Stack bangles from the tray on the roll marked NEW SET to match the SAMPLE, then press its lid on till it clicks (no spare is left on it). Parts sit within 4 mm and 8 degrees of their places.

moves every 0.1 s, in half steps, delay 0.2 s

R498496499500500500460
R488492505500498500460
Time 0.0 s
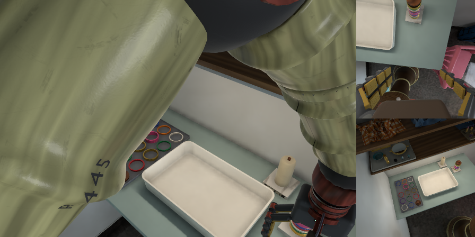C537 R566644325500600500583500445132e503499287

R471484516500496500460
R441470531500492500500
R412458547500488500500
R393448557500482500500
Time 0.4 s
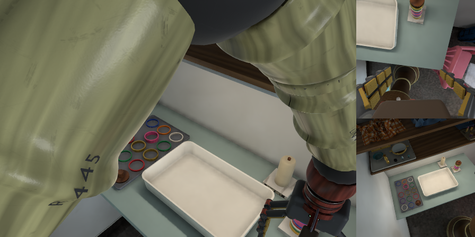C537 R561641329500600500585500447132e498497287

R386446560499478502500
R387446558501476503500
R388448556501476503460
R387448554501476503460
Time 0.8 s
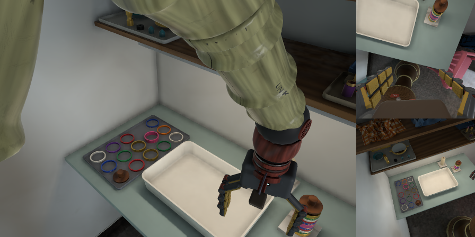C537 R538630342502600500592498461122e482491286

R387448551502474505466
R385446550502474505500
R385446550501474503500
R384446547501474503500
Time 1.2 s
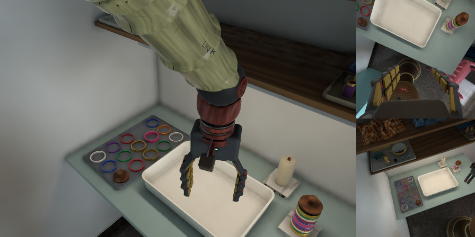C537 R513620354501600500598499478086e470487282

R383448545500476504500
R384448543500478504500
R384448543500480504500
R396452538503484504500
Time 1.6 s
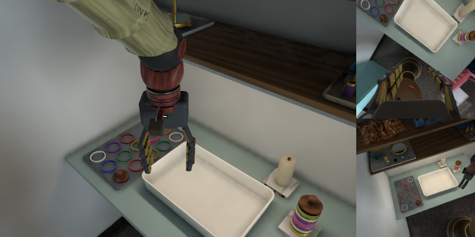C537 R488609364502600499600498496080e462484279

R413460529503488504500
R439472519
R466482508500498504500
R487492502
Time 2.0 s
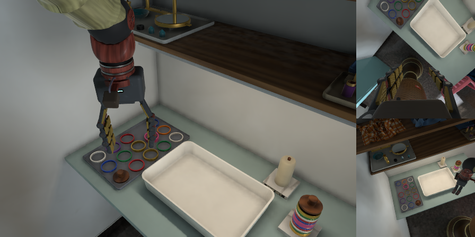C537 R470601371501600500600499504080e458484278

R498496499
hold
hold
hold
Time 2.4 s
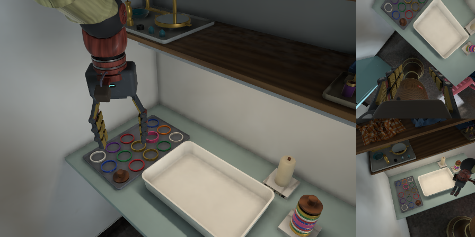C537 R468601372500600500600500505080e458484278

hold
R500496496
R501494494
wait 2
R500496496
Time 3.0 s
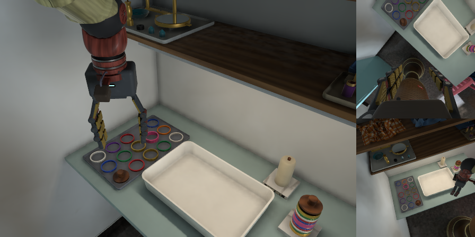C537 R468600372500600500600500505080e458483278

hold
hold
B503503500
B509510500
B515518500
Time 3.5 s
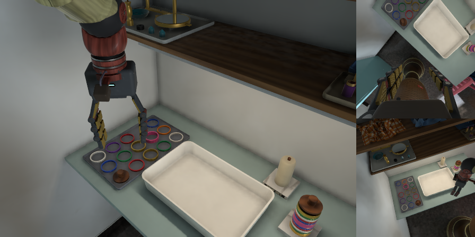C537 R468600372500600500600500505080e458483278

B521526500
B527532500
B532538500
B536543500
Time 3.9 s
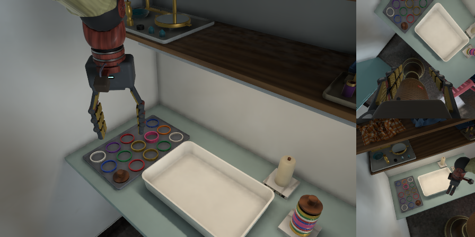C537 R464600384500600500600500505080e454484292

B539546500
B541548500
B542549499
B541549499
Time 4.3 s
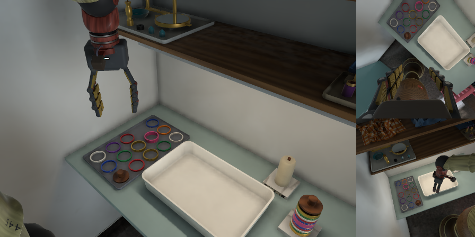C537 R457600409500600500600500505080e447483315

B539546500
B536543500
B533538500
B528532500
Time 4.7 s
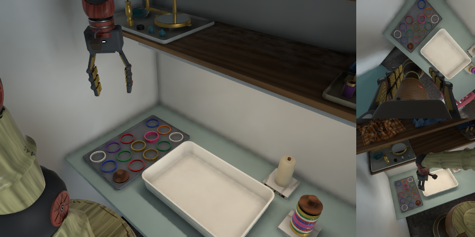C537 R449600434500600500600500505080e440483339

B522526500
B515519500
B508510500
hold
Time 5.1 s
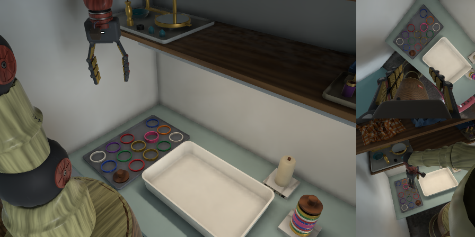C537 R445600448500600500600500504080e435483353

hold
hold
hold
hold
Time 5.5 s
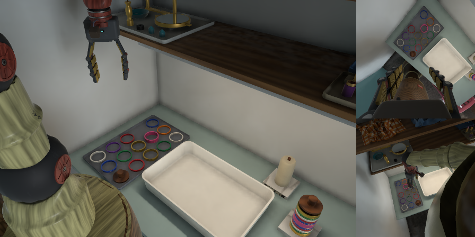C537 R445600448500600500600500504080e435483354

hold
R500500496
R502506492e501514503
R502516492e500524504
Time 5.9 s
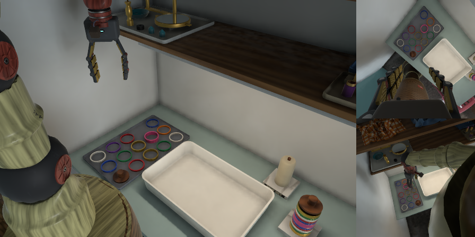C537 R445601449500600500600500505080e435483355

R501526494e501532507
R501530498e501536507
R501536498e501542507
R501542498e501544507
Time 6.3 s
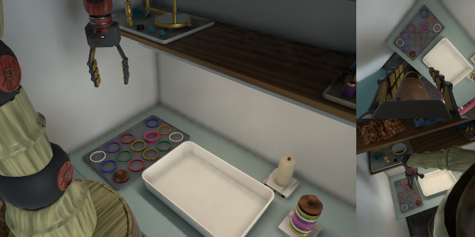C537 R445606448500600500600500504080e435489355

R500548496e501544510
R500548496e501544510
R500542496e501544507
R502540497e501544507
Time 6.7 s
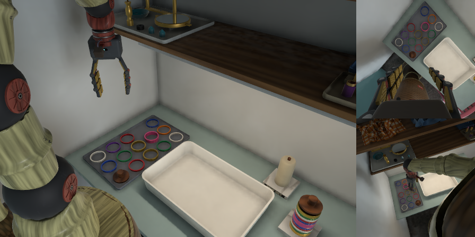C537 R445617448500600500600500504080e435499355

R502538497e501544507
R501538498e501544507
R499540497e501544507
R500538496e500542504
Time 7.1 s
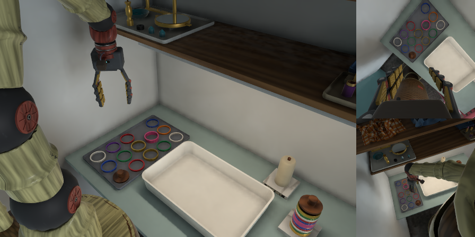C537 R445626448500600500600500504080e435508355

R500538496e502542505
R502538497e502542505
R502538497e501542507
R501536498e502542505
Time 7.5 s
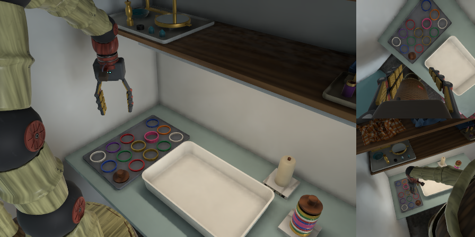C537 R445635448500600500600500504080e435517355

R499536497e500542504
R500540496e501542507
R500536496e502540505
R501534498e502540505
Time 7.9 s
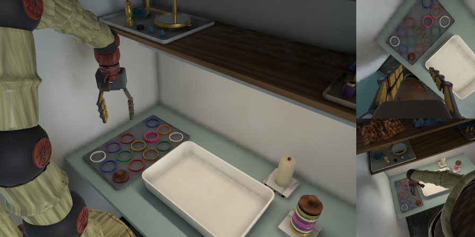C537 R445643448500600500600500504080e435525355

R501534498e502542505
R500538496e502542505
R500538496e500542504
R499540497e501542507
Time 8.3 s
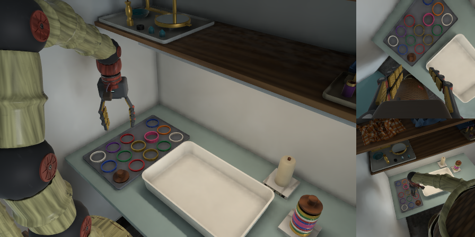C537 R445652448500600500600500504080e435534355

R501538498e501542507
R501536498e502542505
R502538497e502542505
R500538496e502542505
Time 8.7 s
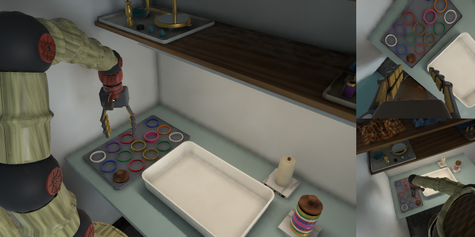C537 R445661448500600500600500504080e435543355

R500538496e502542505
R501534498e500542504
R501538498e501542507
R501536498e502540505
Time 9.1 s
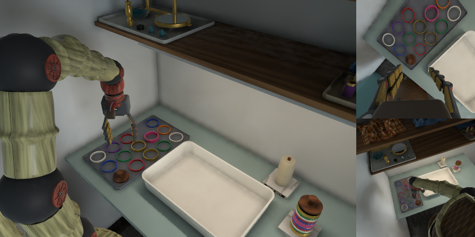C537 R445669448500600500600500504080e435551355

R500536496e500540504
R500536496e500540504
R500538496e501540507
R501536498e501540507
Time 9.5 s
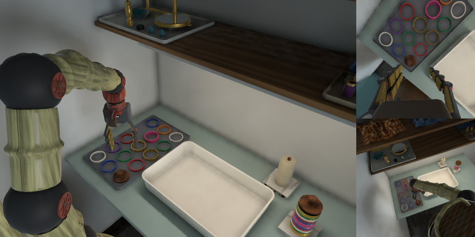C537 R445678448500600500600500504080e435560355

R501534498e502540505
R501534498e500540504
R499534497e500540504
R499532497e501540503
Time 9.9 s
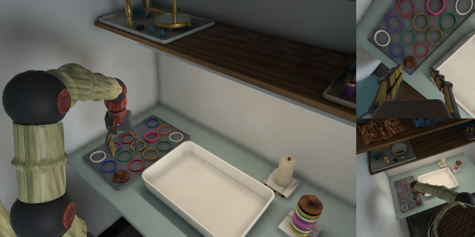C537 R445686448500600500600500504080e435568355

R501526498e500538500
R502518497e500530500
R502510497e501518503
hold
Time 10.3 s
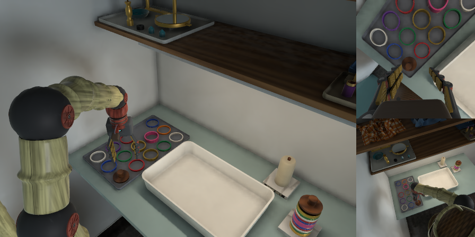C537 R445692448500600500600500505080e435576355

hold
hold
hold
R510506510
R523514529
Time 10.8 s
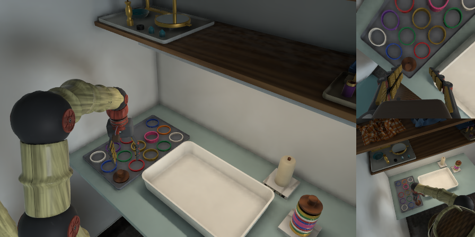C537 R445693448500600500600500504080e435576355

R541524557
R557532578
R566538587
R565536585
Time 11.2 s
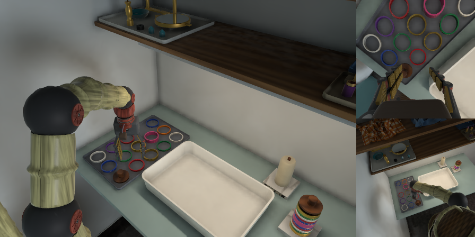C537 R453698460499600500600501504080e438580368

R554528572
R543522554
R526512531
R514502512
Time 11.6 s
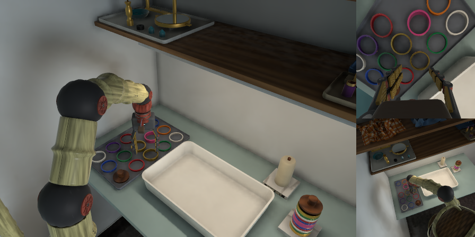C537 R465705475499600499600501504080e444587385

R505496503
R502496501
hold
hold
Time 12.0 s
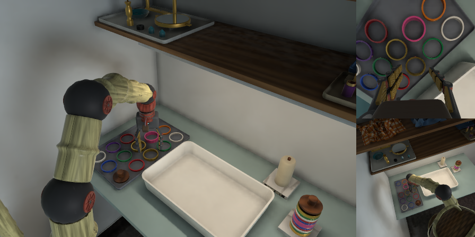C537 R467706477500600500600500504080e445588387

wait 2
R500510496500504500500
R501524494500508500500
R501532494500508500500
R500530496
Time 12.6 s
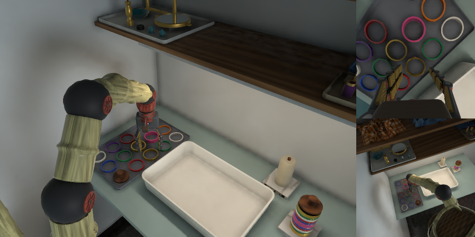C537 R467708477500600500600500503080e445588388

R499522497
R499512497
hold
hold
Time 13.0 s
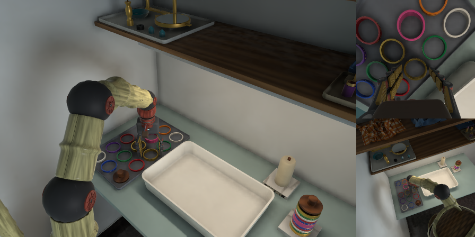C537 R467714477500600500600500500080e446590390

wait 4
R501496498
hold
hold
hold
R501498498500500500480
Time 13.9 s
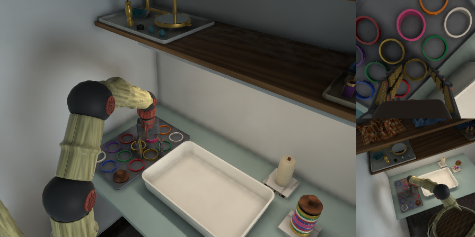C537 R467714477500600500600500500080e446590390

hold
hold
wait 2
R499496497
hold
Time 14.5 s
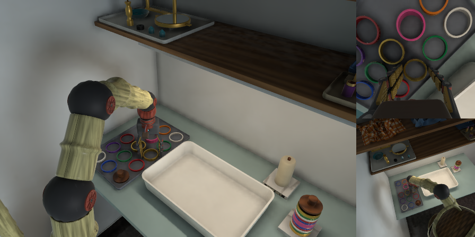C537 R467715477500600500600500500071e446590390

hold
R501486498
R503466499
R519440506501502498500
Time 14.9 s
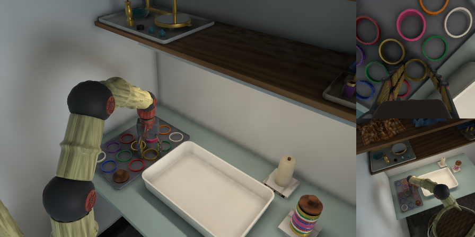C537 R467714477500600500600500500070e446590390

R545416514500506500500
R575410517500510500500
R598418514500512500500
R613438504500512500500
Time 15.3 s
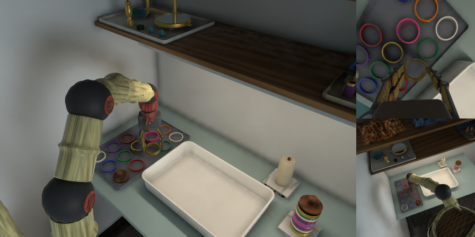C537 R473701480500600500600500497070e448588387

R623456493498514499500
R629474483499516497500
R629486474501516498500
R628494469501516498500
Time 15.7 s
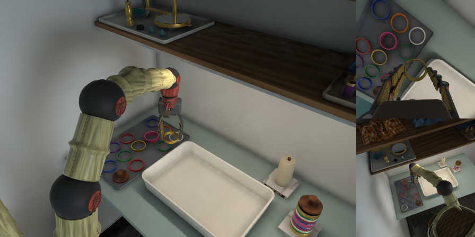C537 R497689480499600500599501487070e458589388

R627500466499518497500
R628504464499518497500
R627506461501518498500
R625504460501518498500
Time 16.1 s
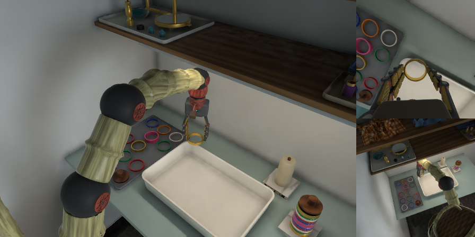C537 R525689474500600500597500475070e470593389

R625502460499518497500
R626500459499518497500
R625498458501518498500
R622484458501516498500
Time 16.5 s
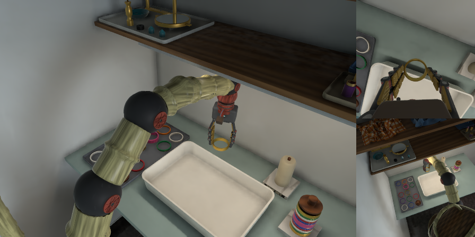C537 R552690465499600500593500463070e484600390

R619470459499516497500
R613452458499516497500
R603436455499516497500
R591432448501514498500
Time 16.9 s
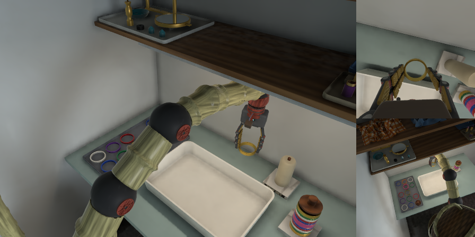C537 R578686457499600500587500451070e499610389

R578446434501512498500
R564468431498508499500
R551486437498506499500
R535500451498504499500
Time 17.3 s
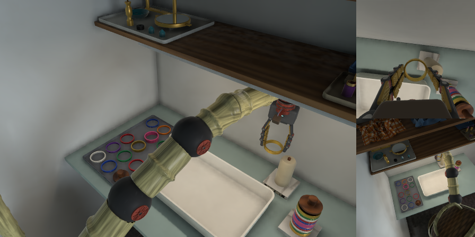C537 R597675444500600501582501443070e511619386

R520502468
R508500482
R501498489
hold
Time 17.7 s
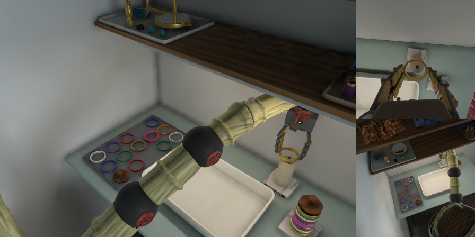C537 R605674435500600500581500441070e514621383

R497496498
hold
hold
hold
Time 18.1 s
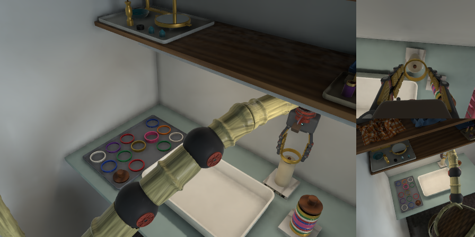C537 R605675434500600500581500441070e515621383

hold
R492496498
R489496499
hold
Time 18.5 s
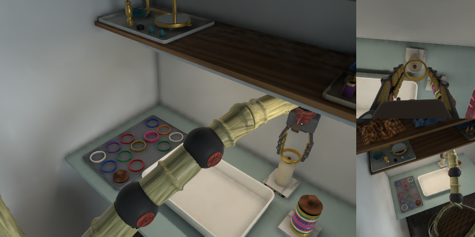C537 R605675434500600500581500441070e514621383

hold
hold
R500512500
R501526503
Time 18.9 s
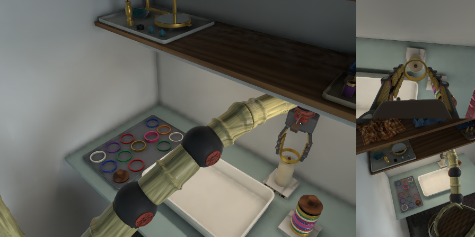C537 R605675434500600500581500441070e514620383

R501538503
R497544501501500498500
R496564500
R494580499
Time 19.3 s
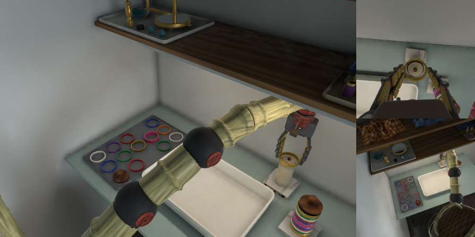C537 R605683435500600500581500441070e514621383

R496594500
R497592498
R497576498
R497556498
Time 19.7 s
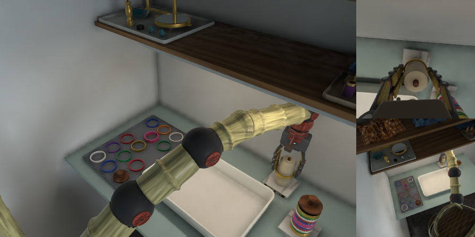C537 R605702435500600500581500441070e514622383

R497532498
R497514498
hold
R497500498
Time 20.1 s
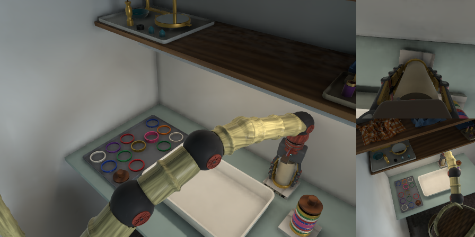C537 R605711435500600500581500441070e514623383

hold
hold
R497496498
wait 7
R497496498500500500512
hold
hold
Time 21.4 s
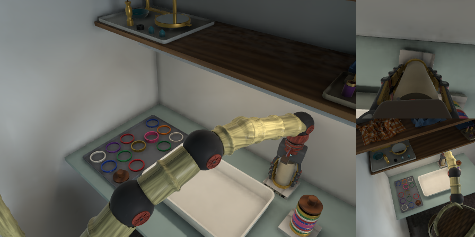C537 R605711435500600500581500441070e514623383

hold
hold
hold
R497492501
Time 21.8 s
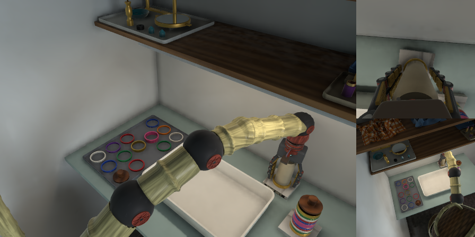C537 R605711435500600500581500441082e514623383

R497474501
R497448501500498500500
R497410501500494500500
R497380501500490500500
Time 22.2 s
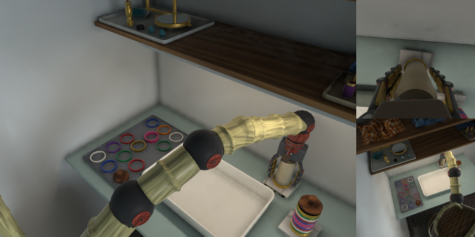C537 R605706435500600500581500442082e514622383

R496366500500488500500
R491374504500488500500
R479404518500488500500
R459442537499488502500
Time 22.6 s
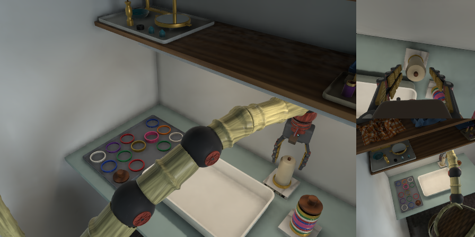C537 R605681436501600500586500449082e513620383

R434494557499486502500
R415532569500484500500
R402550573500484500500
R399546574500482500500
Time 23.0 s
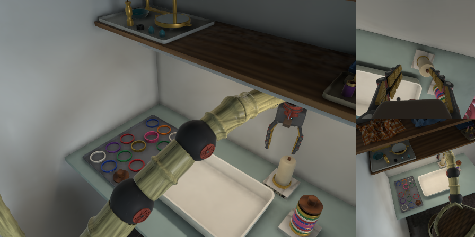C537 R593678447500600500591500458082e506615387

R395538572500480500500
R389532571500480500500
R384524568502480501500
R381520564502480501500
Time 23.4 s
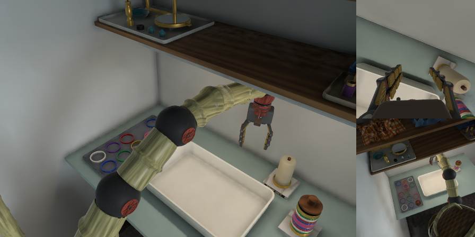C537 R571687463500600499596499471082e493608392

R380514559502482501500
R379514556502482501500
R376514550502482501500
R374514544499482502500
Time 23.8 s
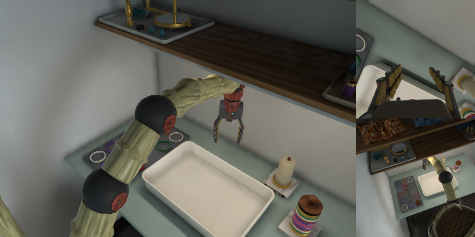C537 R546692477501600500599499484082e480602395

R372514536499482502500
R370516530501482503500
R372518524502484501500
R372520520502486501500
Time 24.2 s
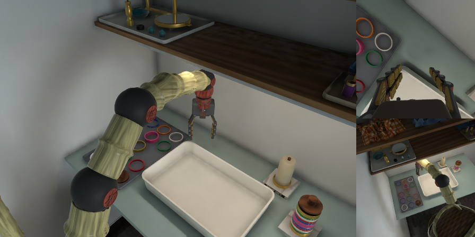C537 R519696486501600500600499498082e467598397

R375526519501486503500
R382530519501488503500
R404530520501492503500
R428524514501494503500
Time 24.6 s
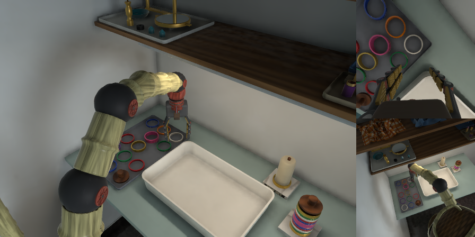C537 R492702491501600500600499507082e456596398

R460514510
R483504502
R496500500
hold
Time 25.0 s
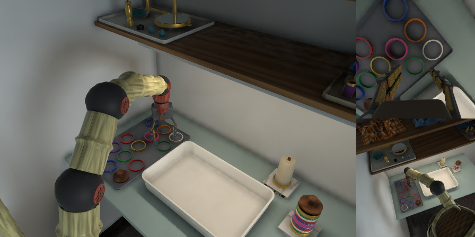C537 R481706494501600500599499510082e452597400

hold
R499496497
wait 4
R504496497
R506496497
R505496496
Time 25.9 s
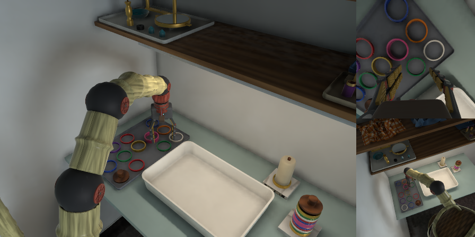C537 R481706494500600500599500510082e452597400

hold
hold
hold
R499514497
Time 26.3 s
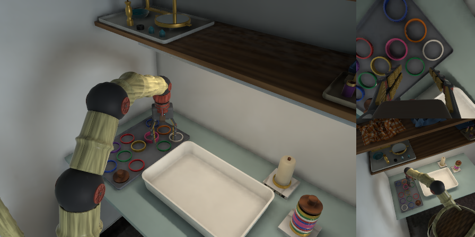C537 R482706493500600500599500510082e453597400

R497532496
R498542495
R500536496
R499524497
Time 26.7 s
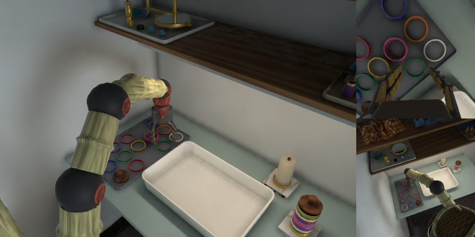C537 R481712493500600500599500510082e453598401

R499510497
hold
hold
hold
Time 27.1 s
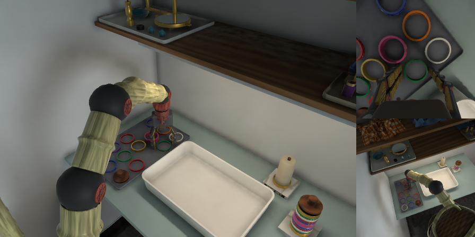C537 R481716493500600500599500510082e453600402

hold
R501498498500500500478
hold
hold
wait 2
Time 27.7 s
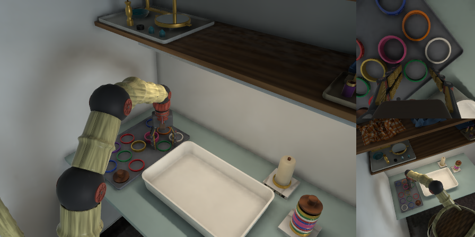C537 R481716493500600500599500510082e453600403

hold
hold
hold
hold
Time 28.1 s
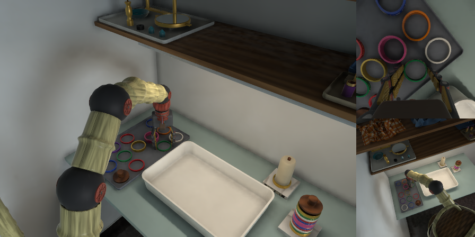C537 R481716493500600500599500510070e453600403

hold
R499484497
R502464497
R513434493500498500500
R531406485500494500500
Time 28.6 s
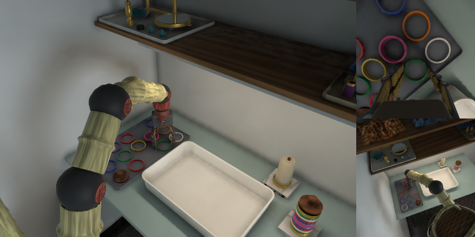C537 R481713493500600500599500510070e453599401

R559400473500490500500
R589418460500488500500
R611444454497486501500
R621466451497484501500
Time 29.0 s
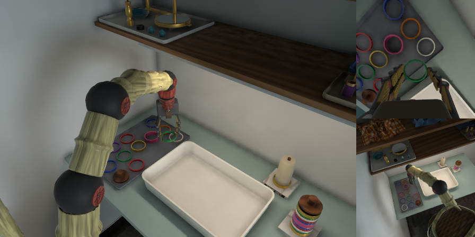C537 R493695488500600501599500517070e456593394

R626482451498482499500
R626494447501482498500
R627498450501482498500
R629500451499482497500
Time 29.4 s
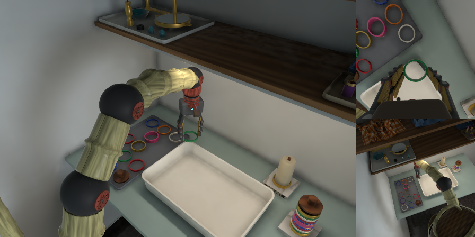C537 R519690478499600500596501529070e466594391

R629502453499480497500
R627502457501480498500
R629500458501482498500
R631498459499482497500
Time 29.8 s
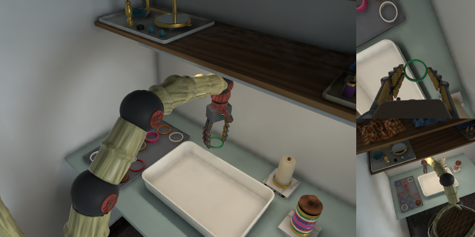C537 R546691468499600500590500543070e479599390

R628490460499482497500
R625480458501482498500
R618464449501482498500
R606448438501484498500
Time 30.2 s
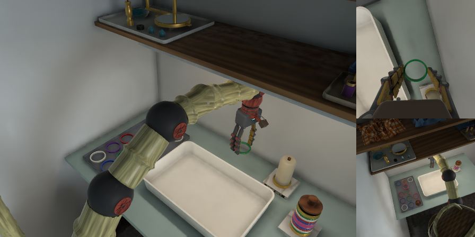C537 R574689460499600500584501555070e495608390

R590438429499486497500
R576438426499488497500
R566454432498490499500
R557476443500492500500
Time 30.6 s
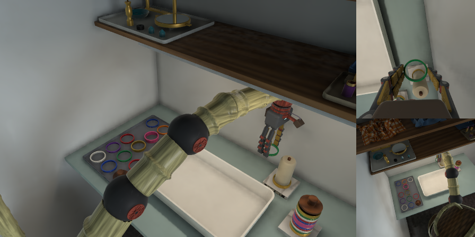C537 R594678445500600500577500564070e507615386

R546496459
R530506475
R513506489
R503502495
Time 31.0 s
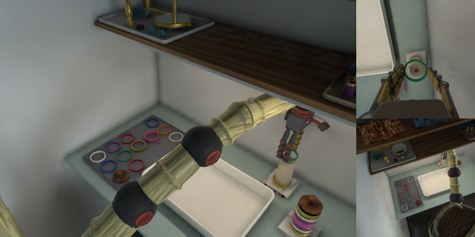C537 R605676436499600501575500566070e515622384

hold
hold
hold
R497498498
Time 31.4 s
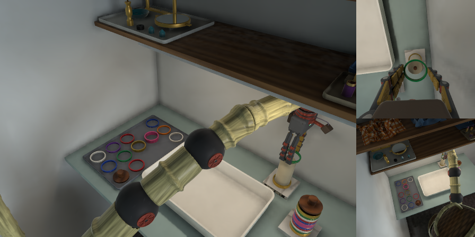C537 R606676435500600500575500566070e515623383

hold
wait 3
R494496499
R491496500
R489496499
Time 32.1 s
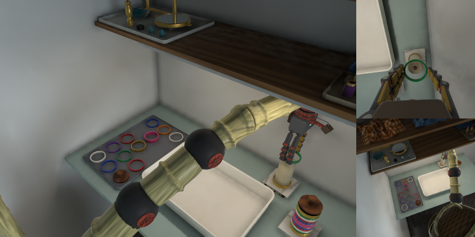C537 R606676435500600500575500566070e515623383

hold
R496496500500498500500
hold
hold
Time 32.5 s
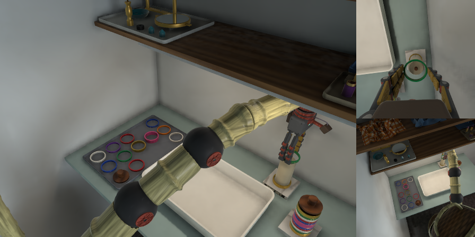C537 R605676435500600500575500567070e515622383

R495510497
R497524496
R497536498
R497542498
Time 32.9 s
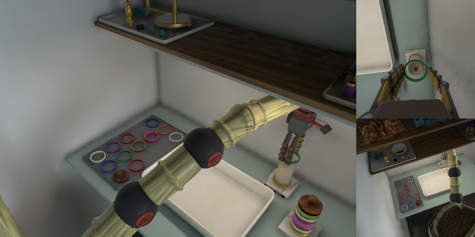C537 R605679435500600500574500567070e515622383

R496554500
R497568498
R497580498
R498580499
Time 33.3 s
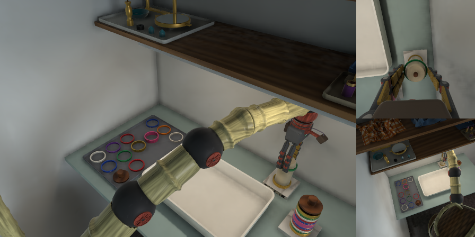C537 R605692435499600500574500567070e514622383

R496568500
R496550500
R496528500
R497512498
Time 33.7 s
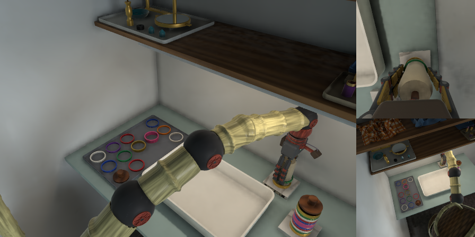C537 R606707435500600500574500567070e515624383

R497502498
hold
hold
hold
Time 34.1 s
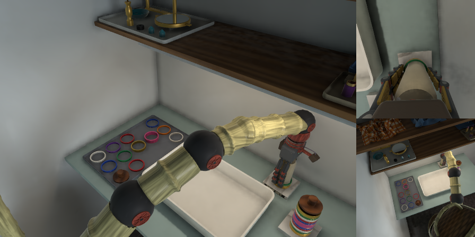C537 R605709435500600500574500567070e515624383

R498498499500500500512
hold
hold
hold
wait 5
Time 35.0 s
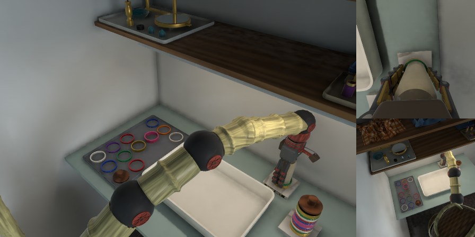C537 R606709435500600500574500567075e515624383

R496494500
R496492500
R496474500498502499500
R497450498
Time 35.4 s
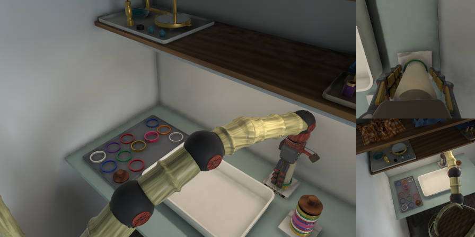C537 R606709435500600500574500567082e515624383

R497414498500506500500
R498392499500510500500
R496400500500510500500
R488430505500508500500
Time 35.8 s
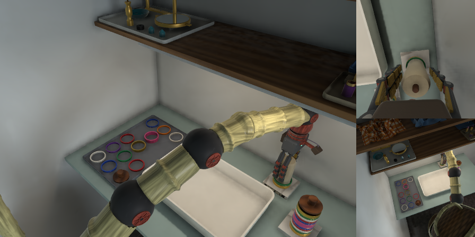C537 R606693435500600500577500563082e514621383

R463470521500508500500
R434500541500510500500
R406518557500514500500
R393522568500516500500
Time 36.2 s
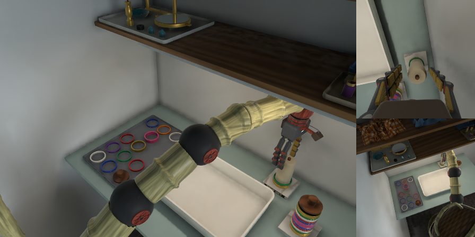C537 R599686440500600500581500558082e509616384

R388526573500518500500
R387530574500520500500
R389528575500520500500
R391526576500520500500
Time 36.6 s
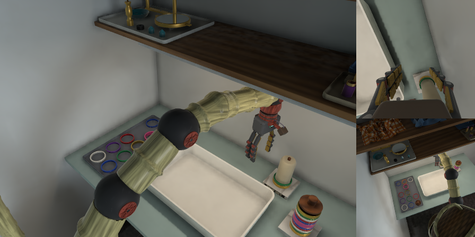C537 R576692456501600500588499547082e495608389

R395524581501520503500
R399522586501520503500
R404514593502520501500
R407508597502520501500
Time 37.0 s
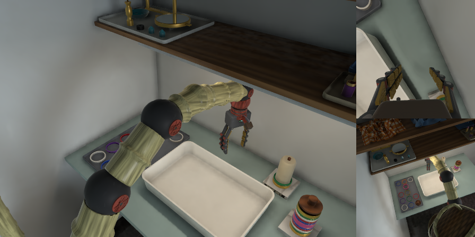C537 R554698473500600499595500533082e485607396

R402508589502518501500
R394512578500518500500
R386514569500518500500
R381514561502516501500
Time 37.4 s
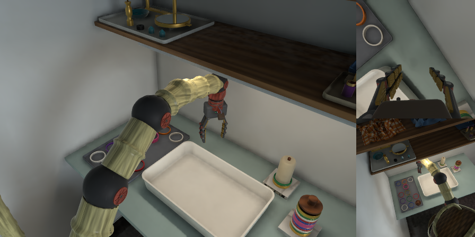C537 R533702493500600499598500519082e477610406

R379516552502514501500
R384514543502512501500
R401508534502508501500
R423504523502506501500
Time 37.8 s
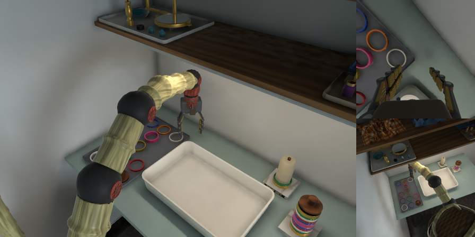C537 R507705505501600499600499507082e466610412

R453502510
R478500502
R495496497
R499496497
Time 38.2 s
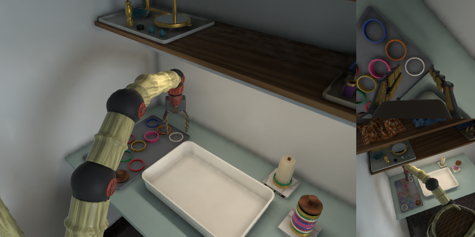C537 R496707509501600499600499505082e461610413

hold
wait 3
R504496497
R505496496
R505496496
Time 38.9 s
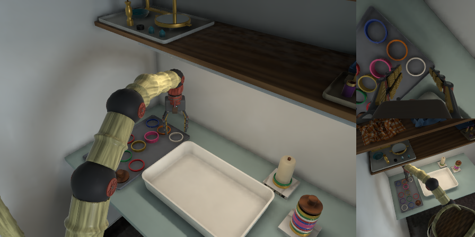C537 R496707509500600500600500505082e461610413

hold
hold
hold
R497512496
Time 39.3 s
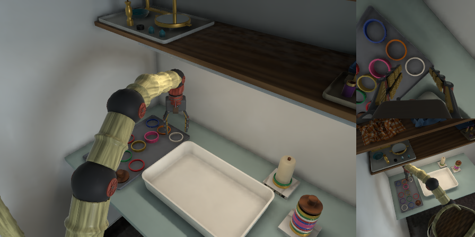C537 R496707509500600500600500505082e461610413

R497530496
R497540496
R499536497
R499524497
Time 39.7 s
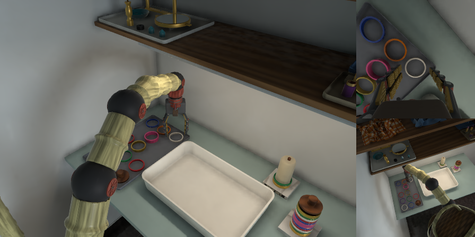C537 R496712509500600499600500505082e461611414

R499510497
R501500498
hold
hold
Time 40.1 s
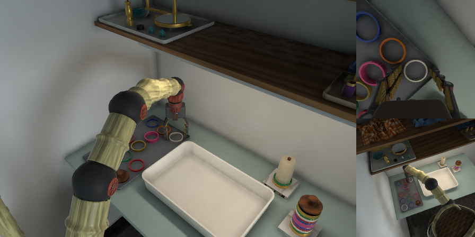C537 R496716509500600499600500505082e461613415

hold
R499496497502500501478
hold
hold
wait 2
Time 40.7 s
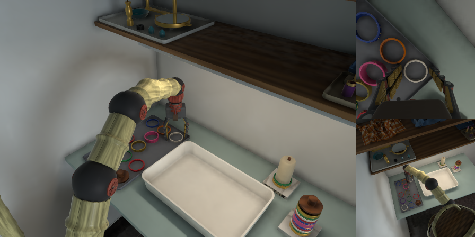C537 R496716509500600500600500505079e461612415

hold
hold
hold
R502486497
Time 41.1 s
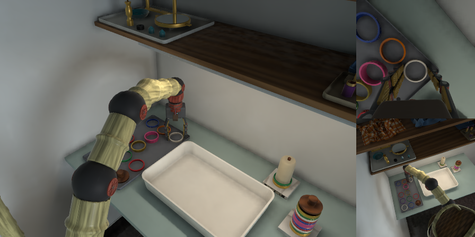C537 R496716509500600500600500505070e461612415

R505468496
R525450484500502500500
R558444462500508500500
R590446445499514502500
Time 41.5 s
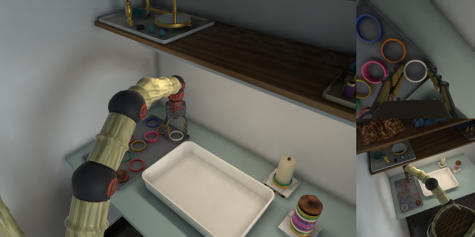C537 R498711508500600500600500504070e462610413

R607452436499518502500
R613462433500520500500
R614466431499522497500
R613466430499524497500
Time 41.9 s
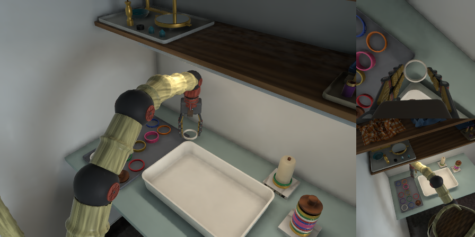C537 R519702496499600501600501492070e470606405

R613466430498526499500
R614470428498526499500
R615470429498526499500
R614468428499528497500
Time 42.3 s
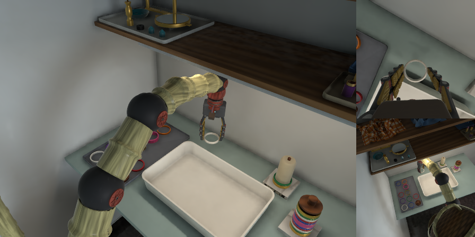C537 R543695481499600500597501474070e480605398

R612466427501528498500
R609466428500526500500
R611460429498526499500
R608458430498524499500
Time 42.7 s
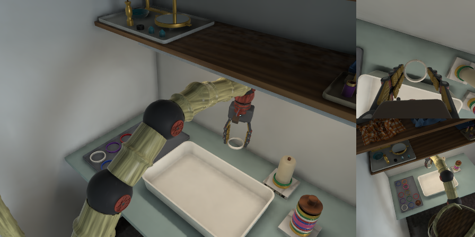C537 R567688466499600501589501455070e492608393

R604446432499522497500
R598446431499522497500
R589454428499520497500
R573472431500514500500
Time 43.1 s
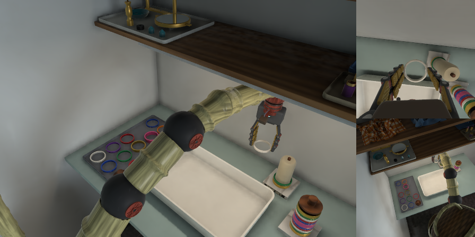C537 R590679451500600500580501440070e505615389

R558488438500510500500
R541500452498506499500
R523502467
R510502483
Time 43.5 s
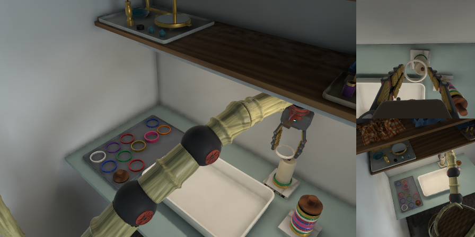C537 R604676438499600501575501434070e515623385

R502498492
R497498496
R497498498
hold
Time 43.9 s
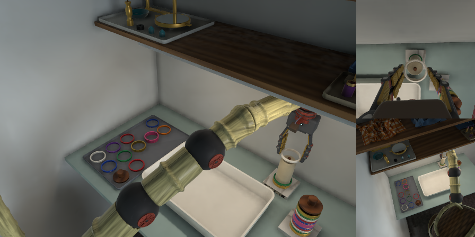C537 R606676435499600500575500434070e516624384

hold
hold
R492510498
R489522499501500498500
R491532500
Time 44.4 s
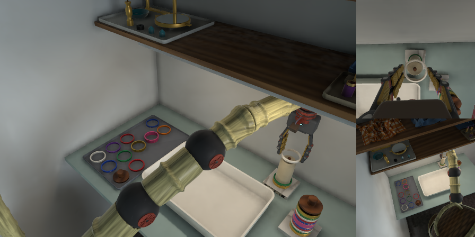C537 R606677435500600500575500434070e516623384

R494534499
R498552499
R501566498
R498576499
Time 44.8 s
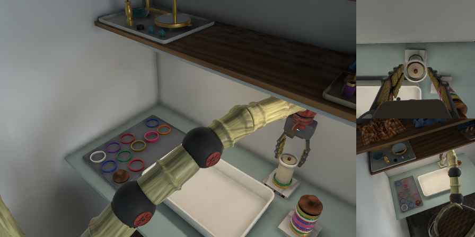C537 R605685435500600500575500434070e514621383

R498574499
R496562500
R497546498
R497528498
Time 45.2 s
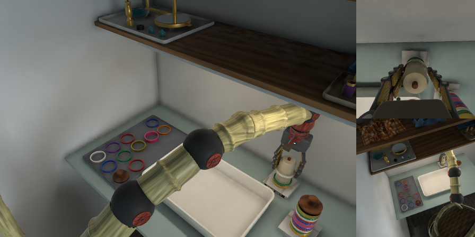C537 R606701435500600500575500434070e514623383

R497512498
hold
R496498500
hold
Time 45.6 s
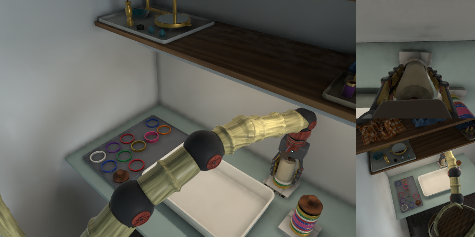C537 R606707435500600500575500434070e515624383

hold
R498498499500500500512
hold
R497498498
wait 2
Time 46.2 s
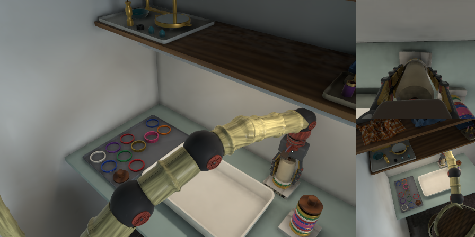C537 R606707435500600500575500434071e515624383

hold
R498484499
R498464499500502500500
R496434500500506500500
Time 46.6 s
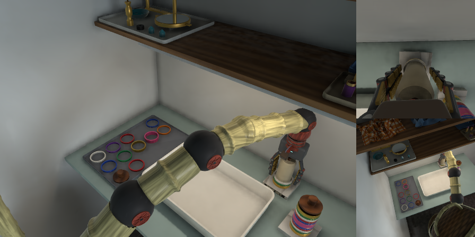C537 R606707435500600500575500434082e515624383

R496404500500508500500
R497398498500510500500
R494424494500508500500
R477468487500508500500
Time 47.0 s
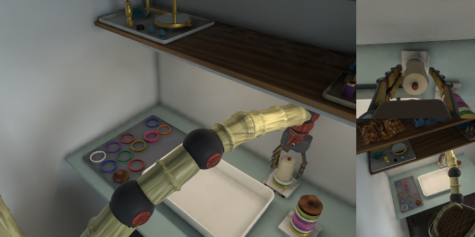C537 R606692435500600500572500431082e514621383

R451506477500510500500
R423528470500512500500
R395532475500514500500
R374528487500518500500
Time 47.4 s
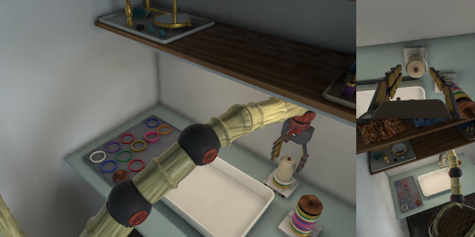C537 R599688432500600500567500426082e505610378

R365518500500520500500
R362508512499520502500
R362500521499522502500
R365496528499522502500
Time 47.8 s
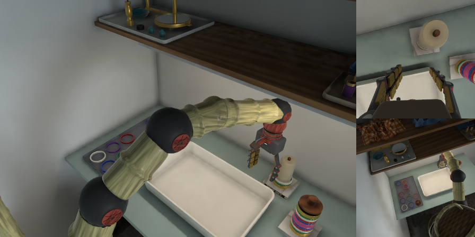C537 R573694431501600501556500417082e486595373

R366490530499522502500
R367488533499522502500
R367486537501522503500
R368486538501524503500
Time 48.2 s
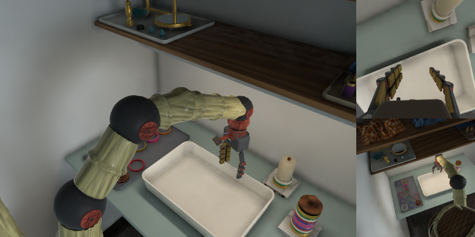C537 R545694437501600500542499409082e469587370

R370486539501524503500
R370486539501522503500
R371488542501520503500
R371488542501520503500
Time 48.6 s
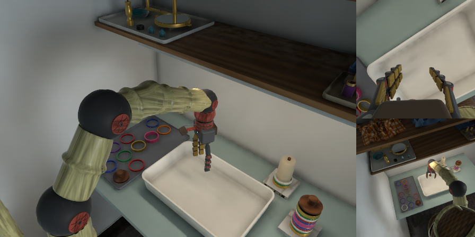C537 R517692445501600500526500403082e455582367

R372492540501520503500
R370494539501520503500
R369502537501520503500
R371516533501518503500
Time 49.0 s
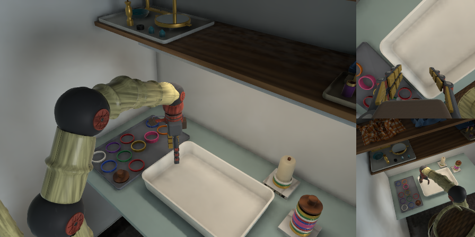C537 R489691454502600500511500401082e446581366

R381536525501516503500
R393552518501512503500
R417558509501508503500
R445550504501506503500
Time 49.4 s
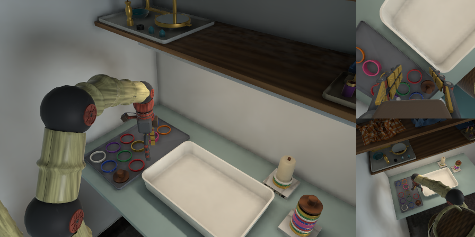C537 R462697461502600500498500400082e440582370

R472530500
R488512500
hold
hold
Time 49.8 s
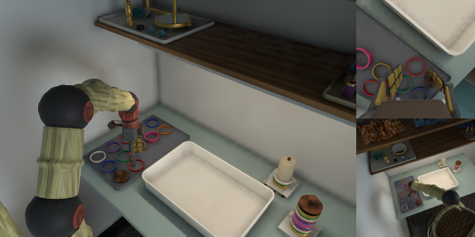C537 R452706462501600499494499400082e438583373

R501498498
hold
hold
hold
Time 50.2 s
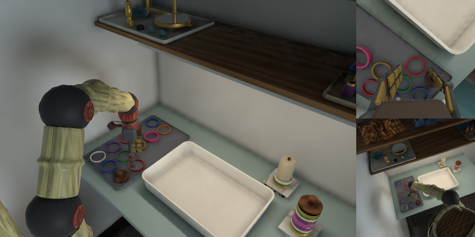C537 R452707462500600500494500400082e438583373

R502512497502500501500
R503528495
R503538495
R502536497
R501524498
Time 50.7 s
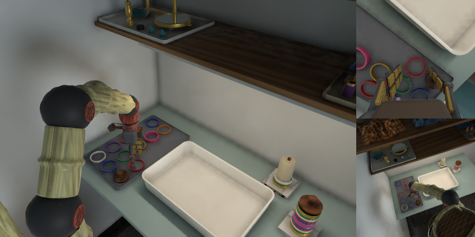C537 R452711462500600500494500400082e439585375

R501510498
hold
R500498496
hold
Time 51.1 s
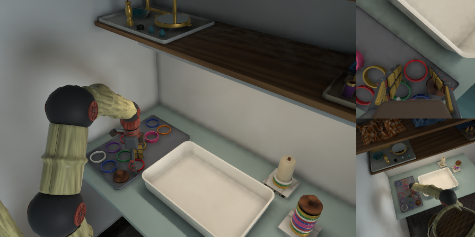C537 R452716462500600500494500400082e439586377

hold
R501496498500500500478
hold
hold
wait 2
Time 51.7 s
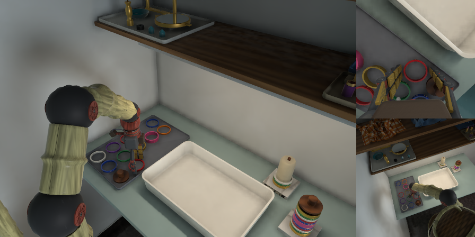C537 R452716462500600500494500400082e439586377

hold
hold
hold
R499494497
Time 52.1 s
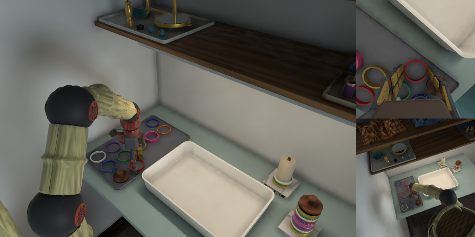C537 R452716462500600500494500400071e439586377

R501478498
R504456500
R525426512500504500500
R550410521500506500500
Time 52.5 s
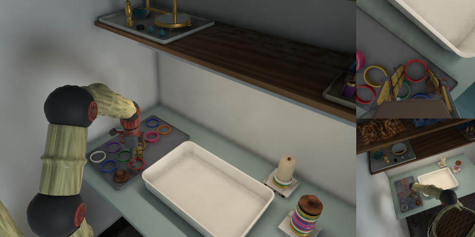C537 R453712462500600500494500400070e439585375

R583418528500510500500
R606438527500512500500
R621458522498512499500
R627472514498512499500
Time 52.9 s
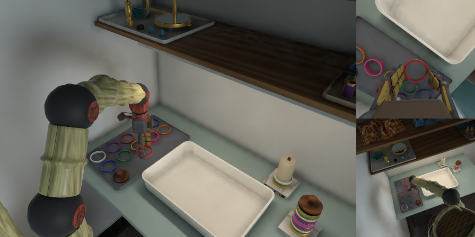C537 R468696467499600501488501401070e443583374

R630480506499514497500
R631486500501516498500
R631490496501516498500
R631494491501516498500
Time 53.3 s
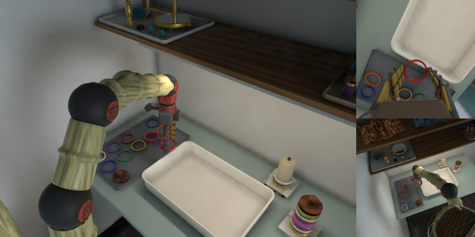C537 R495692470499600500478500403070e454586380

R632498489499516497500
R631498487499516497500
R631498484499516497500
R631496479501516498500
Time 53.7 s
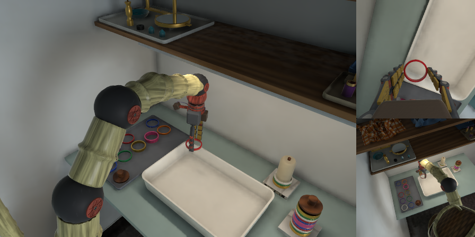C537 R523691468499600500466499406070e466591385

R632494478502516497500
R629494474500518496500
R628492473499518497500
R627490470501516498500
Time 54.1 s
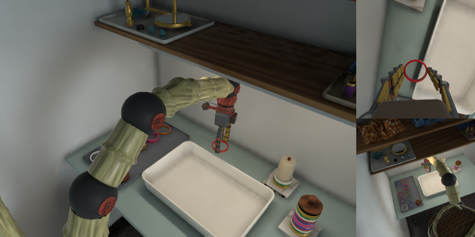C537 R551690463499600500455500411070e481599388

R625484465501514498500
R621474460499514497500
R610460452499514497500
R599448443501512498500
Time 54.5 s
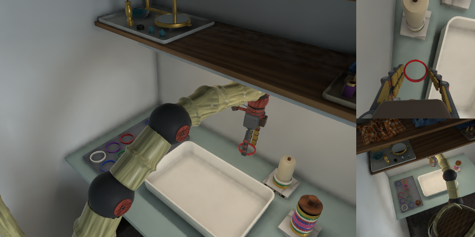C537 R578687456499600500445500416070e497609389

R581440433501510498500
R567442430498510499500
R557464440498508499500
R551490455498506499500
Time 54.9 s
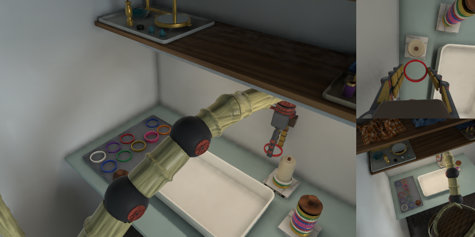C537 R596676442500600501439500421070e508616385

R536506472
R521508487
R508502493
R500498496
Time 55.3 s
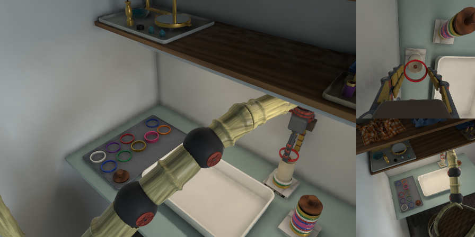C537 R605676436499600500437500423070e515623384

hold
R497498498
hold
hold
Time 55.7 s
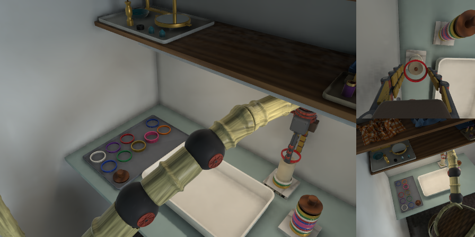C537 R606676435500600500437500423070e516624384

hold
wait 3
R492498498
R489498499
hold
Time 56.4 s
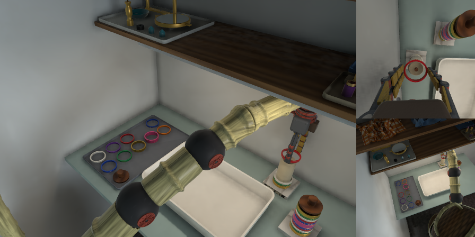C537 R606676435500600500437500423070e516623384

hold
hold
R497512498
R497528496
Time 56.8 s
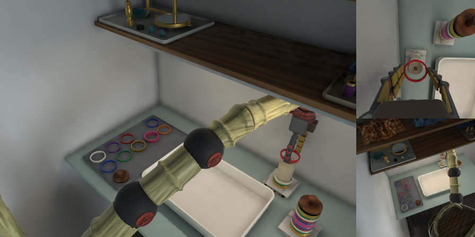C537 R605676435500600500437500423070e515623384

R497544496
R497552498
R496570500
R496584500
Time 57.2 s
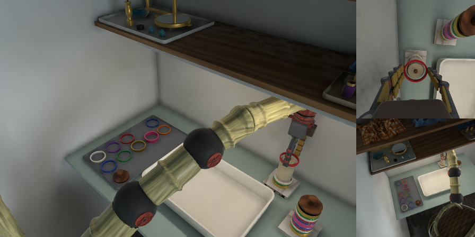C537 R606684435500600500437499423070e514622383

R497580498
R497560498
R497534498
R496514500
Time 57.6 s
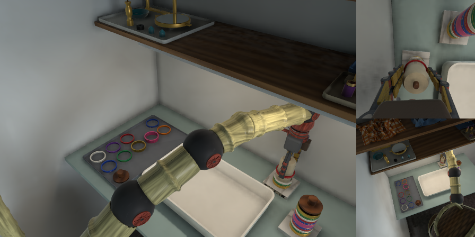C537 R606701435500600499437499423070e514624383

R496502500
hold
hold
R497500498500500500510
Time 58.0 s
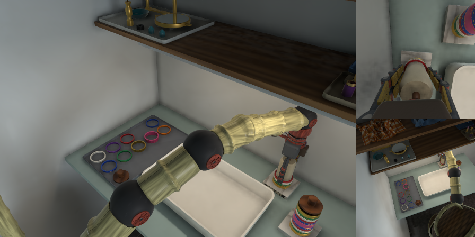C537 R606705435500600500437500423070e514623383

hold
hold
hold
hold
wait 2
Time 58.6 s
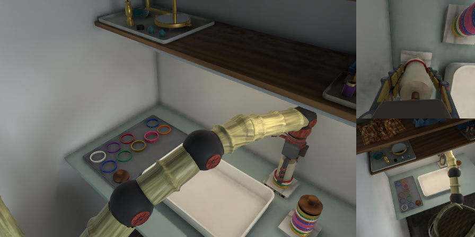C537 R605705435500600500437500423074e514624383

hold
R498490499
R498474499500498500500
R498454499
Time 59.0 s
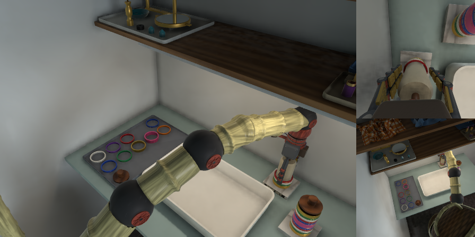C537 R605705435500600500437500423080e514624383

R496424500500496500500
R496406500500494500500
R490418501500494500500
R478450506500494500500
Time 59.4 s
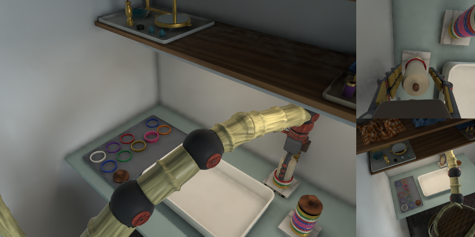C537 R606694435500600500438500421080e514621383

R447486521500494500500
R417510534500492500500
R390522541500490500500
R380522543500488500500
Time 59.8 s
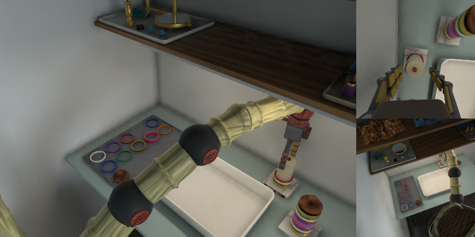C537 R599686438500600500442500418080e506614383

R375522540500486500500
R373518534499486502500
R370512528501486503500
R370506523502484501500
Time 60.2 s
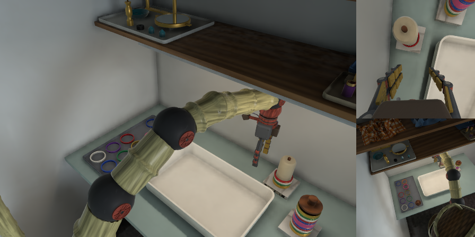C537 R574692448501600500450500413080e490601383

R368502515500484500500
R367496512499484502500
R367492508501484503500
R367490503501484503500
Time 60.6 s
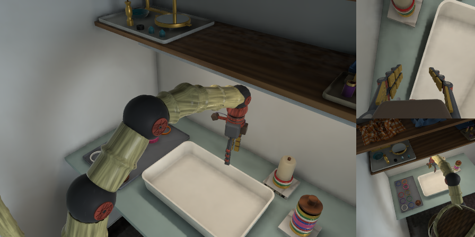C537 R546694453501600500460500408080e473592379

R369488500501484503500
R369488500499484502500
R369490500499484502500
R368492499501484503500
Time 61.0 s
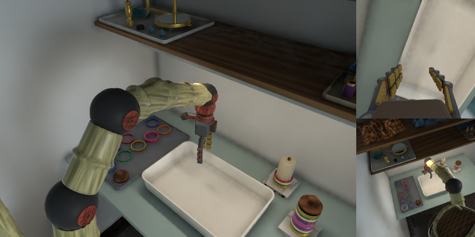C537 R518692454501600500471501404080e458585373

R369492500501484503500
R369494500498484503500
R370498503498486503500
R372504508501486503500
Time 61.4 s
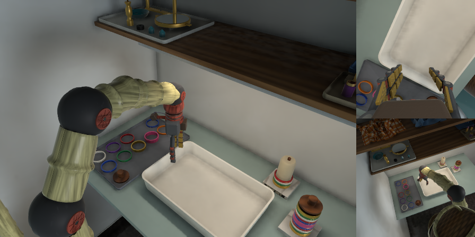C537 R489691455502600500483501401080e446581366

R371508510501486503500
R371512513501486503500
R372514515501488503500
R372520515500488504500
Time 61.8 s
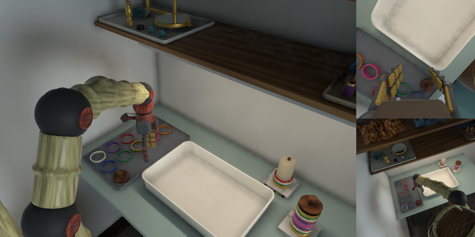C537 R461693457501600500494500400080e438580364

R375528515500490504500
R383534512501490503500
R405536506
R432534503501496503500
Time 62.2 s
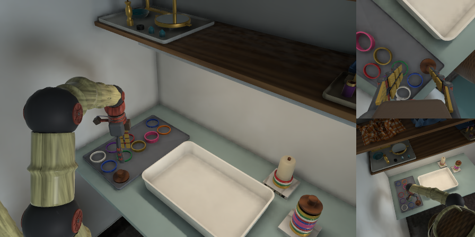C537 R434699460501600500502500400080e432581368

R463524500
R485512498
hold
R499498497
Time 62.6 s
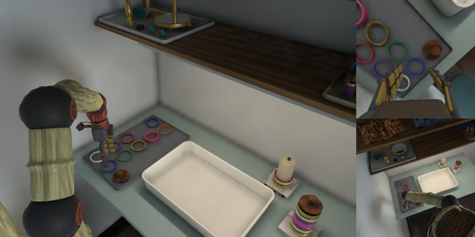C537 R422706461501600500505500400080e430583371

hold
hold
hold
hold
R504496497
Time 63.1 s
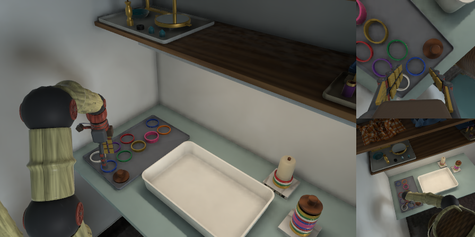C537 R421706461500600500505500400080e430583371

R505496498
hold
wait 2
R498514495
R498530495
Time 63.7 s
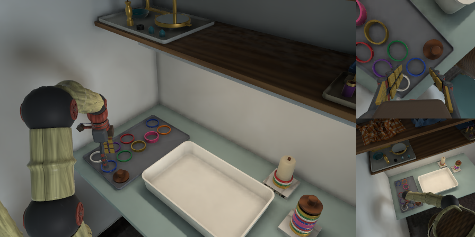C537 R422706461500600500505500400080e430583371

R498538495
R499534497
R500524496
R500512496
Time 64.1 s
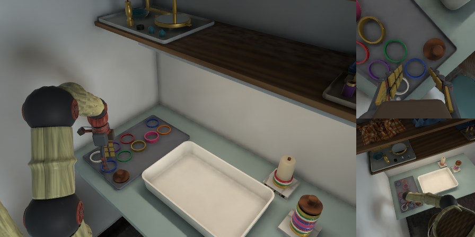C537 R421713461500600500505500400080e429585374

R501502498
hold
hold
hold
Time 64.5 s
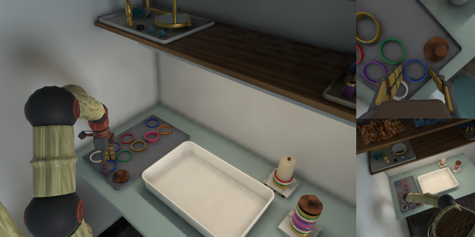C537 R421716461500600500505500400080e429586375

R500496496500500500480
hold
hold
hold
hold
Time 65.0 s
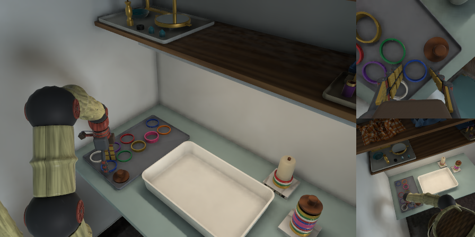C537 R421716460500600500505500400080e429585375

hold
hold
hold
R501486498
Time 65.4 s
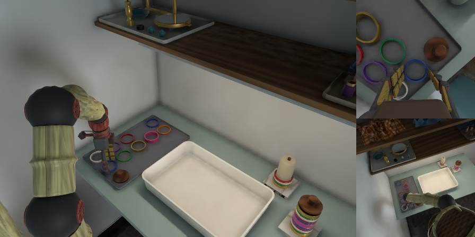C537 R421716460500600500505500400070e429585375

R504466497
R527442497502498501500
R565426495500494500500
R599426496500492500500
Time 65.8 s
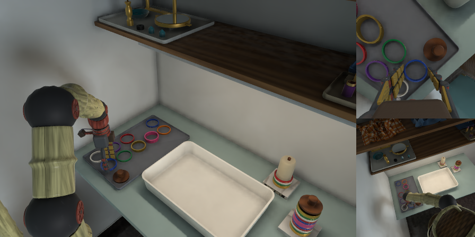C537 R423710460500600500505500400070e430584372

R620438499500490500500
R630454497498488499500
R634464497499486497500
R637474497499486497500
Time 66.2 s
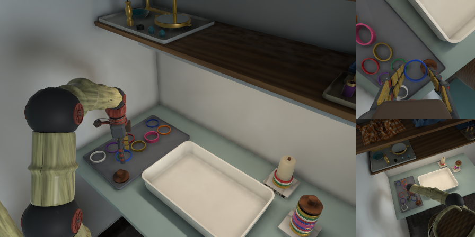C537 R447697460498600501513501401070e437581366

R637482497499486497500
R638486499499486497500
R640492500500484496500
R641496499500484496500
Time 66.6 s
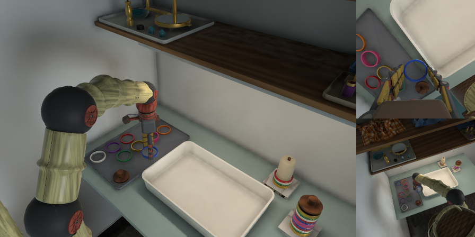C537 R476693459498600500523501403070e445581369

R641498499499484497500
R641496499499482497500
R641498499499482497500
R639500498501484498500
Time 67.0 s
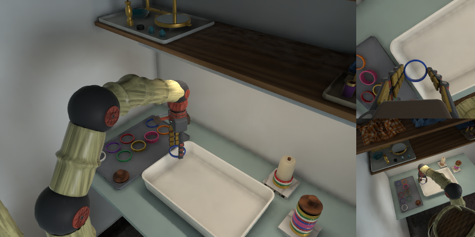C537 R506692459499600500535500406070e456585375

R639500498501484498500
R639498498502482497500
R640496496500482496500
R641492494499484497500
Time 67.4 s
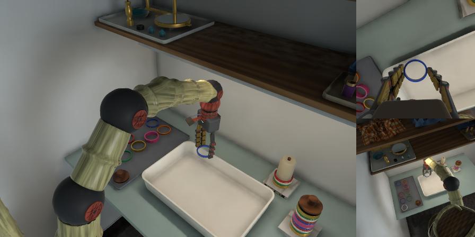C537 R535693459498600500546501411070e471592382

R640490492501486498500
R638484488501486498500
R635474484501484498500
R628458476499486497500
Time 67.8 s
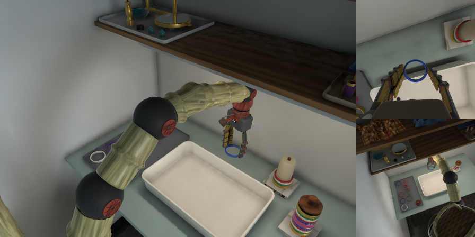C537 R565690457498600500556501417070e489603387

R618442465500488496500
R603434452500488496500
R588438437501490498500
R572458433500492500500
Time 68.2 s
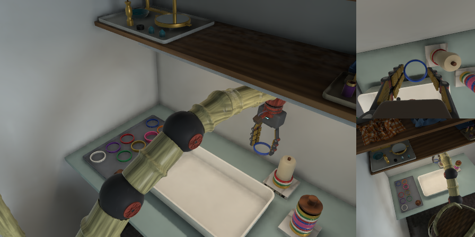C537 R590680450499600500564501423070e505615388

R559484439498494499500
R543502453498496499500
R527508469
R512504484
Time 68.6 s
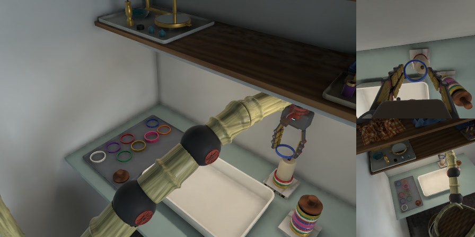C537 R604675437499600500568501426070e514623385

R502502492
hold
R497498496
hold
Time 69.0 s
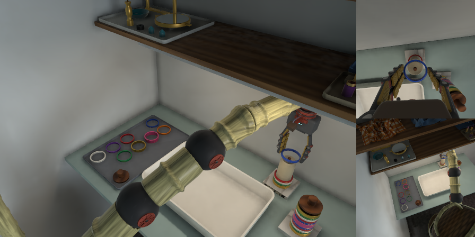C537 R606676435499600500568500426070e516624384

hold
hold
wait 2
R492498498
R489498499
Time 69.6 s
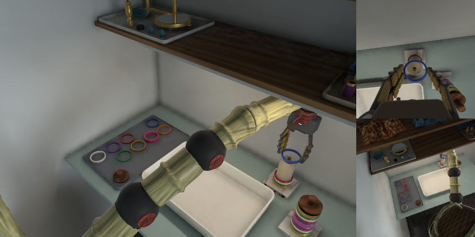C537 R606676435499600500568500426070e516624384

R489496499
hold
hold
hold
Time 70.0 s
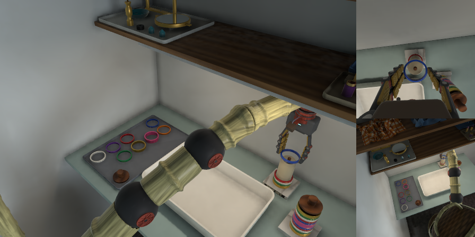C537 R605676435499600500568500426070e515623383

R497512501
R497526501
R496540500501498498500
R496548500
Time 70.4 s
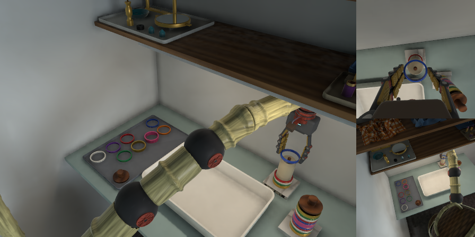C537 R606678435499600500568501426070e515623384

R497562498
R497576498
R497572498
R496556500
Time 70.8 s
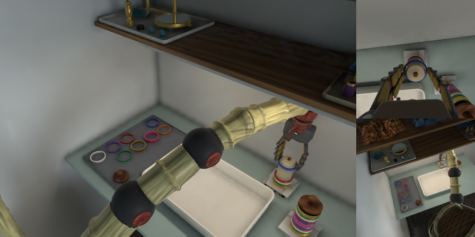C537 R606691435500600500568500427070e514622383

R496532500
R497514498
R497502498
hold
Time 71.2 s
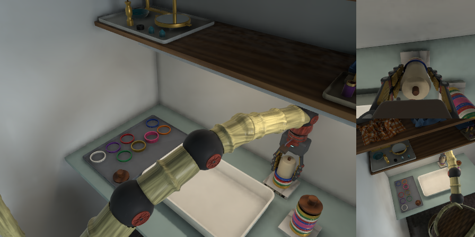C537 R606702436500600500568500427070e514623383

hold
R497500498499500502512
hold
hold
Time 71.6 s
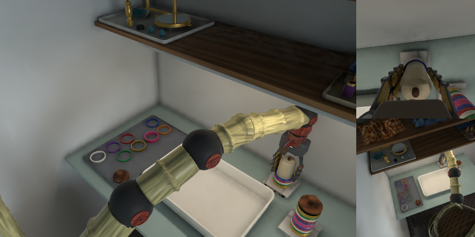C537 R606702435500600500568500427070e514623383

hold
hold
hold
R496490500
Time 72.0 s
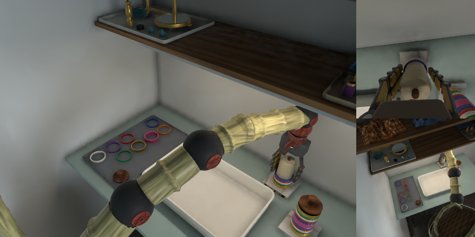C537 R606703435500600500568500427082e514624383

R496474500
R496450500
R498414499500496500500
R497386501500494500500
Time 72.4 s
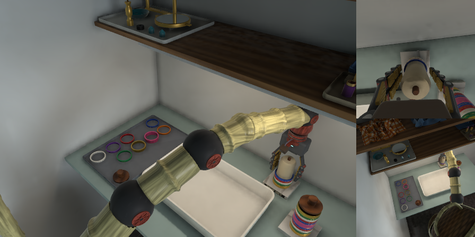C537 R605698435499600500568500427082e514623383

R492384507500492500500
R481402517500492500500
R461448540500492500500
R438492561500490500500
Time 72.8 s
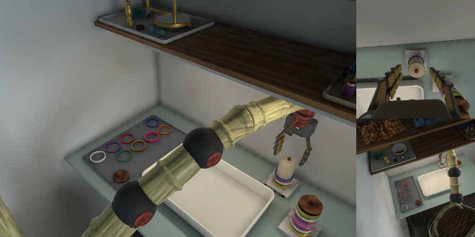C537 R604676437500600500572500431082e514622384

R417524578500488500500
R407534581500488500500
R400538577500486500500
R395538572500486500500
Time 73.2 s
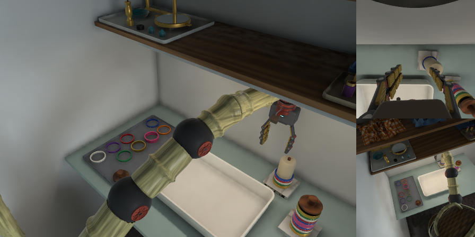C537 R589679453500600500577500437082e505616390

R391534567500486500500
R387532563502486501500
R384530559502484501500
R382528555502484501500
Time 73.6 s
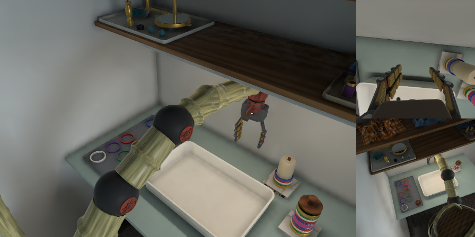C537 R567688468500600500584500445082e492609394

R379528552502484501500
R380526547502486501500
R379524544500486500500
R378522542499486502500
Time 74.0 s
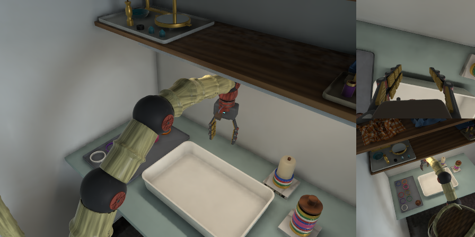C537 R542694480501600500589499455082e479604397

R376522541501486503500
R376520538501486503500
R375518535501486503500
R376518536502486501500
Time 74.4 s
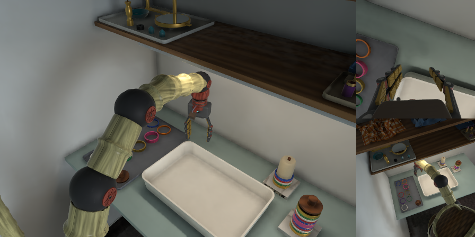C537 R515700489501600499593499465082e467601400

R378518537502488501500
R377514539501488503500
R379512540501490503500
R384510543501490503500
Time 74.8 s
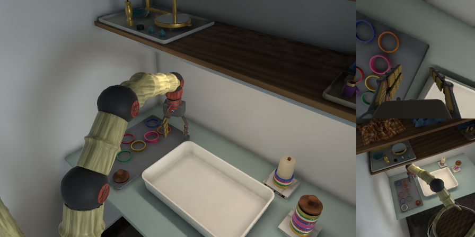C537 R489704498501600500596499474082e456601404

R403506537
R426504530502496501500
R458500518
R482496508
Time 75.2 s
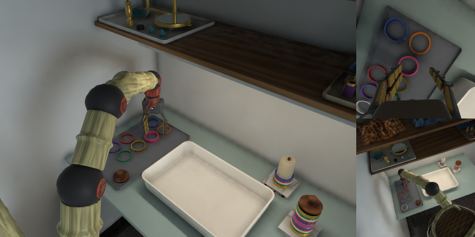C537 R467707507501600499598499478082e447603409

R496496500
hold
R499496497
hold
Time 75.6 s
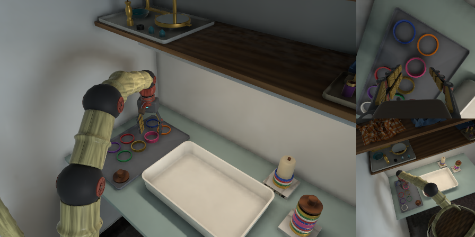C537 R465707508500600500598500479082e446603409

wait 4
R504496497
R506496497
hold
hold
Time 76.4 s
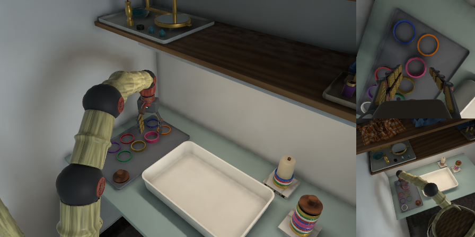C537 R465707508500600500598500479082e447603409

hold
R500510496
R502522497
R501532498
R501530498
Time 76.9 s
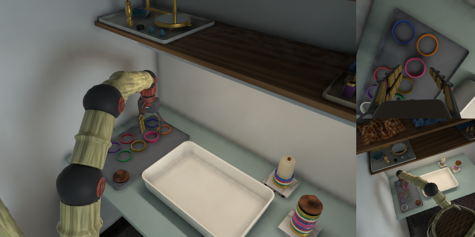C537 R466708508500600500598500479082e447604410

R499520497
R499508497
hold
hold
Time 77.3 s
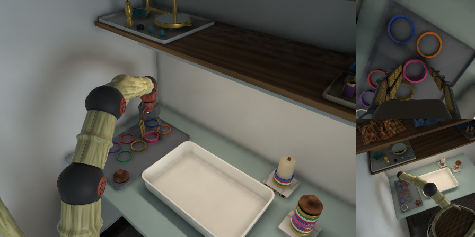C537 R466714508500600500598500479082e447606411

hold
hold
R502496497500500500478
hold
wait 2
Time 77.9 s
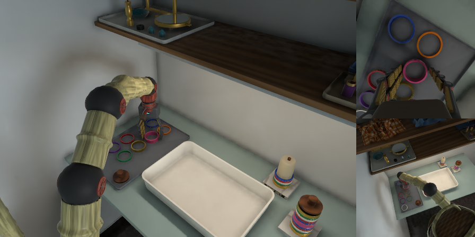C537 R466715508500600500598500479082e447606411

hold
hold
hold
hold
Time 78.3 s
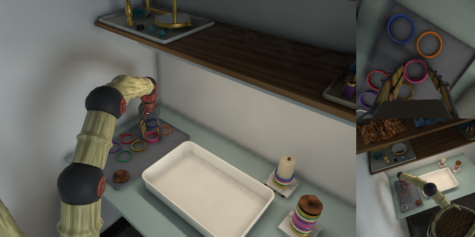C537 R466715508500600500598500479070e447606411

R501494498
R504478497
R514460496
R544440490500502500500
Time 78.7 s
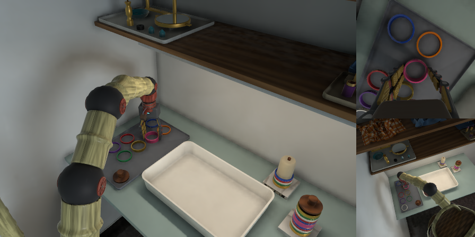C537 R466714508500600500598500479070e447606411

R580430485500506500500
R604430478499508502500
R617436472500510500500
R621448465498512499500
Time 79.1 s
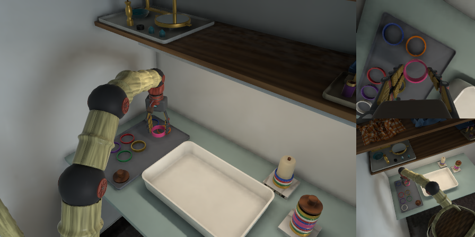C537 R481700505499600500597501475070e453602407

R622456458498512499500
R623468452498514499500
R625480449501514498500
R625486444501514498500
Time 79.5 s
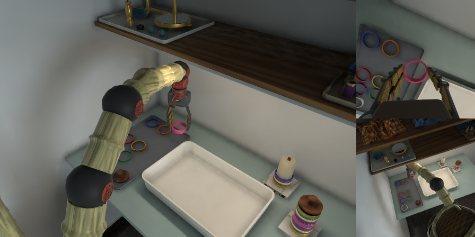C537 R507692497499600500594501467070e464601403

R623490441499514497500
R622494438499516497500
R620498437499516497500
R621498435500516500500
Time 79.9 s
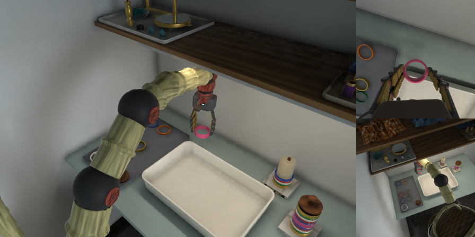C537 R533690485499600500590500457070e475602399

R620496434500516500500
R619492431501516498500
R617488430499514497500
R614478431499514497500
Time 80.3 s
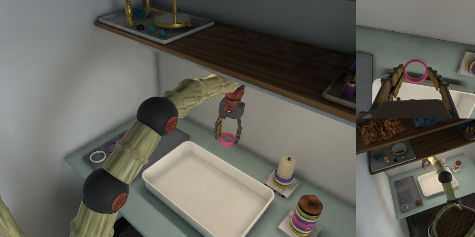C537 R559690471499600500584501446070e487606394

R612468432499514497500
R605452431498512499500
R598440431498512499500
R589440431501512498500
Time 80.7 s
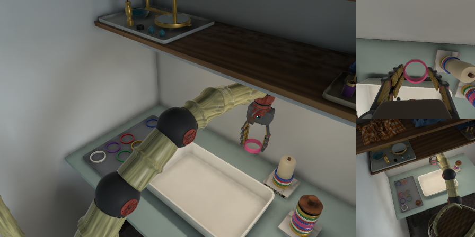C537 R583683456499600500579501438070e501613390

R580450430501510498500
R564470435498506499500
R547490444498504499500
R530502459
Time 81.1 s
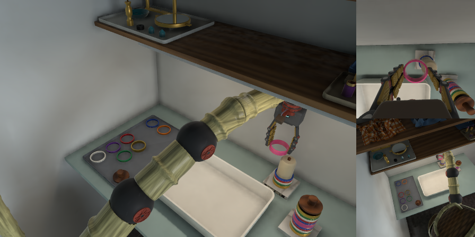C537 R601674441499600501574501433070e513622386

R515502474
R505500487
R498500495
R497498498
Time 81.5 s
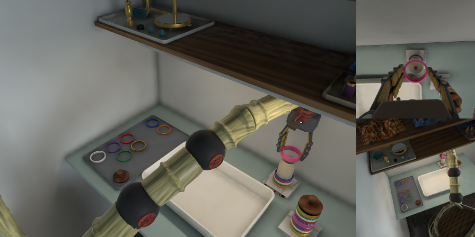C537 R606674435499600500574501432070e516624384

hold
hold
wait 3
R492498498
R489498499
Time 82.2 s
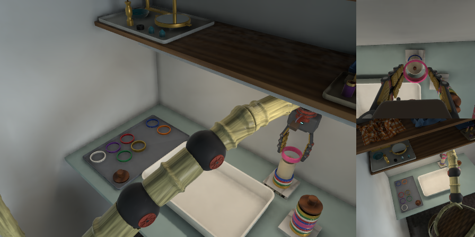C537 R606675435499600500574500432070e516625384

R489496499
hold
hold
hold
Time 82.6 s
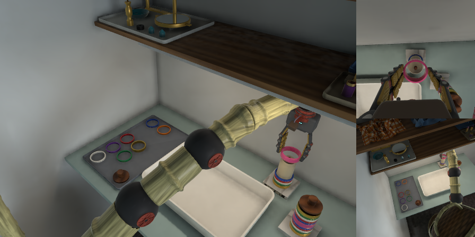C537 R605675435500600500574500432070e515623384

R497512498
R494526499
R494538499
R496542500
R497556498
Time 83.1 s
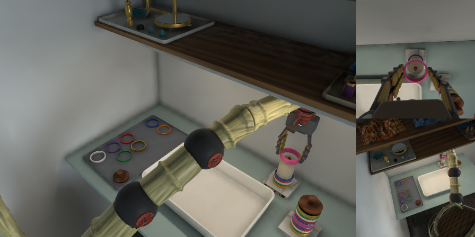C537 R605679435499600500574500432070e514622383

R497568498
R497566498
R497550498
R496528500
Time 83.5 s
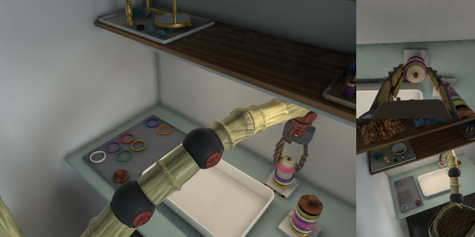C537 R605693435499600500574501432070e514622383

R496514500
R498502499
R497500498
hold
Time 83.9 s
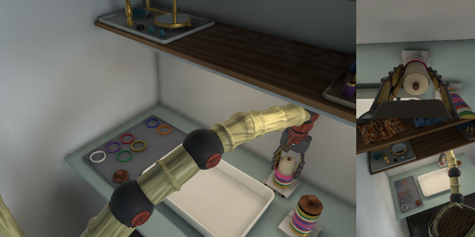C537 R605699435500600500574500432070e514623383

R497500498500502500500
hold
hold
R497496498
hold
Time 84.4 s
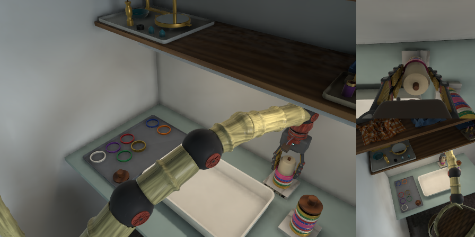C537 R605699435500600500573500432070e514623383

hold
hold
R496496500500500500512
hold
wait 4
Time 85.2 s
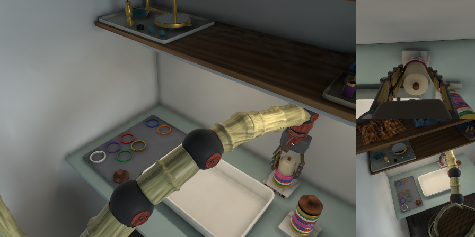C537 R605699435500600500573500432078e514623383

hold
R498482499500498500500
R498462499500496500500
R497426498501488498500
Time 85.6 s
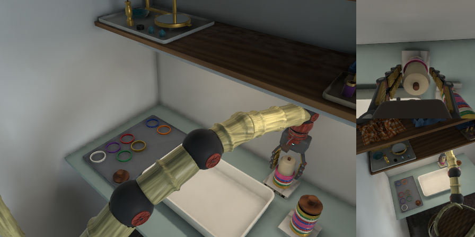C537 R605699435499600500573500432082e514623383

R494396499500478500500
R486392508500472500500
R473418519500474500500
R450466541500472500500
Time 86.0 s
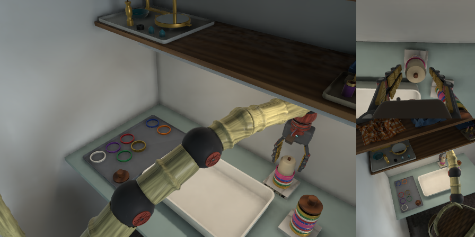C537 R605682436500600500581500441082e514621383

R428508558500466500500
R411540569499460502500
R406546573500456500500
R402544573500452500500
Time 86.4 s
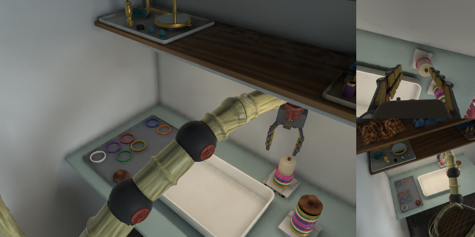C537 R594678446500600500592500461082e505614387

R399536574500452500500
R397530573502450501500
R394526574502448501500
R394518574502446501500
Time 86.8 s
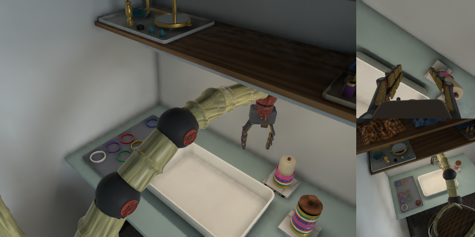C537 R574688462500600499600500495082e493609393

R392514574502446501500
R393512573502446501500
R393510573499446502500
R393508573499446502500
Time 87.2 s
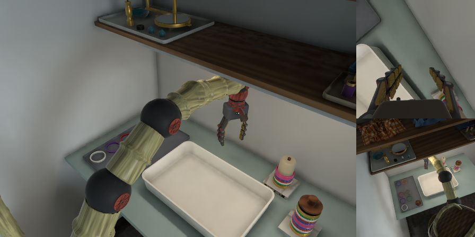C537 R551692478500600500594500535082e483607399

R391508572502446501500
R390506569502448501500
R391504567502448501500
R393506568501450503500
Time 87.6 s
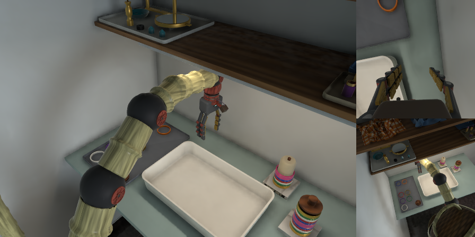C537 R528695494501600499573500569082e473608406

R391510567501452503500
R389512566501452503500
R389512564502454501500
R391516563502456501500
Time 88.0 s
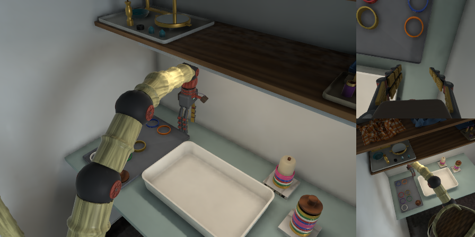C537 R505697510500600499543501590082e463611415

R392518566502460501500
R397522568502464501500
R404524570502466501500
R419522562502474501500
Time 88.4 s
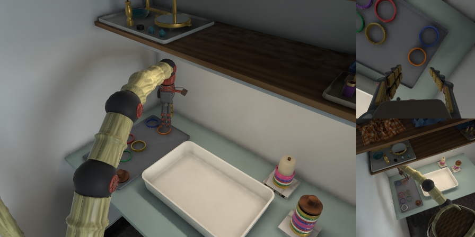C537 R481701525501600499512501599082e454620425

R438516550501484503500
R462508531
R481502513503498502500
R495496502
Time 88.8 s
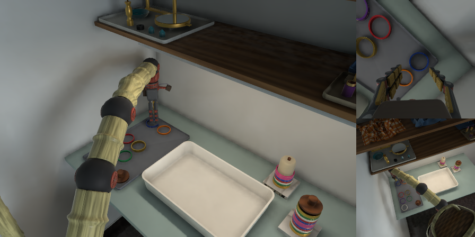C537 R465706538500600499495501600082e448632434

R497496496
R499498497
R499498497500500500500
hold
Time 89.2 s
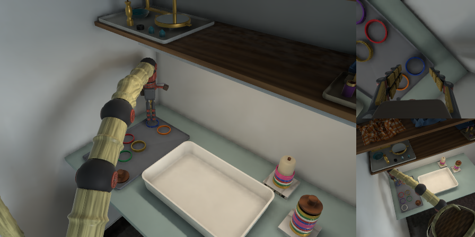C537 R464707539500600500495500600082e448632434

hold
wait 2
R502496497
R506496494
hold
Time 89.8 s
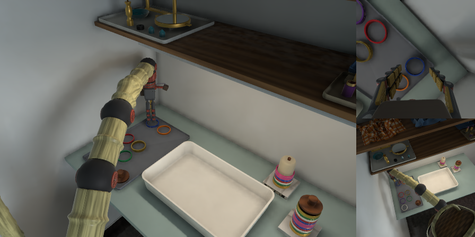C537 R464707539500600500495500600082e448632435

hold
hold
R498512495500502500500
R496528491500504500500
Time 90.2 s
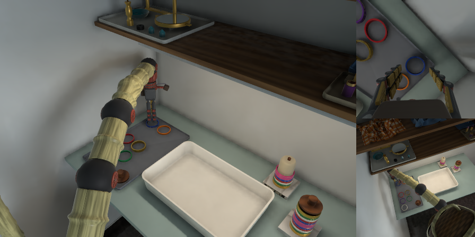C537 R464707539500600500495500600082e448632434

R498538492500504500500
R498534495
R500526496
R500514496
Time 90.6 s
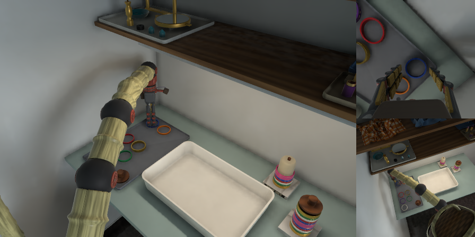C537 R464713538500600500497500600082e448633434

hold
hold
hold
hold
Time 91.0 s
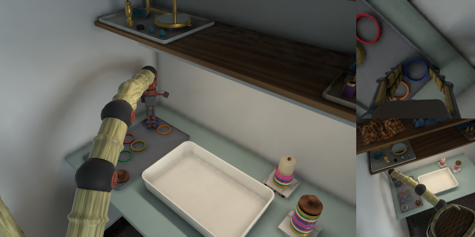C537 R464716538500600500497500600082e448633434

R499498497500500500478
hold
hold
hold
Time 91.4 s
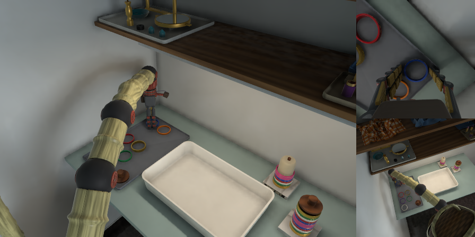C537 R464717538500600499497501600082e448633435

hold
hold
hold
hold
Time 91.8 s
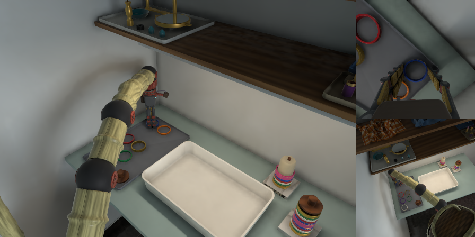C537 R464717538500600500497500600070e448633435

R500492496
R503476495
R510456487
R533440461502504501500
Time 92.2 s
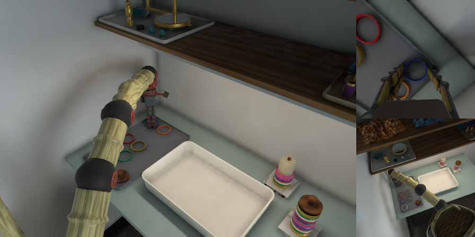C537 R464715538500600499497501600070e448633434

R560436435502508501500
R584440416500510500500
R592452410498512499500
R597462410497514501500
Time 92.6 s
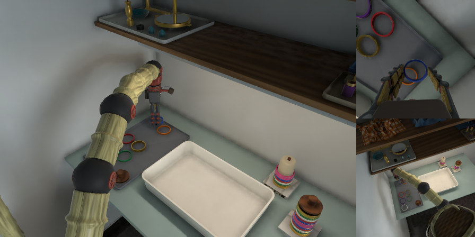C537 R475703527500600501502499600070e452618424

R601466414498516499500
R605472415498516499500
R609476417498516499500
R611478420498516499500
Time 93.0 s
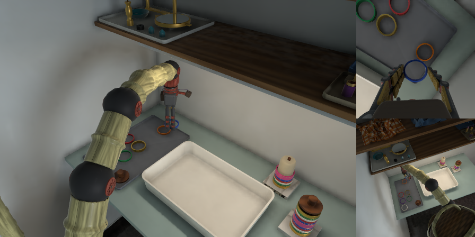C537 R496697508500600501513499599070e460606410

R612480423498518499500
R615484427498518499500
R616486428498518499500
R618486429500518500500
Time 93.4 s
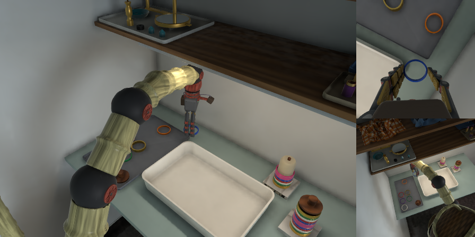C537 R520693492500600500525500597070e469602401

R618486429500520500500
R618486429498520499500
R617486430499518497500
R616486432499516497500
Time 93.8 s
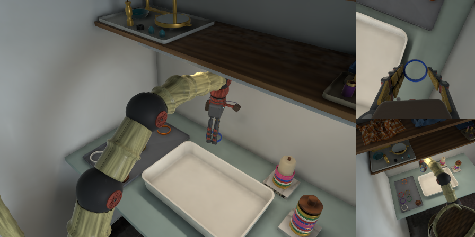C537 R545691477499600500539500592070e480603396

R616484432499518497500
R618480433498518499500
R615476429500516500500
R611466429501514498500
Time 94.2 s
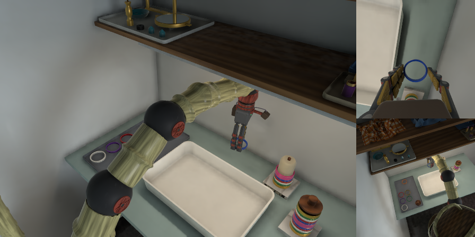C537 R570688463499600500550500586070e493608392

R601456426499514497500
R585444426499512497500
R570444429499510497500
R559460439499508497500
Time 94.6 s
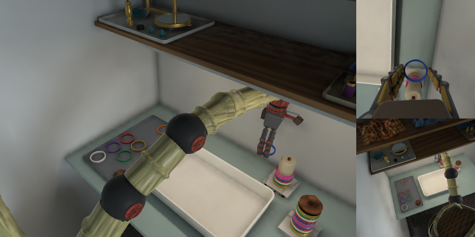C537 R592680447499600500559500581070e506615387

R551486450500506500500
R538504469
R523508483
R508504491
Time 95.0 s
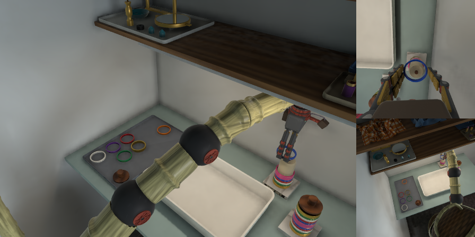C537 R604675436499600501562500578070e514622384

R500498496
hold
hold
hold
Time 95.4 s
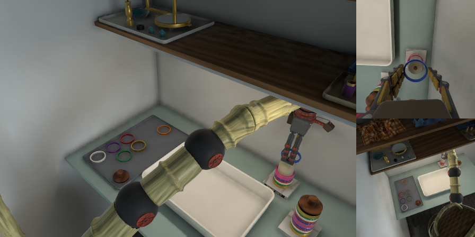C537 R606676435500600500562500578070e515623383

R496508500
R494520499498502499500
R494530499
R496534500
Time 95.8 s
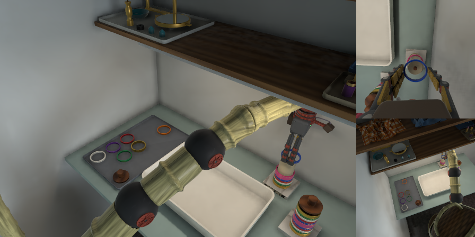C537 R606679435500600500563500578070e515623384

R497544498
R497550496
R497548498
R497540498
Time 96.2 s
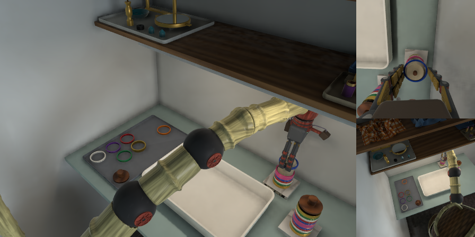C537 R606689435500600499563501578070e514623383

R498526499
R497512498
hold
R497498498
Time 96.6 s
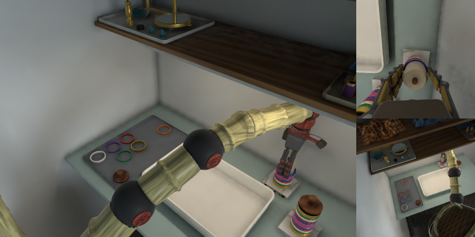C537 R606696435500600499563501578070e514623383

hold
hold
R497498501500500500510
hold
hold
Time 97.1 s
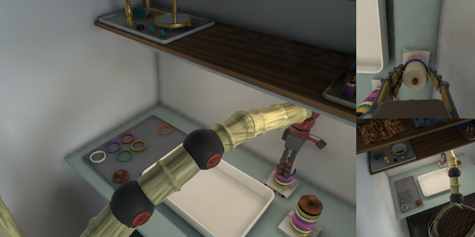C537 R606696435500600500563500578070e514623383

R497498498
hold
hold
R496490500
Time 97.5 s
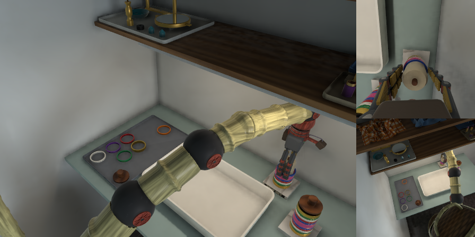C537 R606696435500600499563501578080e514623383

R496476500501498498500
R496456500
R496442500500498500500
R490444501500496500500
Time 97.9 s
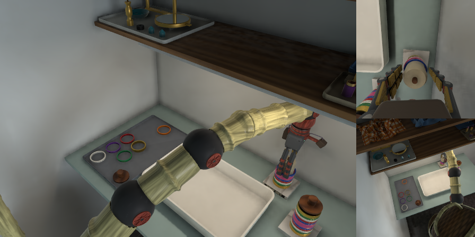C537 R606692435501600500562500578080e514622383

R464474514500494500500
R433500529500494500500
R403520542500492500500
R387526549500488500500
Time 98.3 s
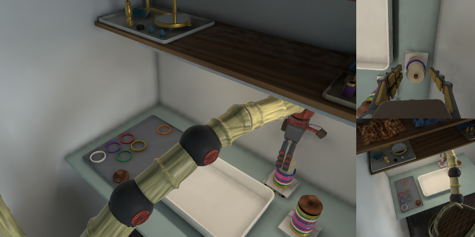C537 R599686439500600500559500581080e509616383

R381526552500486500500
R380522554500486500500
R378514553501486503500
R376508550501484503500
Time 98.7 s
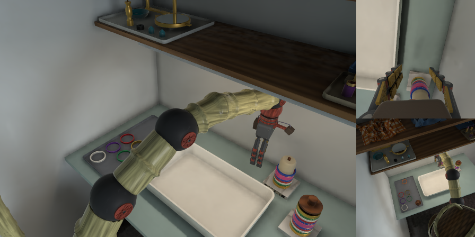C537 R575692450501600500551500586080e493605385

R376502550500484500500
R374496549500484500500
R375490547501484503500
R376488545501482503500
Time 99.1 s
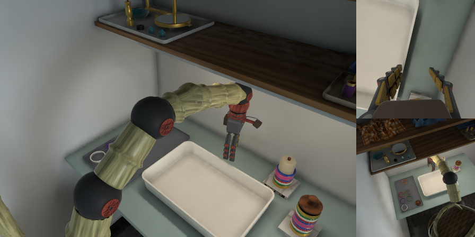C537 R549694461501600500541499591080e479598386

R376488545501482503500
R376486545499484502500
R376490545499484502500
R376494545501482503500
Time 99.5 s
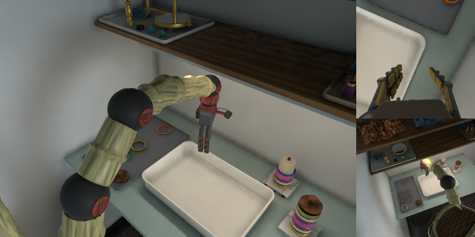C537 R523692472501600500530500596080e466593387

R377498543501482503500
R379502544501484503500
R378508546501484503500
R379516544502484501500
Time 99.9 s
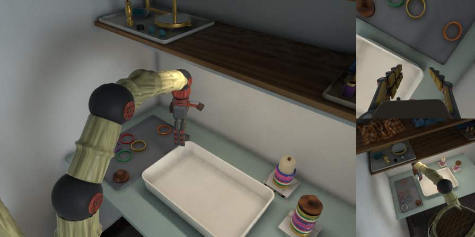C537 R496692482501600500517500599080e456591390

R379520544502484501500
R379522544501486503500
R381526545501486503500
R382530546501488503500
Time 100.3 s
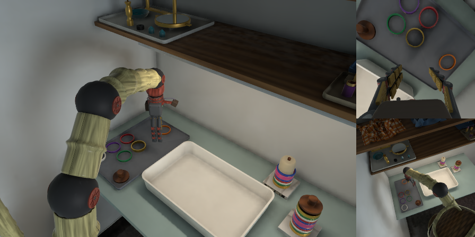C537 R470697492501600500506500600080e447593395

R385528546502488501500
R389528543502490501500
R406524537501492503500
R428518526501496503500
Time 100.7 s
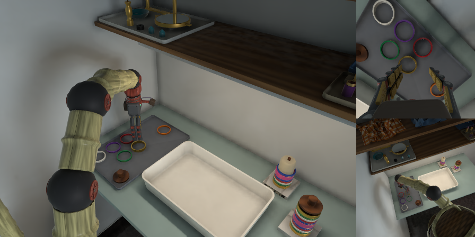C537 R445704502501600500497500600080e437598403

R460508514
R481502505
hold
R500496500
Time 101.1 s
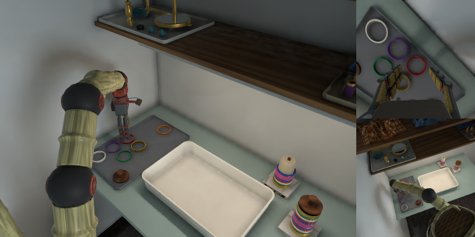C537 R434707507501600500495500600080e433601407

R500496500
hold
hold
hold
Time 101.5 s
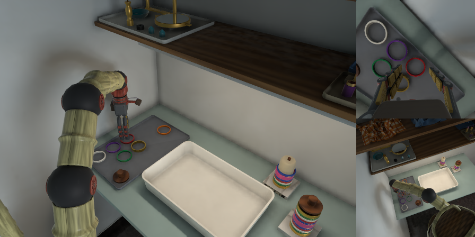C537 R434707507500600500495500600080e433601408

hold
hold
hold
R501496498
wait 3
R502512497
R505526496
R504536497
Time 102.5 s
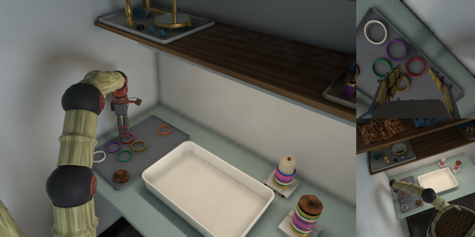C537 R434707507500600500496500600080e433602408

R501534498
R500524496
R500512496
hold
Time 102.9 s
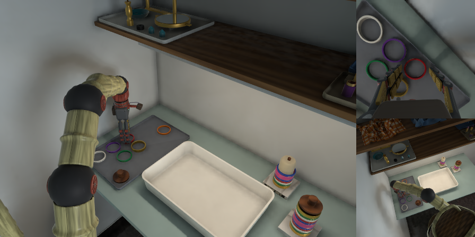C537 R435715507500600500496500600080e434604410

hold
hold
R501496498500498500480
hold
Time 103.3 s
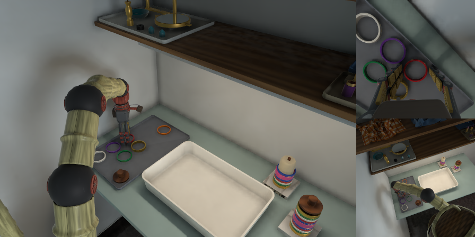C537 R435716507500600500496500600080e434604410

hold
hold
hold
hold
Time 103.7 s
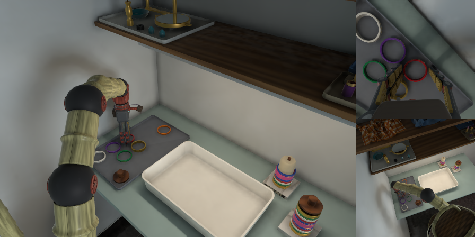C537 R435716507500600500495500600074e434604410

hold
hold
R502486497
R504470497
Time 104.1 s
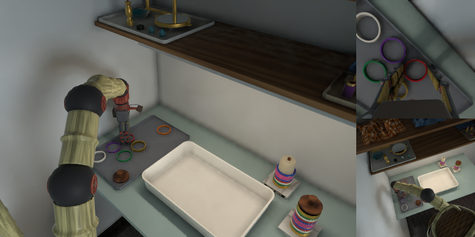C537 R435716507500600500495500600070e434604410

R526450494502502501500
R563438490500506500500
R597434483500508500500
R616442478500510500500
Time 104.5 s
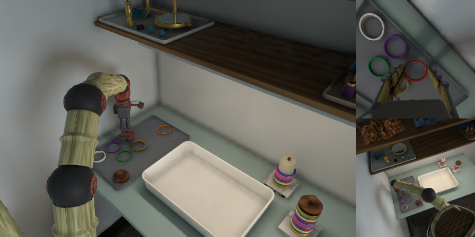C537 R441708506500600500497500600070e436601407

R623450473500512500500
R627458470498512499500
R627468466499514497500
R628476464499514497500
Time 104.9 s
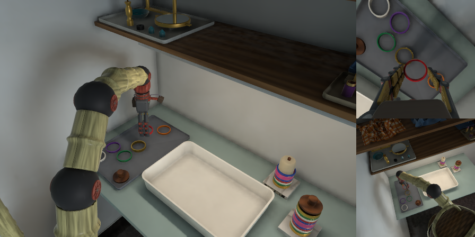C537 R466697501499600500505500600070e446597402

R629480462499516497500
R630484461498516499500
R628488460501516498500
R627490457501516498500
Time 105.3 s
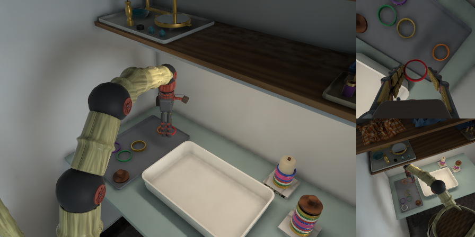C537 R494693493499600500516500599070e457597398

R627490454499518497500
R627492454498518499500
R627492454501516498500
R628492452501516498500
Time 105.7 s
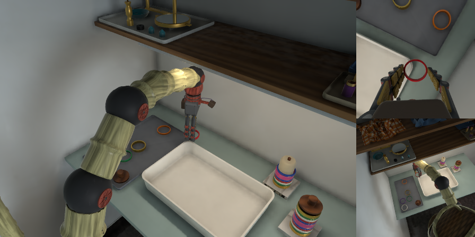C537 R521692484499600500528500596070e469598396

R626490447499518497500
R624490446499518497500
R623488445501516498500
R623484445501516498500
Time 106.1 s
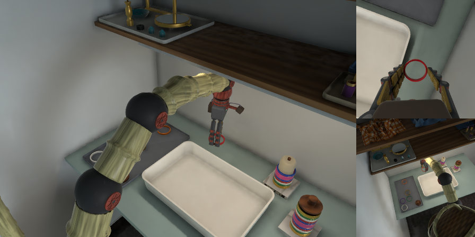C537 R548691473500600500540500592070e481603394

R620482441498516499500
R618476438498514499500
R610468431501514498500
R604456425501514498500
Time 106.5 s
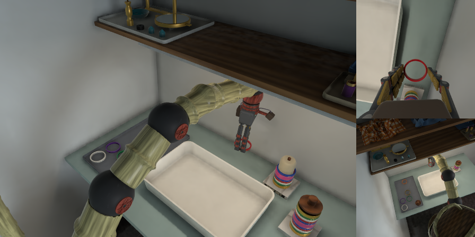C537 R574687461499600500550501587070e495610391

R591446423499512497500
R580446423499510497500
R566456432498508499500
R557472443498506499500
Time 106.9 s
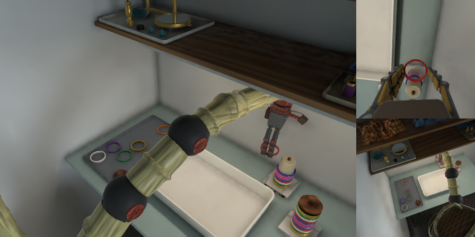C537 R595678445500600500558500582070e507616386

R543492460498504499500
R526506478
R512508491
R504502497501500498500
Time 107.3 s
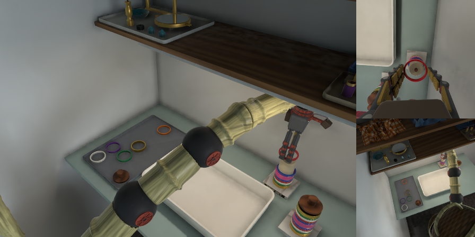C537 R605675435500600500560500580070e515623384

R498500499
R497498498
hold
hold
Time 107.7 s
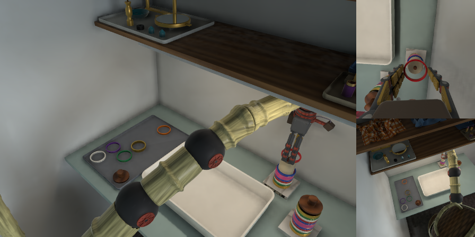C537 R606676435500600500560500580070e516623384

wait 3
R491496500
R489496499
R491496500
hold
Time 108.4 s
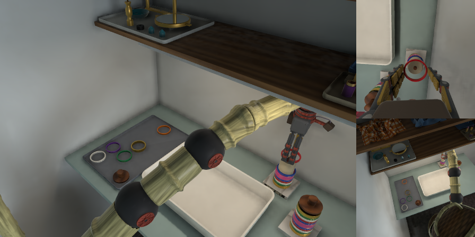C537 R606676435500600500560500580070e515622383

hold
hold
R496512495
R498528495
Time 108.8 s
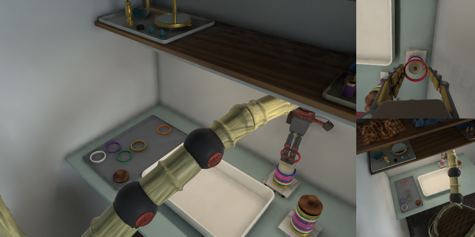C537 R606676436500600500560500580070e515622384

R497542496
R497546498
R496550500
R496550500
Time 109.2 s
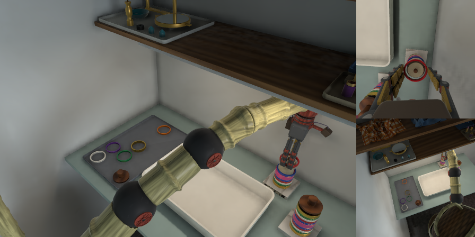C537 R606685435500600500560500580070e514622383

R496534500
R497516498
hold
hold
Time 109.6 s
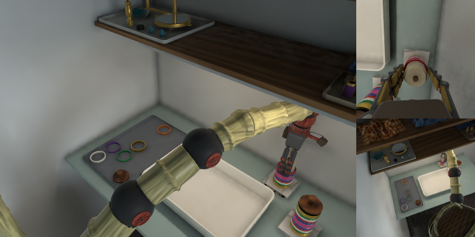C537 R606693435500600500560500580070e514622383

hold
hold
R497498498500500500510
hold
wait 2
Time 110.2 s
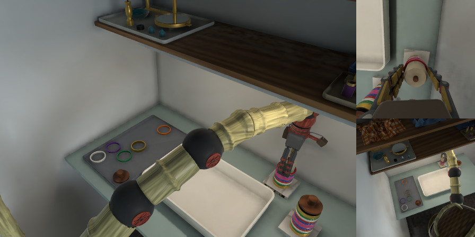C537 R606693435500600500560500580070e514622383

hold
hold
R496492500
R497476501
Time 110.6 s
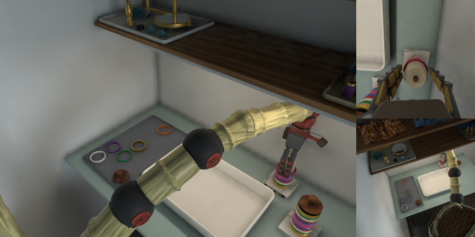C537 R606693435500600500560500580080e514622383

R496460500
R490454501500498500500
R479462504500496500500
R449488513500494500500
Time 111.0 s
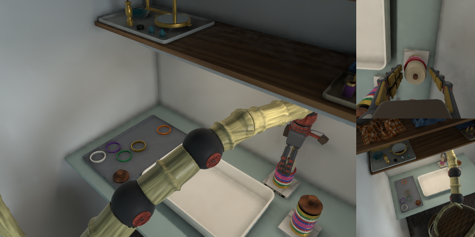C537 R606688435500600500560500580080e514621383

R414514523500492500500
R386526528500488500500
R375526531500486500500
R370524530500486500500
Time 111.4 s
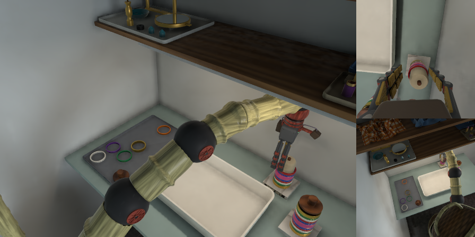C537 R593688439500600500556500583080e502609382

R370518530500486500500
R368508527499484502500
R367500524499484502500
R368492522499482502500
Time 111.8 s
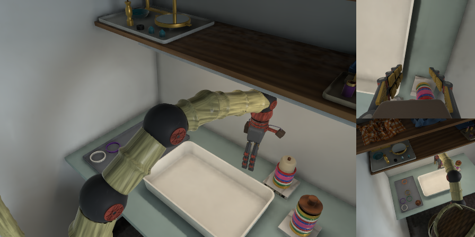C537 R566694446501600500547499588080e484597380

R366488521501482503500
R366486521501482503500
R367484520499482502500
R369484521499482502500
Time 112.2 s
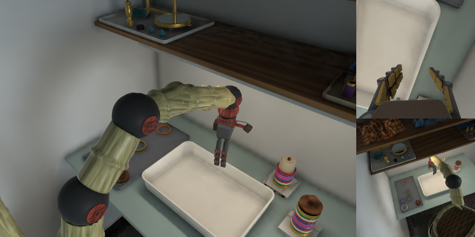C537 R538693451501600500535500594080e468589377

R370486519501482503500
R370490519501480503500
R369492521501480503500
R369496521499482502500
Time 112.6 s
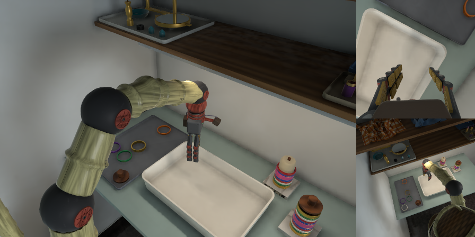C537 R510691456501600500522500598080e454584372

R369500521499482502500
R370506523501482503500
R370510523500482504500
R373514523500482504500
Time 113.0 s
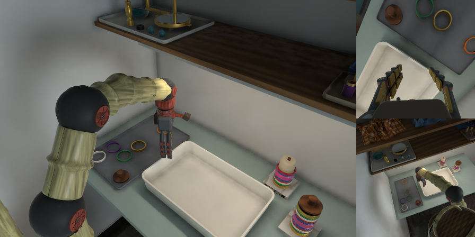C537 R481691461502600500508500600080e445582370

R373518523501482503500
R372520524501484503500
R372520524501484503500
R372522524501486503500
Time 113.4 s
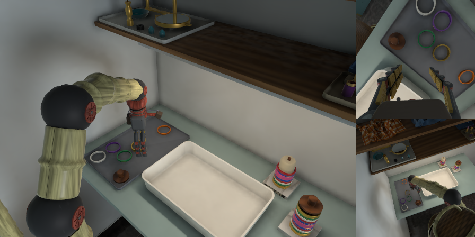C537 R454695466501600500495500600080e438583372

R373524523501486503500
R374526524501488503500
R380528522501488503500
R398524518501492503500
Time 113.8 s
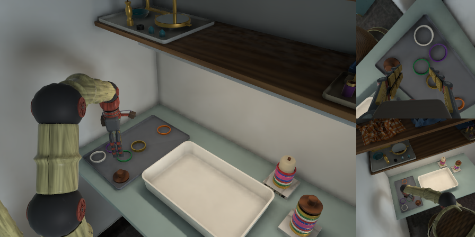C537 R427701472501600500485501599080e430585379

R422518511501494503500
R454508509
R479500504
R493496501
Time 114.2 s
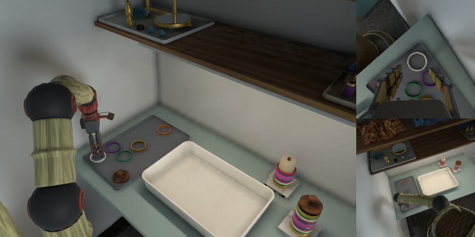C537 R407706475501600499479501598080e424588384

hold
R498498499
hold
hold
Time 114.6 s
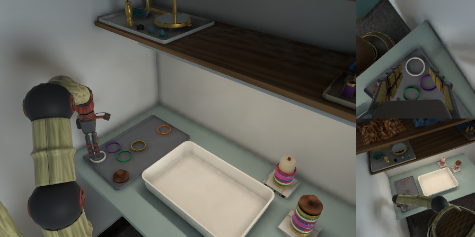C537 R405706476500600500479500598080e423588384

hold
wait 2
R504496497
R506496497
hold
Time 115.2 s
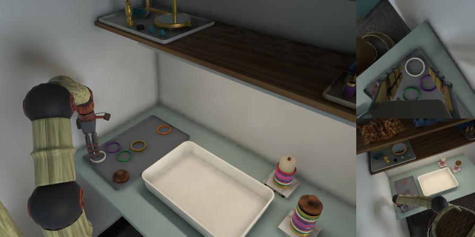C537 R405707476500600500479500598080e423588384

R502496497
hold
hold
R500512496
R501528494
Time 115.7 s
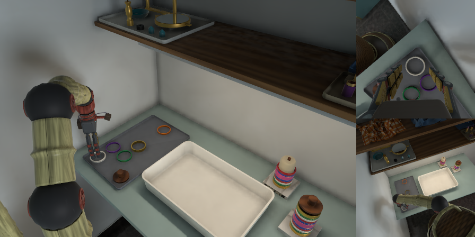C537 R406707476500600500479500598080e424588384

R501538494
R501536498
R501524498
R500510496
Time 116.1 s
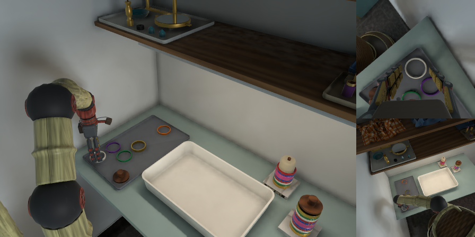C537 R406714475500600500479500598080e423590387

R500500496
hold
hold
R501496498500500500480
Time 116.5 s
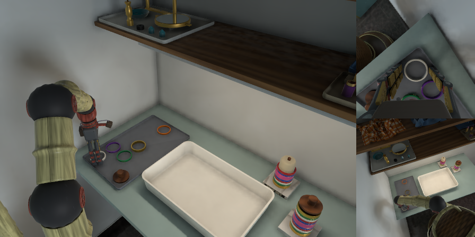C537 R406716475500600500479500598080e423591387

hold
hold
hold
hold
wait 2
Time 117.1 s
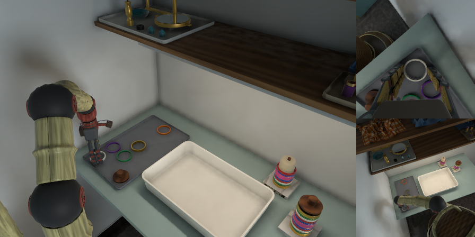C537 R406716475500600500479500598070e423591387

hold
R501488498
R504474497
R525456491502502501500
R561446481502506501500
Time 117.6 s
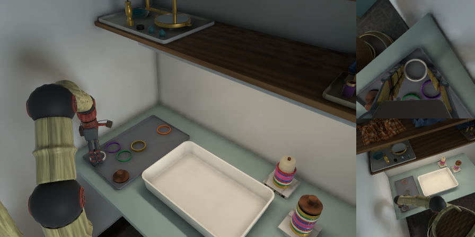C537 R406715475500600500479500598070e423590387

R593442474500508500500
R611446473498510499500
R619452475498512499500
R624458475499514497500
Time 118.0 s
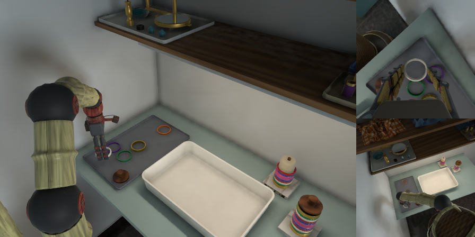C537 R420704471499600501484499599070e430585377

R625464478499516497500
R628470480499516497500
R629476483499516497500
R631480484499518497500
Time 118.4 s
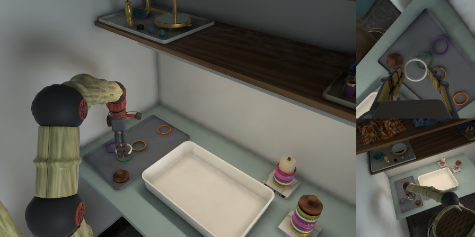C537 R446696467499600501494499600070e438582371

R631484487499518497500
R632488489499518497500
R634492490499518497500
R633492492499520497500
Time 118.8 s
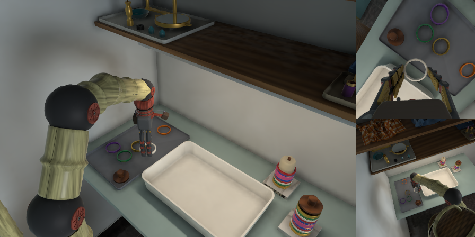C537 R474693464499600501507500600070e446583372

R633494492499520497500
R633496492499520497500
R633498492501520498500
R633498492501520498500
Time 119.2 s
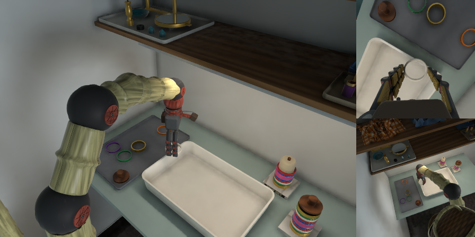C537 R502692462499600500521500598070e456586377

R633498492499518497500
R634496490499518497500
R634498490499520497500
R634496490502520497500
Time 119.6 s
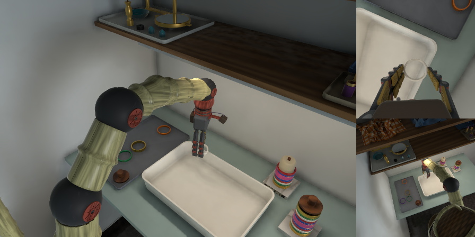C537 R529692461499600500534501594070e470592382

R632494489502518497500
R631490487499518497500
R631486484499518497500
R628480480501516498500
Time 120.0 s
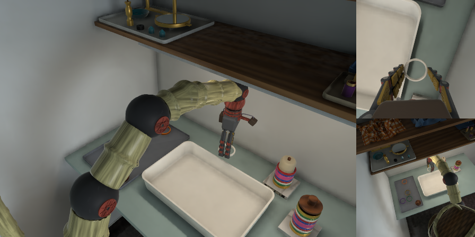C537 R558691458499600500547500588070e486601387

R621466469501516498500
R608448455501514498500
R591438443499514497500
R575438432499512497500
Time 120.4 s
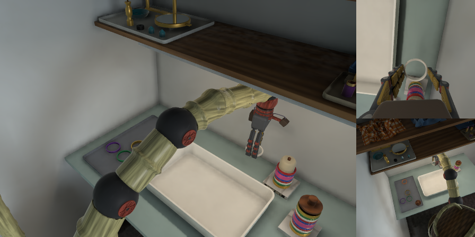C537 R584685453499600500557501582070e503613388

R561456433499510497500
R555480444501508498500
R545500461
R531508478
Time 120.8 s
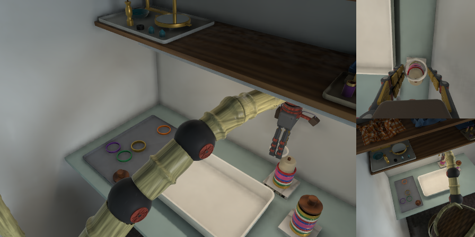C537 R600675439500600501564500577070e512619384

R516504488498500499500
R503498495
R497496496
hold
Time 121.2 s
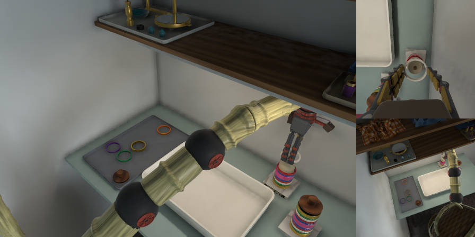C537 R607676435500600500564500576070e516624384

hold
hold
hold
hold
R491498500
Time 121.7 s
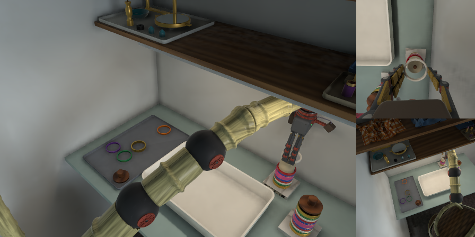C537 R607676435500600500565500576070e516624384

hold
R491496500
hold
hold
hold
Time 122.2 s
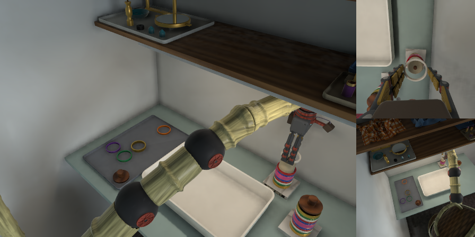C537 R606676435500600500565500576070e515623383

R497510498
R497524496
R497536496
R497540498
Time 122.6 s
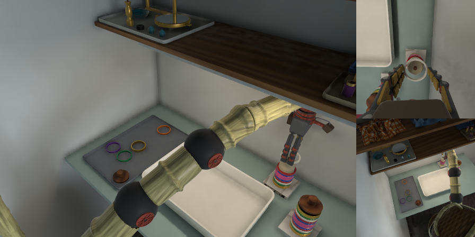C537 R606679435500600500565500576070e515623383

R496542500
R496542500
R496530500
R497514498
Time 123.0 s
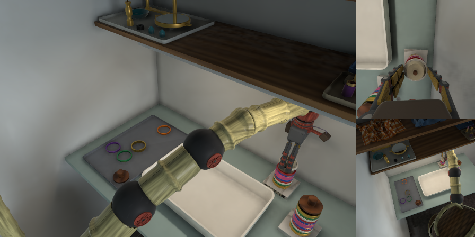C537 R606689435500600500565500576070e515622383

hold
R497500498
hold
hold
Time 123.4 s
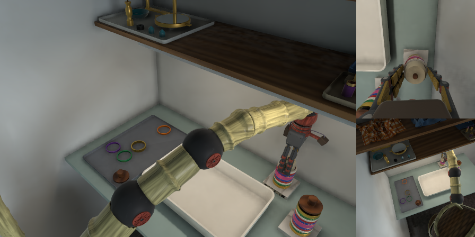C537 R606691435500600500565500576070e514622383

R497500498500500500512
hold
hold
hold
hold
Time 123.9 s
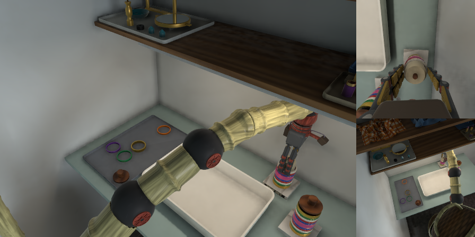C537 R606691435500600500565500576072e514622383

hold
R496486500
R496468500
R490462501
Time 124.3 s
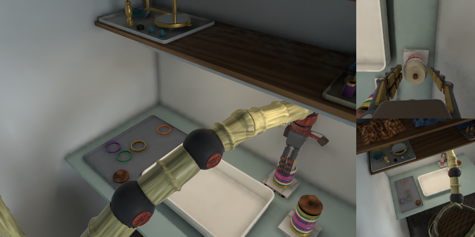C537 R606691435500600500565500576082e514622383

R476472505500498500500
R451492514500494500500
R417514525500492500500
R390526532500492500500
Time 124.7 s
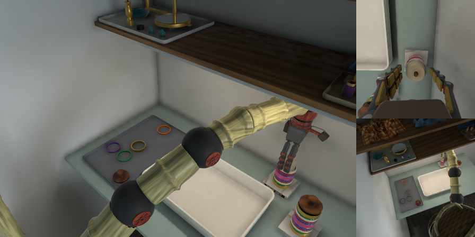C537 R603686436500600500564500577082e510618383

R376526536500490500500
R375522535500488500500
R373516534500488500500
R373508534499488502500
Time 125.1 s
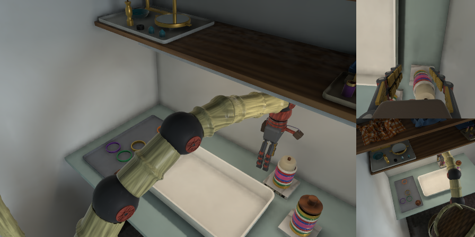C537 R581692443501600500558500581082e494604382

R372500531501486503500
R370494530501486503500
R370488528499486502500
R370486528499484502500
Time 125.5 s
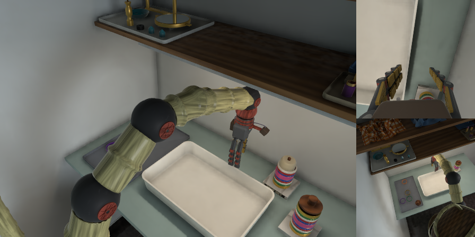C537 R554694451501600500550499587082e478594380

R372484527501484503500
R371484526501486503500
R372484524501486503500
R372486524499484502500
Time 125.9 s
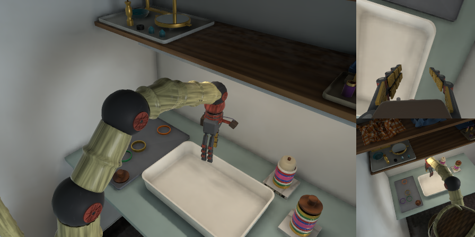C537 R526692457501600500540500591082e463588377

R373490525499484502500
R372496527501486503500
R373502525501486503500
R373510523501486503500
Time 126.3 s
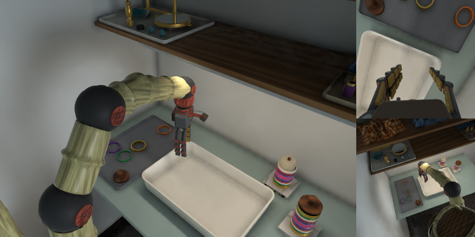C537 R499690463501600500530500595082e452584375

R373516525501486503500
R375522526501488503500
R376528525501488503500
R380536522501488503500
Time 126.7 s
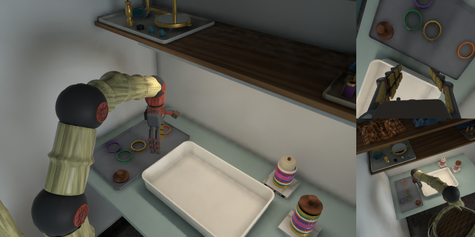C537 R472693469501600500520500598082e443584376

R382540523501490503500
R395538519501492503500
R416532515
R444522510501498503500
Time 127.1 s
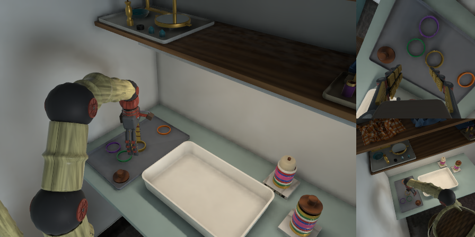C537 R446702474501600500513500599082e436586381

R472512505
R490502501
R496498500
hold
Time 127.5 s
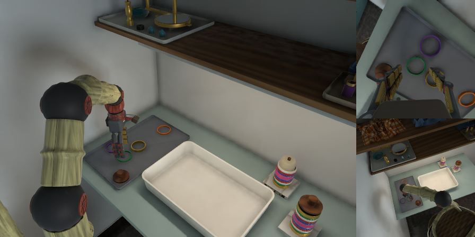C537 R435707476500600500511500599082e434588383

hold
hold
hold
hold
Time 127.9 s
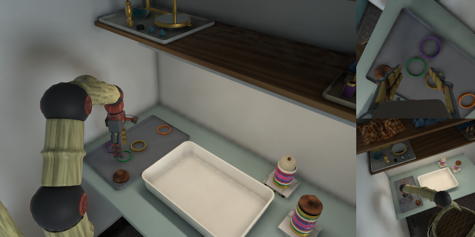C537 R435707477500600500511500599082e434588383

hold
R505496496
R506496497
hold
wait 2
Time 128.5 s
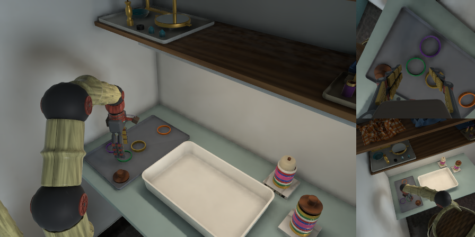C537 R436707476500600500511500599082e434588383

R502512497
R504528497500498500500
R502538497
R501534498
R499524497
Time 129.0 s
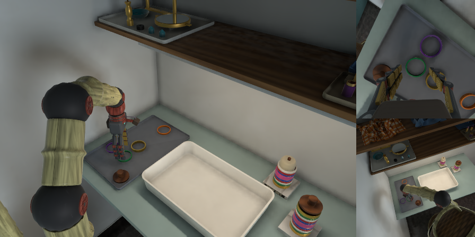C537 R436711476500600500511500599082e434589386

R499512497
hold
hold
hold
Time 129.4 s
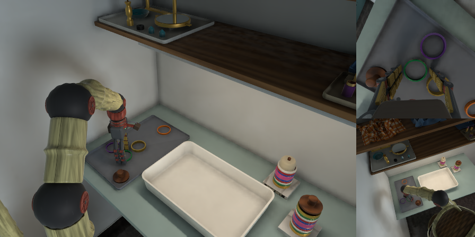C537 R436716477500600500510500599082e434590387

R501496498500500500478
hold
hold
hold
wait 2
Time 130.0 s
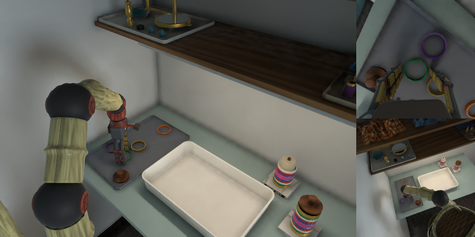C537 R436716477500600500510500599079e434590387

hold
hold
R502488497
R505470496
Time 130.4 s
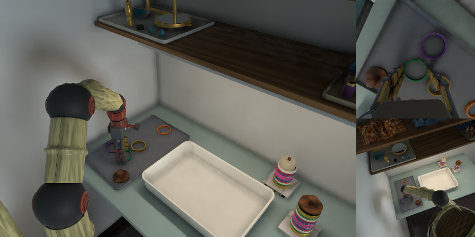C537 R436716477500600500510500599070e434590387

R523448492500502500500
R555432483500504500500
R587430476500506500500
R605436472500508500500
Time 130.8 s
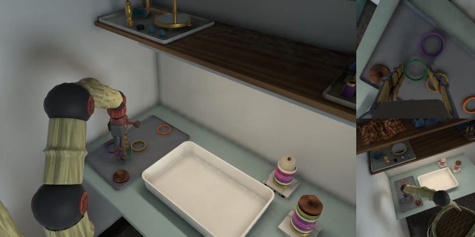C537 R439709476500600500511500599070e436587382

R615448475498510499500
R620458478499512497500
R624466480499512497500
R627472482499512497500
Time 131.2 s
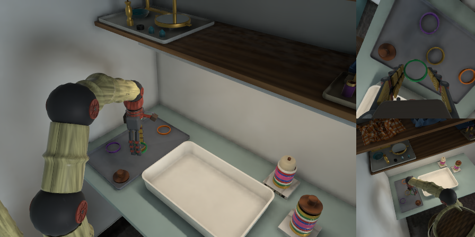C537 R462697470499600500518500598070e443584376

R631478484499512497500
R630486488499512497500
R630490488501512498500
R629494490501514498500
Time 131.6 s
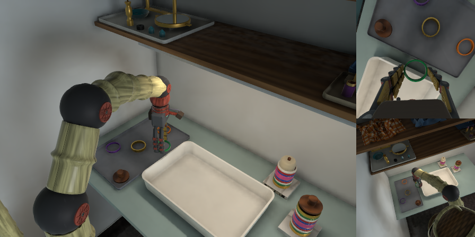C537 R489692467499600500526500597070e451585377

R629496490499514497500
R631498491499514497500
R632500489501514498500
R632500489501514498500
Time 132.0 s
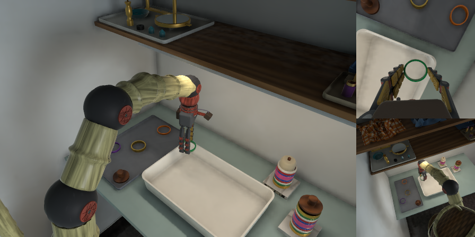C537 R516691465499600500535500594070e464589382

R630498488499514497500
R631498487499514497500
R631496484501514498500
R628492480501512498500
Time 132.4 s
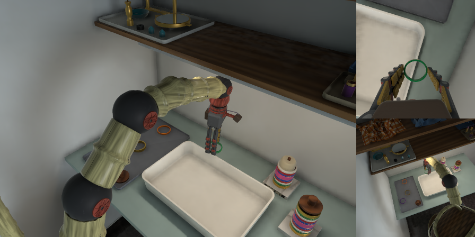C537 R544691463499600500545501589070e479597387

R627484475501512498500
R623478468499512497500
R616466457499512497500
R604452446501512498500
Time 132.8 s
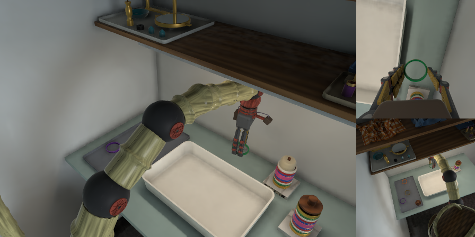C537 R571689458499600500553501585070e495608389

R591442436502510497500
R576442430499508497500
R564456435498506499500
R555478446498506499500
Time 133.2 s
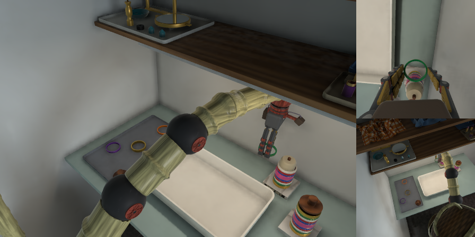C537 R593679446500600500559500581070e507616386

R544498463
R528506479
R512506491
R503500495501500498500
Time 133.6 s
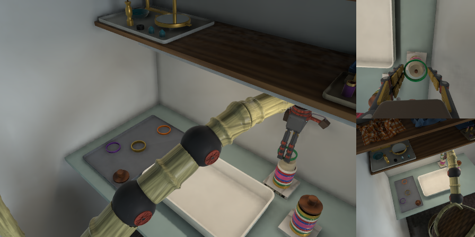C537 R605675436500600500562500579070e515623384

R499498497
hold
hold
hold
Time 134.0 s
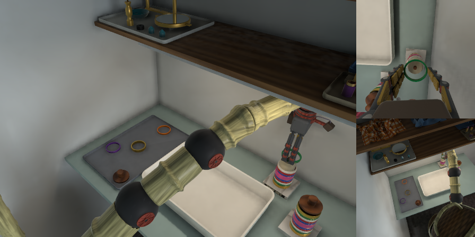C537 R606676435500600500562500579070e516624384

hold
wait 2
R494496499
R489496499
hold
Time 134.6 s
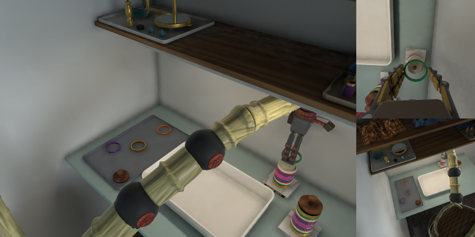C537 R606676435500600500562500579070e516624384

hold
hold
hold
R497510498
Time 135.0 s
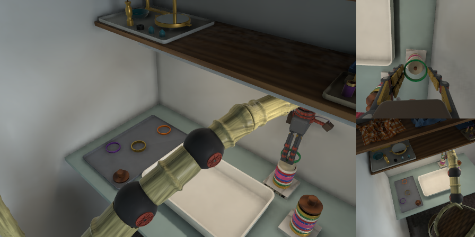C537 R606676435500600500562500579070e515623384

R495522497
R495530497
R497530498
R497534498
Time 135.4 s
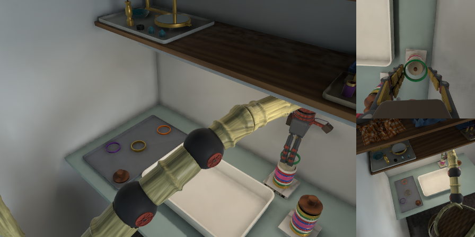C537 R606680435500600500562500579070e514622383

R497536498
R497524498
R496510500
R496502500
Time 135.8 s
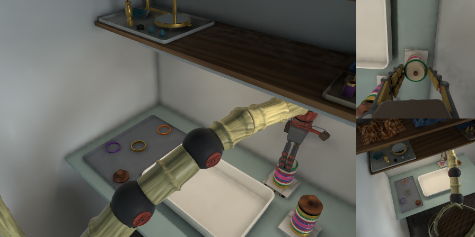C537 R606688435500600500562500579070e514622383

hold
hold
R497496498
hold
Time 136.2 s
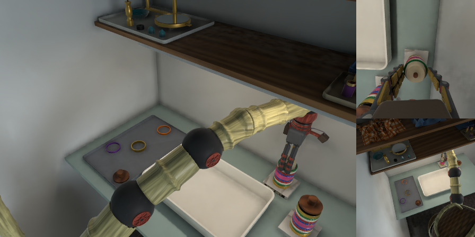C537 R606688435500600500562500579070e514622383

hold
hold
R496498500500500500512
hold
hold
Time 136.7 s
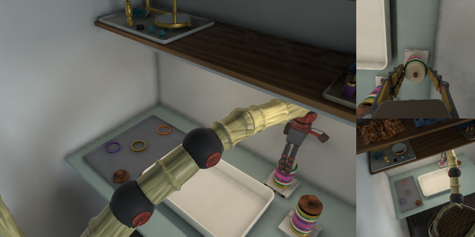C537 R606688435500600500562500579070e514622383

hold
hold
R497494498
R497488498
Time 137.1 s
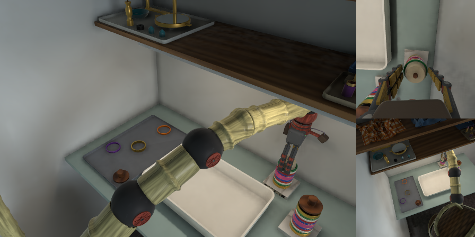C537 R606689435500600500562500579082e514622383

R497478498
R487474502
R466486511
R436504524
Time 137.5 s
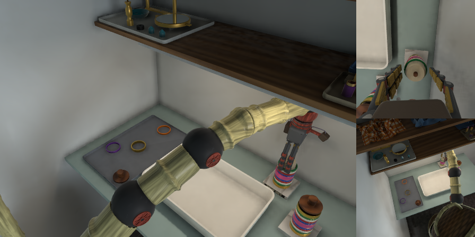C537 R605686435500600500562500579082e513621383

R407520535
R386524544
R379524544
R379520544
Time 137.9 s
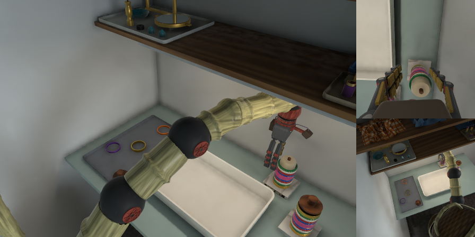C537 R588690443500600500562500579082e501609383

R379514544
R377508543
R375500542
R375494542
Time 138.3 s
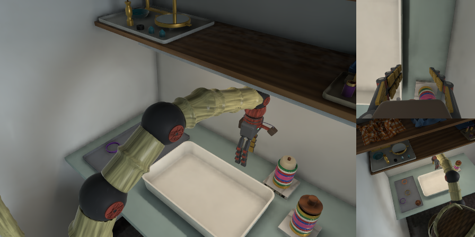C537 R562694453501600500562500578082e485600384

R375490542
R376488541501502503500
R376486541
R376486541
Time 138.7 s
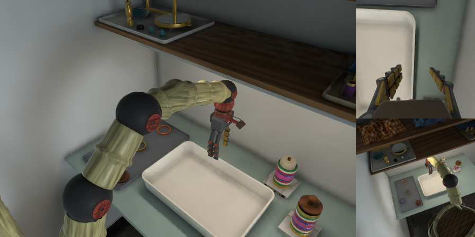C537 R536693462501600500562499578082e471593384

R376488541
R377492539
R377498539
R377504539499500502500
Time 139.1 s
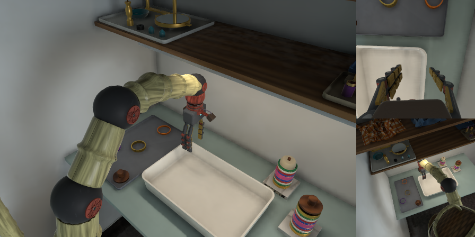C537 R509691471501600500563499578082e460589384

R379514540
R381520541
R383528540
R385534541
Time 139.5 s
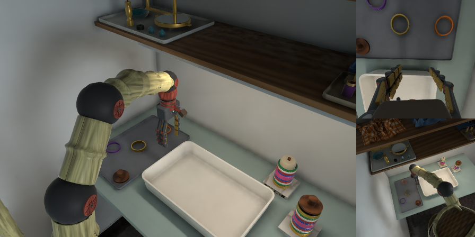C537 R483694481501600499563500578082e450589387

R386540539
R395538535
R415532528502500501500
R441522520
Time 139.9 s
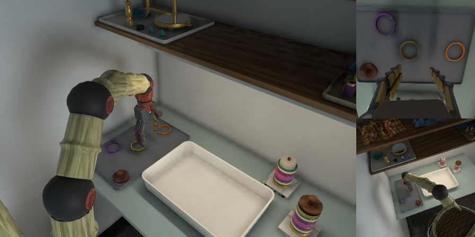C537 R459703489501600499563500578082e443593394

R469510510
R488502505
R497498501
R498498499
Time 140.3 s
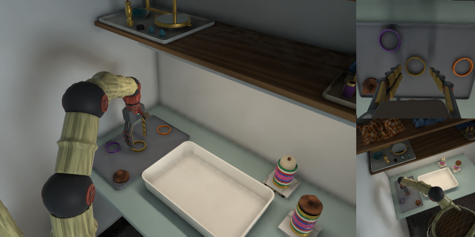C537 R450707492501600500563500578082e439594397

hold
hold
hold
hold
hold
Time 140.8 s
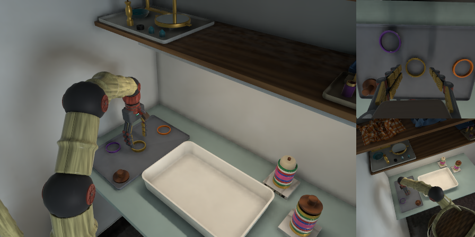C537 R450707493500600500563500578082e439594397

R504496497
R506496497
R505496496
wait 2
R497510496
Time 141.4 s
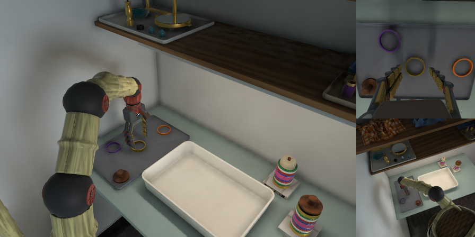C537 R451707492500600500563500578082e440594397

R497524496
R497534496
R499532497
R500522496
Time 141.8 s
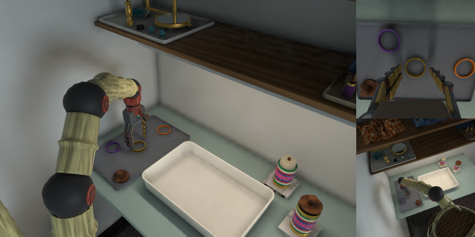C537 R451710492500600500563500578082e440596398

R500510496
hold
hold
R501496498
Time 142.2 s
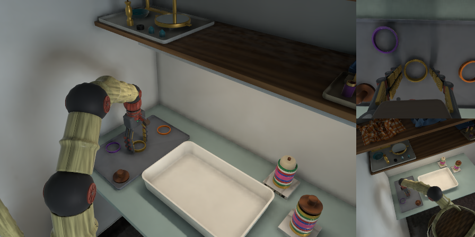C537 R450715492500600500563500578082e440597399

hold
R501496498500500500478
hold
hold
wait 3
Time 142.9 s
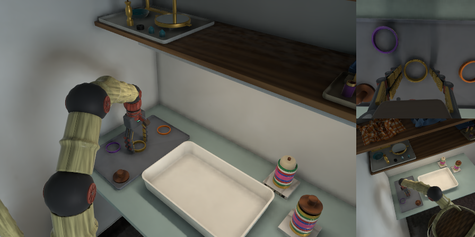C537 R450715492500600500563500578082e440597399

hold
hold
R501494498
R502476497
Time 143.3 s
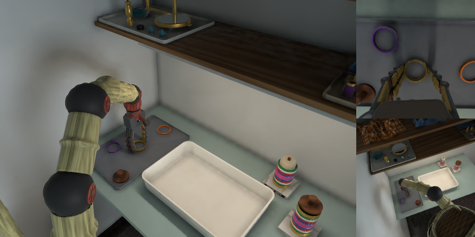C537 R450715492500600500563500578070e440597399

R506454494
R528424483
R558412471
R589420460
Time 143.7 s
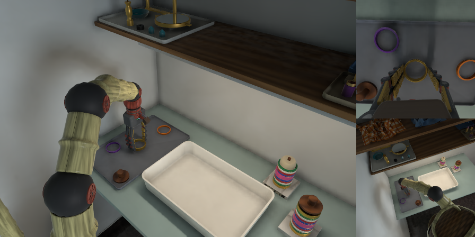C537 R451709492500600500563500578070e440594395

R609444453499502502500
R620466453
R625476458
R627484461
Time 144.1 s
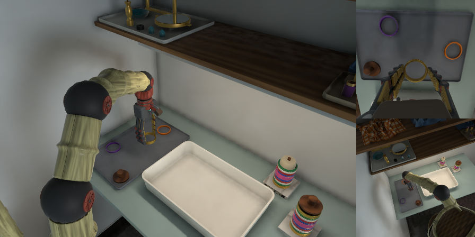C537 R471695483499600500563500577070e447589387

R630490468
R633494471
R634496474
R633496476
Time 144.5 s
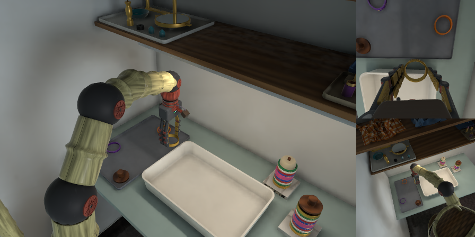C537 R498692476499600500563501577070e457590385

R634496479
R634496481
R635496480
R632494478
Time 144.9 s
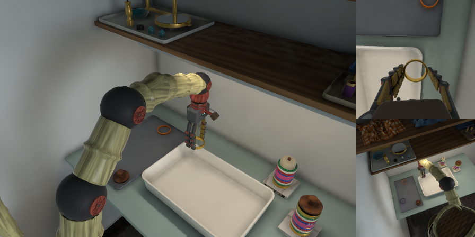C537 R526692471499600500563501577070e471595388

R631490475
R631486470
R630482465
R623474457
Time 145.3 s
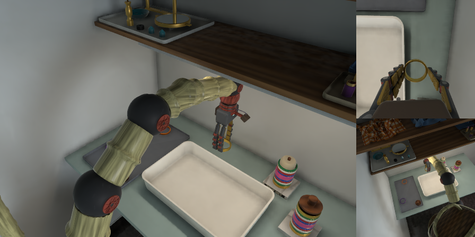C537 R554690466499600500563501577070e486603391

R616466448
R609456437
R599450430
R586446424
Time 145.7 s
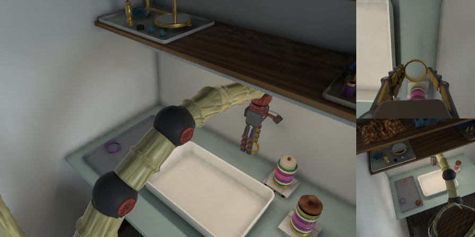C537 R580685457499600500563501577070e500612389

R573450427
R561464436
R551482450
R535500471
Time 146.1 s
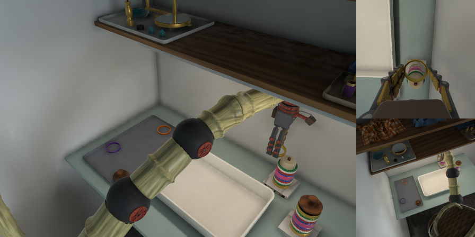C537 R599675441500600500563500577070e511619385

R519508487
R505506496
R499502497
hold
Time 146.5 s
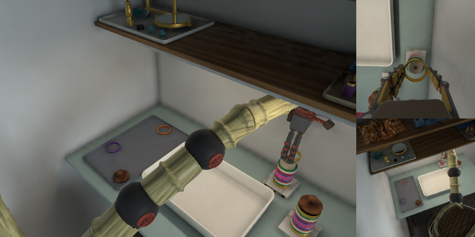C537 R606675435500600500563500577070e516624384

hold
hold
hold
hold
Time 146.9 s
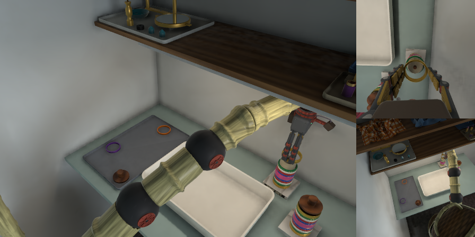C537 R606675435500600500563500577070e516624384

R494496499
R489496499
R488498500
R491496500
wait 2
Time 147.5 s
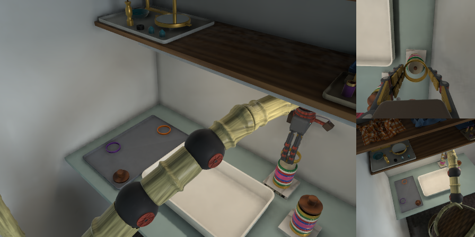C537 R605676436500600500563500577070e515623384

R497512496
R497528496
R497538498
R497538498
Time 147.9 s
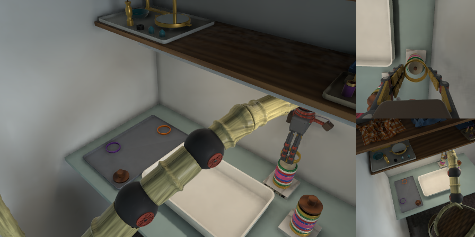C537 R606678435500600500563500577070e515623383

R496526500
R495514497
hold
hold
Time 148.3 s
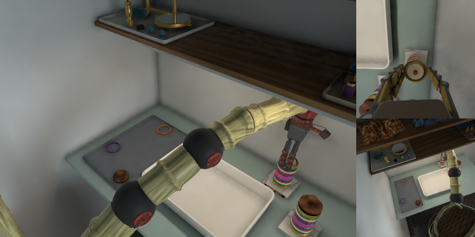C537 R606685435500600500563500577070e514622383

hold
hold
R496498500500500500512
hold
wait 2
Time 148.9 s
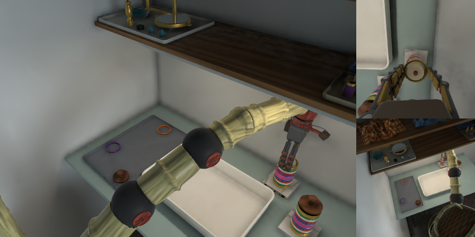C537 R606685435500600500563500577070e514622383

hold
R497496498
hold
hold
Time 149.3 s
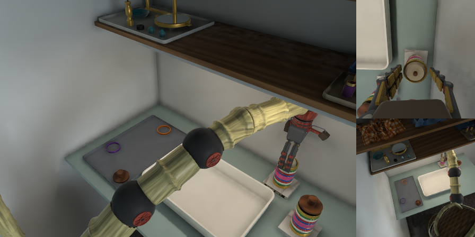C537 R606686435500600500563500577082e514622383

R494494499
R490490501
R469496510
R437516518
R405528522
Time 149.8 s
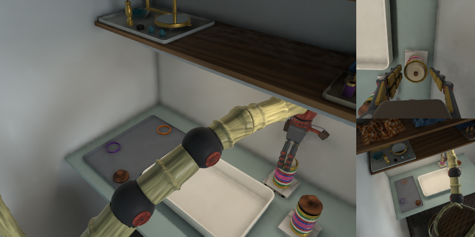C537 R603685436500600500563500577082e512619383

R384528522
R376522520
R372516515
R370508512
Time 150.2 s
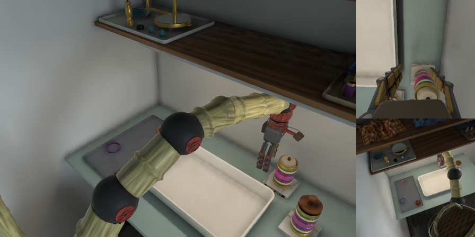C537 R581692441501600500564499577082e496605381

R367500508
R369496504
R370492503
R370490503
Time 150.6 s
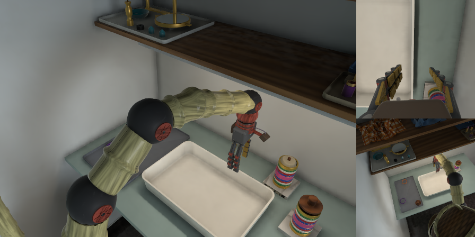C537 R554694444501600500564499577082e478593376

R368488502
R369488500
R372488499
R372488499
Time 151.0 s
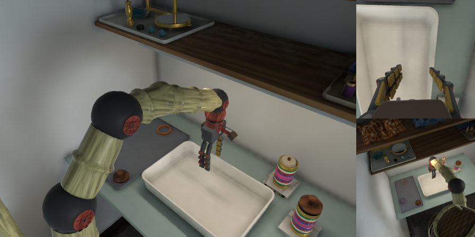C537 R526692445501600500564499577082e461585369

R372488499
R370490498
R370492498
R371496501
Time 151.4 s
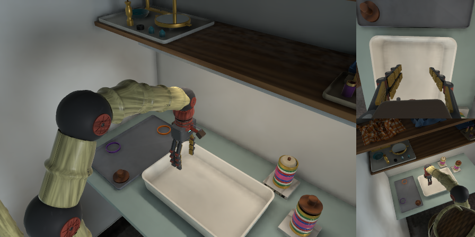C537 R498691445501600500564499577082e448580361

R373498502
R374506503
R374514503
R375522501
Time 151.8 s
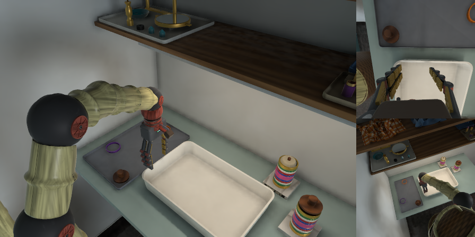C537 R470692446501600500564499577082e439578355

R380530501501498503500
R394534500
R416532499
R444522498
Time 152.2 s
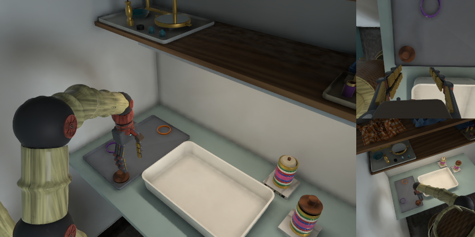C537 R445699446501600500563499578082e435579354

R472510500
R488502500
hold
hold
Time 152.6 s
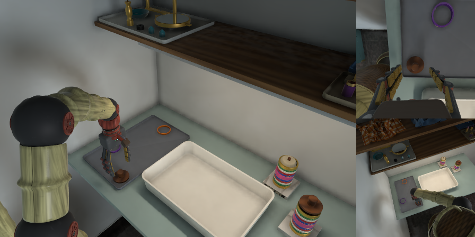C537 R437702446501600500563500578082e434579356

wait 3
R504498497
R506496497
hold
R501496498
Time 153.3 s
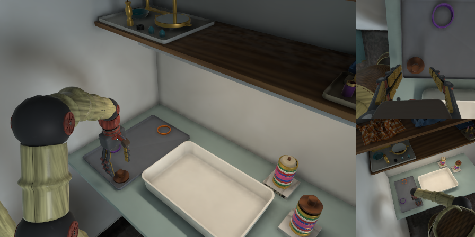C537 R437703446500600500563500578082e434580356

hold
hold
R497516496500500500461
R496534495
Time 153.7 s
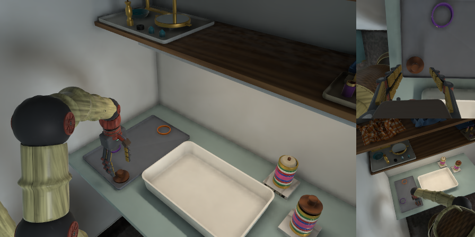C537 R438702446500600500563500578082e434580356

R497546496
R499542497
R502528497
R502512497
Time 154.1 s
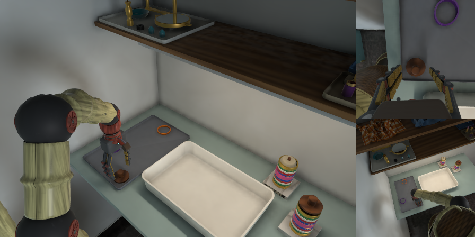C537 R437710446500600500563500578079e434581361

hold
hold
hold
hold
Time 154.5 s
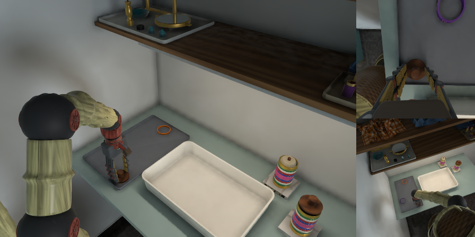C537 R437713446500600500563500578046e434582361

R501498498500500500472
hold
hold
R499496497
hold
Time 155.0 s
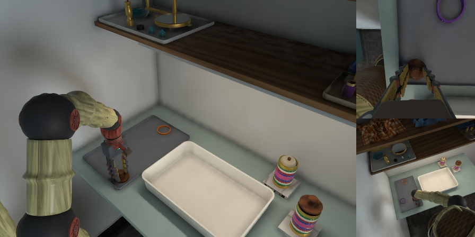C537 R437714446500600500563500578039e434582362

hold
hold
hold
R501494498
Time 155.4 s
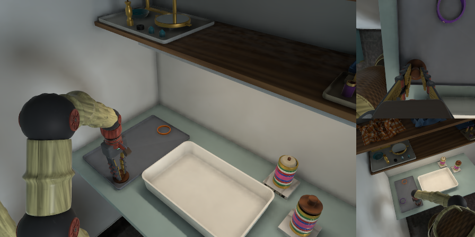C537 R437713446500600500563500578025e434582362

R501476498
R505452498
R529424502
R555406508500502500500
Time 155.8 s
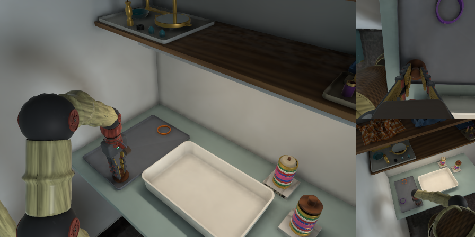C537 R437709446500600500563500578025e434581359

R586412514
R607430519
R622450520
R629462520499502497500
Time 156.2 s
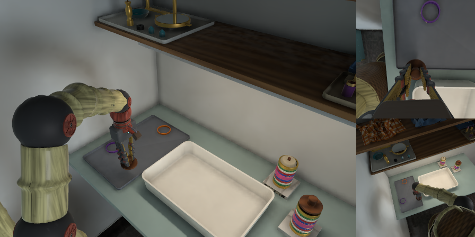C537 R454692449499600500564500577025e437578355

R630474518
R633482517501502498500
R634492515
R636498515499502497500
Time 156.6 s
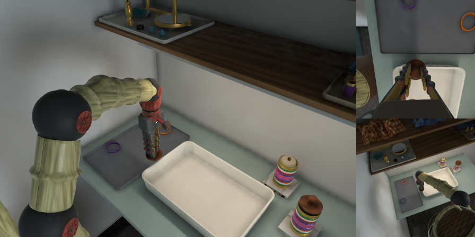C537 R481686453499600500565501576025e444579362

R635502514
R634506511500502496500
R635510509502502497500
R634512506501502498500
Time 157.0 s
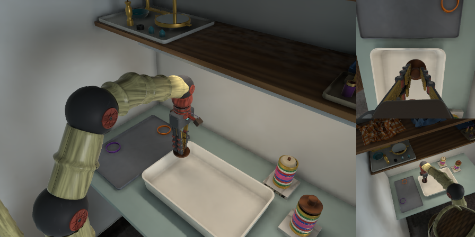C537 R509686456499600499565501576025e456584372

R634514506501502498500
R635516505
R636514503502502497500
R635512500
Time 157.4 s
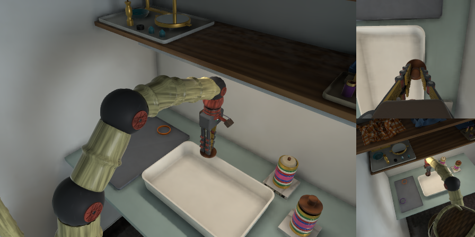C537 R538689458499600500566501575025e472592381

R634506497501502498500
R634494495499502497500
R629476490499502497500
R622456483
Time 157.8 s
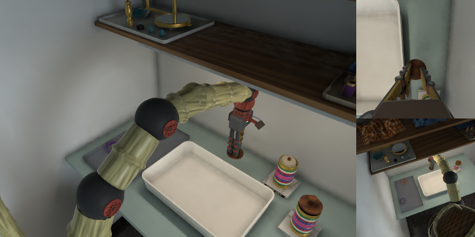C537 R566690458499600500567501574025e490604388

R605440472501502498500
R588436462
R567444455
R548460456
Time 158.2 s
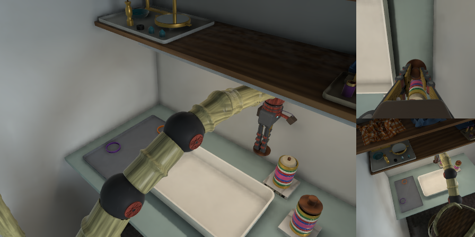C537 R589680452499600500568501573025e505616390

R531476465
R517486478
R508492486
hold
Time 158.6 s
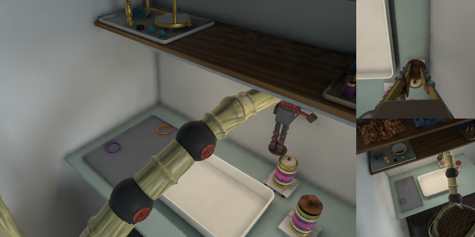C537 R597674445499600500568500573025e510620388

hold
R495498497
hold
R497496498
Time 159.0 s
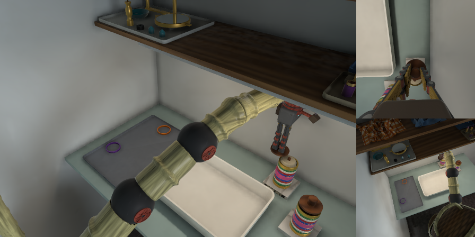C537 R598674444499600500568500573025e511620387

hold
hold
hold
hold
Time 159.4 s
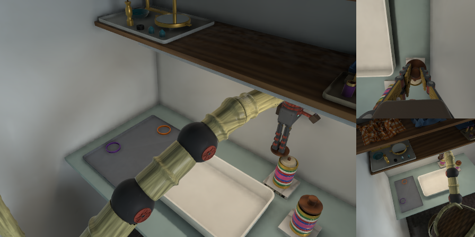C537 R598674444499600500568500573025e511620387

R494496499
R490498497
hold
R494496499
R496494500
hold
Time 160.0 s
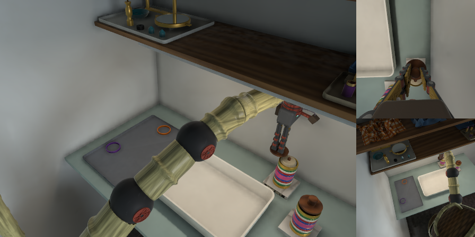C537 R597674444499600500568500573025e510619387

R498496495
R510494483
R524494470
R529496464
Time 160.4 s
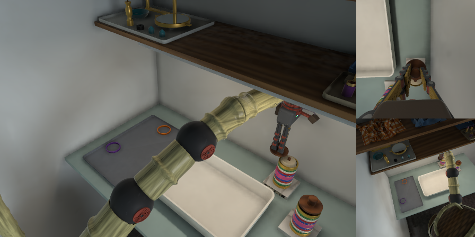C537 R598674444499600500568500573025e511620387

R528500467
R518500476
R509504484
R500508491
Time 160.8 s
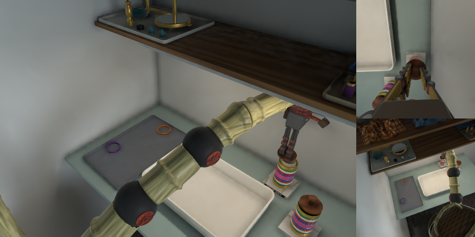C537 R604674437499600500568500573025e515624384

R496512495
R494512499
R496512500501500498500
R497512498
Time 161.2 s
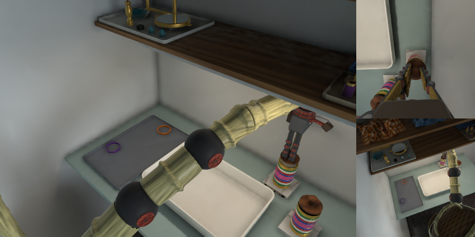C537 R605677435499600500568501573025e515623384

R497512498
R497516498
R497520498
hold
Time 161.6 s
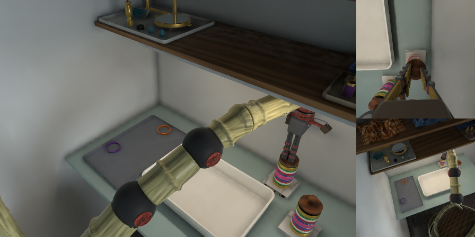C537 R605678436501600501568499573025e514622383

hold
hold
hold
R497506498
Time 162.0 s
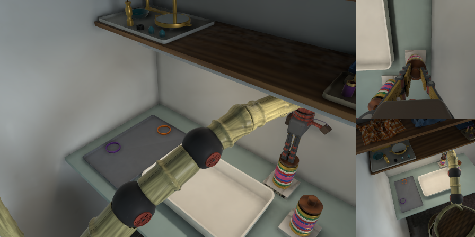C537 R605678436501600501568499573025e514622383

R497498498
R497494498
R497492498
hold
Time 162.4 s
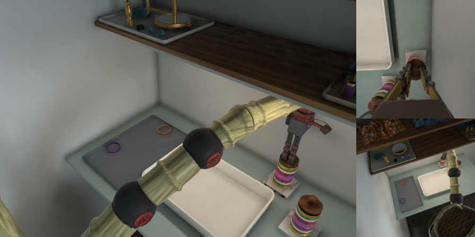C537 R605678436500600500568500573025e515622383

hold
R495492497500500500523
hold
hold
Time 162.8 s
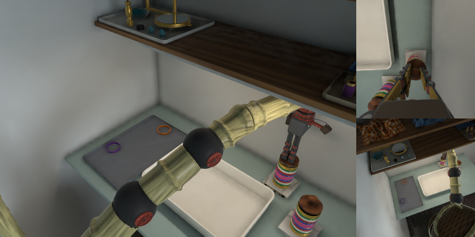C537 R605678436500600500568500573025e514622383

hold
hold
R496496500
hold
hold
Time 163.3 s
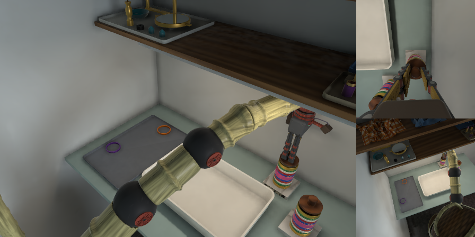C537 R605677435500600500568500573038e515622383

hold
hold
R493492501
R487486507
R471484518
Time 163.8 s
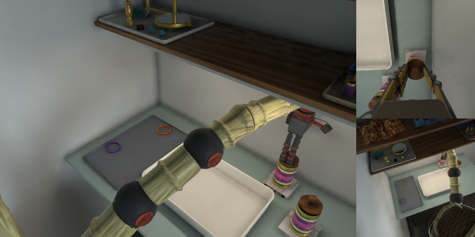C537 R605678436500600500568500573048e515622384

R454488534
R437502547
R427518556
R425534556
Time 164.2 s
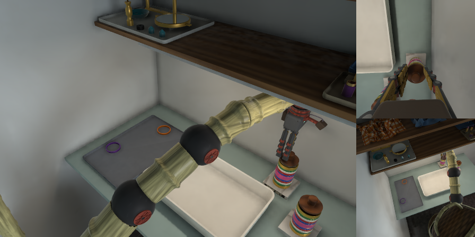C537 R599676441500600500568500573048e509617386

R427540553
R432542547
R439538539
R455530527
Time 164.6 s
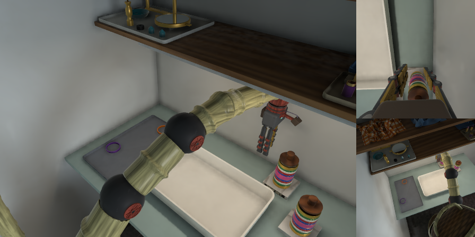C537 R584684453500600500568500573048e499611389

R472516517
R486506508
hold
hold
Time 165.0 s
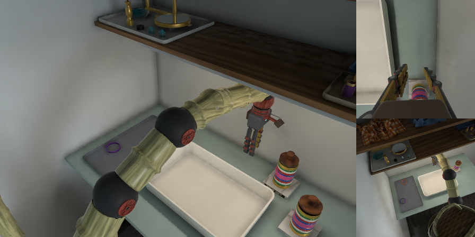C537 R576690459500600500568500573048e496610391

hold
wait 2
R499496497
hold
hold
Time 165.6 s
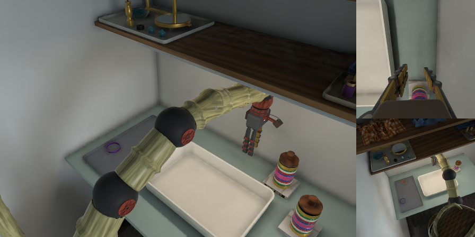C537 R576690459500600500568500573048e496610391

R498496499
hold
hold
hold
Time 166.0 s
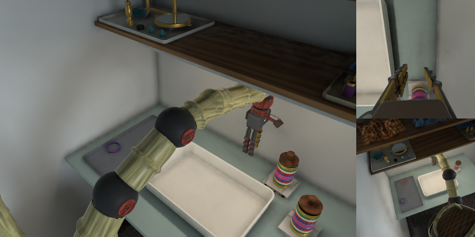C537 R576690459500600500568500573048e496610391

hold
hold
hold
hold
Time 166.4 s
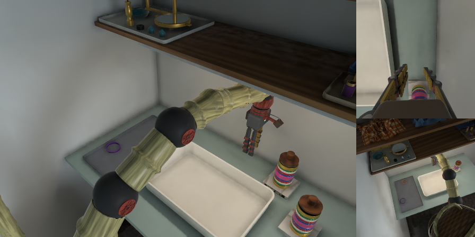C537 R576690459500600500568500573048e496610391

done
